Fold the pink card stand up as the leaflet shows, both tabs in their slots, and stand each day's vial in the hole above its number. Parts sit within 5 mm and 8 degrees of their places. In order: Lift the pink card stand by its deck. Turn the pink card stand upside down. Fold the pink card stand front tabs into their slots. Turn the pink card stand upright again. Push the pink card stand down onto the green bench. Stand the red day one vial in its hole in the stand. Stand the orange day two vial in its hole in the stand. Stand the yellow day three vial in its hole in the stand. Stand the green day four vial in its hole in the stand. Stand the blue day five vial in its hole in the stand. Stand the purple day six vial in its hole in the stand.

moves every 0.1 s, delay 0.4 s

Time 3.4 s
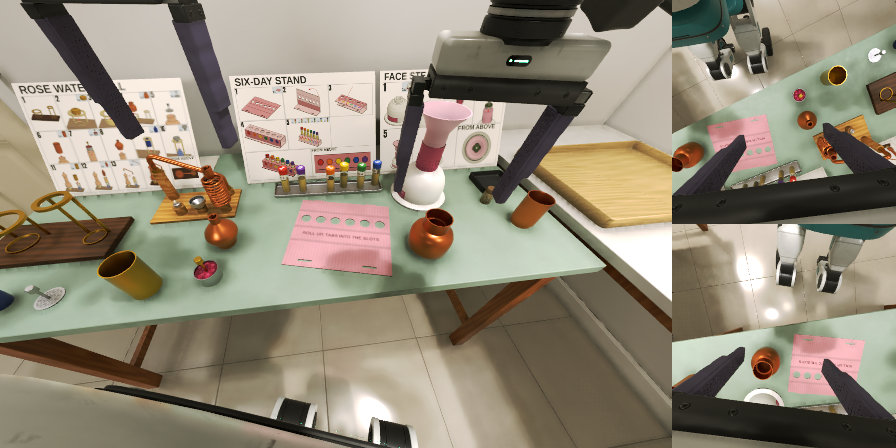C548 R538553314500600500401500517128e596518279 L447536320500600500401500517128e396479266

hold
B501500504
B504500515
B508500530
R499500501 B511500544
L499500500 B514501555
R499500500 B516501564
L498500500 B518501570
L499501500 B518501572
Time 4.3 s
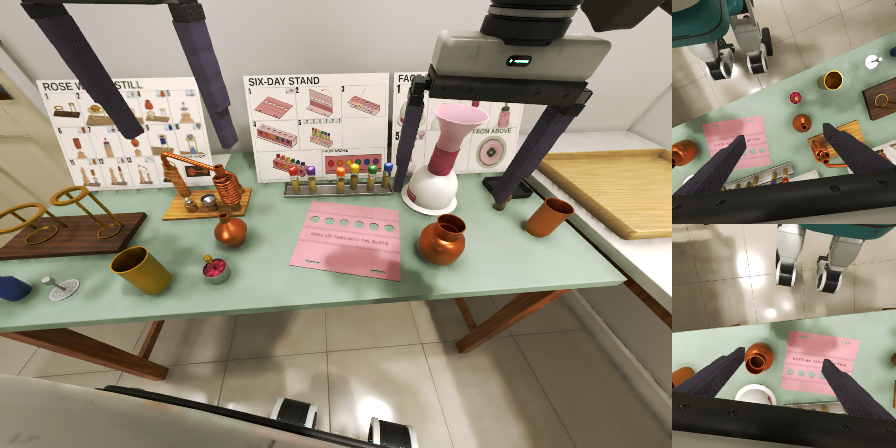C548 R538552314500600500401500517128e597518277 L447536320500600500401500516128e397479267

B518501571
B517501566
B515501559
B512501548
B508501536
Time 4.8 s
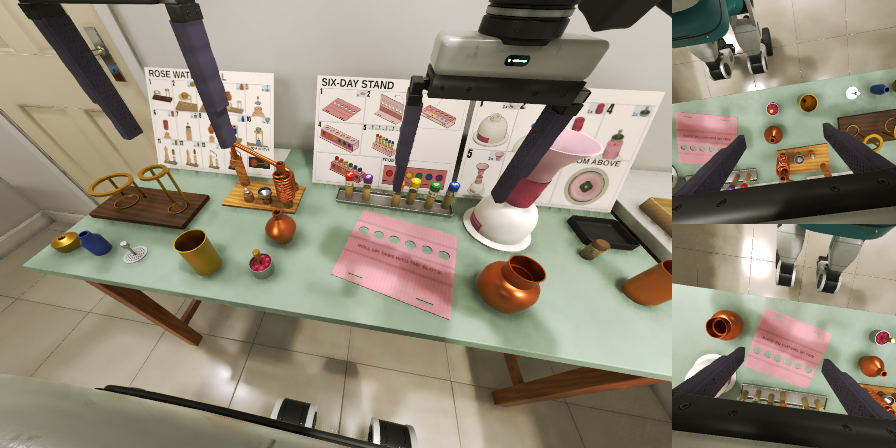C548 R537553314500600500401500517128e597518275 L446536320500600500401501517128e397479267

L501499500 B505500521
B502500508
R502500500 L502500500
hold
L500500500
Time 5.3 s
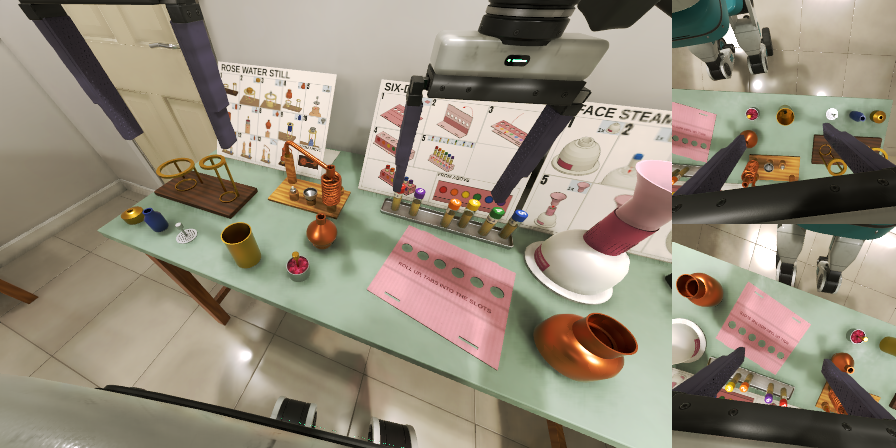C548 R537553314500600500401500517128e596518278 L446536320501600500401501516128e396479266

hold
hold
R503505499501514502486e510492491 L501499504505510502460e494506503
R507509497502528503500e520483481 L502497509511520503460e491509503
R509510496502533504500e522480477 L504495511513524503460e491507499
R508510497501533505500e520489480 L504495510513524503500
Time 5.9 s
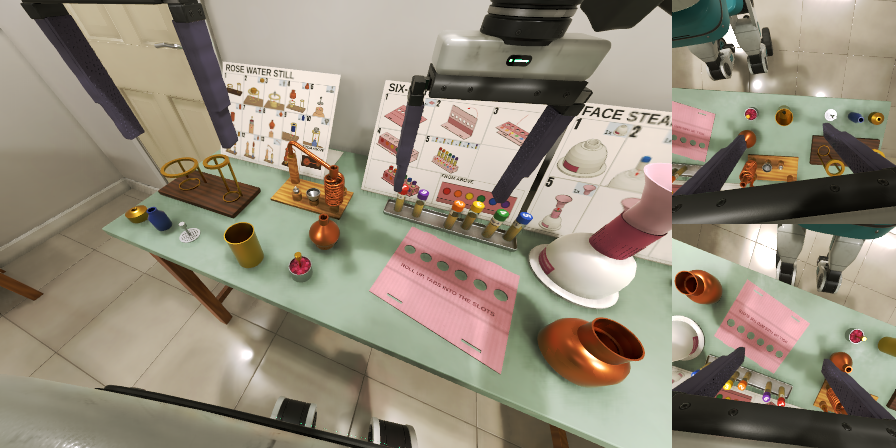C548 R538552314500600500401500517128e596518279 L447536320500600500401500517128e396479266

R508511498501533505500e517499485 L504496510513524504460
R508511497502533504500e516503487 L504496511513524504460
R508510497502533504500e515503487 L504495511512524503460
R508511498502533504500 L505495510512524503460
R509511499502533504500 L506495509513523503460
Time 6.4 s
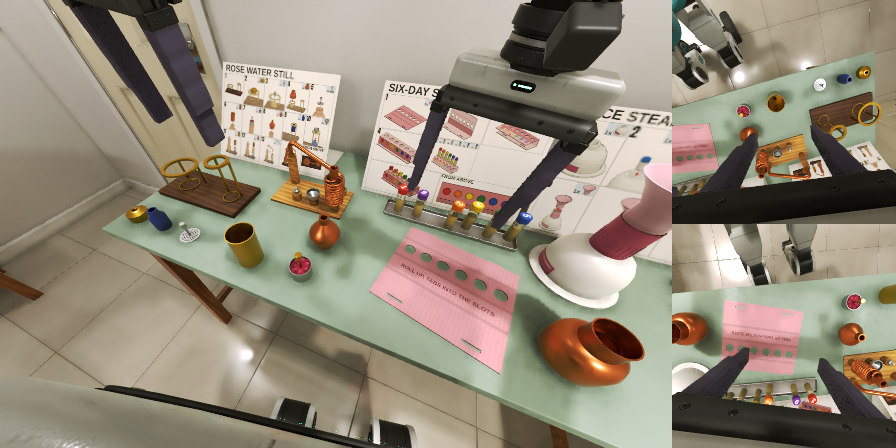C548 R541558313495600504423493563114e604512271 L448534325498598520414488551088e392482266

R509511499502533505500 L507495507513523504479
R509512499501533505500 L507494505513524504500
R509512500501533504500 L508494505513524503500
R508512500501533504500 L509495504512524503500
R508513501502533504500 L510495501512524504500
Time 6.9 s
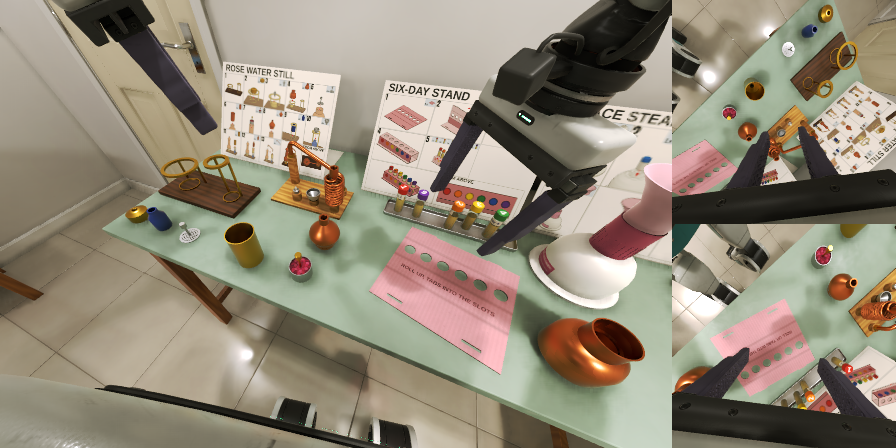C548 R546564311492599513475486596114e612513264 L451531330506590542446468577048e385487263

R509514502502533504500 L512495499513523503500
R509514502502533504500 L512494498513523503500
R509514503502533504500 L513494497512524503500
R509514503501533504500 L514494496512524504500
R508515503501533504500 L515495494513524504500
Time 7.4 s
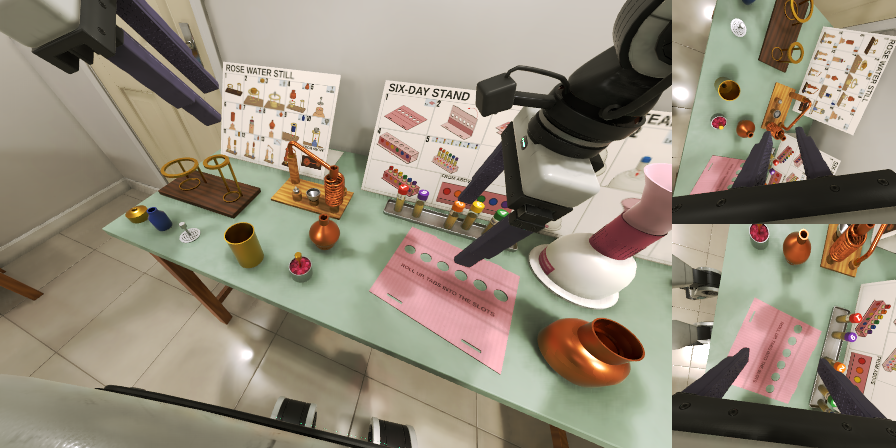C548 R551570312494598520537483591114e617516259 L456529332523579556486445583040e377495261

R508515504502533504500 L515495491513524503500
R508516505502533504500 L515495489512524503500
R508516505502533504500 L516494489512524503500
R509516505502533504500e497501504 L518494487513524503500
R508516505502533504500 L518495485513524504500
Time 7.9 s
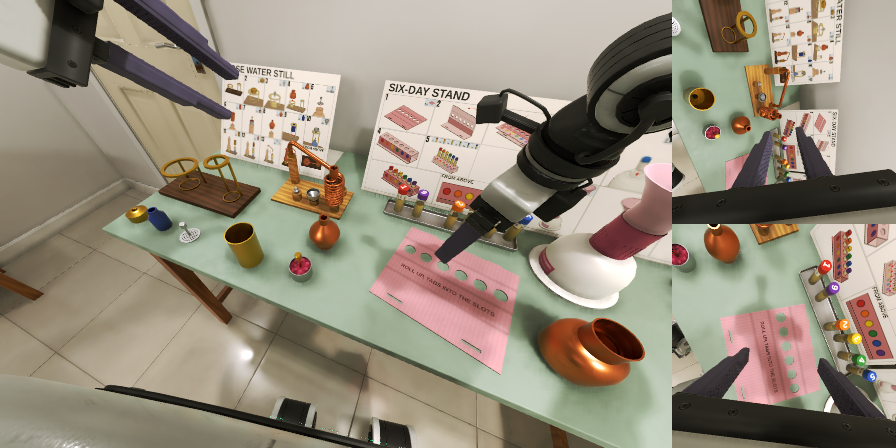C548 R555578313501597525585486551114e619518258 L463525329544568559525428564040e371505259

R508517505502533504500 L518495484512524504500
R508519505502532504500 L518495484512524503500
R507520504502529504500 L518495483513524503500
R506523504502526503500 L517495481513524503500
R505530503501521502500 L518495481512525504500
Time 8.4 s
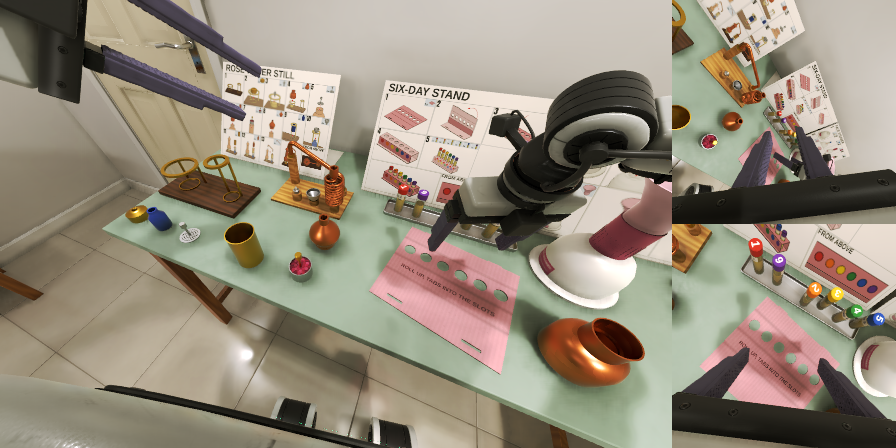C548 R560587316509596525599493491114e618520260 L473522322565558549552419528040e368513258

R504534502501515502500 L517496483511523504500
R502523501501508501500 L510497490508514502500
L503499496503505500500
R499499500500500500500
hold
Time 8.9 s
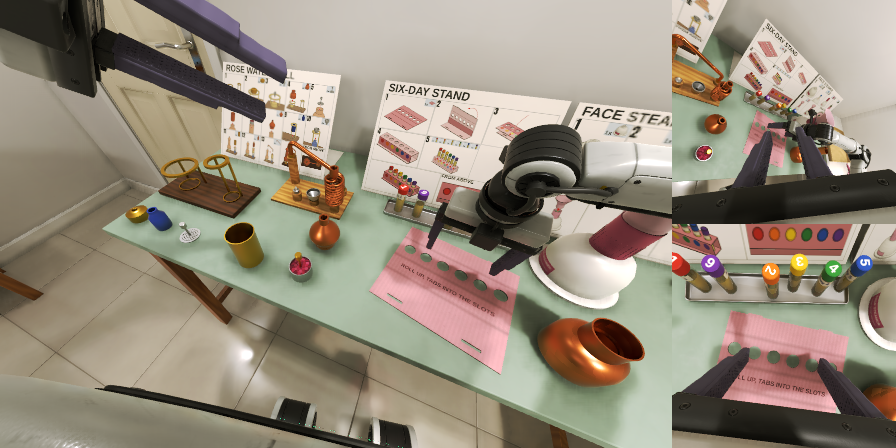C548 R563601318515597521584499446114e616526263 L482520313579554529560422483040e368514260

R500501500
R500510499e499501501
R500518498
R500515499
R499508499
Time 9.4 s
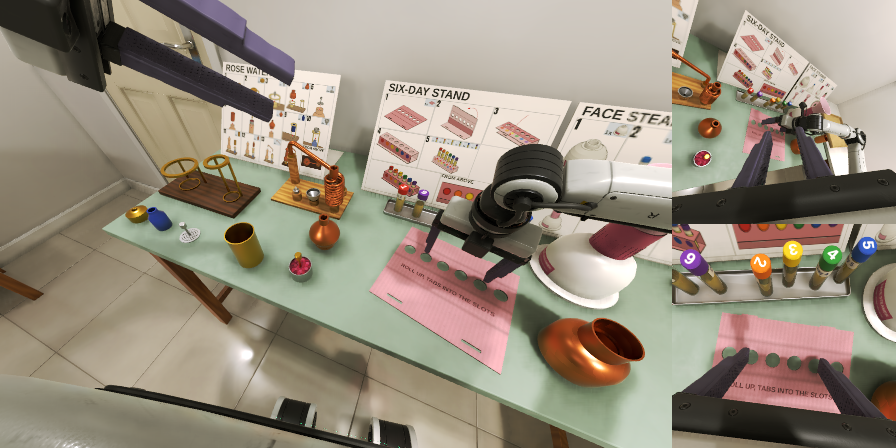C548 R563605318515597521581500442114e616529264 L484519311581553525559423475040e369513261

R498503497498500502500
R496502495497500503496
R497501496497500503500
R498501497496500503500
R499501498496500503500
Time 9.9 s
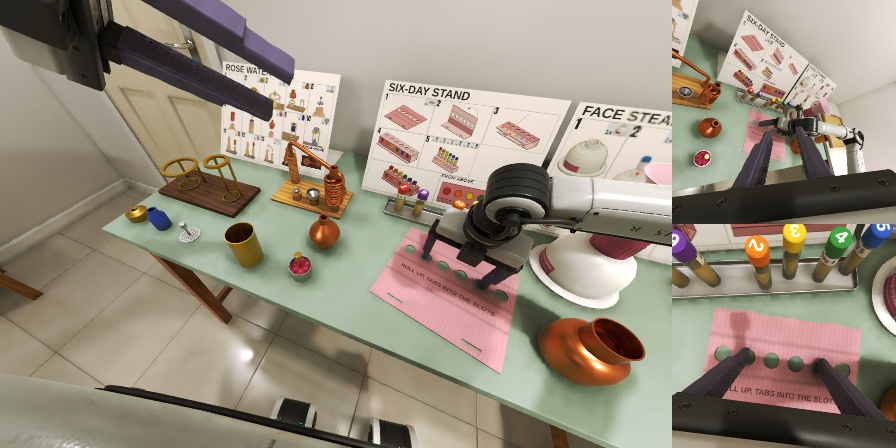C548 R563611318515597521581500442114e616531265 L484519311581553525559423475040e369513261

R499501498496500503500
R499501498494500504500
R499502499493500505500
R499502500492500506500
R500502500492500506500
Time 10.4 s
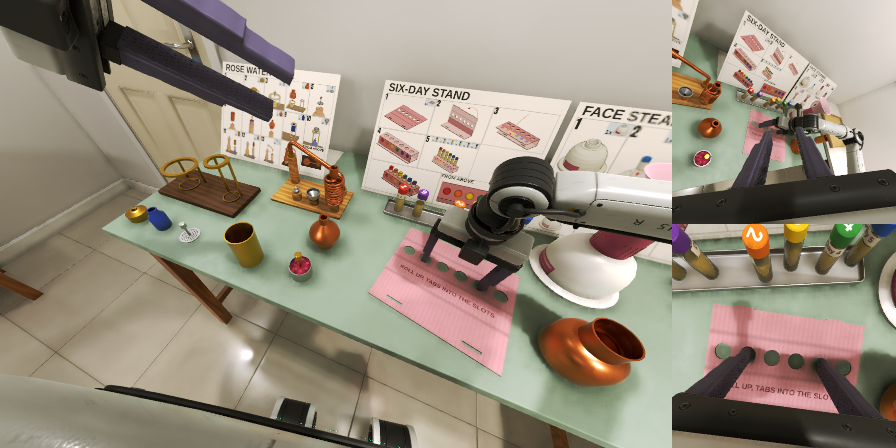C548 R562611316510599514582500442110e616531264 L484519311581553525559423475040e369513261

R500502500495500504500
R500502500498500501480
R500503500
hold
hold
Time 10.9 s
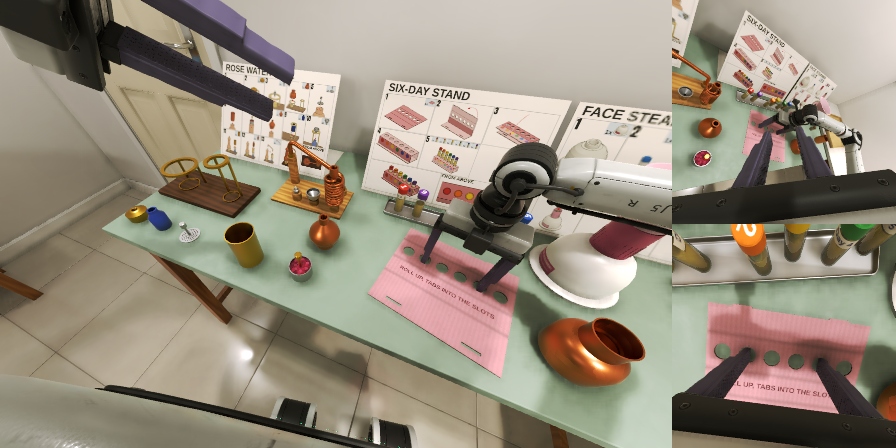C548 R562611316500600500582500442110e616533265 L484519311581553525559423475040e369513261

hold
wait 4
R500481500501500501500
R499459502501499501500
R496448505503496502500e501478496
R494451506504494503500e501479495
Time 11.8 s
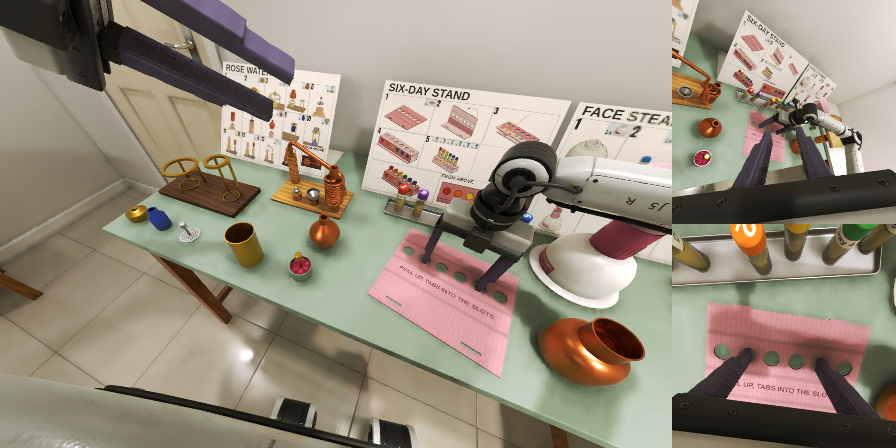C548 R562611316500600500582500442106e616533265 L484519311581553525559423475040e369513261

R492453508505492505500e501484495 L500501500
R490455511506490507500e501487495
R488456513507489508500
R486458514508488508500
R484461516509487508500
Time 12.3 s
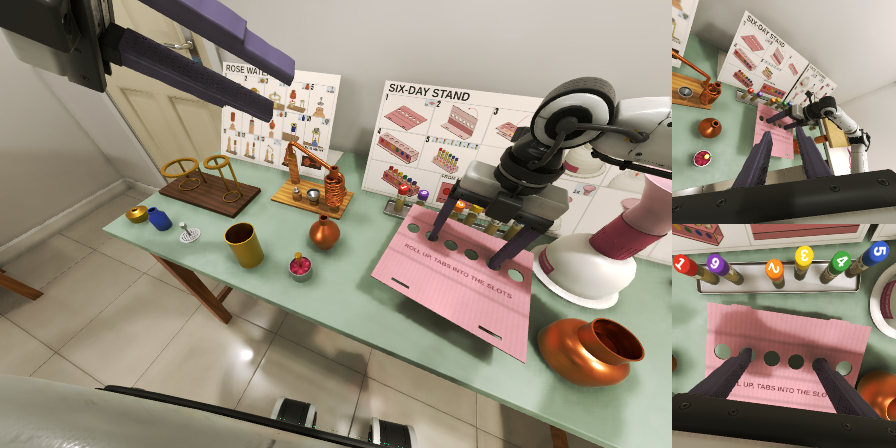C548 R560590318495600505585507448106e617525263 L484519311581553525559423475040e369513261

R482464519510486509500
R479467521510486509500
R477469523509486509500 L502501501
R476470524509487509500 L512508504
R475472525510487510500 L522516507
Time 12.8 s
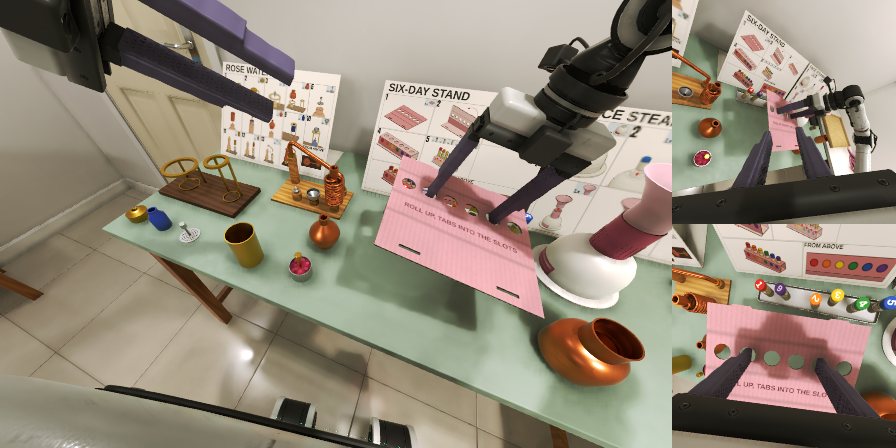C548 R552567325478596516592526471105e617520261 L484519311581553525559423475040e369513261

R474474526510487510500 L525517507
R472475527509486509500 L523516507e511491515
R471476528510486509500 L521514507
R473478527509488509500 L519513506
R484486517506493505500 L512508503
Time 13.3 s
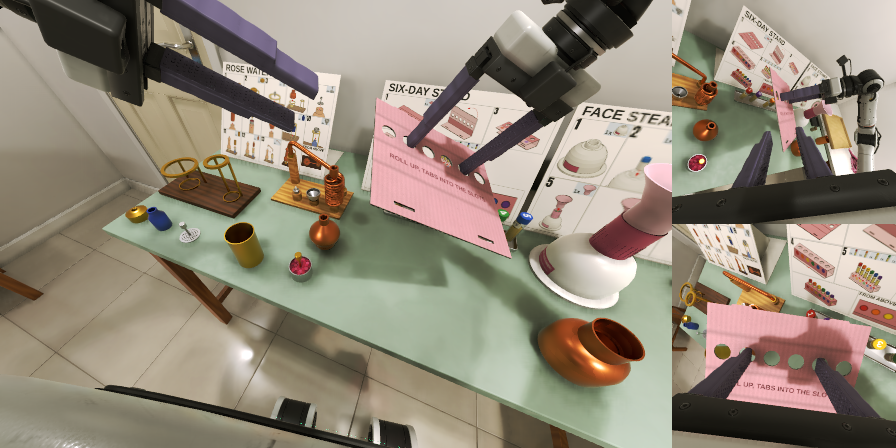C548 R539550338457587524590544501105e612519266 L490524313581554525559423475040e371510264

R494495505 L504503500
R499499500
hold
hold
hold
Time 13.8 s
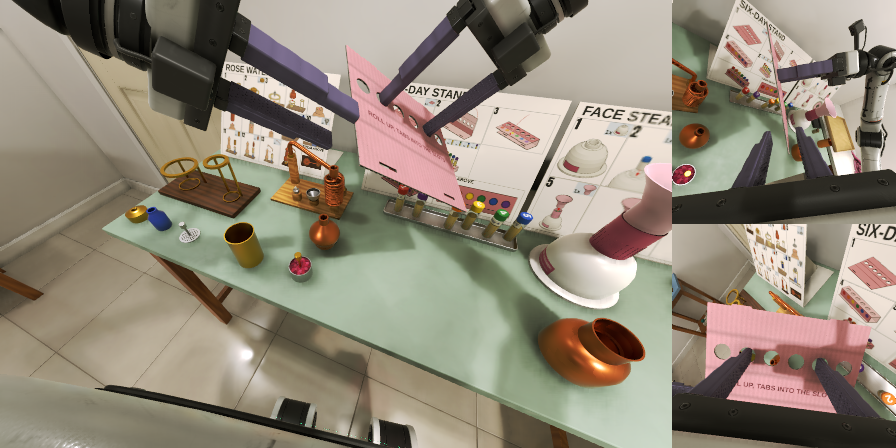C548 R527540350441577524581553525105e602520275 L499530316581554525559423475040e377505270

hold
L508505503
L516510506
L520514507
L520514506
L521514506
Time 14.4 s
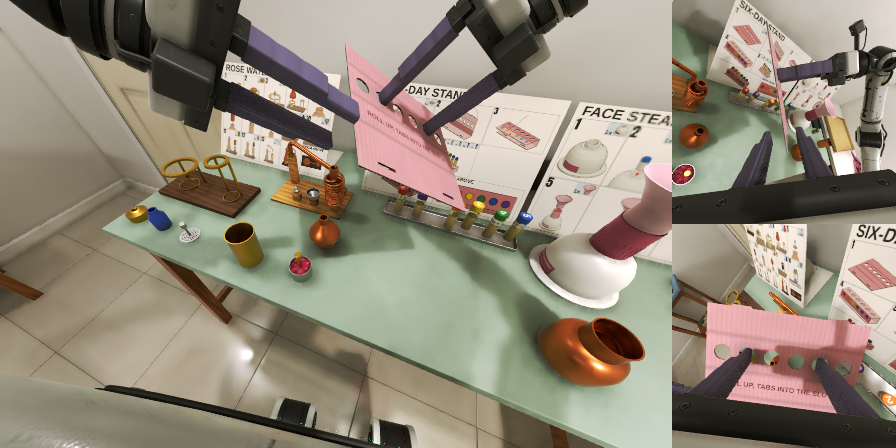C548 R527540350441577525581553525105e603520275 L500530316581553525559423475040e376505270

L520512506501500499460
L514509505
L506504503500500500500
L502501501
hold
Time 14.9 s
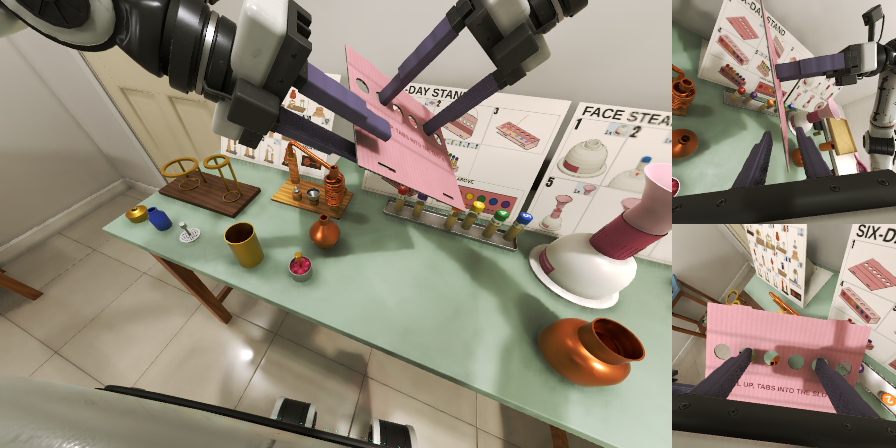C548 R527540350442577525581553525105e603520275 L511537319581554525559423475040e385499277

hold
hold
hold
hold
R500500500500500500510
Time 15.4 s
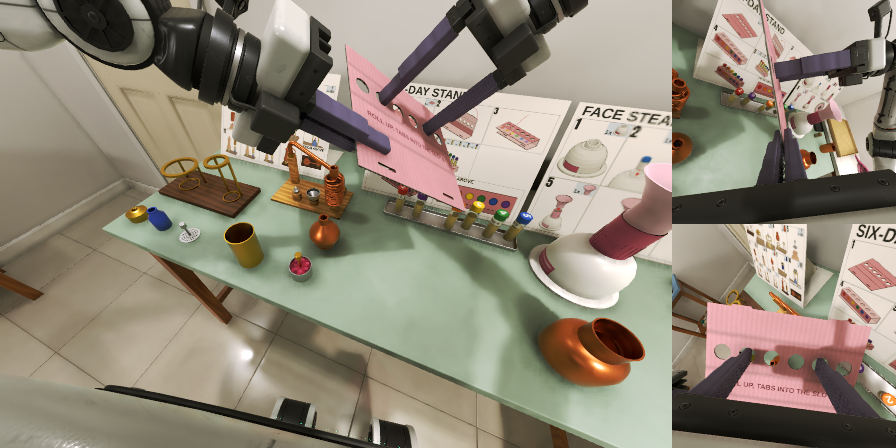C548 R527540350441577525581553525105e603520275 L514539321581553525559423475002e388497280

R500500500500500500505
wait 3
R500500500
hold
hold
R505494498500500501500
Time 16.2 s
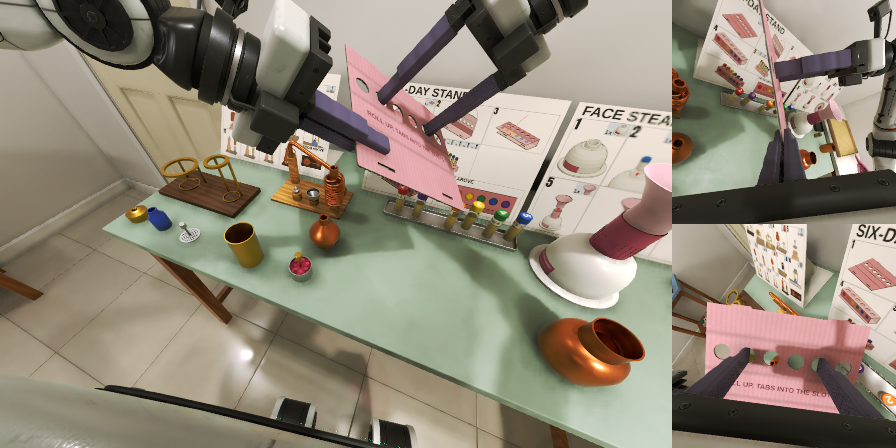C548 R527540350441577525581553525110e603520275 L514539320581553525559423475002e388497280

R510489496500501502500 L499500499501500500500
R515485495500504506500 L498499498506502499500
R518484494500507511460 L497498498511504499500
R520484494500508515460 L496499499513505499500
R520484495500508517460 L496499499513505499500
R520485494499507518500 L496499499513504498500
R520485492499505519460 L496499499514504498500
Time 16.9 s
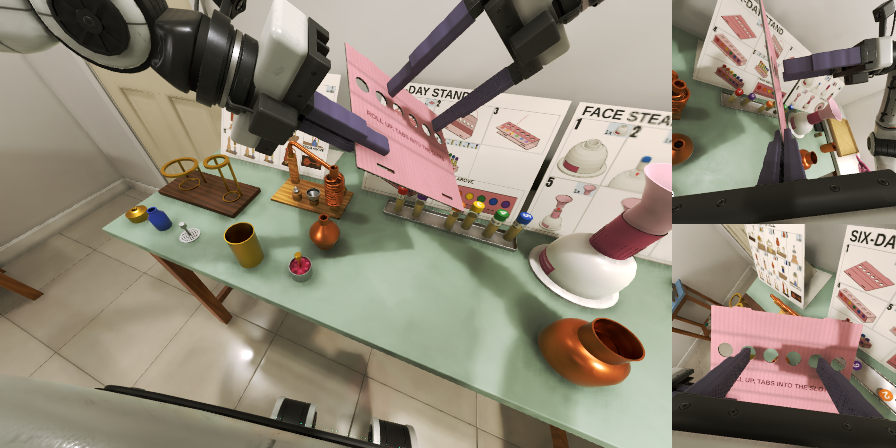C548 R531536348439574527579557523110e606520272 L513539320581552526558424471002e387498279

R520485492498504519465e519515476 L496498500515505499500
R519485492497504518500 L495498500516506499500
R518485491495502518500 L494499501517506498500
R517486491494500517500 L495499501518506498500
R516486492494499516500 L495498502518506499500
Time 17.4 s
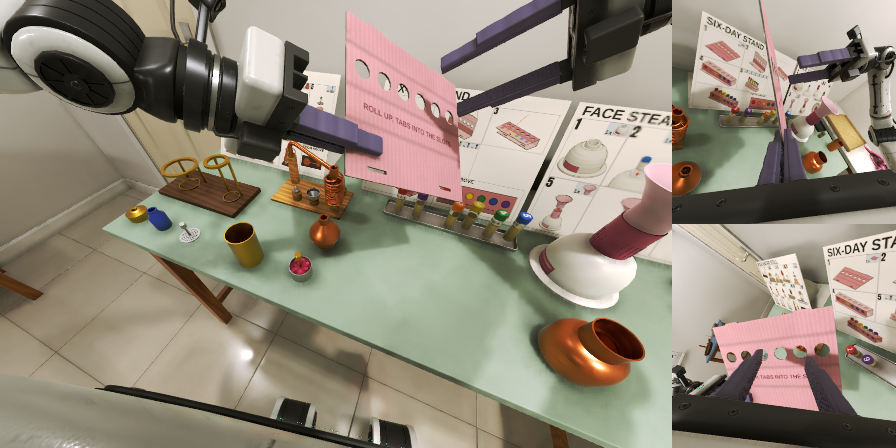C548 R542527345423552536560579513070e619529260 L511538320585542531553433448002e383500275

R514486491493498516500 L495497502518506499500
R513485491492497515500 L495497503518506498500
R512485492492495514500 L496497504518506498500
R512485492492494513500 L495496505518506498500
R512484492492493512500 L495496505517507498500e501493496
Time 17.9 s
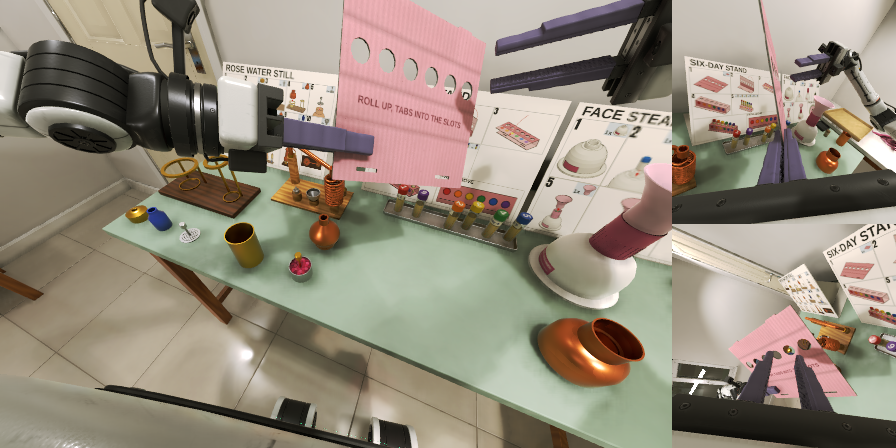C548 R552519340411528535531595503036e625535252 L508538320589530534544453424002e378506273

R512483490492492511500 L496496505518507498500e501491497
R512482489492492511500 L496495506518506499500
R510481487492492509500 L496495506518505499500
R507481485491492507500 L497493506518506498500
R503482483490493505500 L497493507517506498500
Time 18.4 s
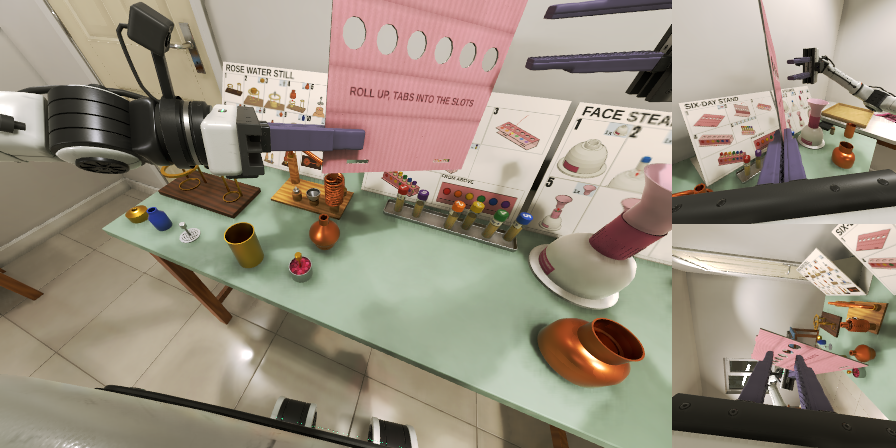C548 R559511336403509524506599489036e625538252 L505536322594516530533481408002e375510271

R499483481489495502500 L497493507517506498500
R495484478489496499500 L497493507518506498500
R491486477488497497500 L497492507518506498500
R490487477487498497500 L498491507518506498500
R489488476486499497500 L498490507518506498500
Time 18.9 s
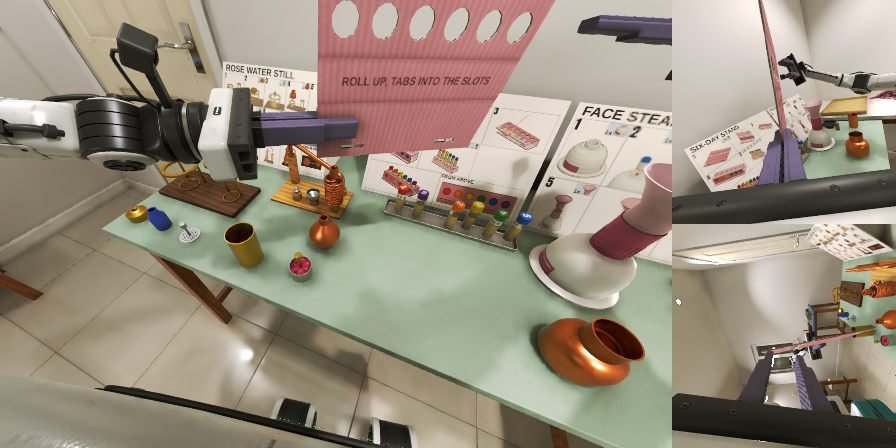C548 R563501328401496509494596472036e623537255 L504532325597504522522513403002e376509273

R488490475486499496500 L498490507518506498500
R487491475487499496500 L498489507518506498500
R487493476487500497500 L498489507518506498500
R485494477488500498500 L499489507517505498500
R477497483491500499500 L500492505512504498500
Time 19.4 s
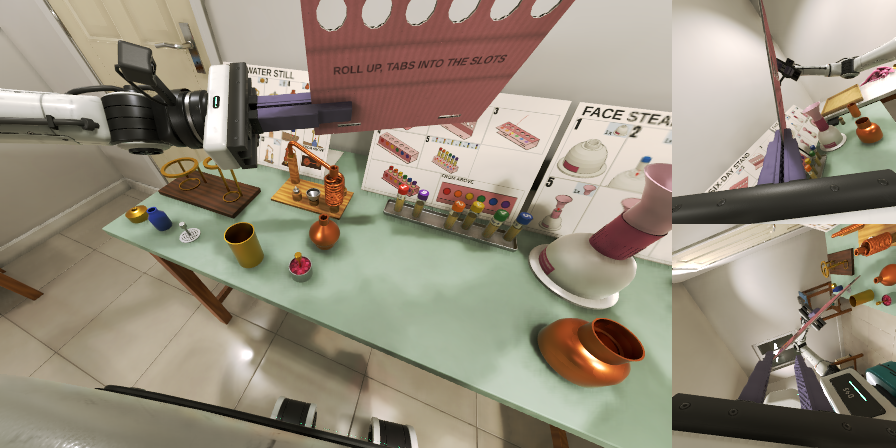C548 R559493316400502505499587450036e626533249 L502528329599495511512545411002e379510277

R469500491494500499500 L499495503506502499500
R464502498 L499498501503501500500
R465503501499500500464 L500499501501500500500
R476503501
R490501500 L500500500
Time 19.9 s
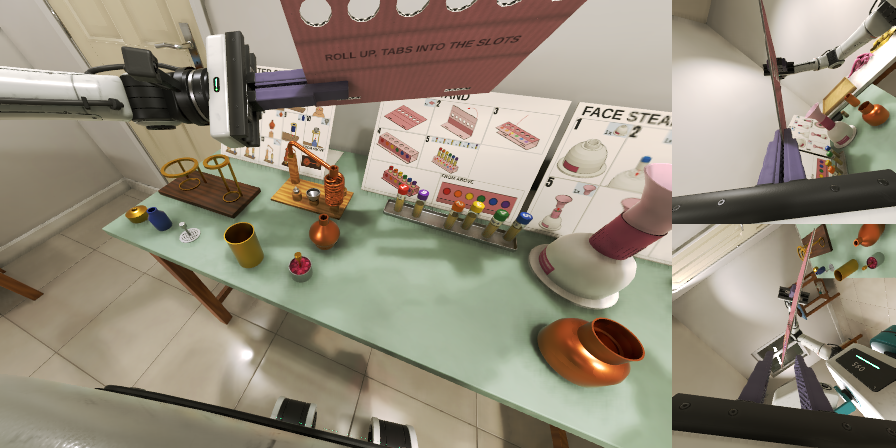C548 R550490304400508504503573432036e629530243 L501522333600491498505570428002e383510282

R497500500
hold
hold
hold
hold
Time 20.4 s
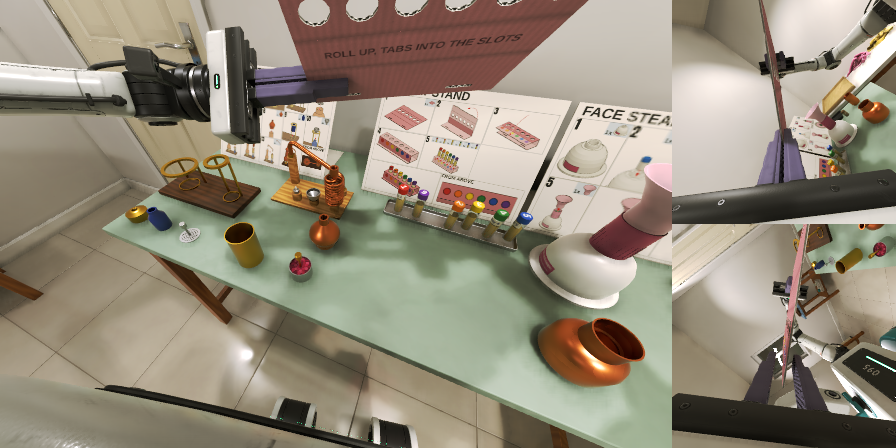C548 R536491303400509504504571430017e628530245 L501522333600491497504571430002e383509283

hold
R500500501507499500500e500497499 L500500499492501500500
R500500501514498500500 L500500499484502501500
R500499501516499499500 L501500498482502501500
R500500501516499499500 L501500498482502500500
R500501502516498499500 L500500498481502501500
R500500502517498500500 L500499498480502501500e504490498
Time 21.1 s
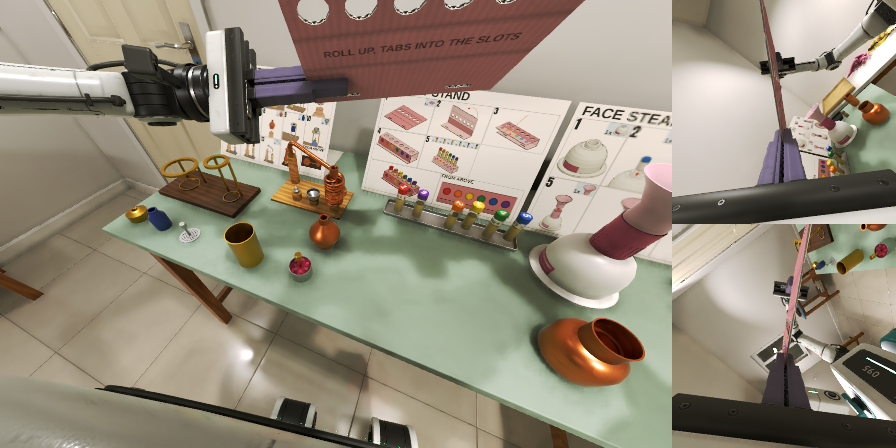C548 R536491303400509503504574433002e628529246 L501522333600491497504568427002e383509283

R500501502517499499500 L500499497480503501500
R500501502517499499500 L500498497481503501500
R500503502516498499500 L500498498481502501500
R500504501516498499500 L500497499480502500500
R500505500517498499500 L500495499480502500500
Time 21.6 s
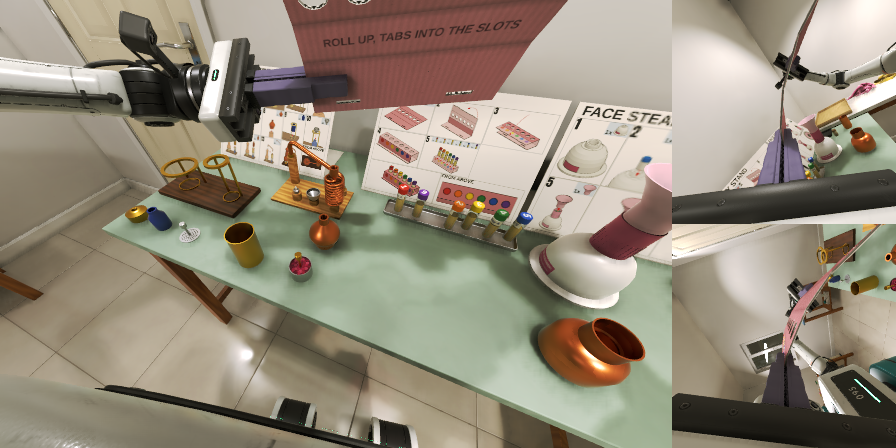C548 R536491304400509503506590457002e627530247 L501522332600491498501539408002e384506282

R500505499517498499500 L500494500481502501500
R500506499517498499500 L500494500481502500500
R500507499516498499500 L500494501480502500500
R500507499516498499500 L499493501480502501500
R501507499516498499500 L499493500480502501500
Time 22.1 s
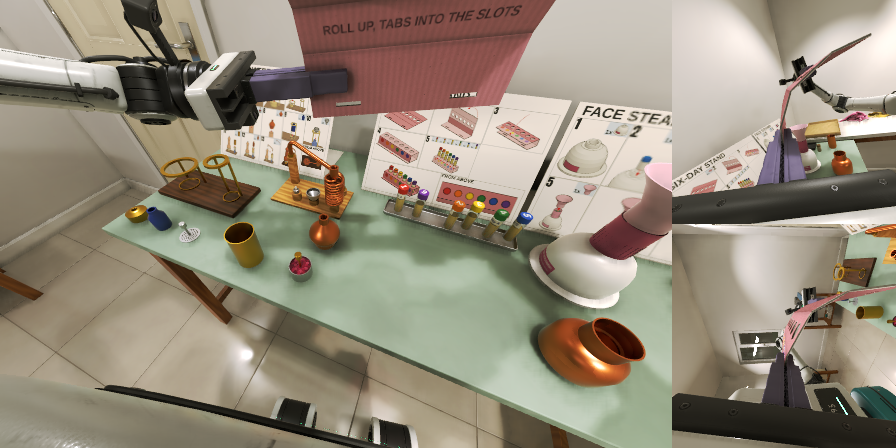C548 R536492305400508503508599486002e627533248 L501520332600491497498505400002e386502281

R501507500517498499500 L500493499480502500500
R501507501517498499500 L499493499480503500500
R500507502517498499500 L499493498480503501500
R501507502516498499500 L499493498481503501500e505489496
R501507502516498499500 L500493497481503501500e505489496
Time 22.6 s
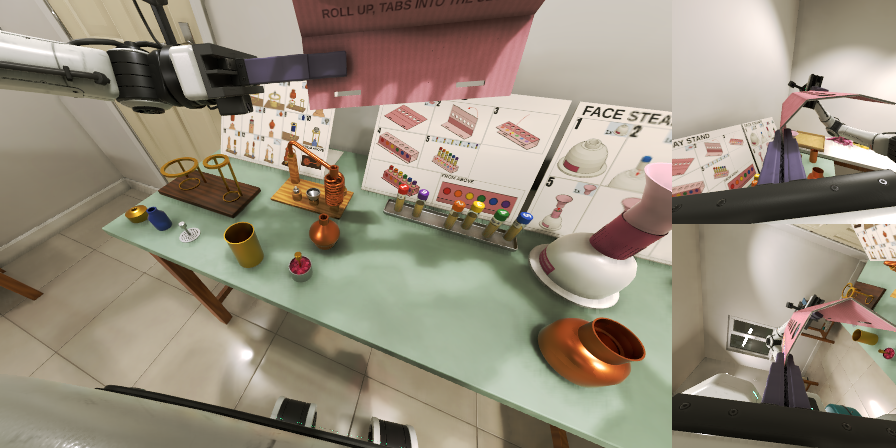C548 R536496305400508504509598515002e627536248 L501517332600491497495470405002e387498279

R501507502517498499500 L500493496481504501500e505490496
R501505504517498499500 L499495495481504501500e504492496
R501503506517498499500 L499497493481504501500e503492495
R501503507517498499500 L499498492481504501500
R501503507516499499500 L500498492481504501500
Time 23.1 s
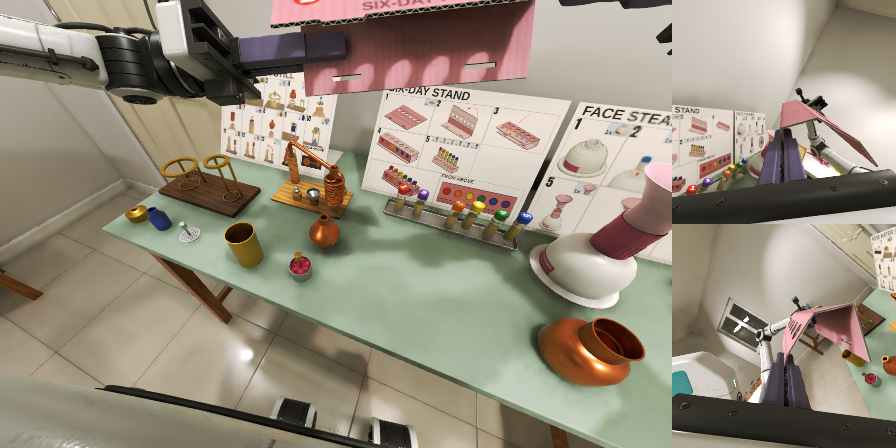C548 R537500305400509503509590544002e626540249 L500513331600491498493439421002e389494277

R501502507516499500500 L500497492481505502500e498499497
R501501506517499500500 L500499492481504502500e496502498
R500499505517498500500 L499502493482504501500e499499498
R500496505517498500500 L500504495481504501500
R500495505517498500500 L500505495481504502500
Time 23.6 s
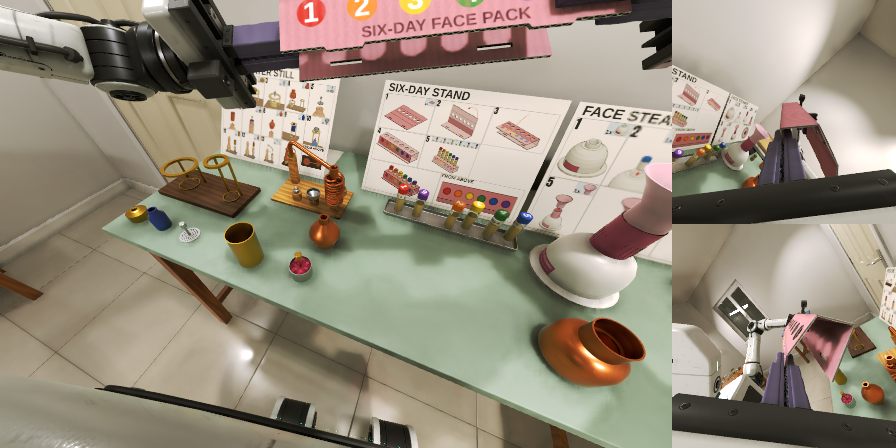C548 R537502308400509503508573568002e625543252 L500510328599490498491415448002e389491274

R500494505517498500500 L500505494481504502500
R500495505517498500500 L500505494481503502500
R500495505515498500500 L500505494482503502500
R500497503510498500500 L499503496489502501500e498501499
hold
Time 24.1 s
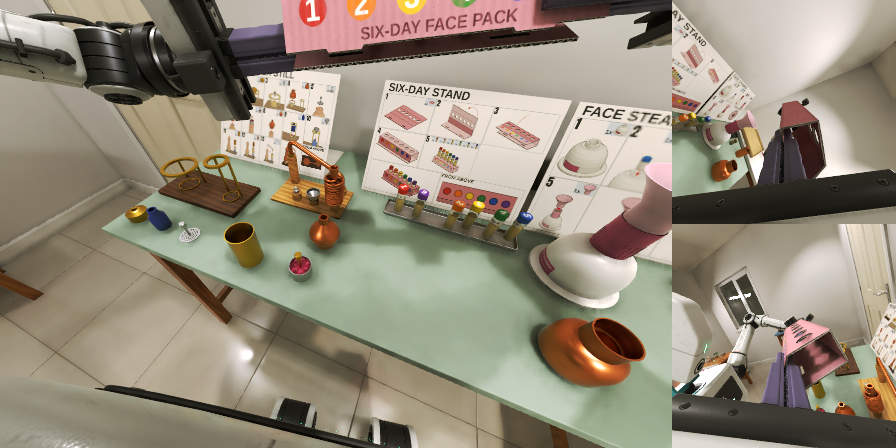C548 R537501311400509503508549587002e622544255 L500511325599490497490402481002e388490273

L499501500
hold
hold
R501503499508498500500
R501507498515498500500
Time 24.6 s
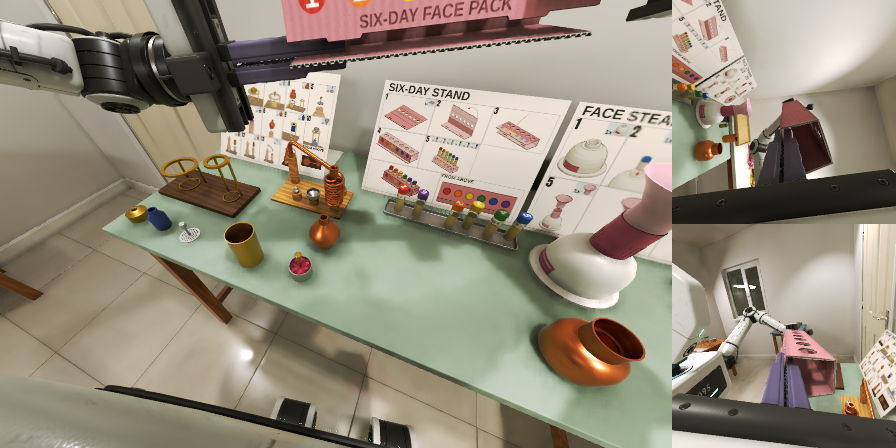C548 R537500314400509503506530595002e620544259 L500513323599490497490401504002e388490272

R501508498516498500500
R501506499514498499500
R501504500510498499500 L500500500499501500500
R501503500507498499500
R501501501504499500500
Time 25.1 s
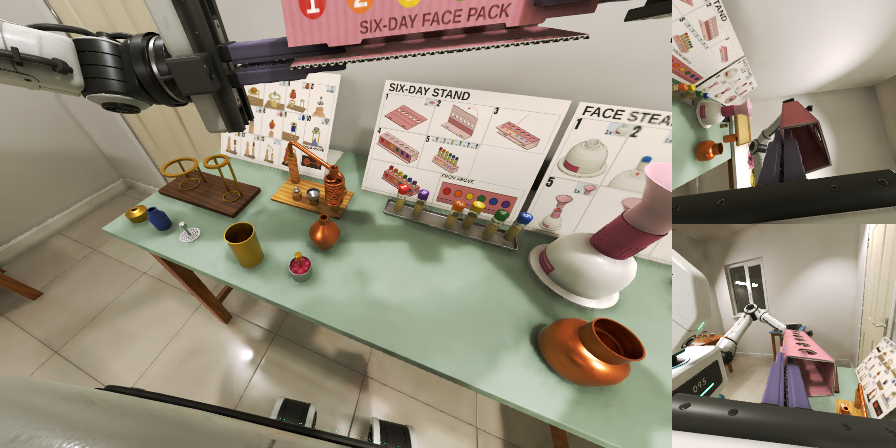C548 R537501313400509503505520598002e620546258 L500513323600490497491401504002e388490272

R500500502502499500500
R500500502
R500501502
R501501503
R501501503
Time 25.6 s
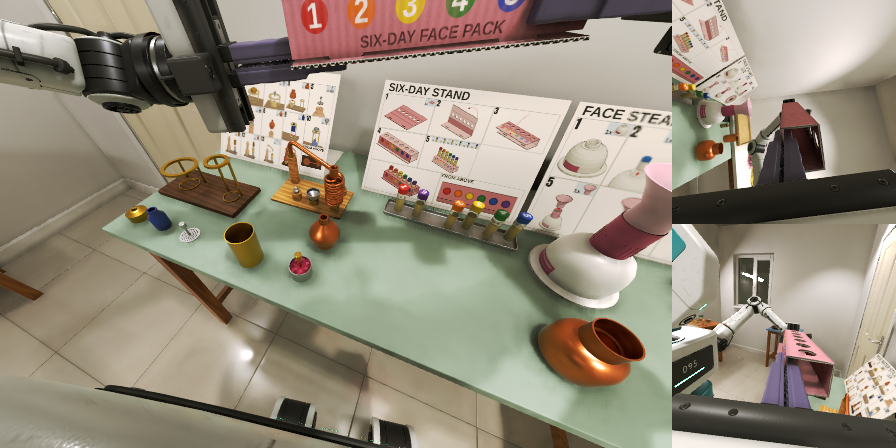C548 R537503313400509503504504600002e620549258 L500513323600491497491401504002e388490272

R501501503
R500501503
R500501502501500499500
R500502501502500499500
R501503497503500499500
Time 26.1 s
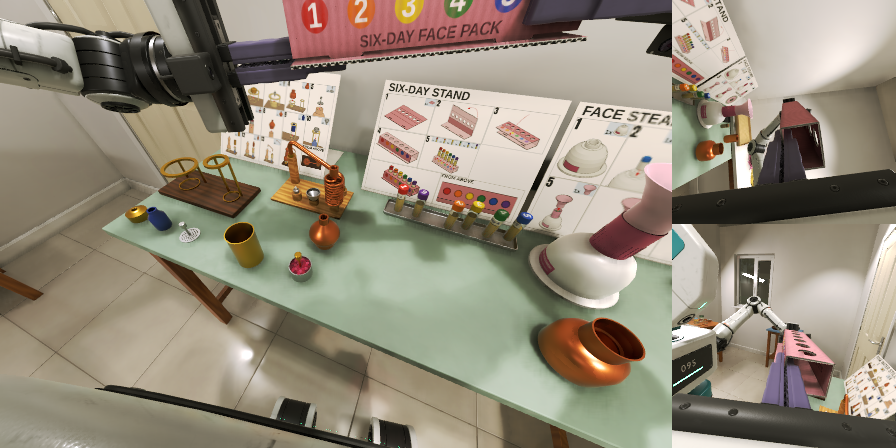C548 R537503315400508503503504600002e619549259 L500513323600491498491401505002e388490272

R501504494505500499500
R501504492507499499500
R500505493509498498500
R500504495508498498500
R500502497504498498500
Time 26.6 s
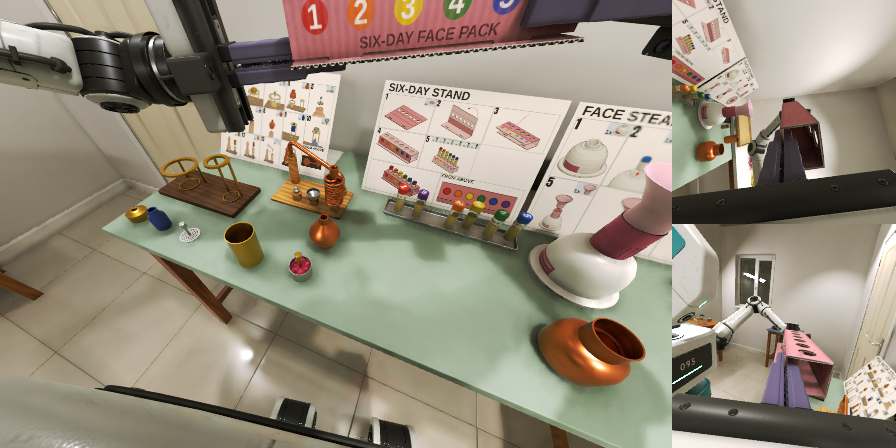C548 R537504315400508503503502600002e619549259 L500513323600491498491400504002e388490272

R500499500497498498500
R499496502492499498500
R499497501494499499500
R500500500497499499500
hold
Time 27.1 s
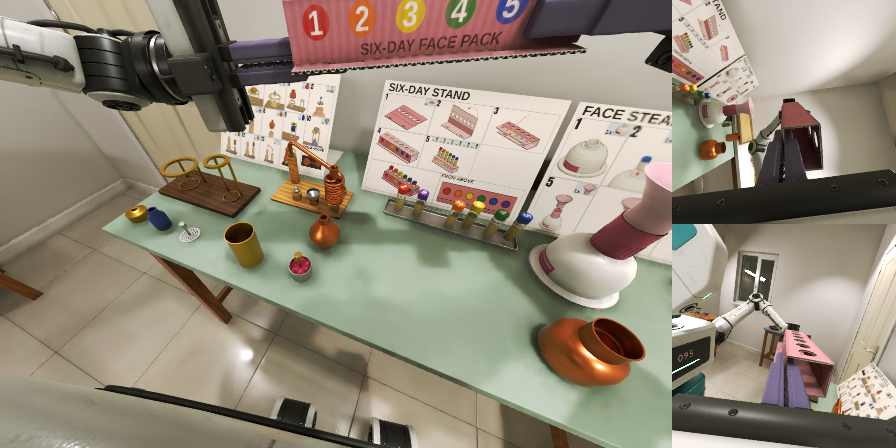C548 R537505313400507505504494600002e620551257 L500513323600492496492400502003e389490272

hold
R500500499500498499510
hold
hold
hold
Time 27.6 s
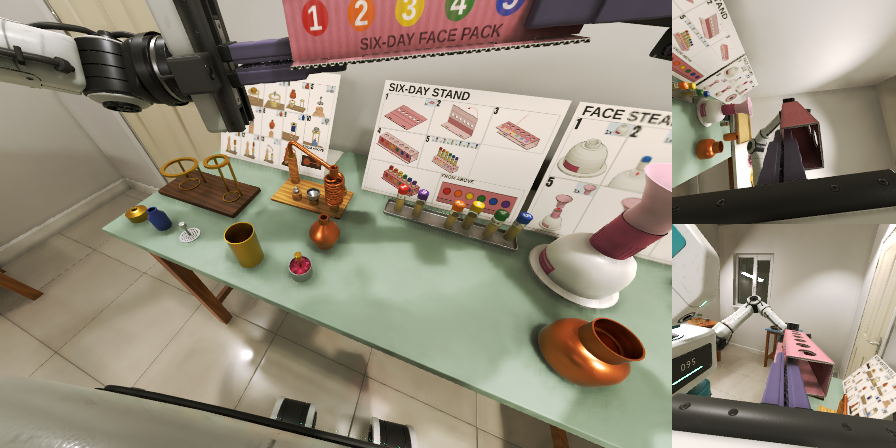C548 R537504314400508504504503600002e620549258 L500513323600491496491401505002e388490272

hold
R500500500500500500500
hold
L500500500501499500500
hold
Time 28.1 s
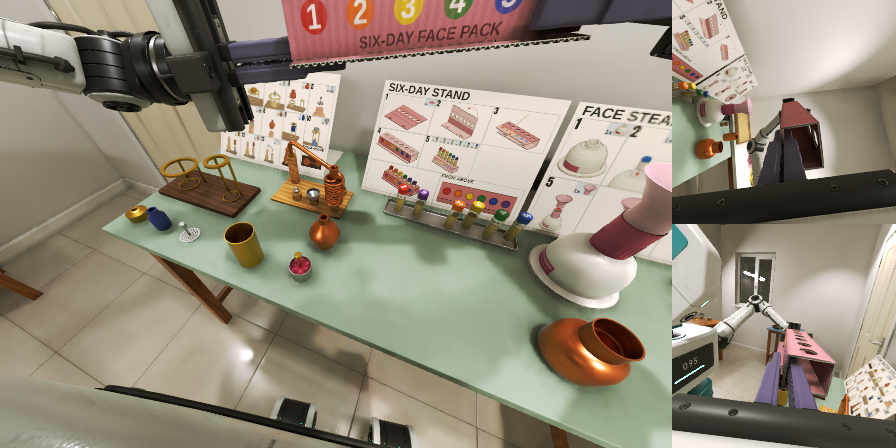C548 R537504313400509503503503600012e619549259 L500513323599491496491401505002e388490272

hold
R518498499500500500540
R536498499500500500540e508493490
R539503500502500498540 L500500499501501503500
R531510502503501495540 L499501499503501506500e500496495
R519516505504502489540 L499502499506501509500e499496493
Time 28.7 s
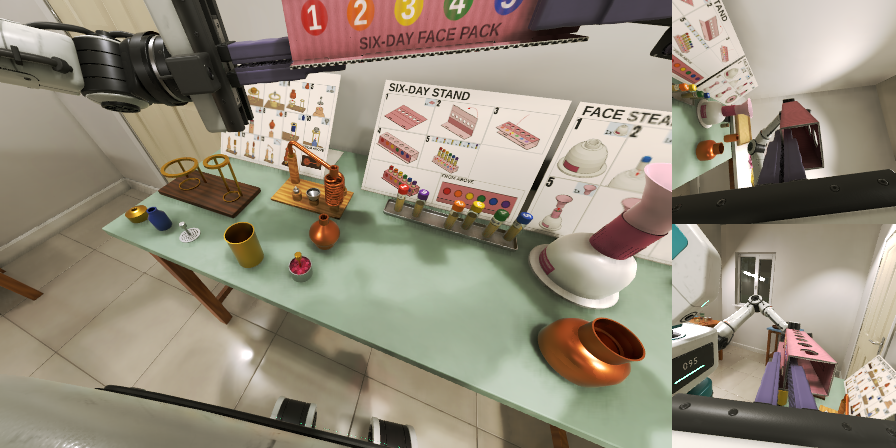C548 R537504313400509503503503600012e620549259 L500513323600491497491400504002e388490272

R510519508504502484538 L499503499507501511500e500495493
R505521509504502482500 L499503499506502512500e502493494
R504522508504503481500 L499503499506502511500e503493494
R502523504505504481500 L500503498507501511500e503493494
R500523500504505482500 L501502498507501511500e504493495
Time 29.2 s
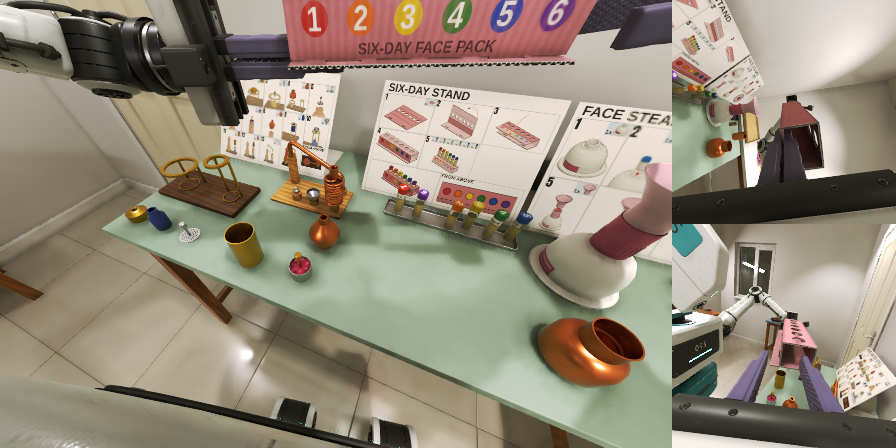C548 R554507314402517505505498600058e623546255 L500513323600499495499400500002e388489270

R497525498503506483500 L501502498506502512500e506492496
R494525497503507483500 L501503498507502512500e507491496
R489525497504507483500 L501504498508502513500e508489495
R484525497504507485500 L501503497508502514500e510489494
R479523498503508488500 L502504497508502514500e512488494
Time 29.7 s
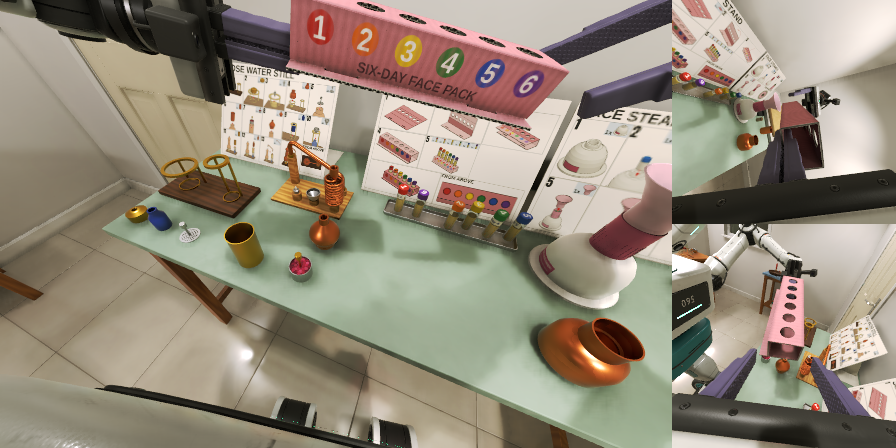C548 R555519317413548513508488599090e623539255 L500515322597521494521403487002e390485267

R476519498503508490500 L502504497508501514500e512488494
R476511498502507489500 L502503497506501511500e510490496
R479505499500506489468 L502502498504501508500
R487502500500503493500 L500502499502501504500
R495502501500501498500 L500501500
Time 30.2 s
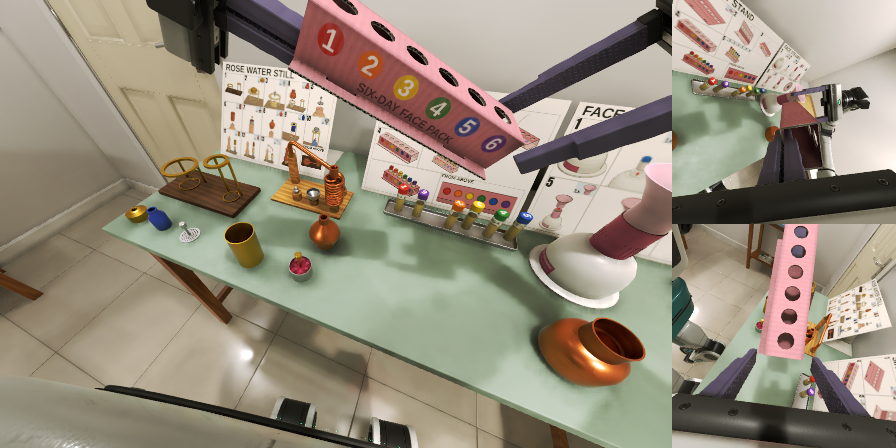C548 R548533316433569528517478596090e625537252 L500517321589546495543414473002e395479264

hold
R500501500
R500500500500500500500
R500500500
hold
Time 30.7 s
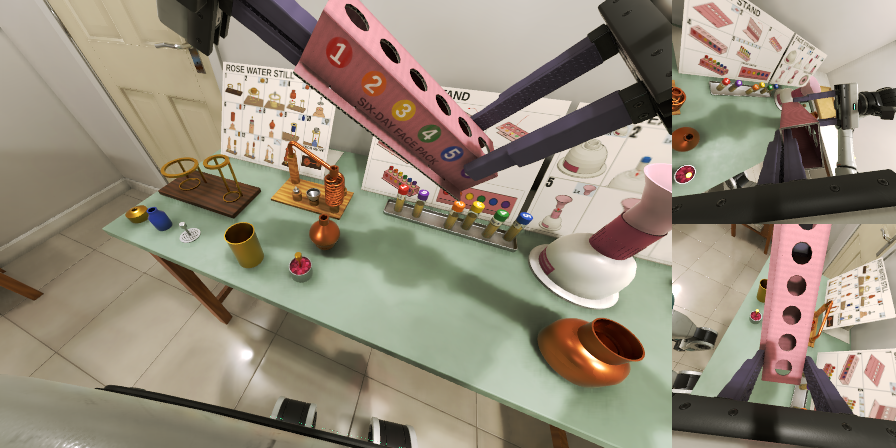C548 R539537315447577535522473594062e621533257 L501518320582558497553422466002e399475263

hold
L500499500500500500510
hold
hold
L500500500
hold
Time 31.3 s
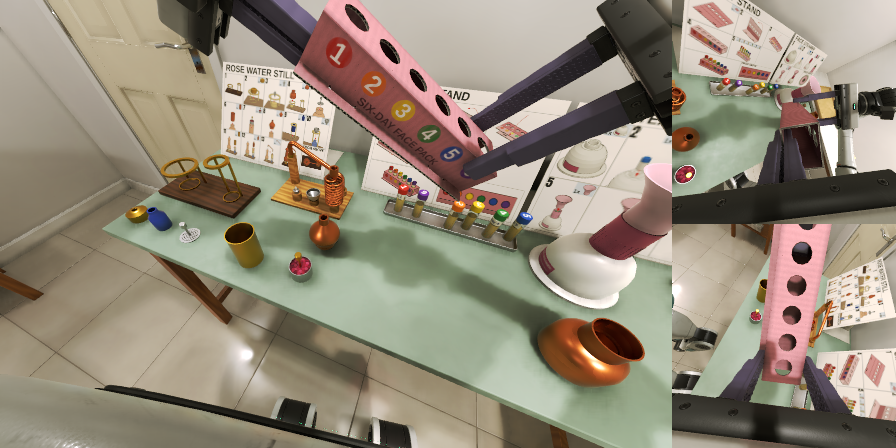C548 R539537316446577535522473594062e622533257 L501518320582558497554422467002e399475263

hold
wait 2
R516514497499501499500 L484489500500500500528e483512500
R530530493498502498500 L468479501e471521499
R525540485494505495500 L458482502e472519494
R514545478490508491500 L456493502500500501500e478514490
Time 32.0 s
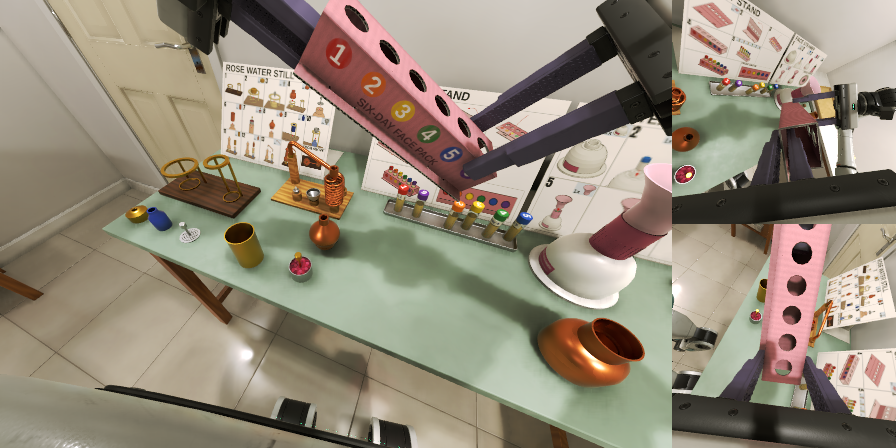C548 R539537316447577535522473594062e621533257 L501518320582558497554422466012e399475263

R510547475489510489500 L454502503500500502500e480514489
R512547474488510489500 L457506503500500503500e482514491
R517545476488510489500 L473504502
R520542478488510489500
R524540479489510489500
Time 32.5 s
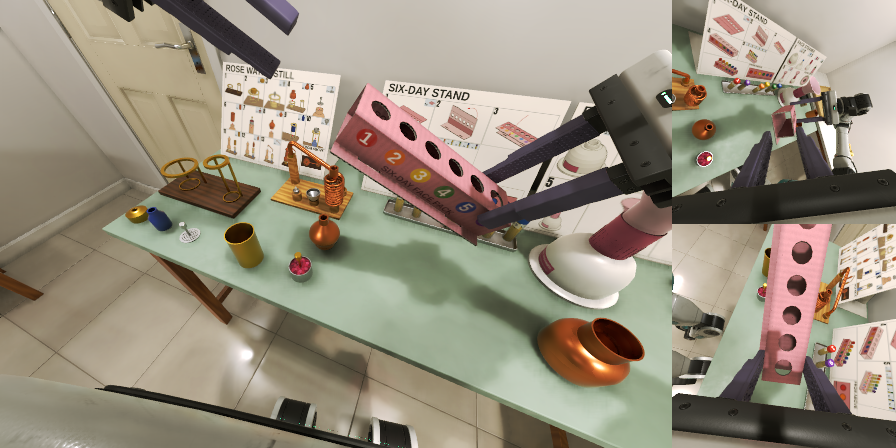C548 R550555308458585531529480594062e627538247 L482512320582558498554423467040e388483260

R527539480489510489500
R528538481488510489500
R529537482489510489500
R527537484490510490500
R522536486492508492500
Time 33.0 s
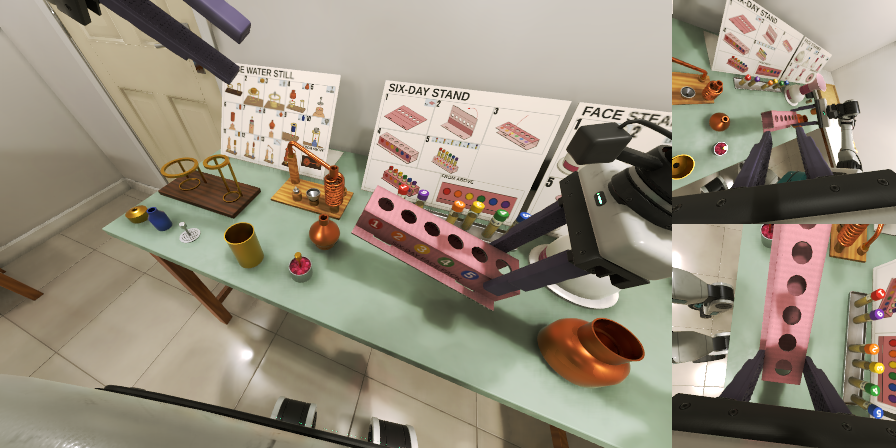C548 R560579296481597518544492590062e629540243 L473513321580560498556424467040e382487258

R513529491495504495500
R504521497
R500512500
R499506501501500500516
hold
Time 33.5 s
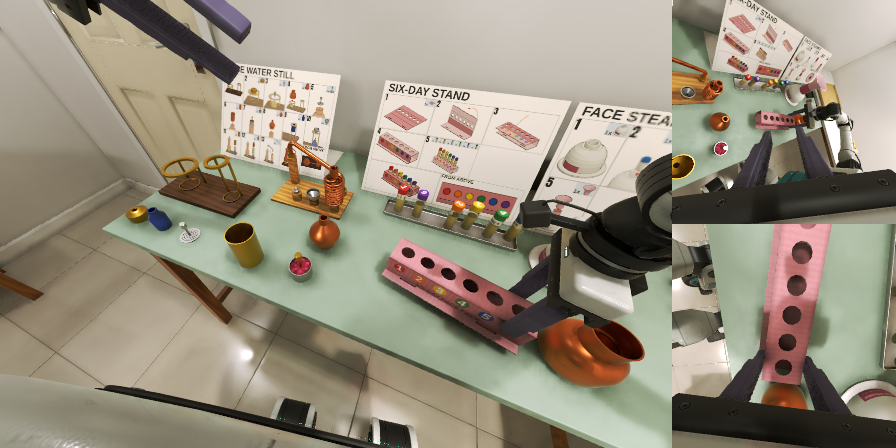C548 R574599287500600501558499582062e630545239 L473513321580560498556424467040e383487258

hold
hold
R500500500500500500500
hold
hold
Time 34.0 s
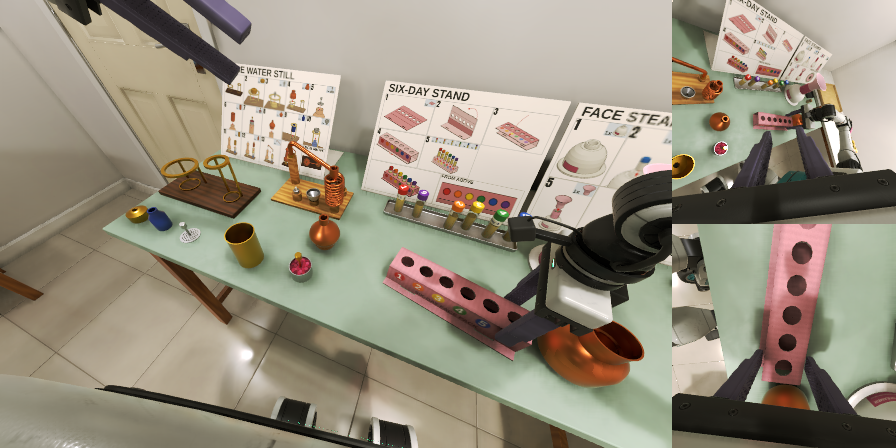C548 R574604287501600500558499582078e630547238 L473513321580560498556424467040e383487258

R500477500501500501500
R498454501502500503500
R494445505505500507500 L499500499
R492450507507499510500
R495469505505499507500 L500500500
R498489502
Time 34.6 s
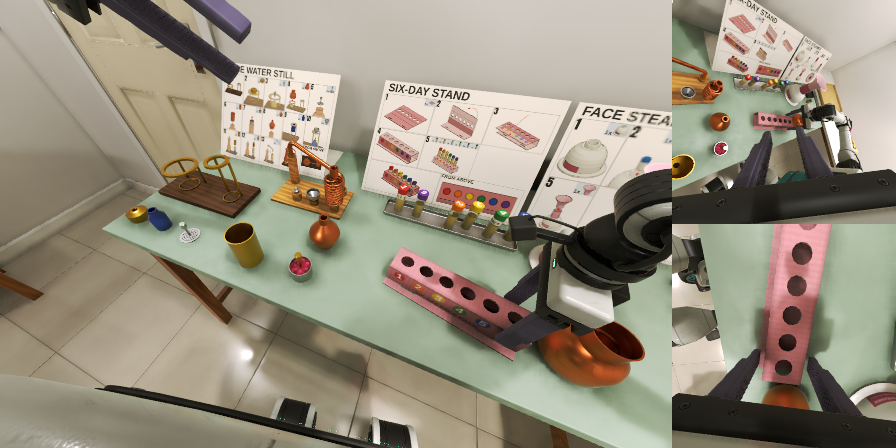C548 R574600287501600501558499582078e630546238 L473513321580560498556424467040e383487258

hold
hold
B501500501
B506500510
B515500523
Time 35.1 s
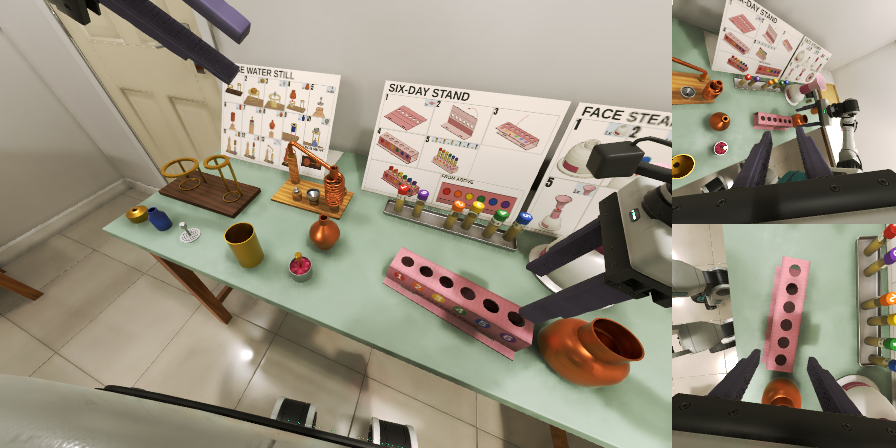C548 R572580289490599509557498582078e631540237 L473513321580560498556424467040e383487258

B520501530
B517501524
hold
hold
hold
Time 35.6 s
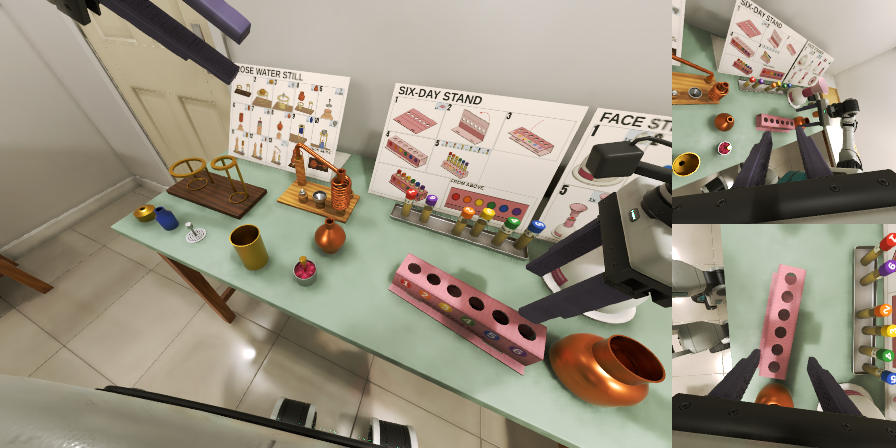C548 R572580289490599509557498582078e631540234 L473513321580560498556424466040e383487258

hold
hold
hold
R495493517499501499462
R490486535499502499500e484493542
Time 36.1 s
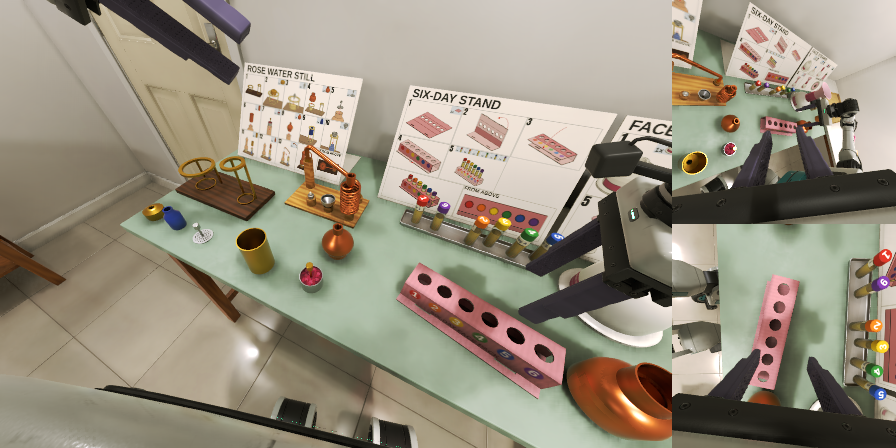C548 R572580289490599509557499582078e631540237 L473513321580560498556424467040e383487258

R487485544498502499500e482483544
R487486545499502498500e479477539
R487488547500503498500e478474535
R487491547500503498500e476481533
R487494546499502498500e472488534
R486498546499502498500e470485531
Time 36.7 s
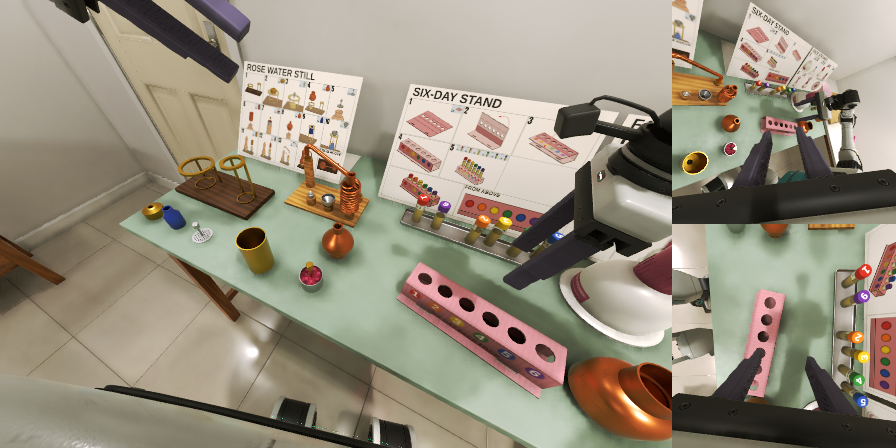C548 R568576301491599506559500581061e626537250 L473513321580560498556424467040e383487258

R486504546500503498500e469486528
R486508546500503498500
R486513545499503498500
R486518544499503498500
R486521541500503498500
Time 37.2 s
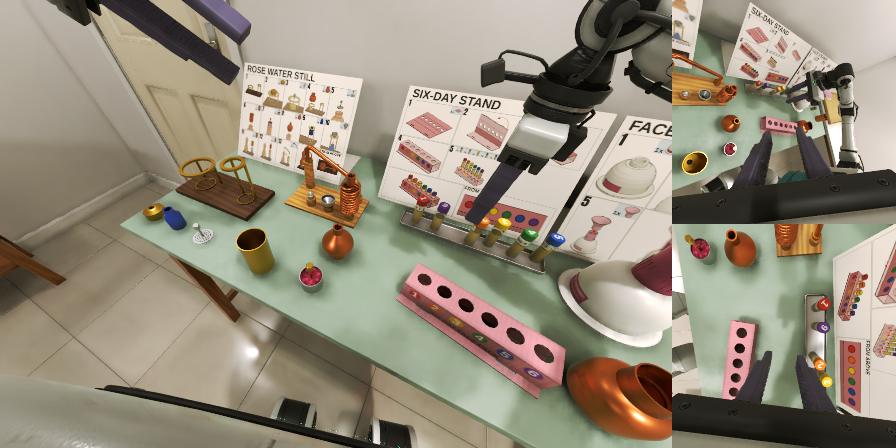C548 R561572326495600503562501578040e611527270 L473513321580560498556424467040e383487258

R488522536500503498500
R493515522
hold
hold
hold
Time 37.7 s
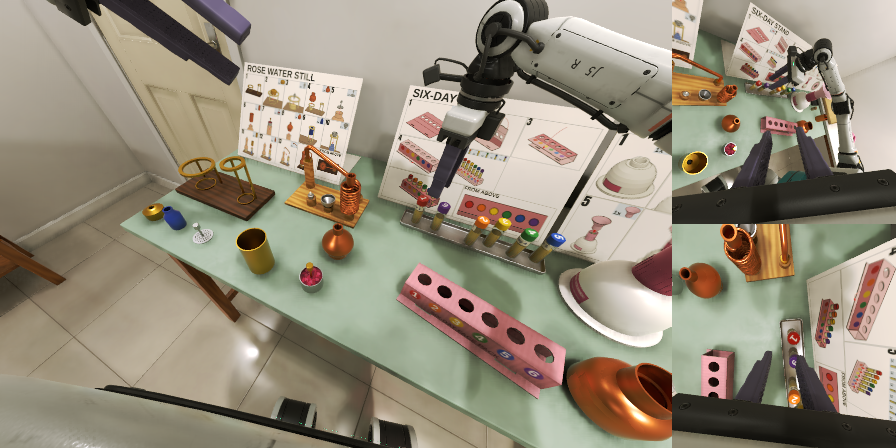C548 R553579350499600500567501574040e589526285 L473513321580560498556424467040e383487258

R500511501
R499522501
R500526501
R500523500
R500517500
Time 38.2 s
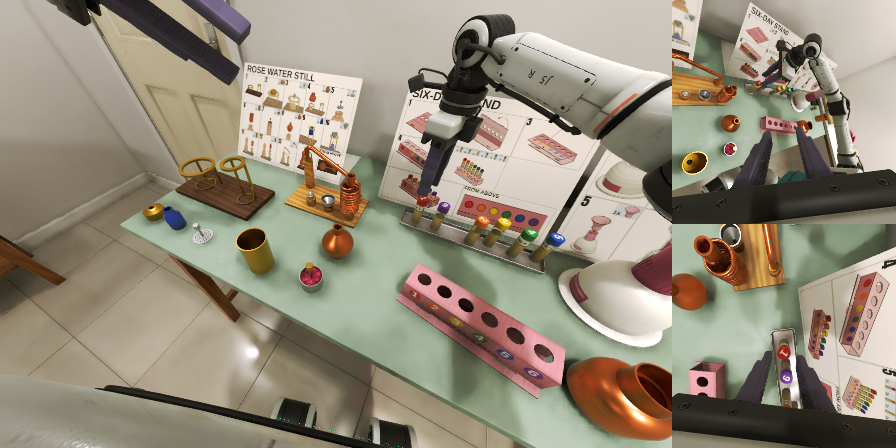C548 R551583355500600500568500573040e582527287 L473513321580560498556424467040e383487258

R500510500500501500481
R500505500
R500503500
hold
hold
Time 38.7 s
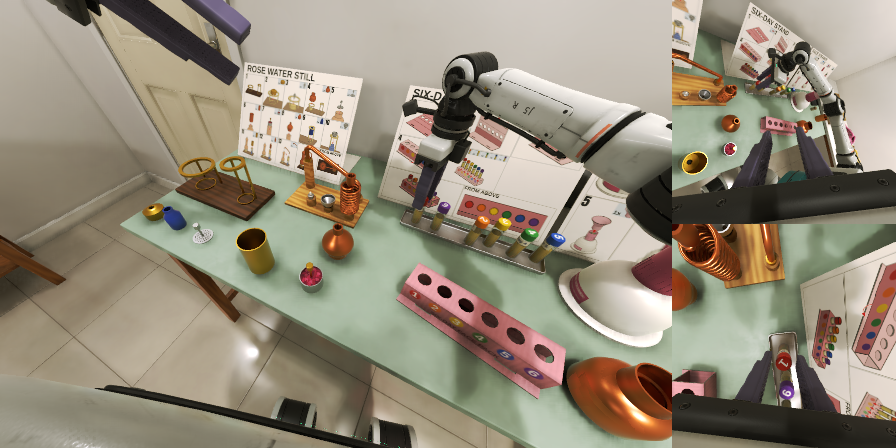C548 R551594355500600500568500573040e583533287 L473513321580560498556424467040e383487258

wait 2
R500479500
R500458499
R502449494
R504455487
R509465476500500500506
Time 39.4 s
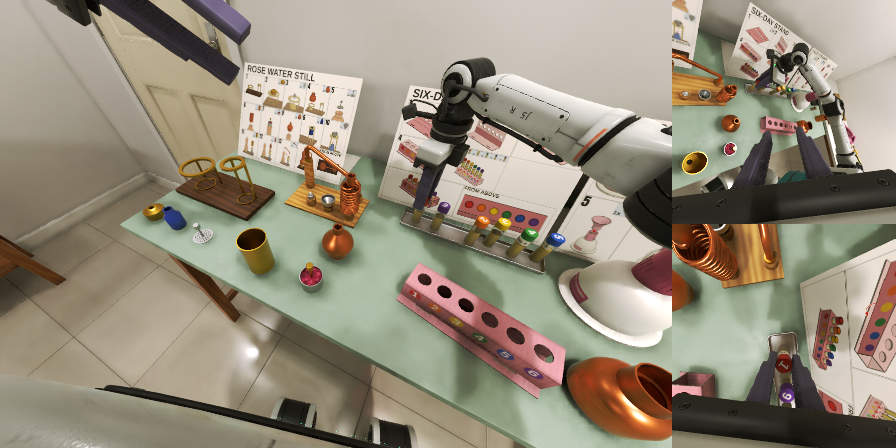C548 R551596355500600500569500573024e583534288 L473513321580560498556424467040e383487258

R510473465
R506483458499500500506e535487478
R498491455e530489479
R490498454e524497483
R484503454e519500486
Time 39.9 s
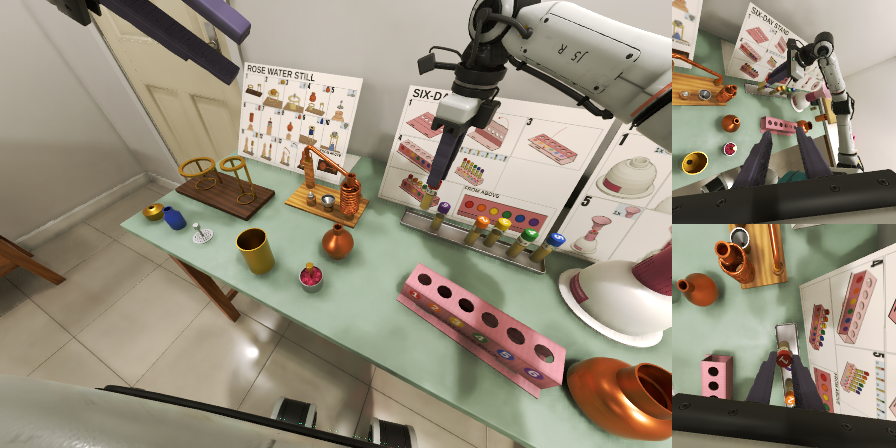C548 R553573350500600501568499573024e588523284 L473513321580560498556424467040e383487258

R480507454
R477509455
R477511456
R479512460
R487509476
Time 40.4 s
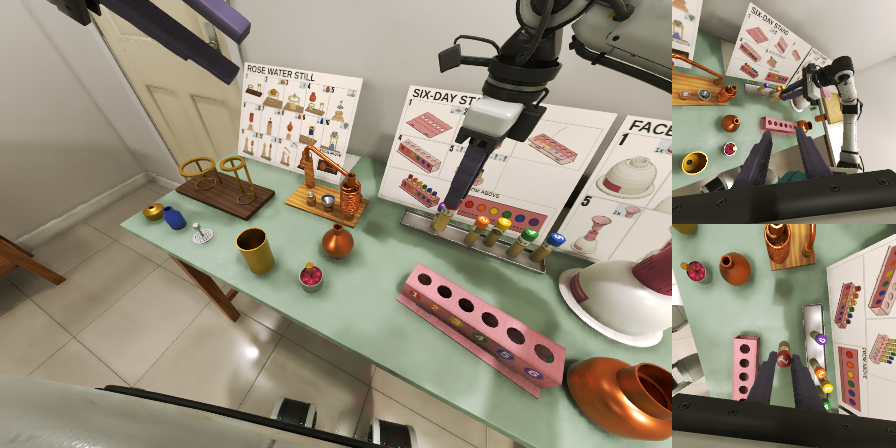C548 R551569326500600501568499573024e603519274 L473513321580560497556424467040e383487258

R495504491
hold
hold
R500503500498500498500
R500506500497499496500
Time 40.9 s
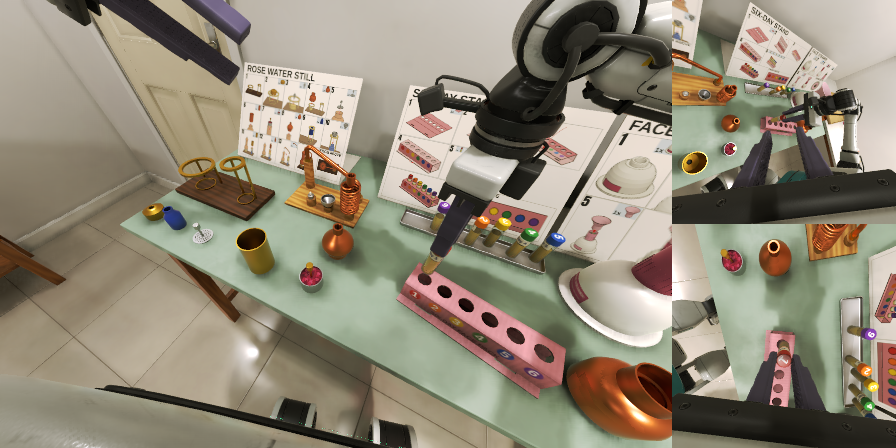C548 R541574306501600501568499573024e607521272 L473513321580560498556424467040e383487258

R500508500497499497500
R501510500
R500513500
R500517500
R500521500
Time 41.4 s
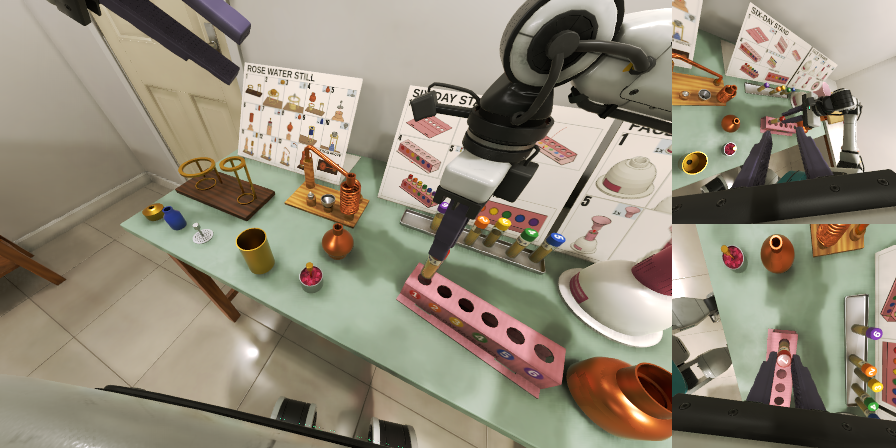C548 R541575305503600498568500573024e605521273 L473513321580560498556424467040e383487258

R500524500
R500521500
R500515500
R500509500
R500505500500500500512
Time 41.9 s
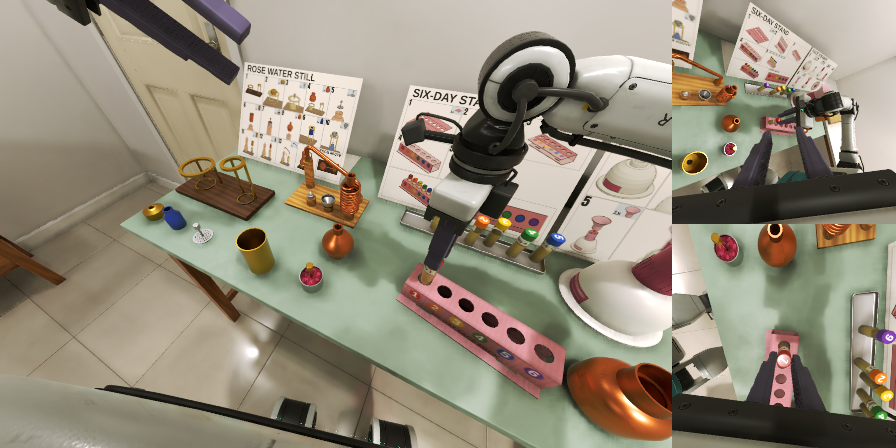C548 R541584305504600496568500573024e605525274 L473513321580560498556424467040e383487258

R500502500
hold
hold
hold
hold
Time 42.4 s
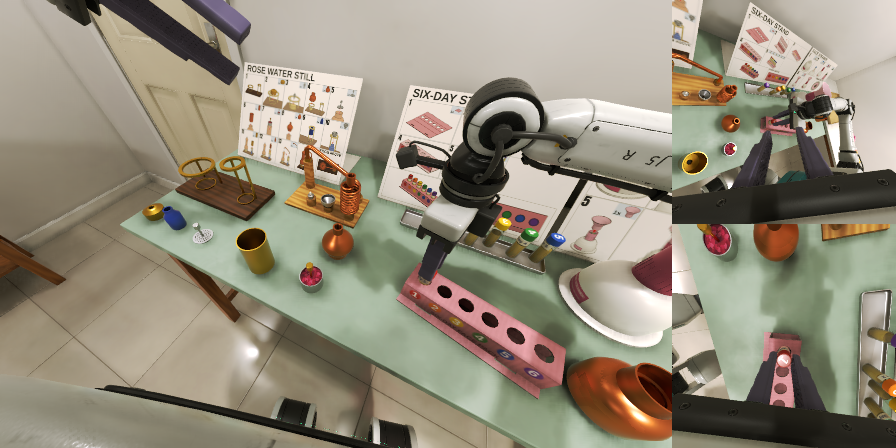C548 R541591305504600496568500573024e606529274 L473513321580560498556424467040e383487258

R500480500
R502463502501500500504
R514471513501500501500
R527490524e511497490
R535501530501500501500e511501490
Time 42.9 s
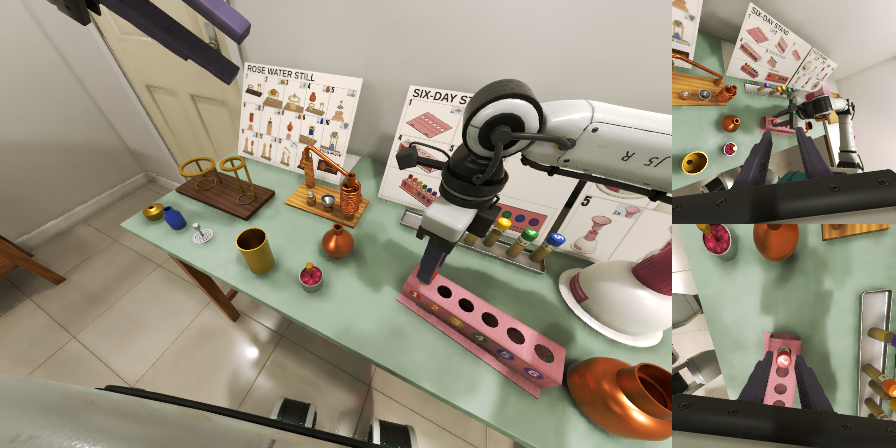C548 R541591305504600496568500573036e606529274 L473513321580560498556424467040e383487258

R536502531501500501500
R536501531501500501500
R537502531
R537502530502500500500
R537502530
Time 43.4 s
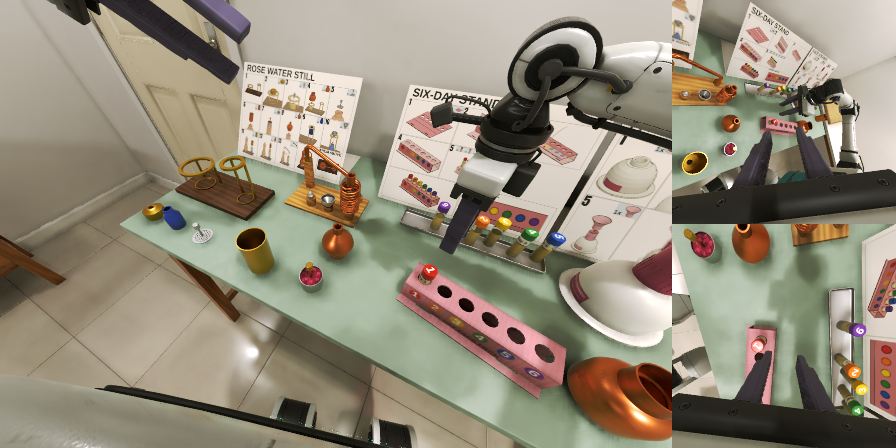C548 R553581316502600498568500574040e609524271 L473513321580560498556424467040e383487258

R536504529501500500500
R532506526501500500500
R519504516
hold
hold
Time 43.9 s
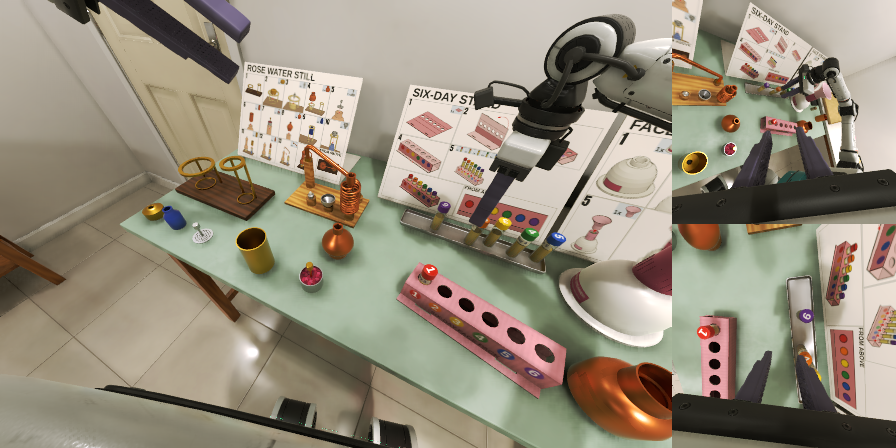C548 R573582332500600499568500573040e611526269 L473513321580560498556424467040e383487258

hold
R500510499501501500500
R500520498
R500525498
R500523499
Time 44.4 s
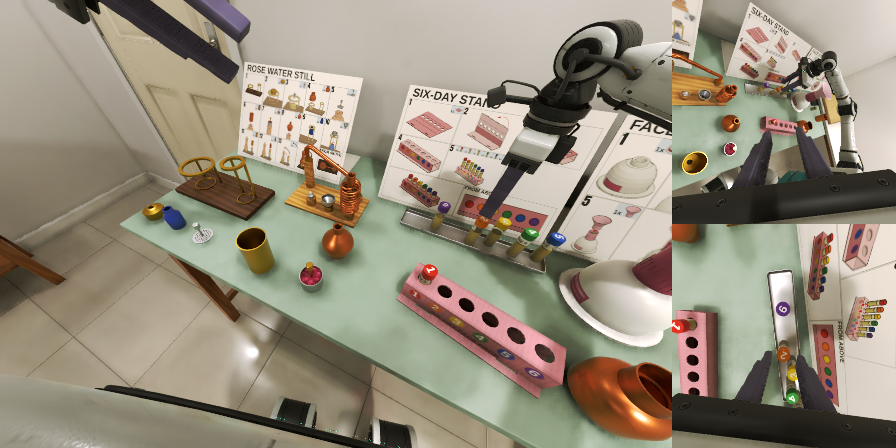C548 R579583338500600500568500574040e610527270 L473513321580560498556424467040e383487258

R500517500
R500510500500500500481
R500505500
R500502500
R500501500
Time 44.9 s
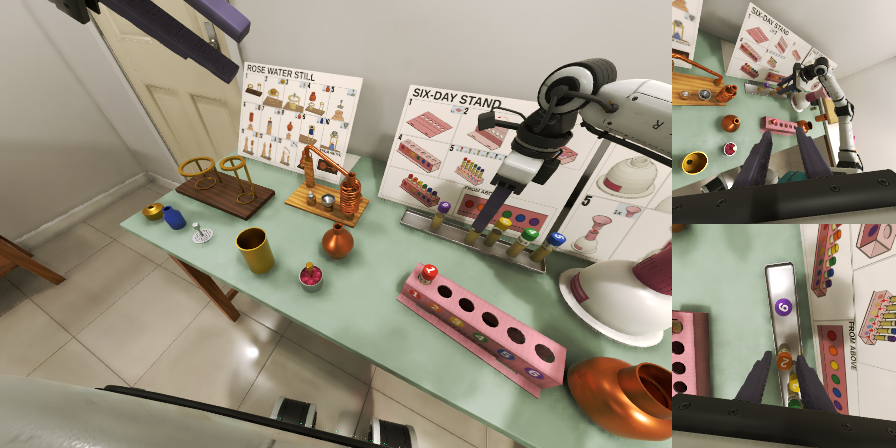C548 R579593337500600501568499573040e612531269 L473513321580560498556424467040e383487258

hold
R500500500
hold
R500500500500500501496
hold
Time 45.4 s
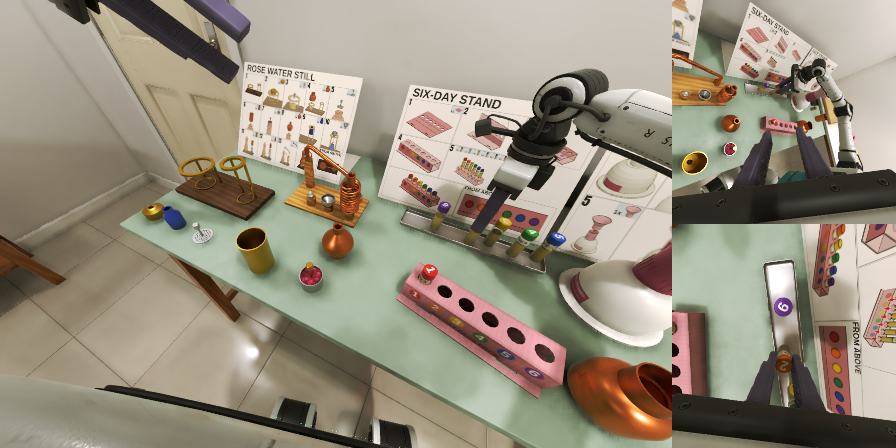C548 R579595337500600501568499573024e612533269 L473513321580560498556424467040e383487258

R500500500500500500500
hold
hold
R500480500
R498462498
R488465486
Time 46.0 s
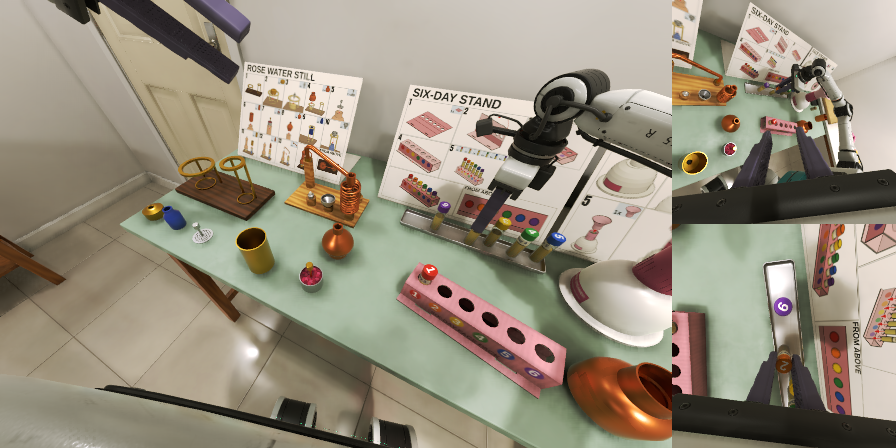C548 R579595337500600501568500573024e612533269 L473513321580560498556424467040e383487258

R477480473e507489491
R472487466e508491490
R470489464e506493492
R469490463
R470490463
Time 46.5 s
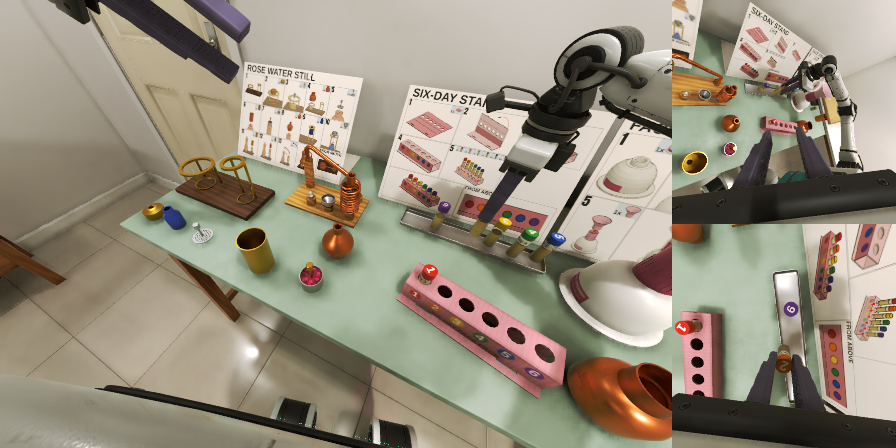C548 R576583333500600501568499573024e612528268 L473513321580560498556424467040e383487258

R471489463
R471489463
R472491464
R475494468
R485498480
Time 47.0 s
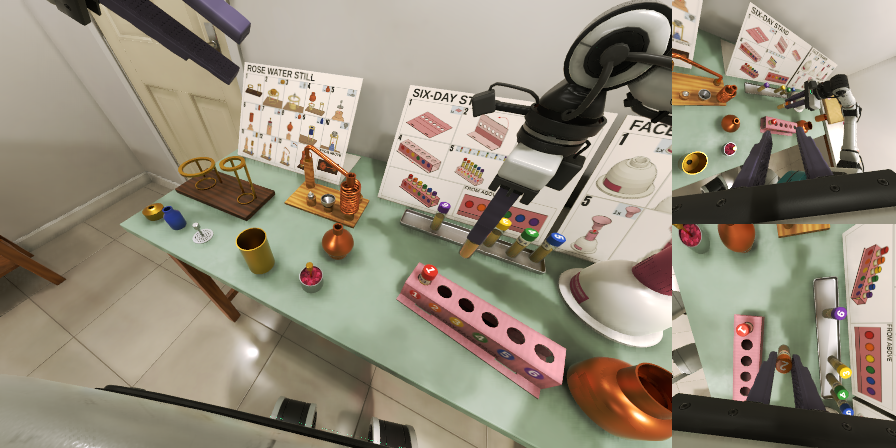C548 R560577314500600502568499573024e615525264 L473513321580560498556424467040e383487258

R494500493
hold
hold
R500514501
R500528501499500500500
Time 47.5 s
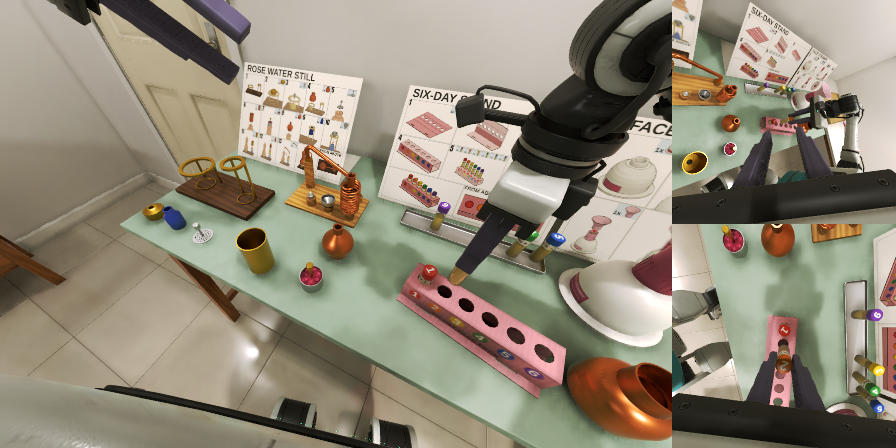C548 R549574299500600501568499573024e615522264 L473513321580560498556424467040e383487258

R500529501
R500523500e502507499
R500523500
R500526500
R500522500
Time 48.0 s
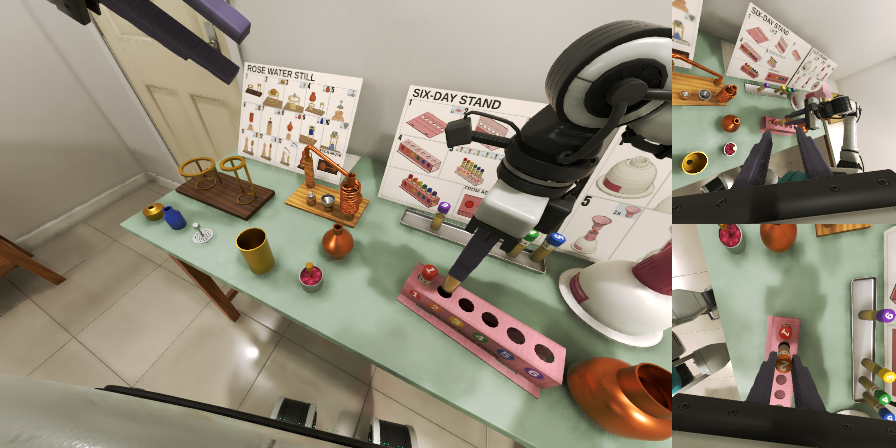C548 R549582299500600499568501573024e615525265 L473513321580560498556424467040e383487258

R500515500
R500508500
R500505500500500500512
hold
hold
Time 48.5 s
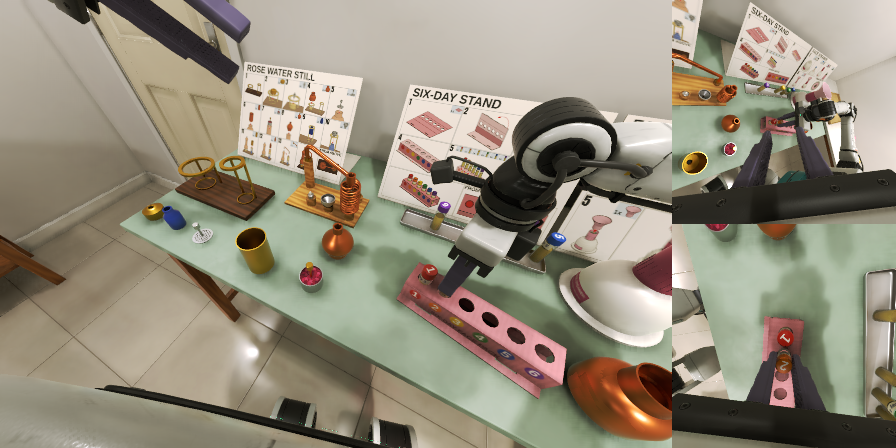C548 R549594299500600500568500573024e615530265 L473513321580560498556424467040e383487258

hold
hold
hold
hold
hold
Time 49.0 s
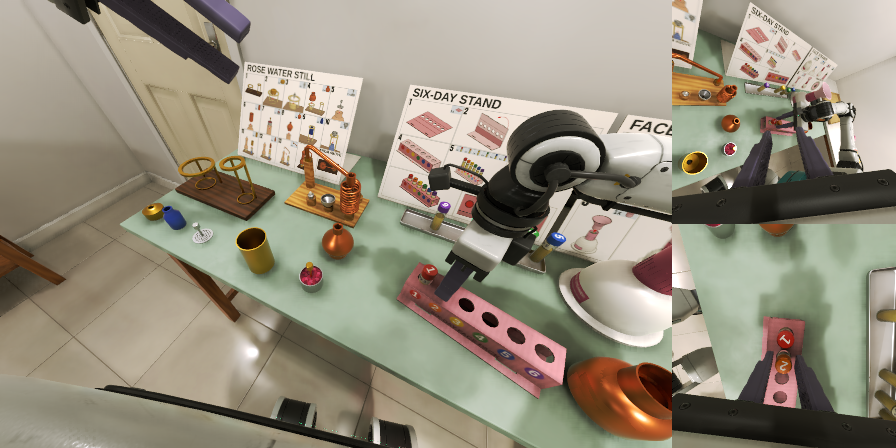C548 R549596299500600500568500573036e616531265 L473513321580560498556424467040e383487258

R501479501
R504461504500500500504
R516468515
R530487527
R538496534
R539497535
R539497536
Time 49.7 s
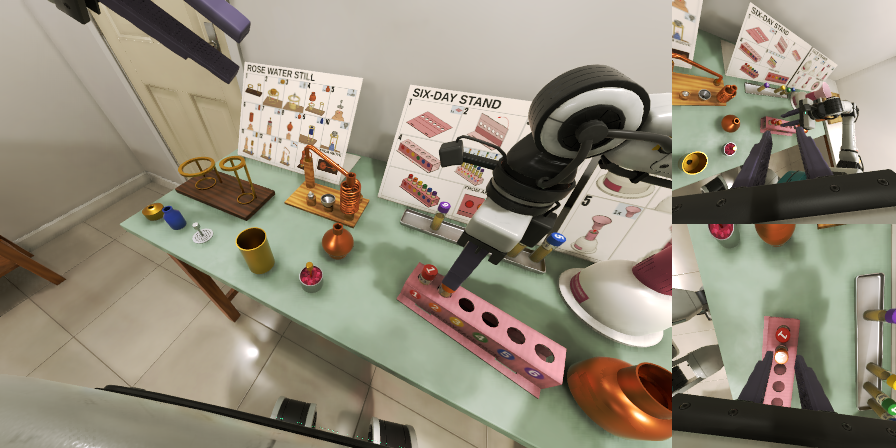C548 R550585301500600500568500573036e616528265 L473513321580560498556424467040e383487258

R540498535e499497501
R541499535
R540498535
R538501532
R535504529
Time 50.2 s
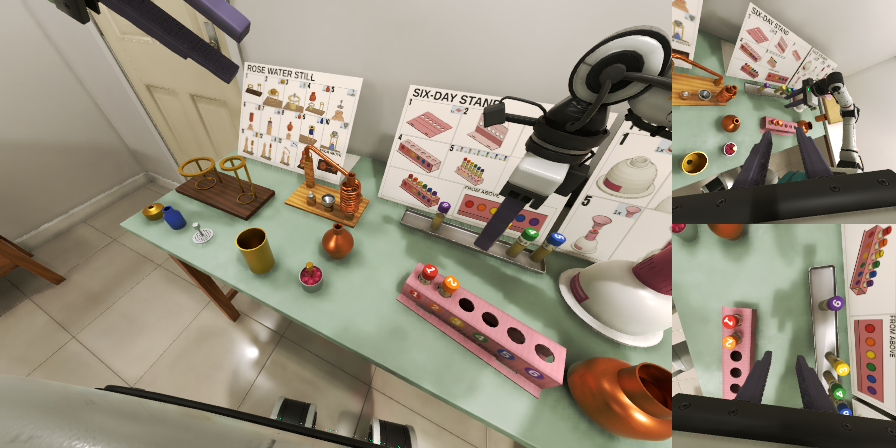C548 R570582319499600499568501573040e618528262 L473513321580560498556424467040e383487258

R522503518
hold
hold
hold
R500511500
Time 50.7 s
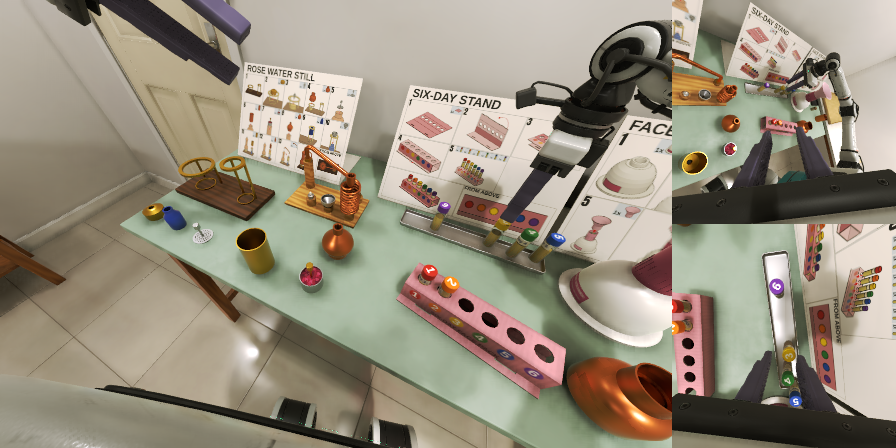C548 R590583335499600499569502573040e615528266 L473513321580560498556424467040e383487258

R500521500501500499500
R500526499
R500523500
R500517500
R500510500500499500481
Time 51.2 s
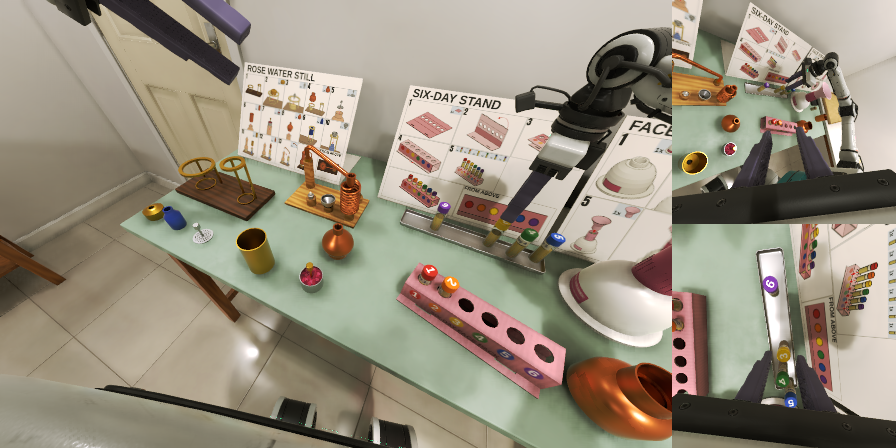C548 R591586336500600500568500573040e614528266 L473513321580560498556424467040e383487258

R500506500
hold
hold
hold
R500500500
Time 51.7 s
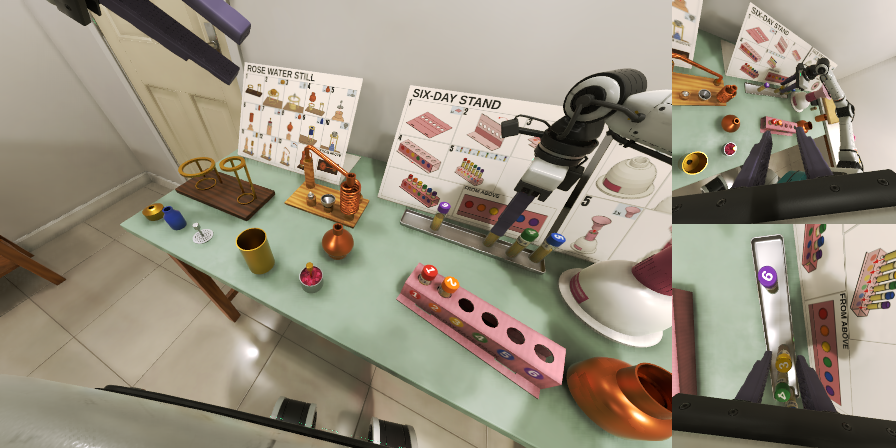C548 R591595336501600500568499573040e615533265 L473513321580560498556424467040e383487258

hold
R500500500500500500496
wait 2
R499479499
R495460496
R481464485
R468480473
R464488466
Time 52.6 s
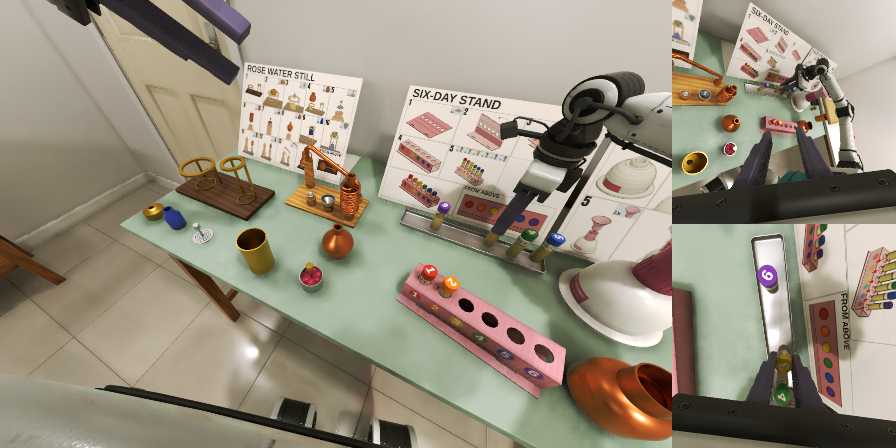C548 R591596336501600500568499574024e616533265 L473513321580560498556424467040e383487258

R465489462e508493488
R467489460
R469490458499501501500
R471490457
R472490456
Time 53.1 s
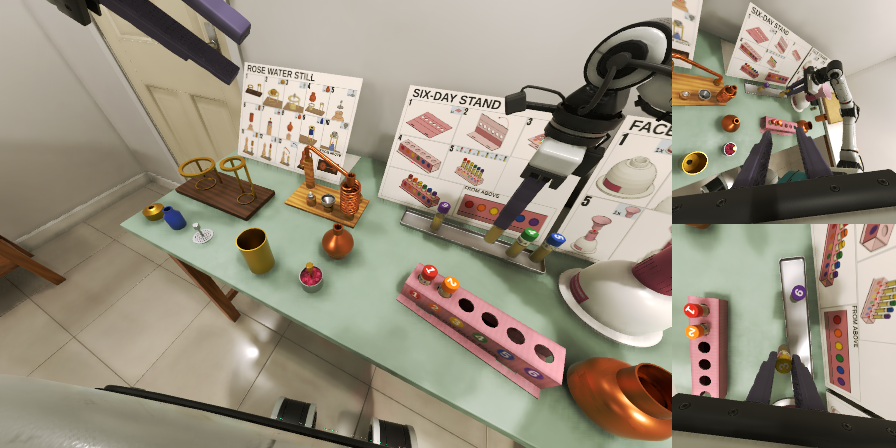C548 R579581326501600501568498574024e617528262 L473513321580560498556424467040e383487258

R473492457
R476495461
R485498476
hold
R499501499
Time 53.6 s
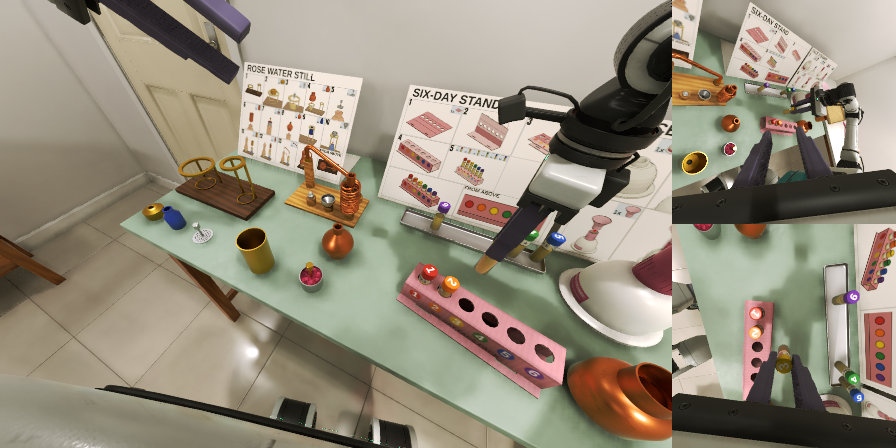C548 R563575303501600502568498573024e620524257 L473513321580560497556424467040e383487258

hold
R500503500
R500515500e502503498
R500527500
R500527499500499501500
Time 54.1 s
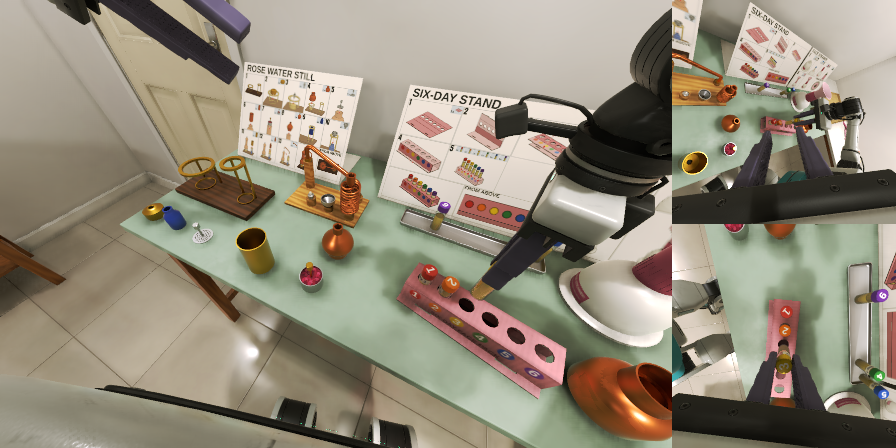C548 R556574292500600500568499573024e620523257 L473513321580560498556424467040e383487258

R499522500
R500523500500500500500
R500526500
R500522500
R500515500
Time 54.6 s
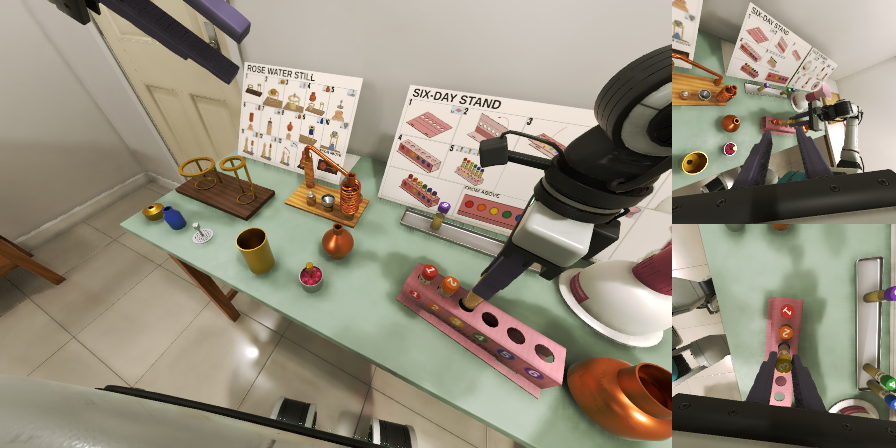C548 R556583292500600500568500573024e622526256 L473513321580560498556424467040e383487258

R500508500
R500505500500500500511
hold
hold
hold
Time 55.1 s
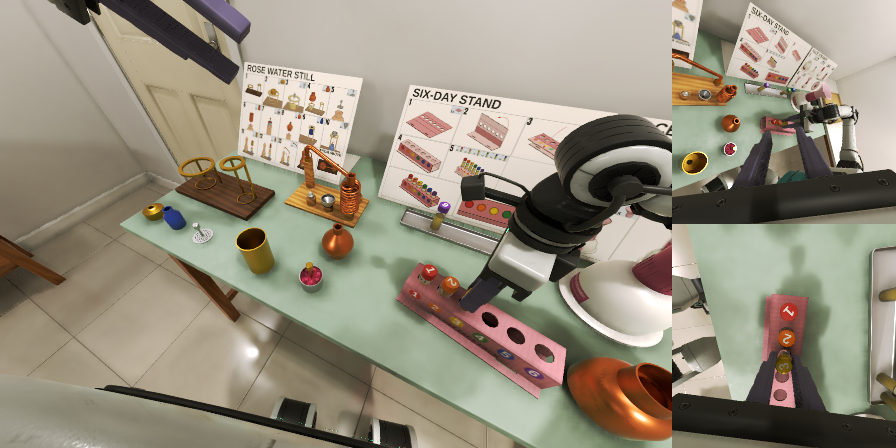C548 R556595292500600500568500573024e622531256 L473513321580560498556424467040e383487258

hold
hold
hold
hold
R501479501
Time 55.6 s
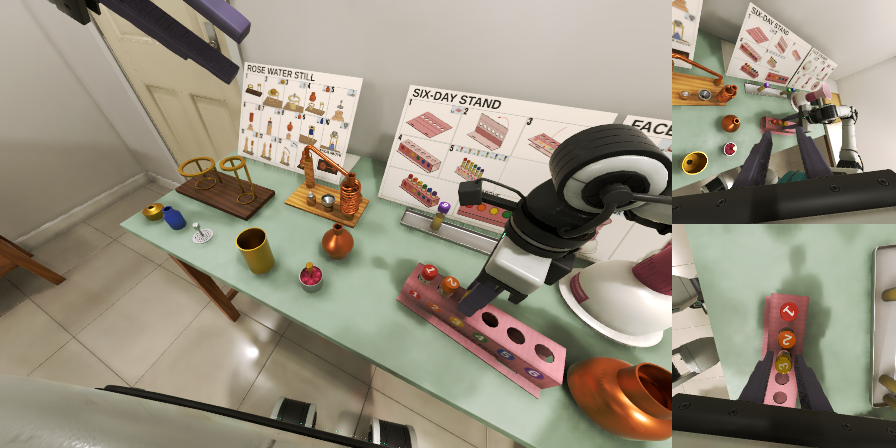C548 R556596292500600500568500573035e622532256 L473513321580560498556424467040e383487258

R505461504500500500504
R518468515
R533486527e505496491
R541495533e505499491
R541497534e503501495
R541498534e501500498
R542498534
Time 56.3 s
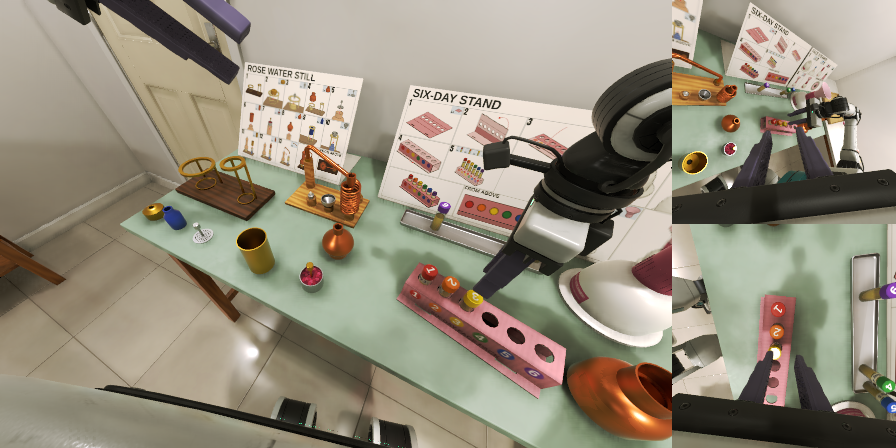C548 R562584297500600500568500573035e623528255 L473513321580560498556424467040e383487258

R542498534
R542499533
R541502531
R537504528
R522504517
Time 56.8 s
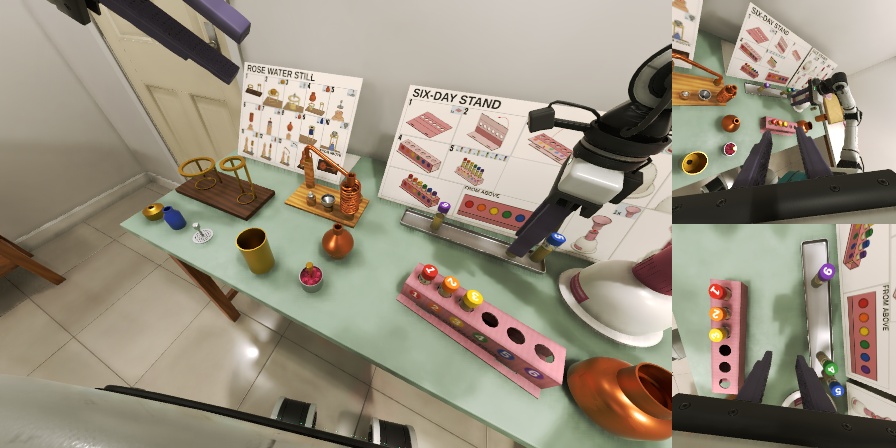C548 R584582315499600499568501573039e624528253 L473513321580560498556424467040e383487258

R508502506
hold
R500500501
R500502501
R500510500
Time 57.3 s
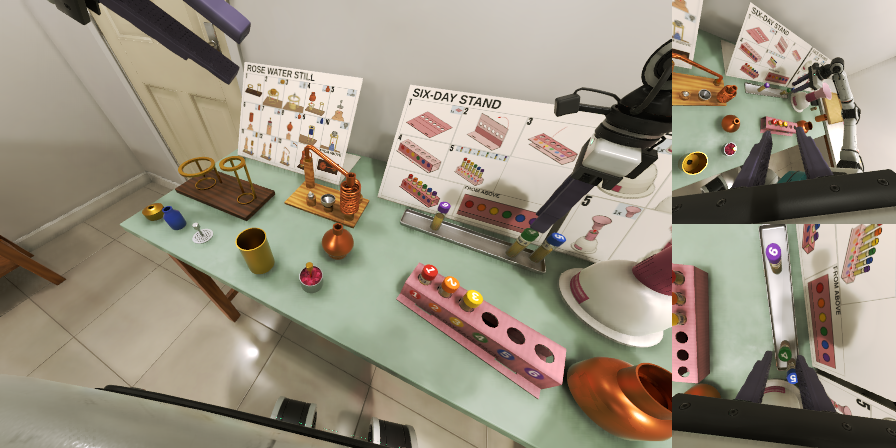C548 R601583328499600499568501573039e621528257 L473513321580560498556424467040e383487258

R501519499501500500500
R501524499
R500523500
R500517500
R500510500500500500481
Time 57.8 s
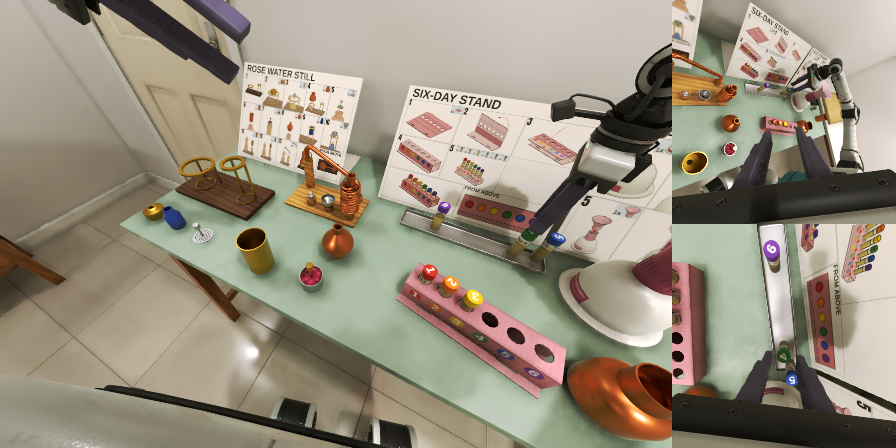C548 R601586328500600500568500573039e621529257 L473513321580560498556424467040e383487258

R500506500
hold
hold
hold
hold
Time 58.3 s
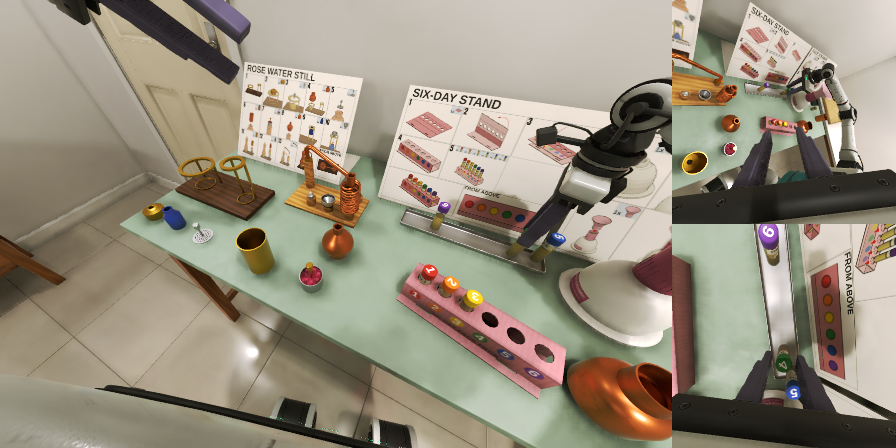C548 R601595328500600501568500573039e622533256 L473513321580560498556424467040e383487258

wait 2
R500477500
R499454500
R495446496
R491452491
R482460483e500482495
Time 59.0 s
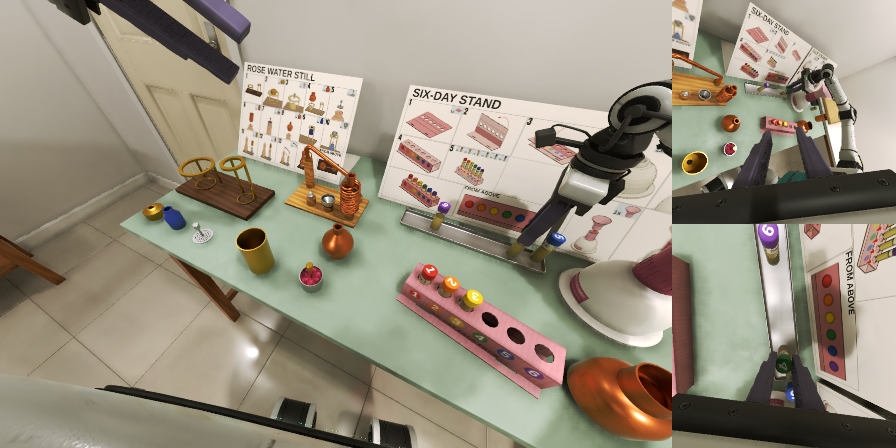C548 R601596328500600501568500573024e622533256 L473513321580560498556424467040e383487258

R474469475
R470483468
R468495464
R466503462
R465507460
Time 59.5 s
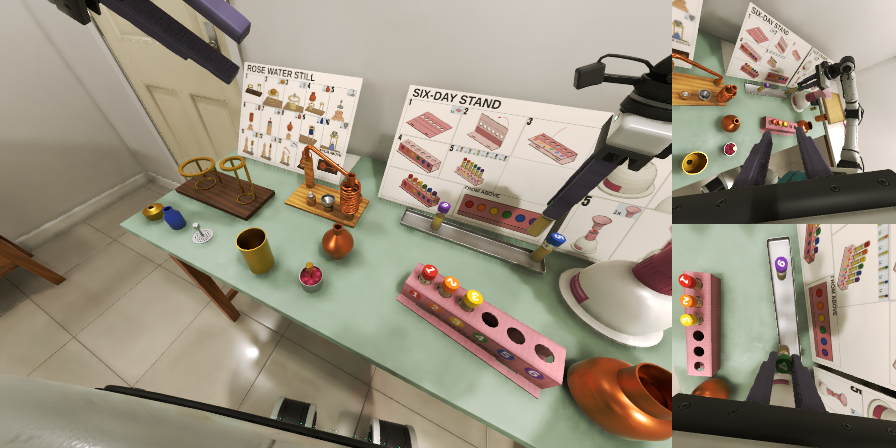C548 R597571324500600501568499573024e621524256 L473513321580560498556424467040e383487258

R465510459
R466511459
R467514460e502499495
R470515464
R481510478
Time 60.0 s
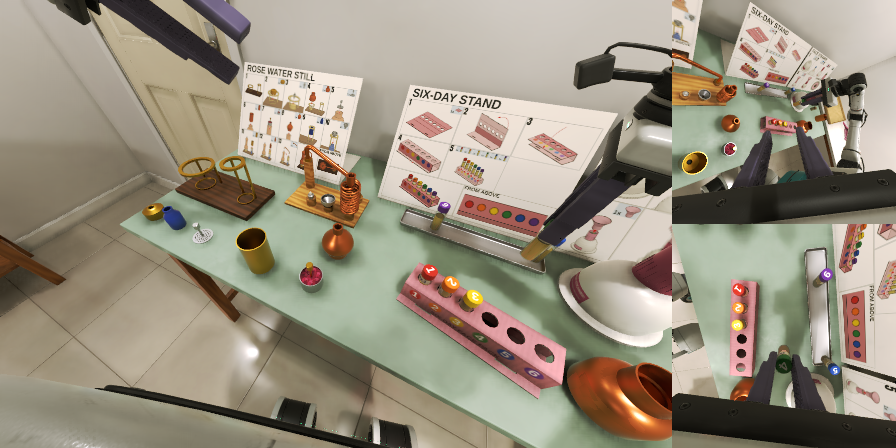C548 R579568305501600502568498573024e625523249 L473513321580560497556424467040e383487258

R493504492
hold
hold
R499515500
R500529500499501500500
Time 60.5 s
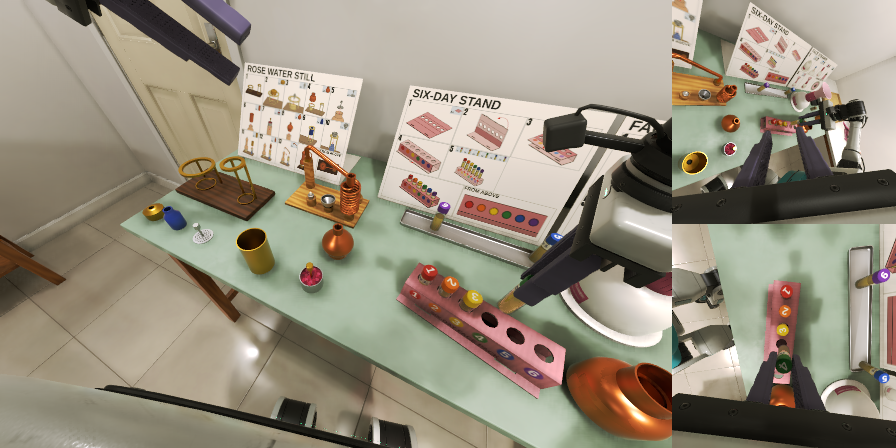C548 R564574286501600501568498573024e626523247 L473513321580560498556424467040e383487258

R500529499
R500522499500500500500
R500523500
R500526500
R500522500
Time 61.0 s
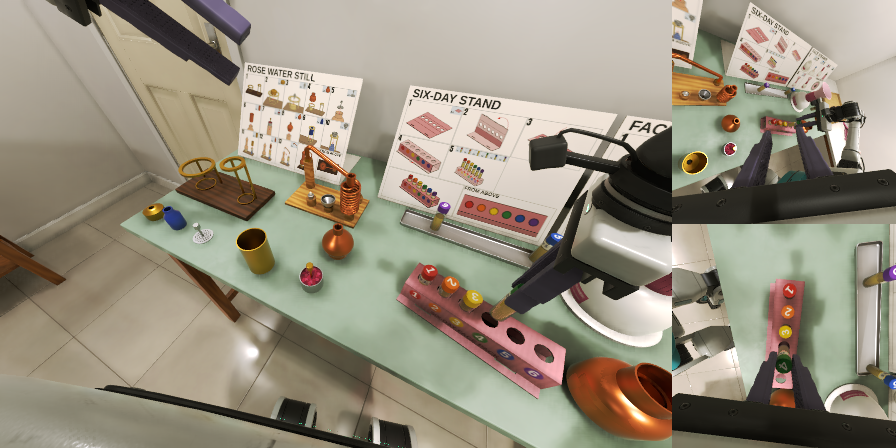C548 R564580286500600500568500573024e627526247 L473513321580560498556424467040e383487258

R500515500
R500509500
R500505500500500500512
hold
hold
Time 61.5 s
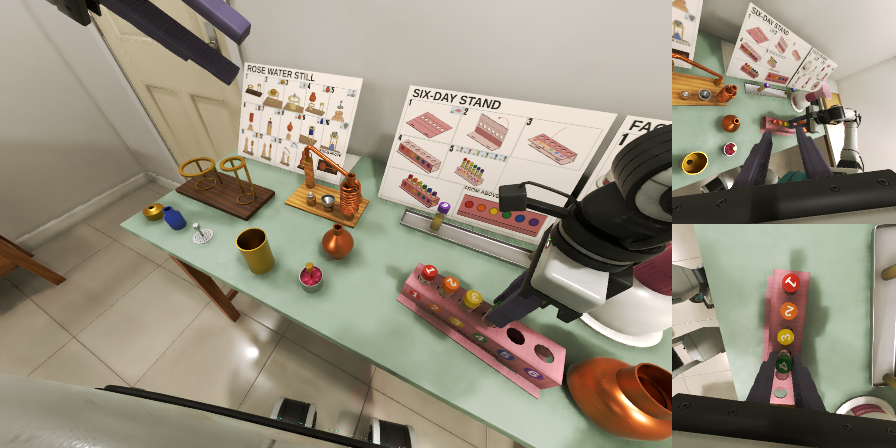C548 R564593286500600500568500573024e627532246 L473513321580560498556424467040e383487258

hold
hold
hold
hold
hold
hold
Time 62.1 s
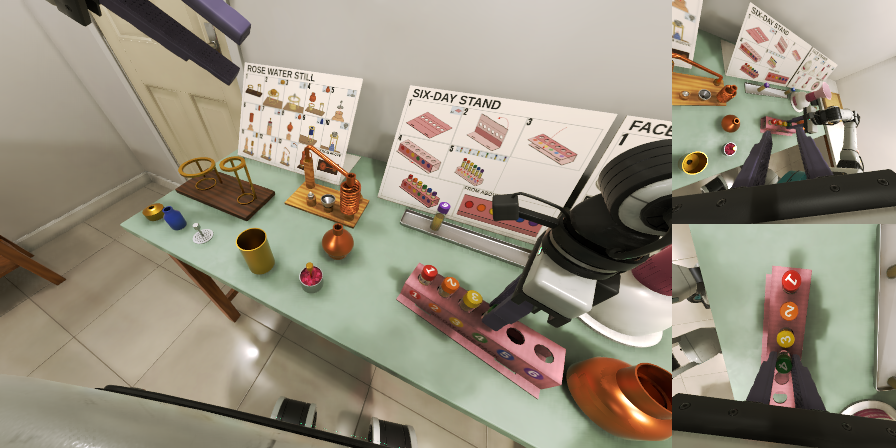C548 R564596286500600500568500573024e628533246 L473513321580560498556424467040e383487258

hold
R500479500e499489500
R503461502500500500504e498482500
R515468513499500499500
R528486524498500498500
R536495530497500498500
R537497531498500497500
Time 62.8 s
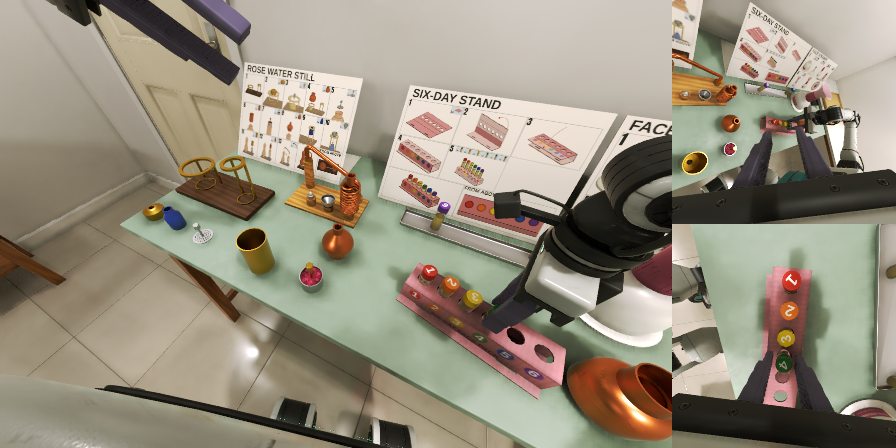C548 R564592286500600500568500573036e627531246 L473513321580560498556424467040e383487258

R538498531498500497500
R539498531498500497500
R540498531498500496500
R539499530498500496500
R540500529498500496500e492495514
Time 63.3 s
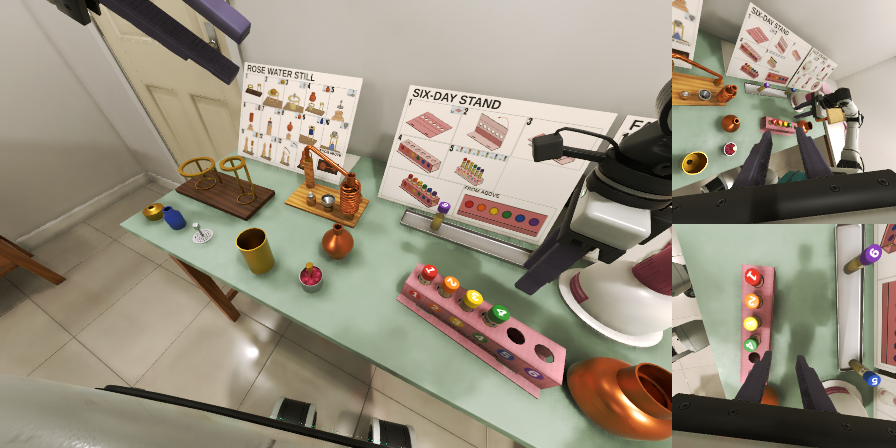C548 R578583298503600497568501573040e627528247 L473513321580560498556424467040e383487258

R540501529498500496500
R539502528498500496500
R535504524498499496500
R521503515
R508501506500500498500
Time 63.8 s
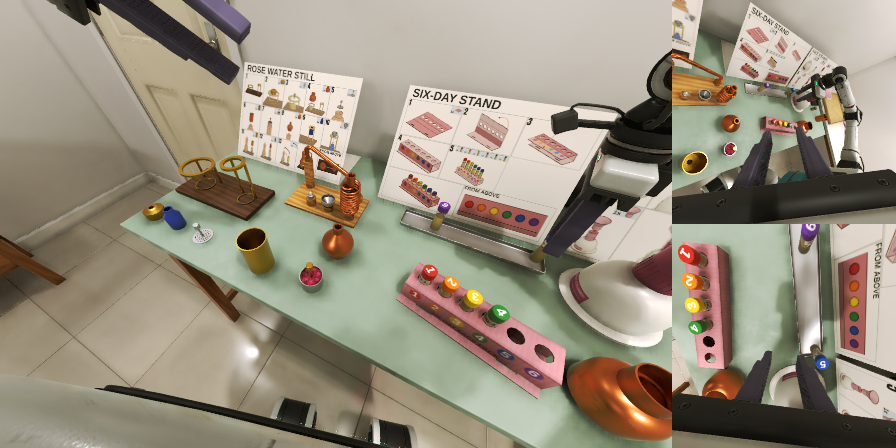C548 R599582315508599491568501573040e624528253 L473513321580560498556424467040e383487258

R501500501
hold
R500502500
R501510500501500499500
R501520500
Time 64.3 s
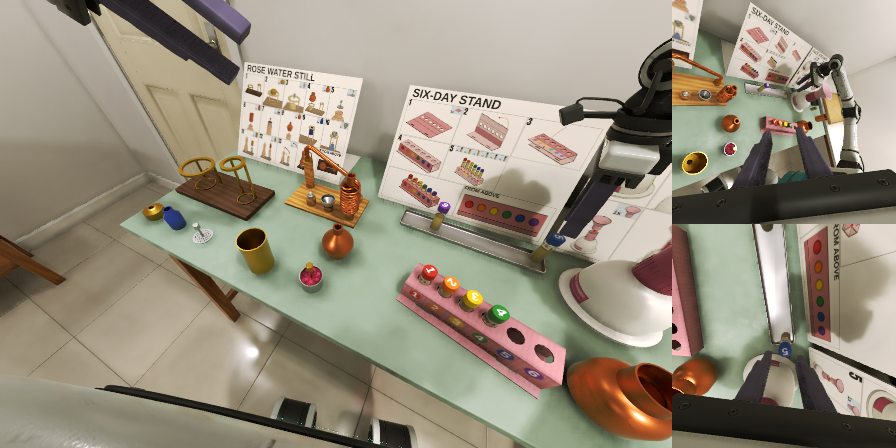C548 R613583325512599488568501573040e619527260 L473513321580560498556424467040e383487258

R500525500
R500523500
R500517500
R500510500500500500481
R500505500
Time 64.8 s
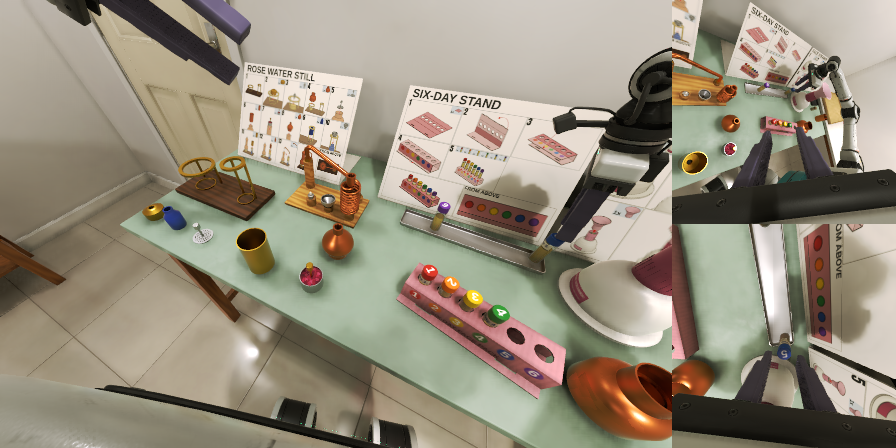C548 R613587325513598489568499573040e620529259 L473513321580560498556424467040e383487258

R500502500
R500501500
hold
hold
hold
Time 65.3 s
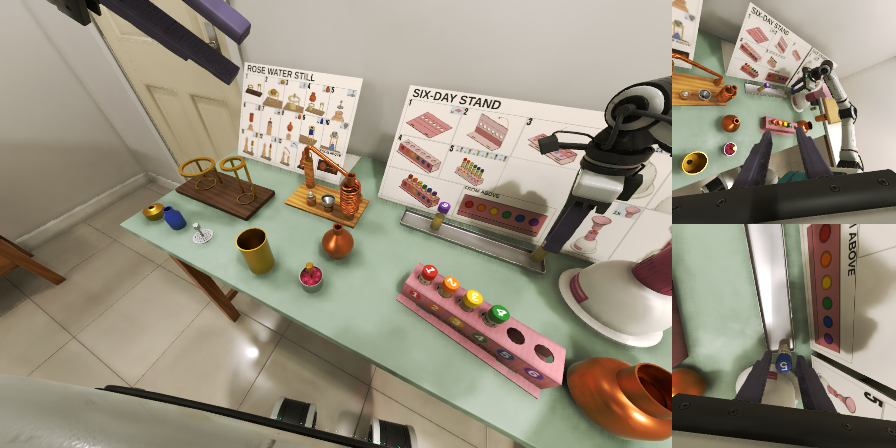C548 R613595325513598488568500573040e620532259 L473513321580560498556424467040e383487258

R500500500500500500496
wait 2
R500479500
R499458500
R494450497e497478500
R488455493e497473496
R481461487e497467493
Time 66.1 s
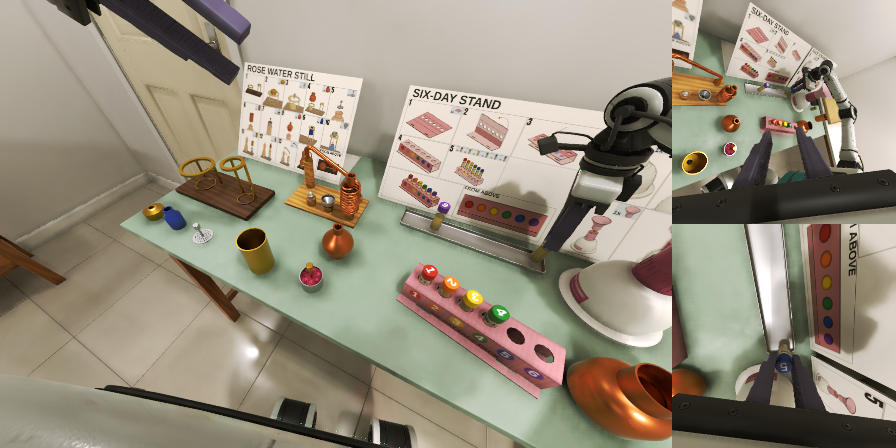C548 R613595324513598488568500573024e620532259 L473513321580560498556424467040e383487258

R474468481e498468489
R471478475e501473484
R470488470e505484483
R470497467e507493484
R470502465
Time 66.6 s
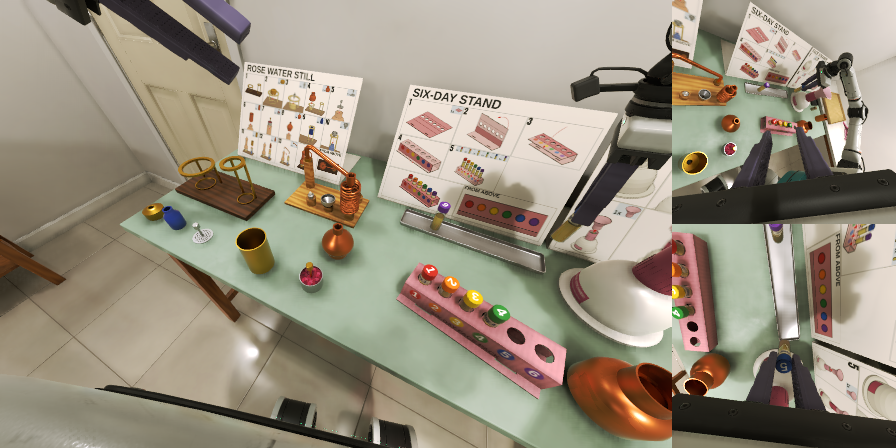C548 R607571320514598489568499573024e619519257 L473513321580560498556424467040e383487258

R469506463
R469508462
R469510461
R469510461
R471512463
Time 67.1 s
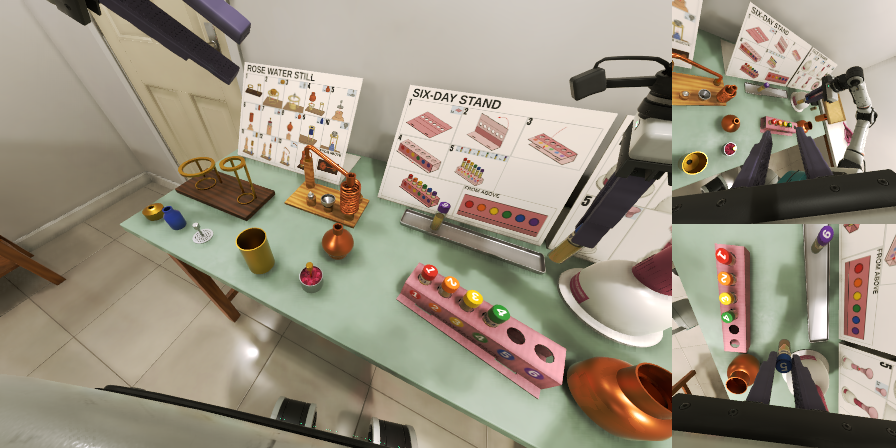C548 R591567303514598489568498573024e622511249 L473513321580560498556424467040e383487258

R474513467e501498496
R484508480
R493503493
hold
hold
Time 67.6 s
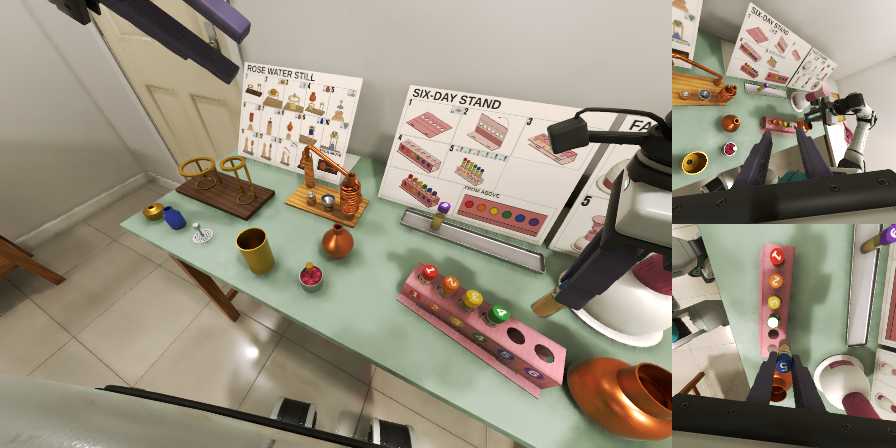C548 R575573283514598489568498573024e625512244 L473513321580560498556424467040e383487258

R500515500
R500529500500500501500
R500529500
R500522500
R500523500
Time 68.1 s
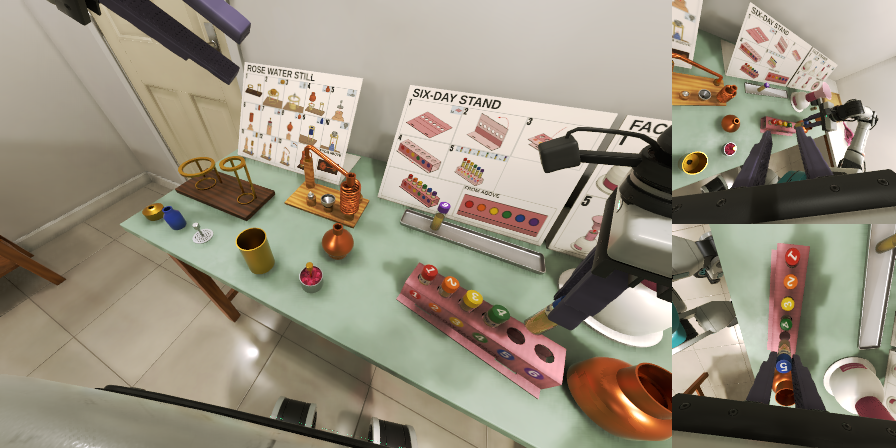C548 R572575279513598489568499573024e625512243 L473513321580560498556424467040e383487258

R500526500
R500522500
R500515500
R500508500
R500504500500500500511
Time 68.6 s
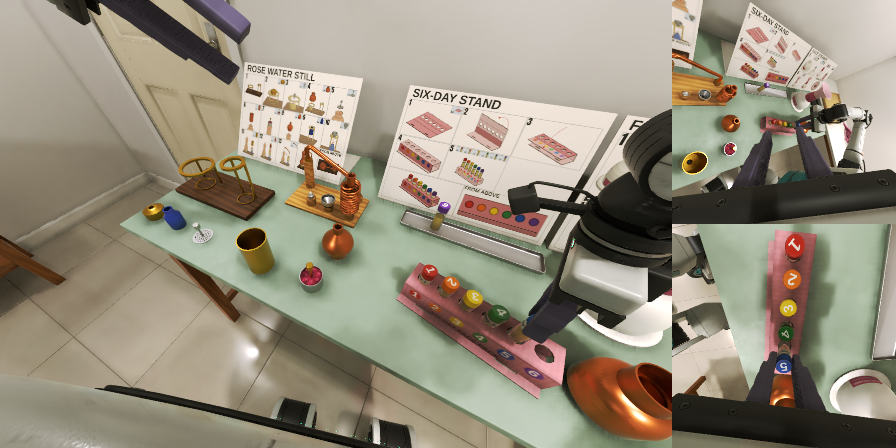C548 R572589279513599488568500573024e626518245 L473513321580560498556424467040e383487258

R500502500
hold
hold
hold
hold
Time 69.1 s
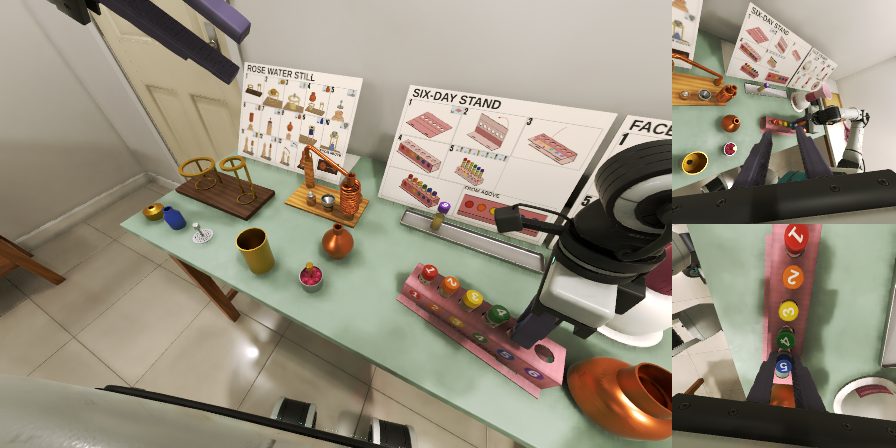C548 R572596279512599488568500573024e626521246 L473513321580560498556424467040e383487258

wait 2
R500479500e499488496
R500461504500500500504
R501467520
R503483538
R505492547
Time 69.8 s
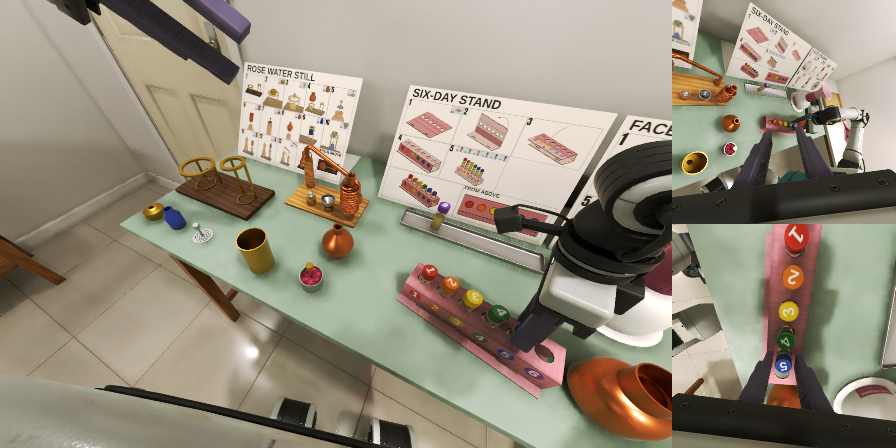C548 R572595279512598488568500573035e626521246 L473513321580560498556424467040e383487258

R505493549
R503494549e481493526
R502495549
R499495549
R496497548
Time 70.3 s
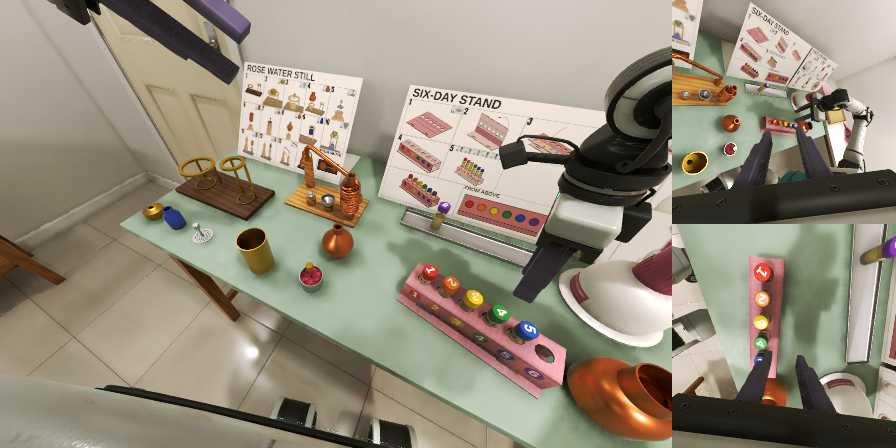C548 R574582295512598488568501573039e622515251 L473513321580560498556424467040e383487258

R493499548
R489500548
R485502547
R482504545
R481508541
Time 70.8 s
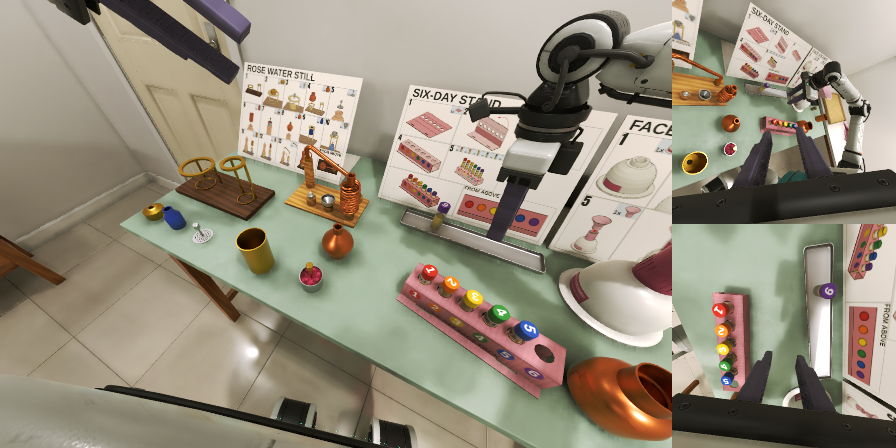C548 R573579321512598487568501573039e609513267 L473513321580560498556424467040e383487258

R483511536
R490509522
R497504508
hold
hold
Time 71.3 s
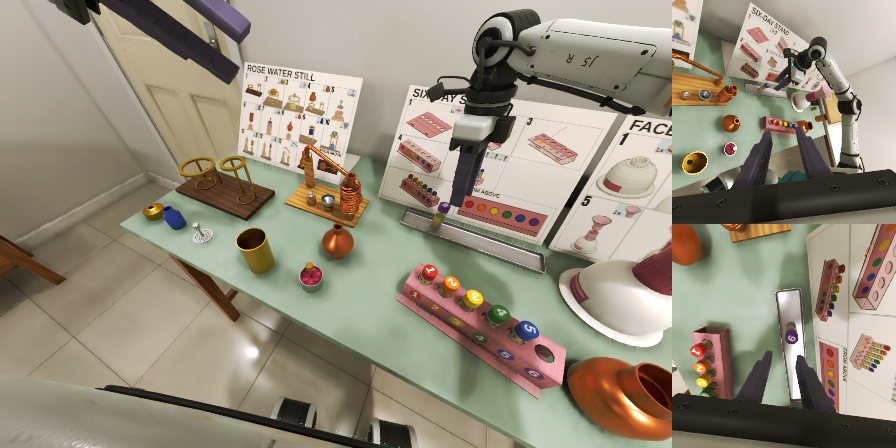C548 R564581345512598487568501573039e587517283 L473513321580560498556424467040e383487258

R500510501
R500521501
R500526501
R500523500
R500516500501499500500
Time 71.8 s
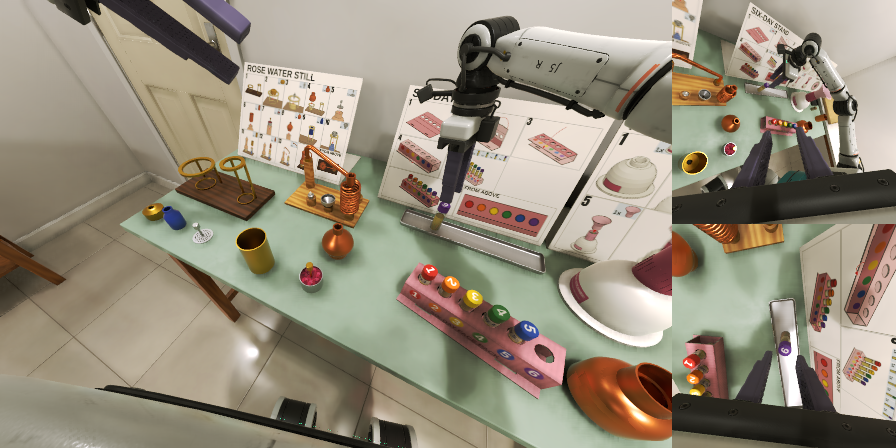C548 R562583349512599488568500573039e581519286 L473513321580560498556424467040e383487258

R500510500501499500482
R500505500
R500503500
hold
hold
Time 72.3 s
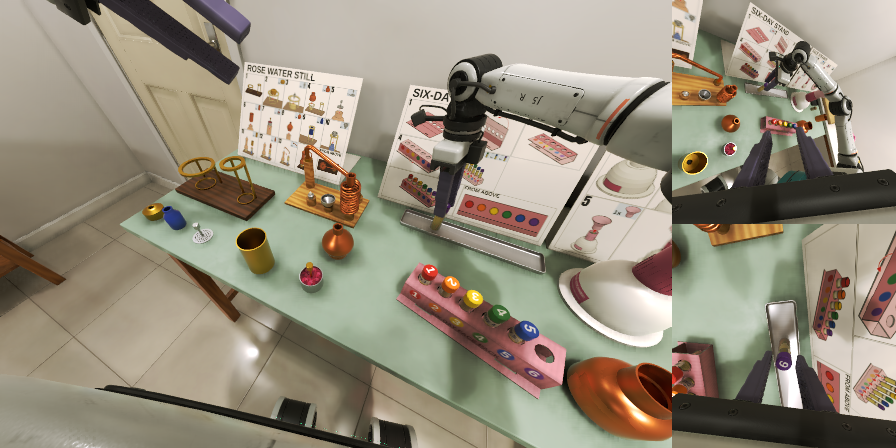C548 R562594349513599489568500574039e582524287 L473513321580560498556424467040e383487258

hold
hold
R500500500500500500496
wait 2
R500478500
R501458498500501500500
R506455488500503500500
R514466477499505500500e523477484
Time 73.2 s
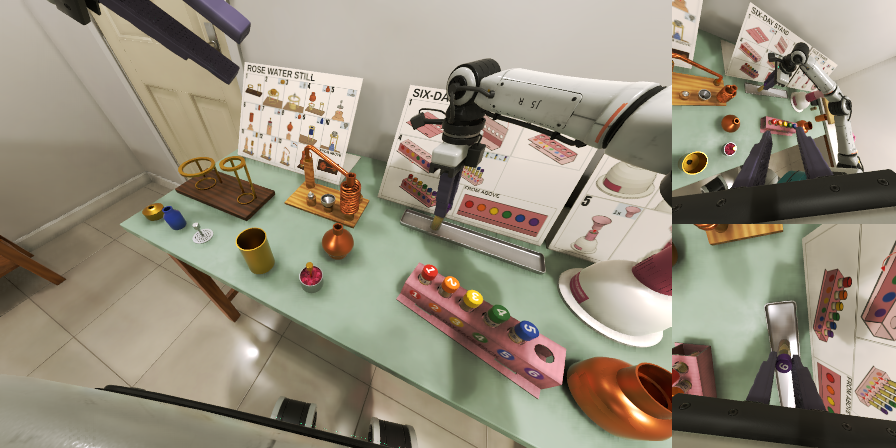C548 R562596349513599489568499574024e582525287 L473513321580560498556424467040e383487258

R521474468499506500500
R523478461499507500500
R521482458499506500500
R519485456499506500500
R515490454499505500500
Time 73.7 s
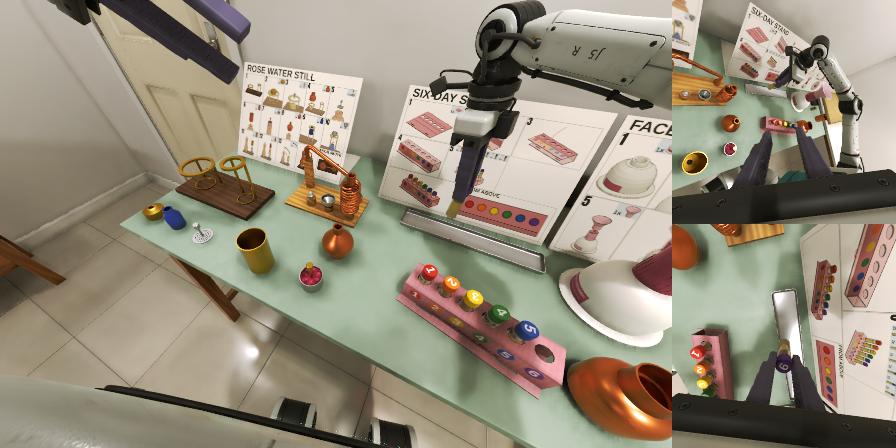C548 R566577342512599489571499570024e587515283 L473513321580560498556424467040e383487258

R511494453499504501500
R508497452499504500500
R506499450499504500500
R504501449498503500500e523502466
R502503448498503501500e520502466
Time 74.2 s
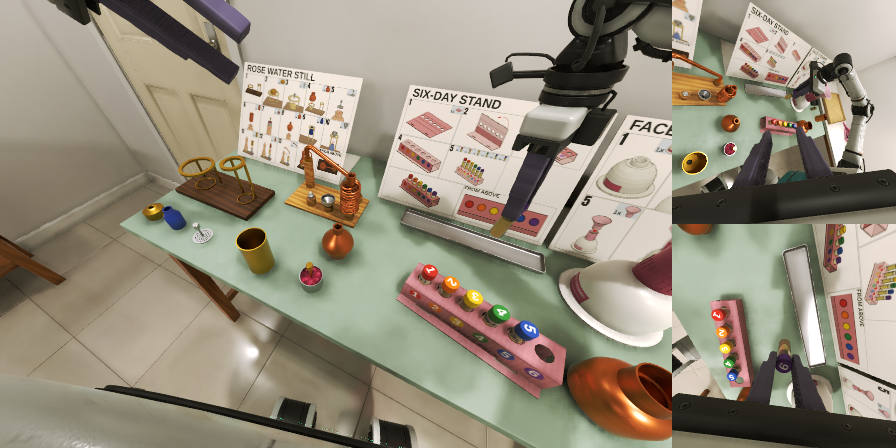C548 R577569319511599488578499563024e608509266 L473513321580560497556424467040e383487258

R501505448
R501506450499503500500
R501509453499504500500
R501512460499504500500
R500509476
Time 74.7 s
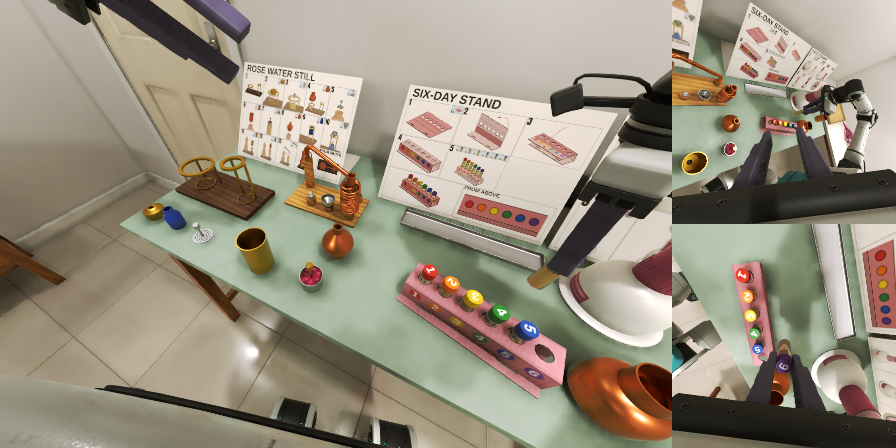C548 R579570292510599487582499558024e622510247 L473513321580560497556424467040e383487258

hold
hold
R500500500
R500503500
R500515500499501500500
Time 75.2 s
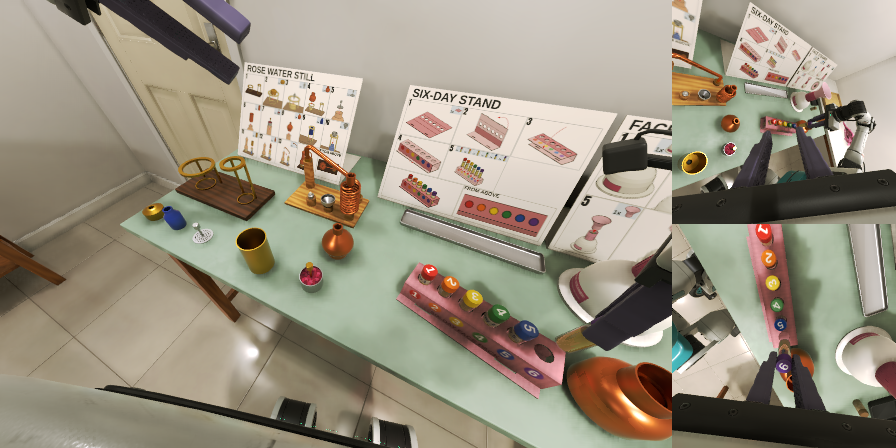C548 R580574273510599487584499554024e630517233 L473513321580560498556424467040e383487258

R500527499
R500527500
R500522500
R500523500e502504498
R500526500
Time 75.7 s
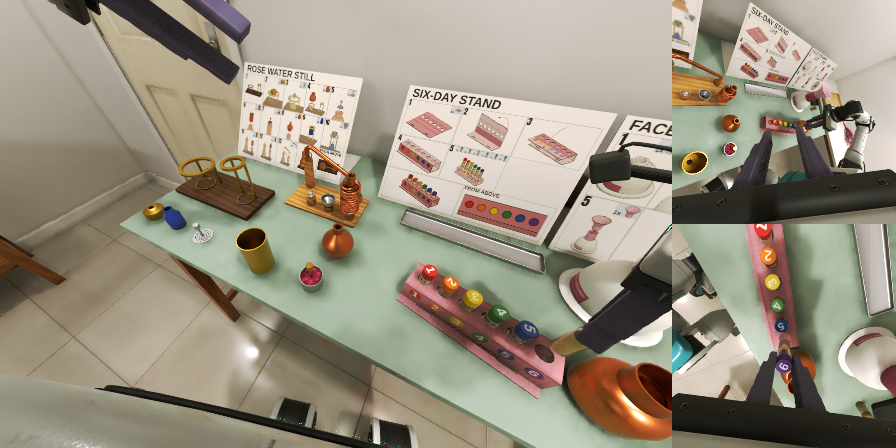C548 R580578273510598485585500553024e630518233 L473513321580560498556424467040e383487258

R500522500
R500516500
R500509500
R500504500500500501511
hold
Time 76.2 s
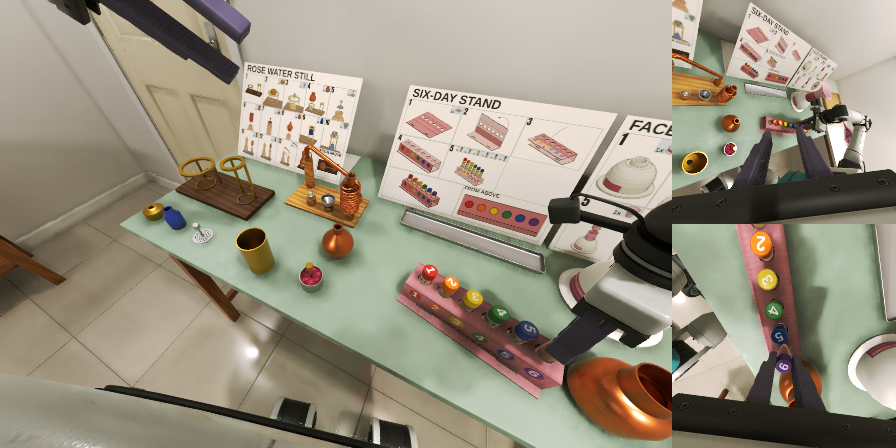C548 R580592272510598485585500553024e631522234 L473513321580560498556424467040e383487258

R500500500500500500500
R500500500
hold
hold
hold
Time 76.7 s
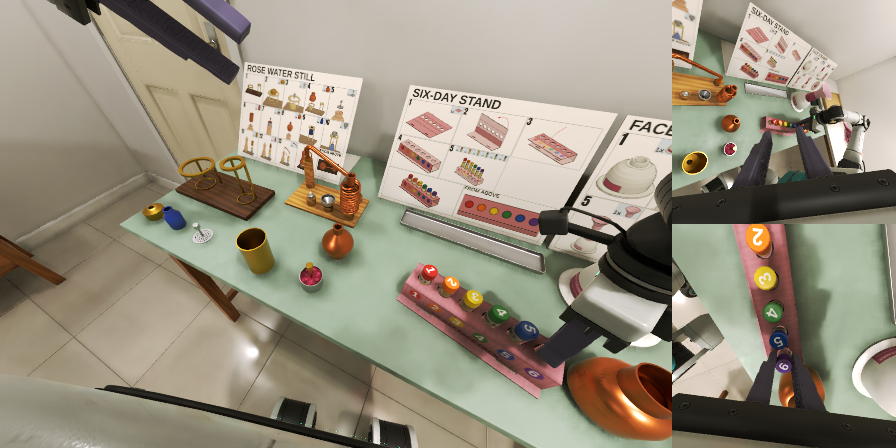C548 R580596272509598485585501553024e631523234 L473513321580560498556424467040e383487258

hold
R500477500
R500453500
R500443500
R500444500e495479499
R500445500
R500448499
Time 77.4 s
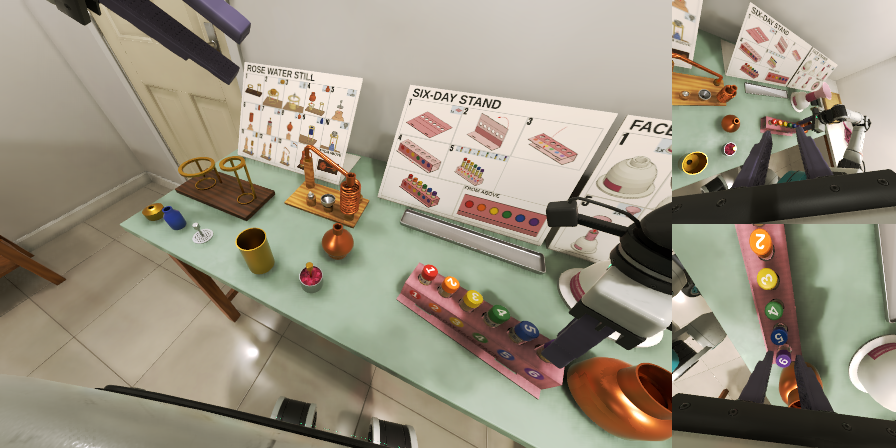C548 R580589272509599485585500553035e631522234 L473513321580560498556424467040e383487258

R500467499
hold
hold
hold
hold
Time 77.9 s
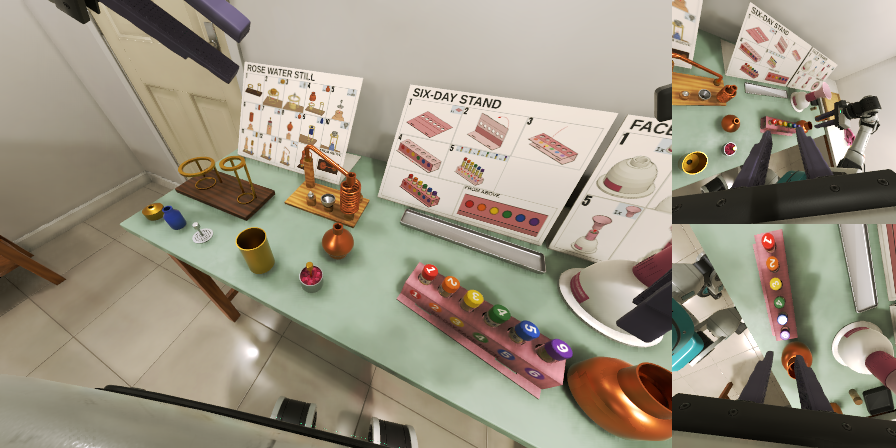C548 R580560272509599486585500553035e628512233 L473513321580560498556424467040e383487258

hold
hold
hold
hold
hold
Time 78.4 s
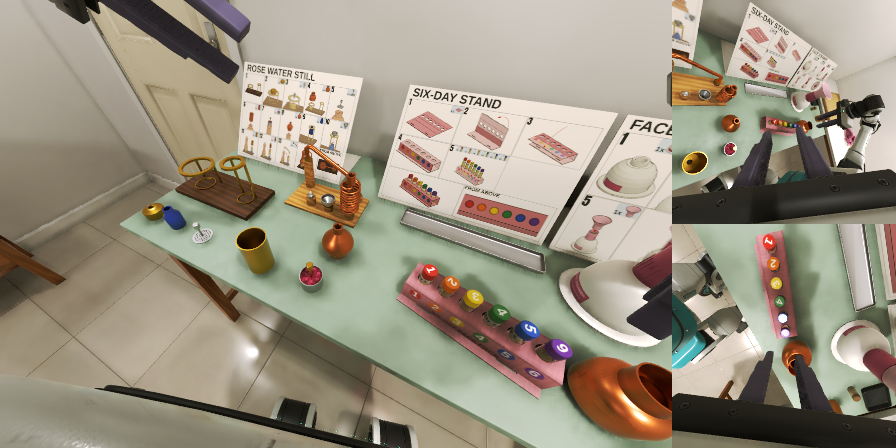C548 R580559272509598485585500553035e628511233 L473513321580560498556424467040e383487258

hold
hold
hold
hold
hold
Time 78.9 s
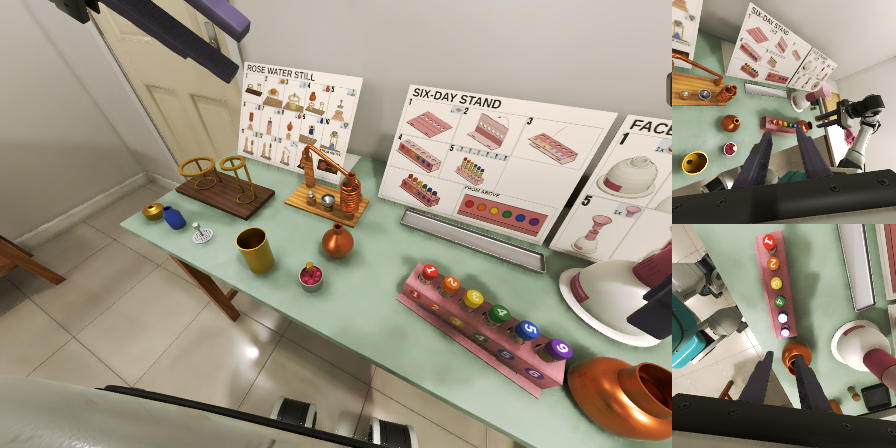C548 R580559272509598485585500553035e628511233 L473513321580560498556424467040e383487258

done
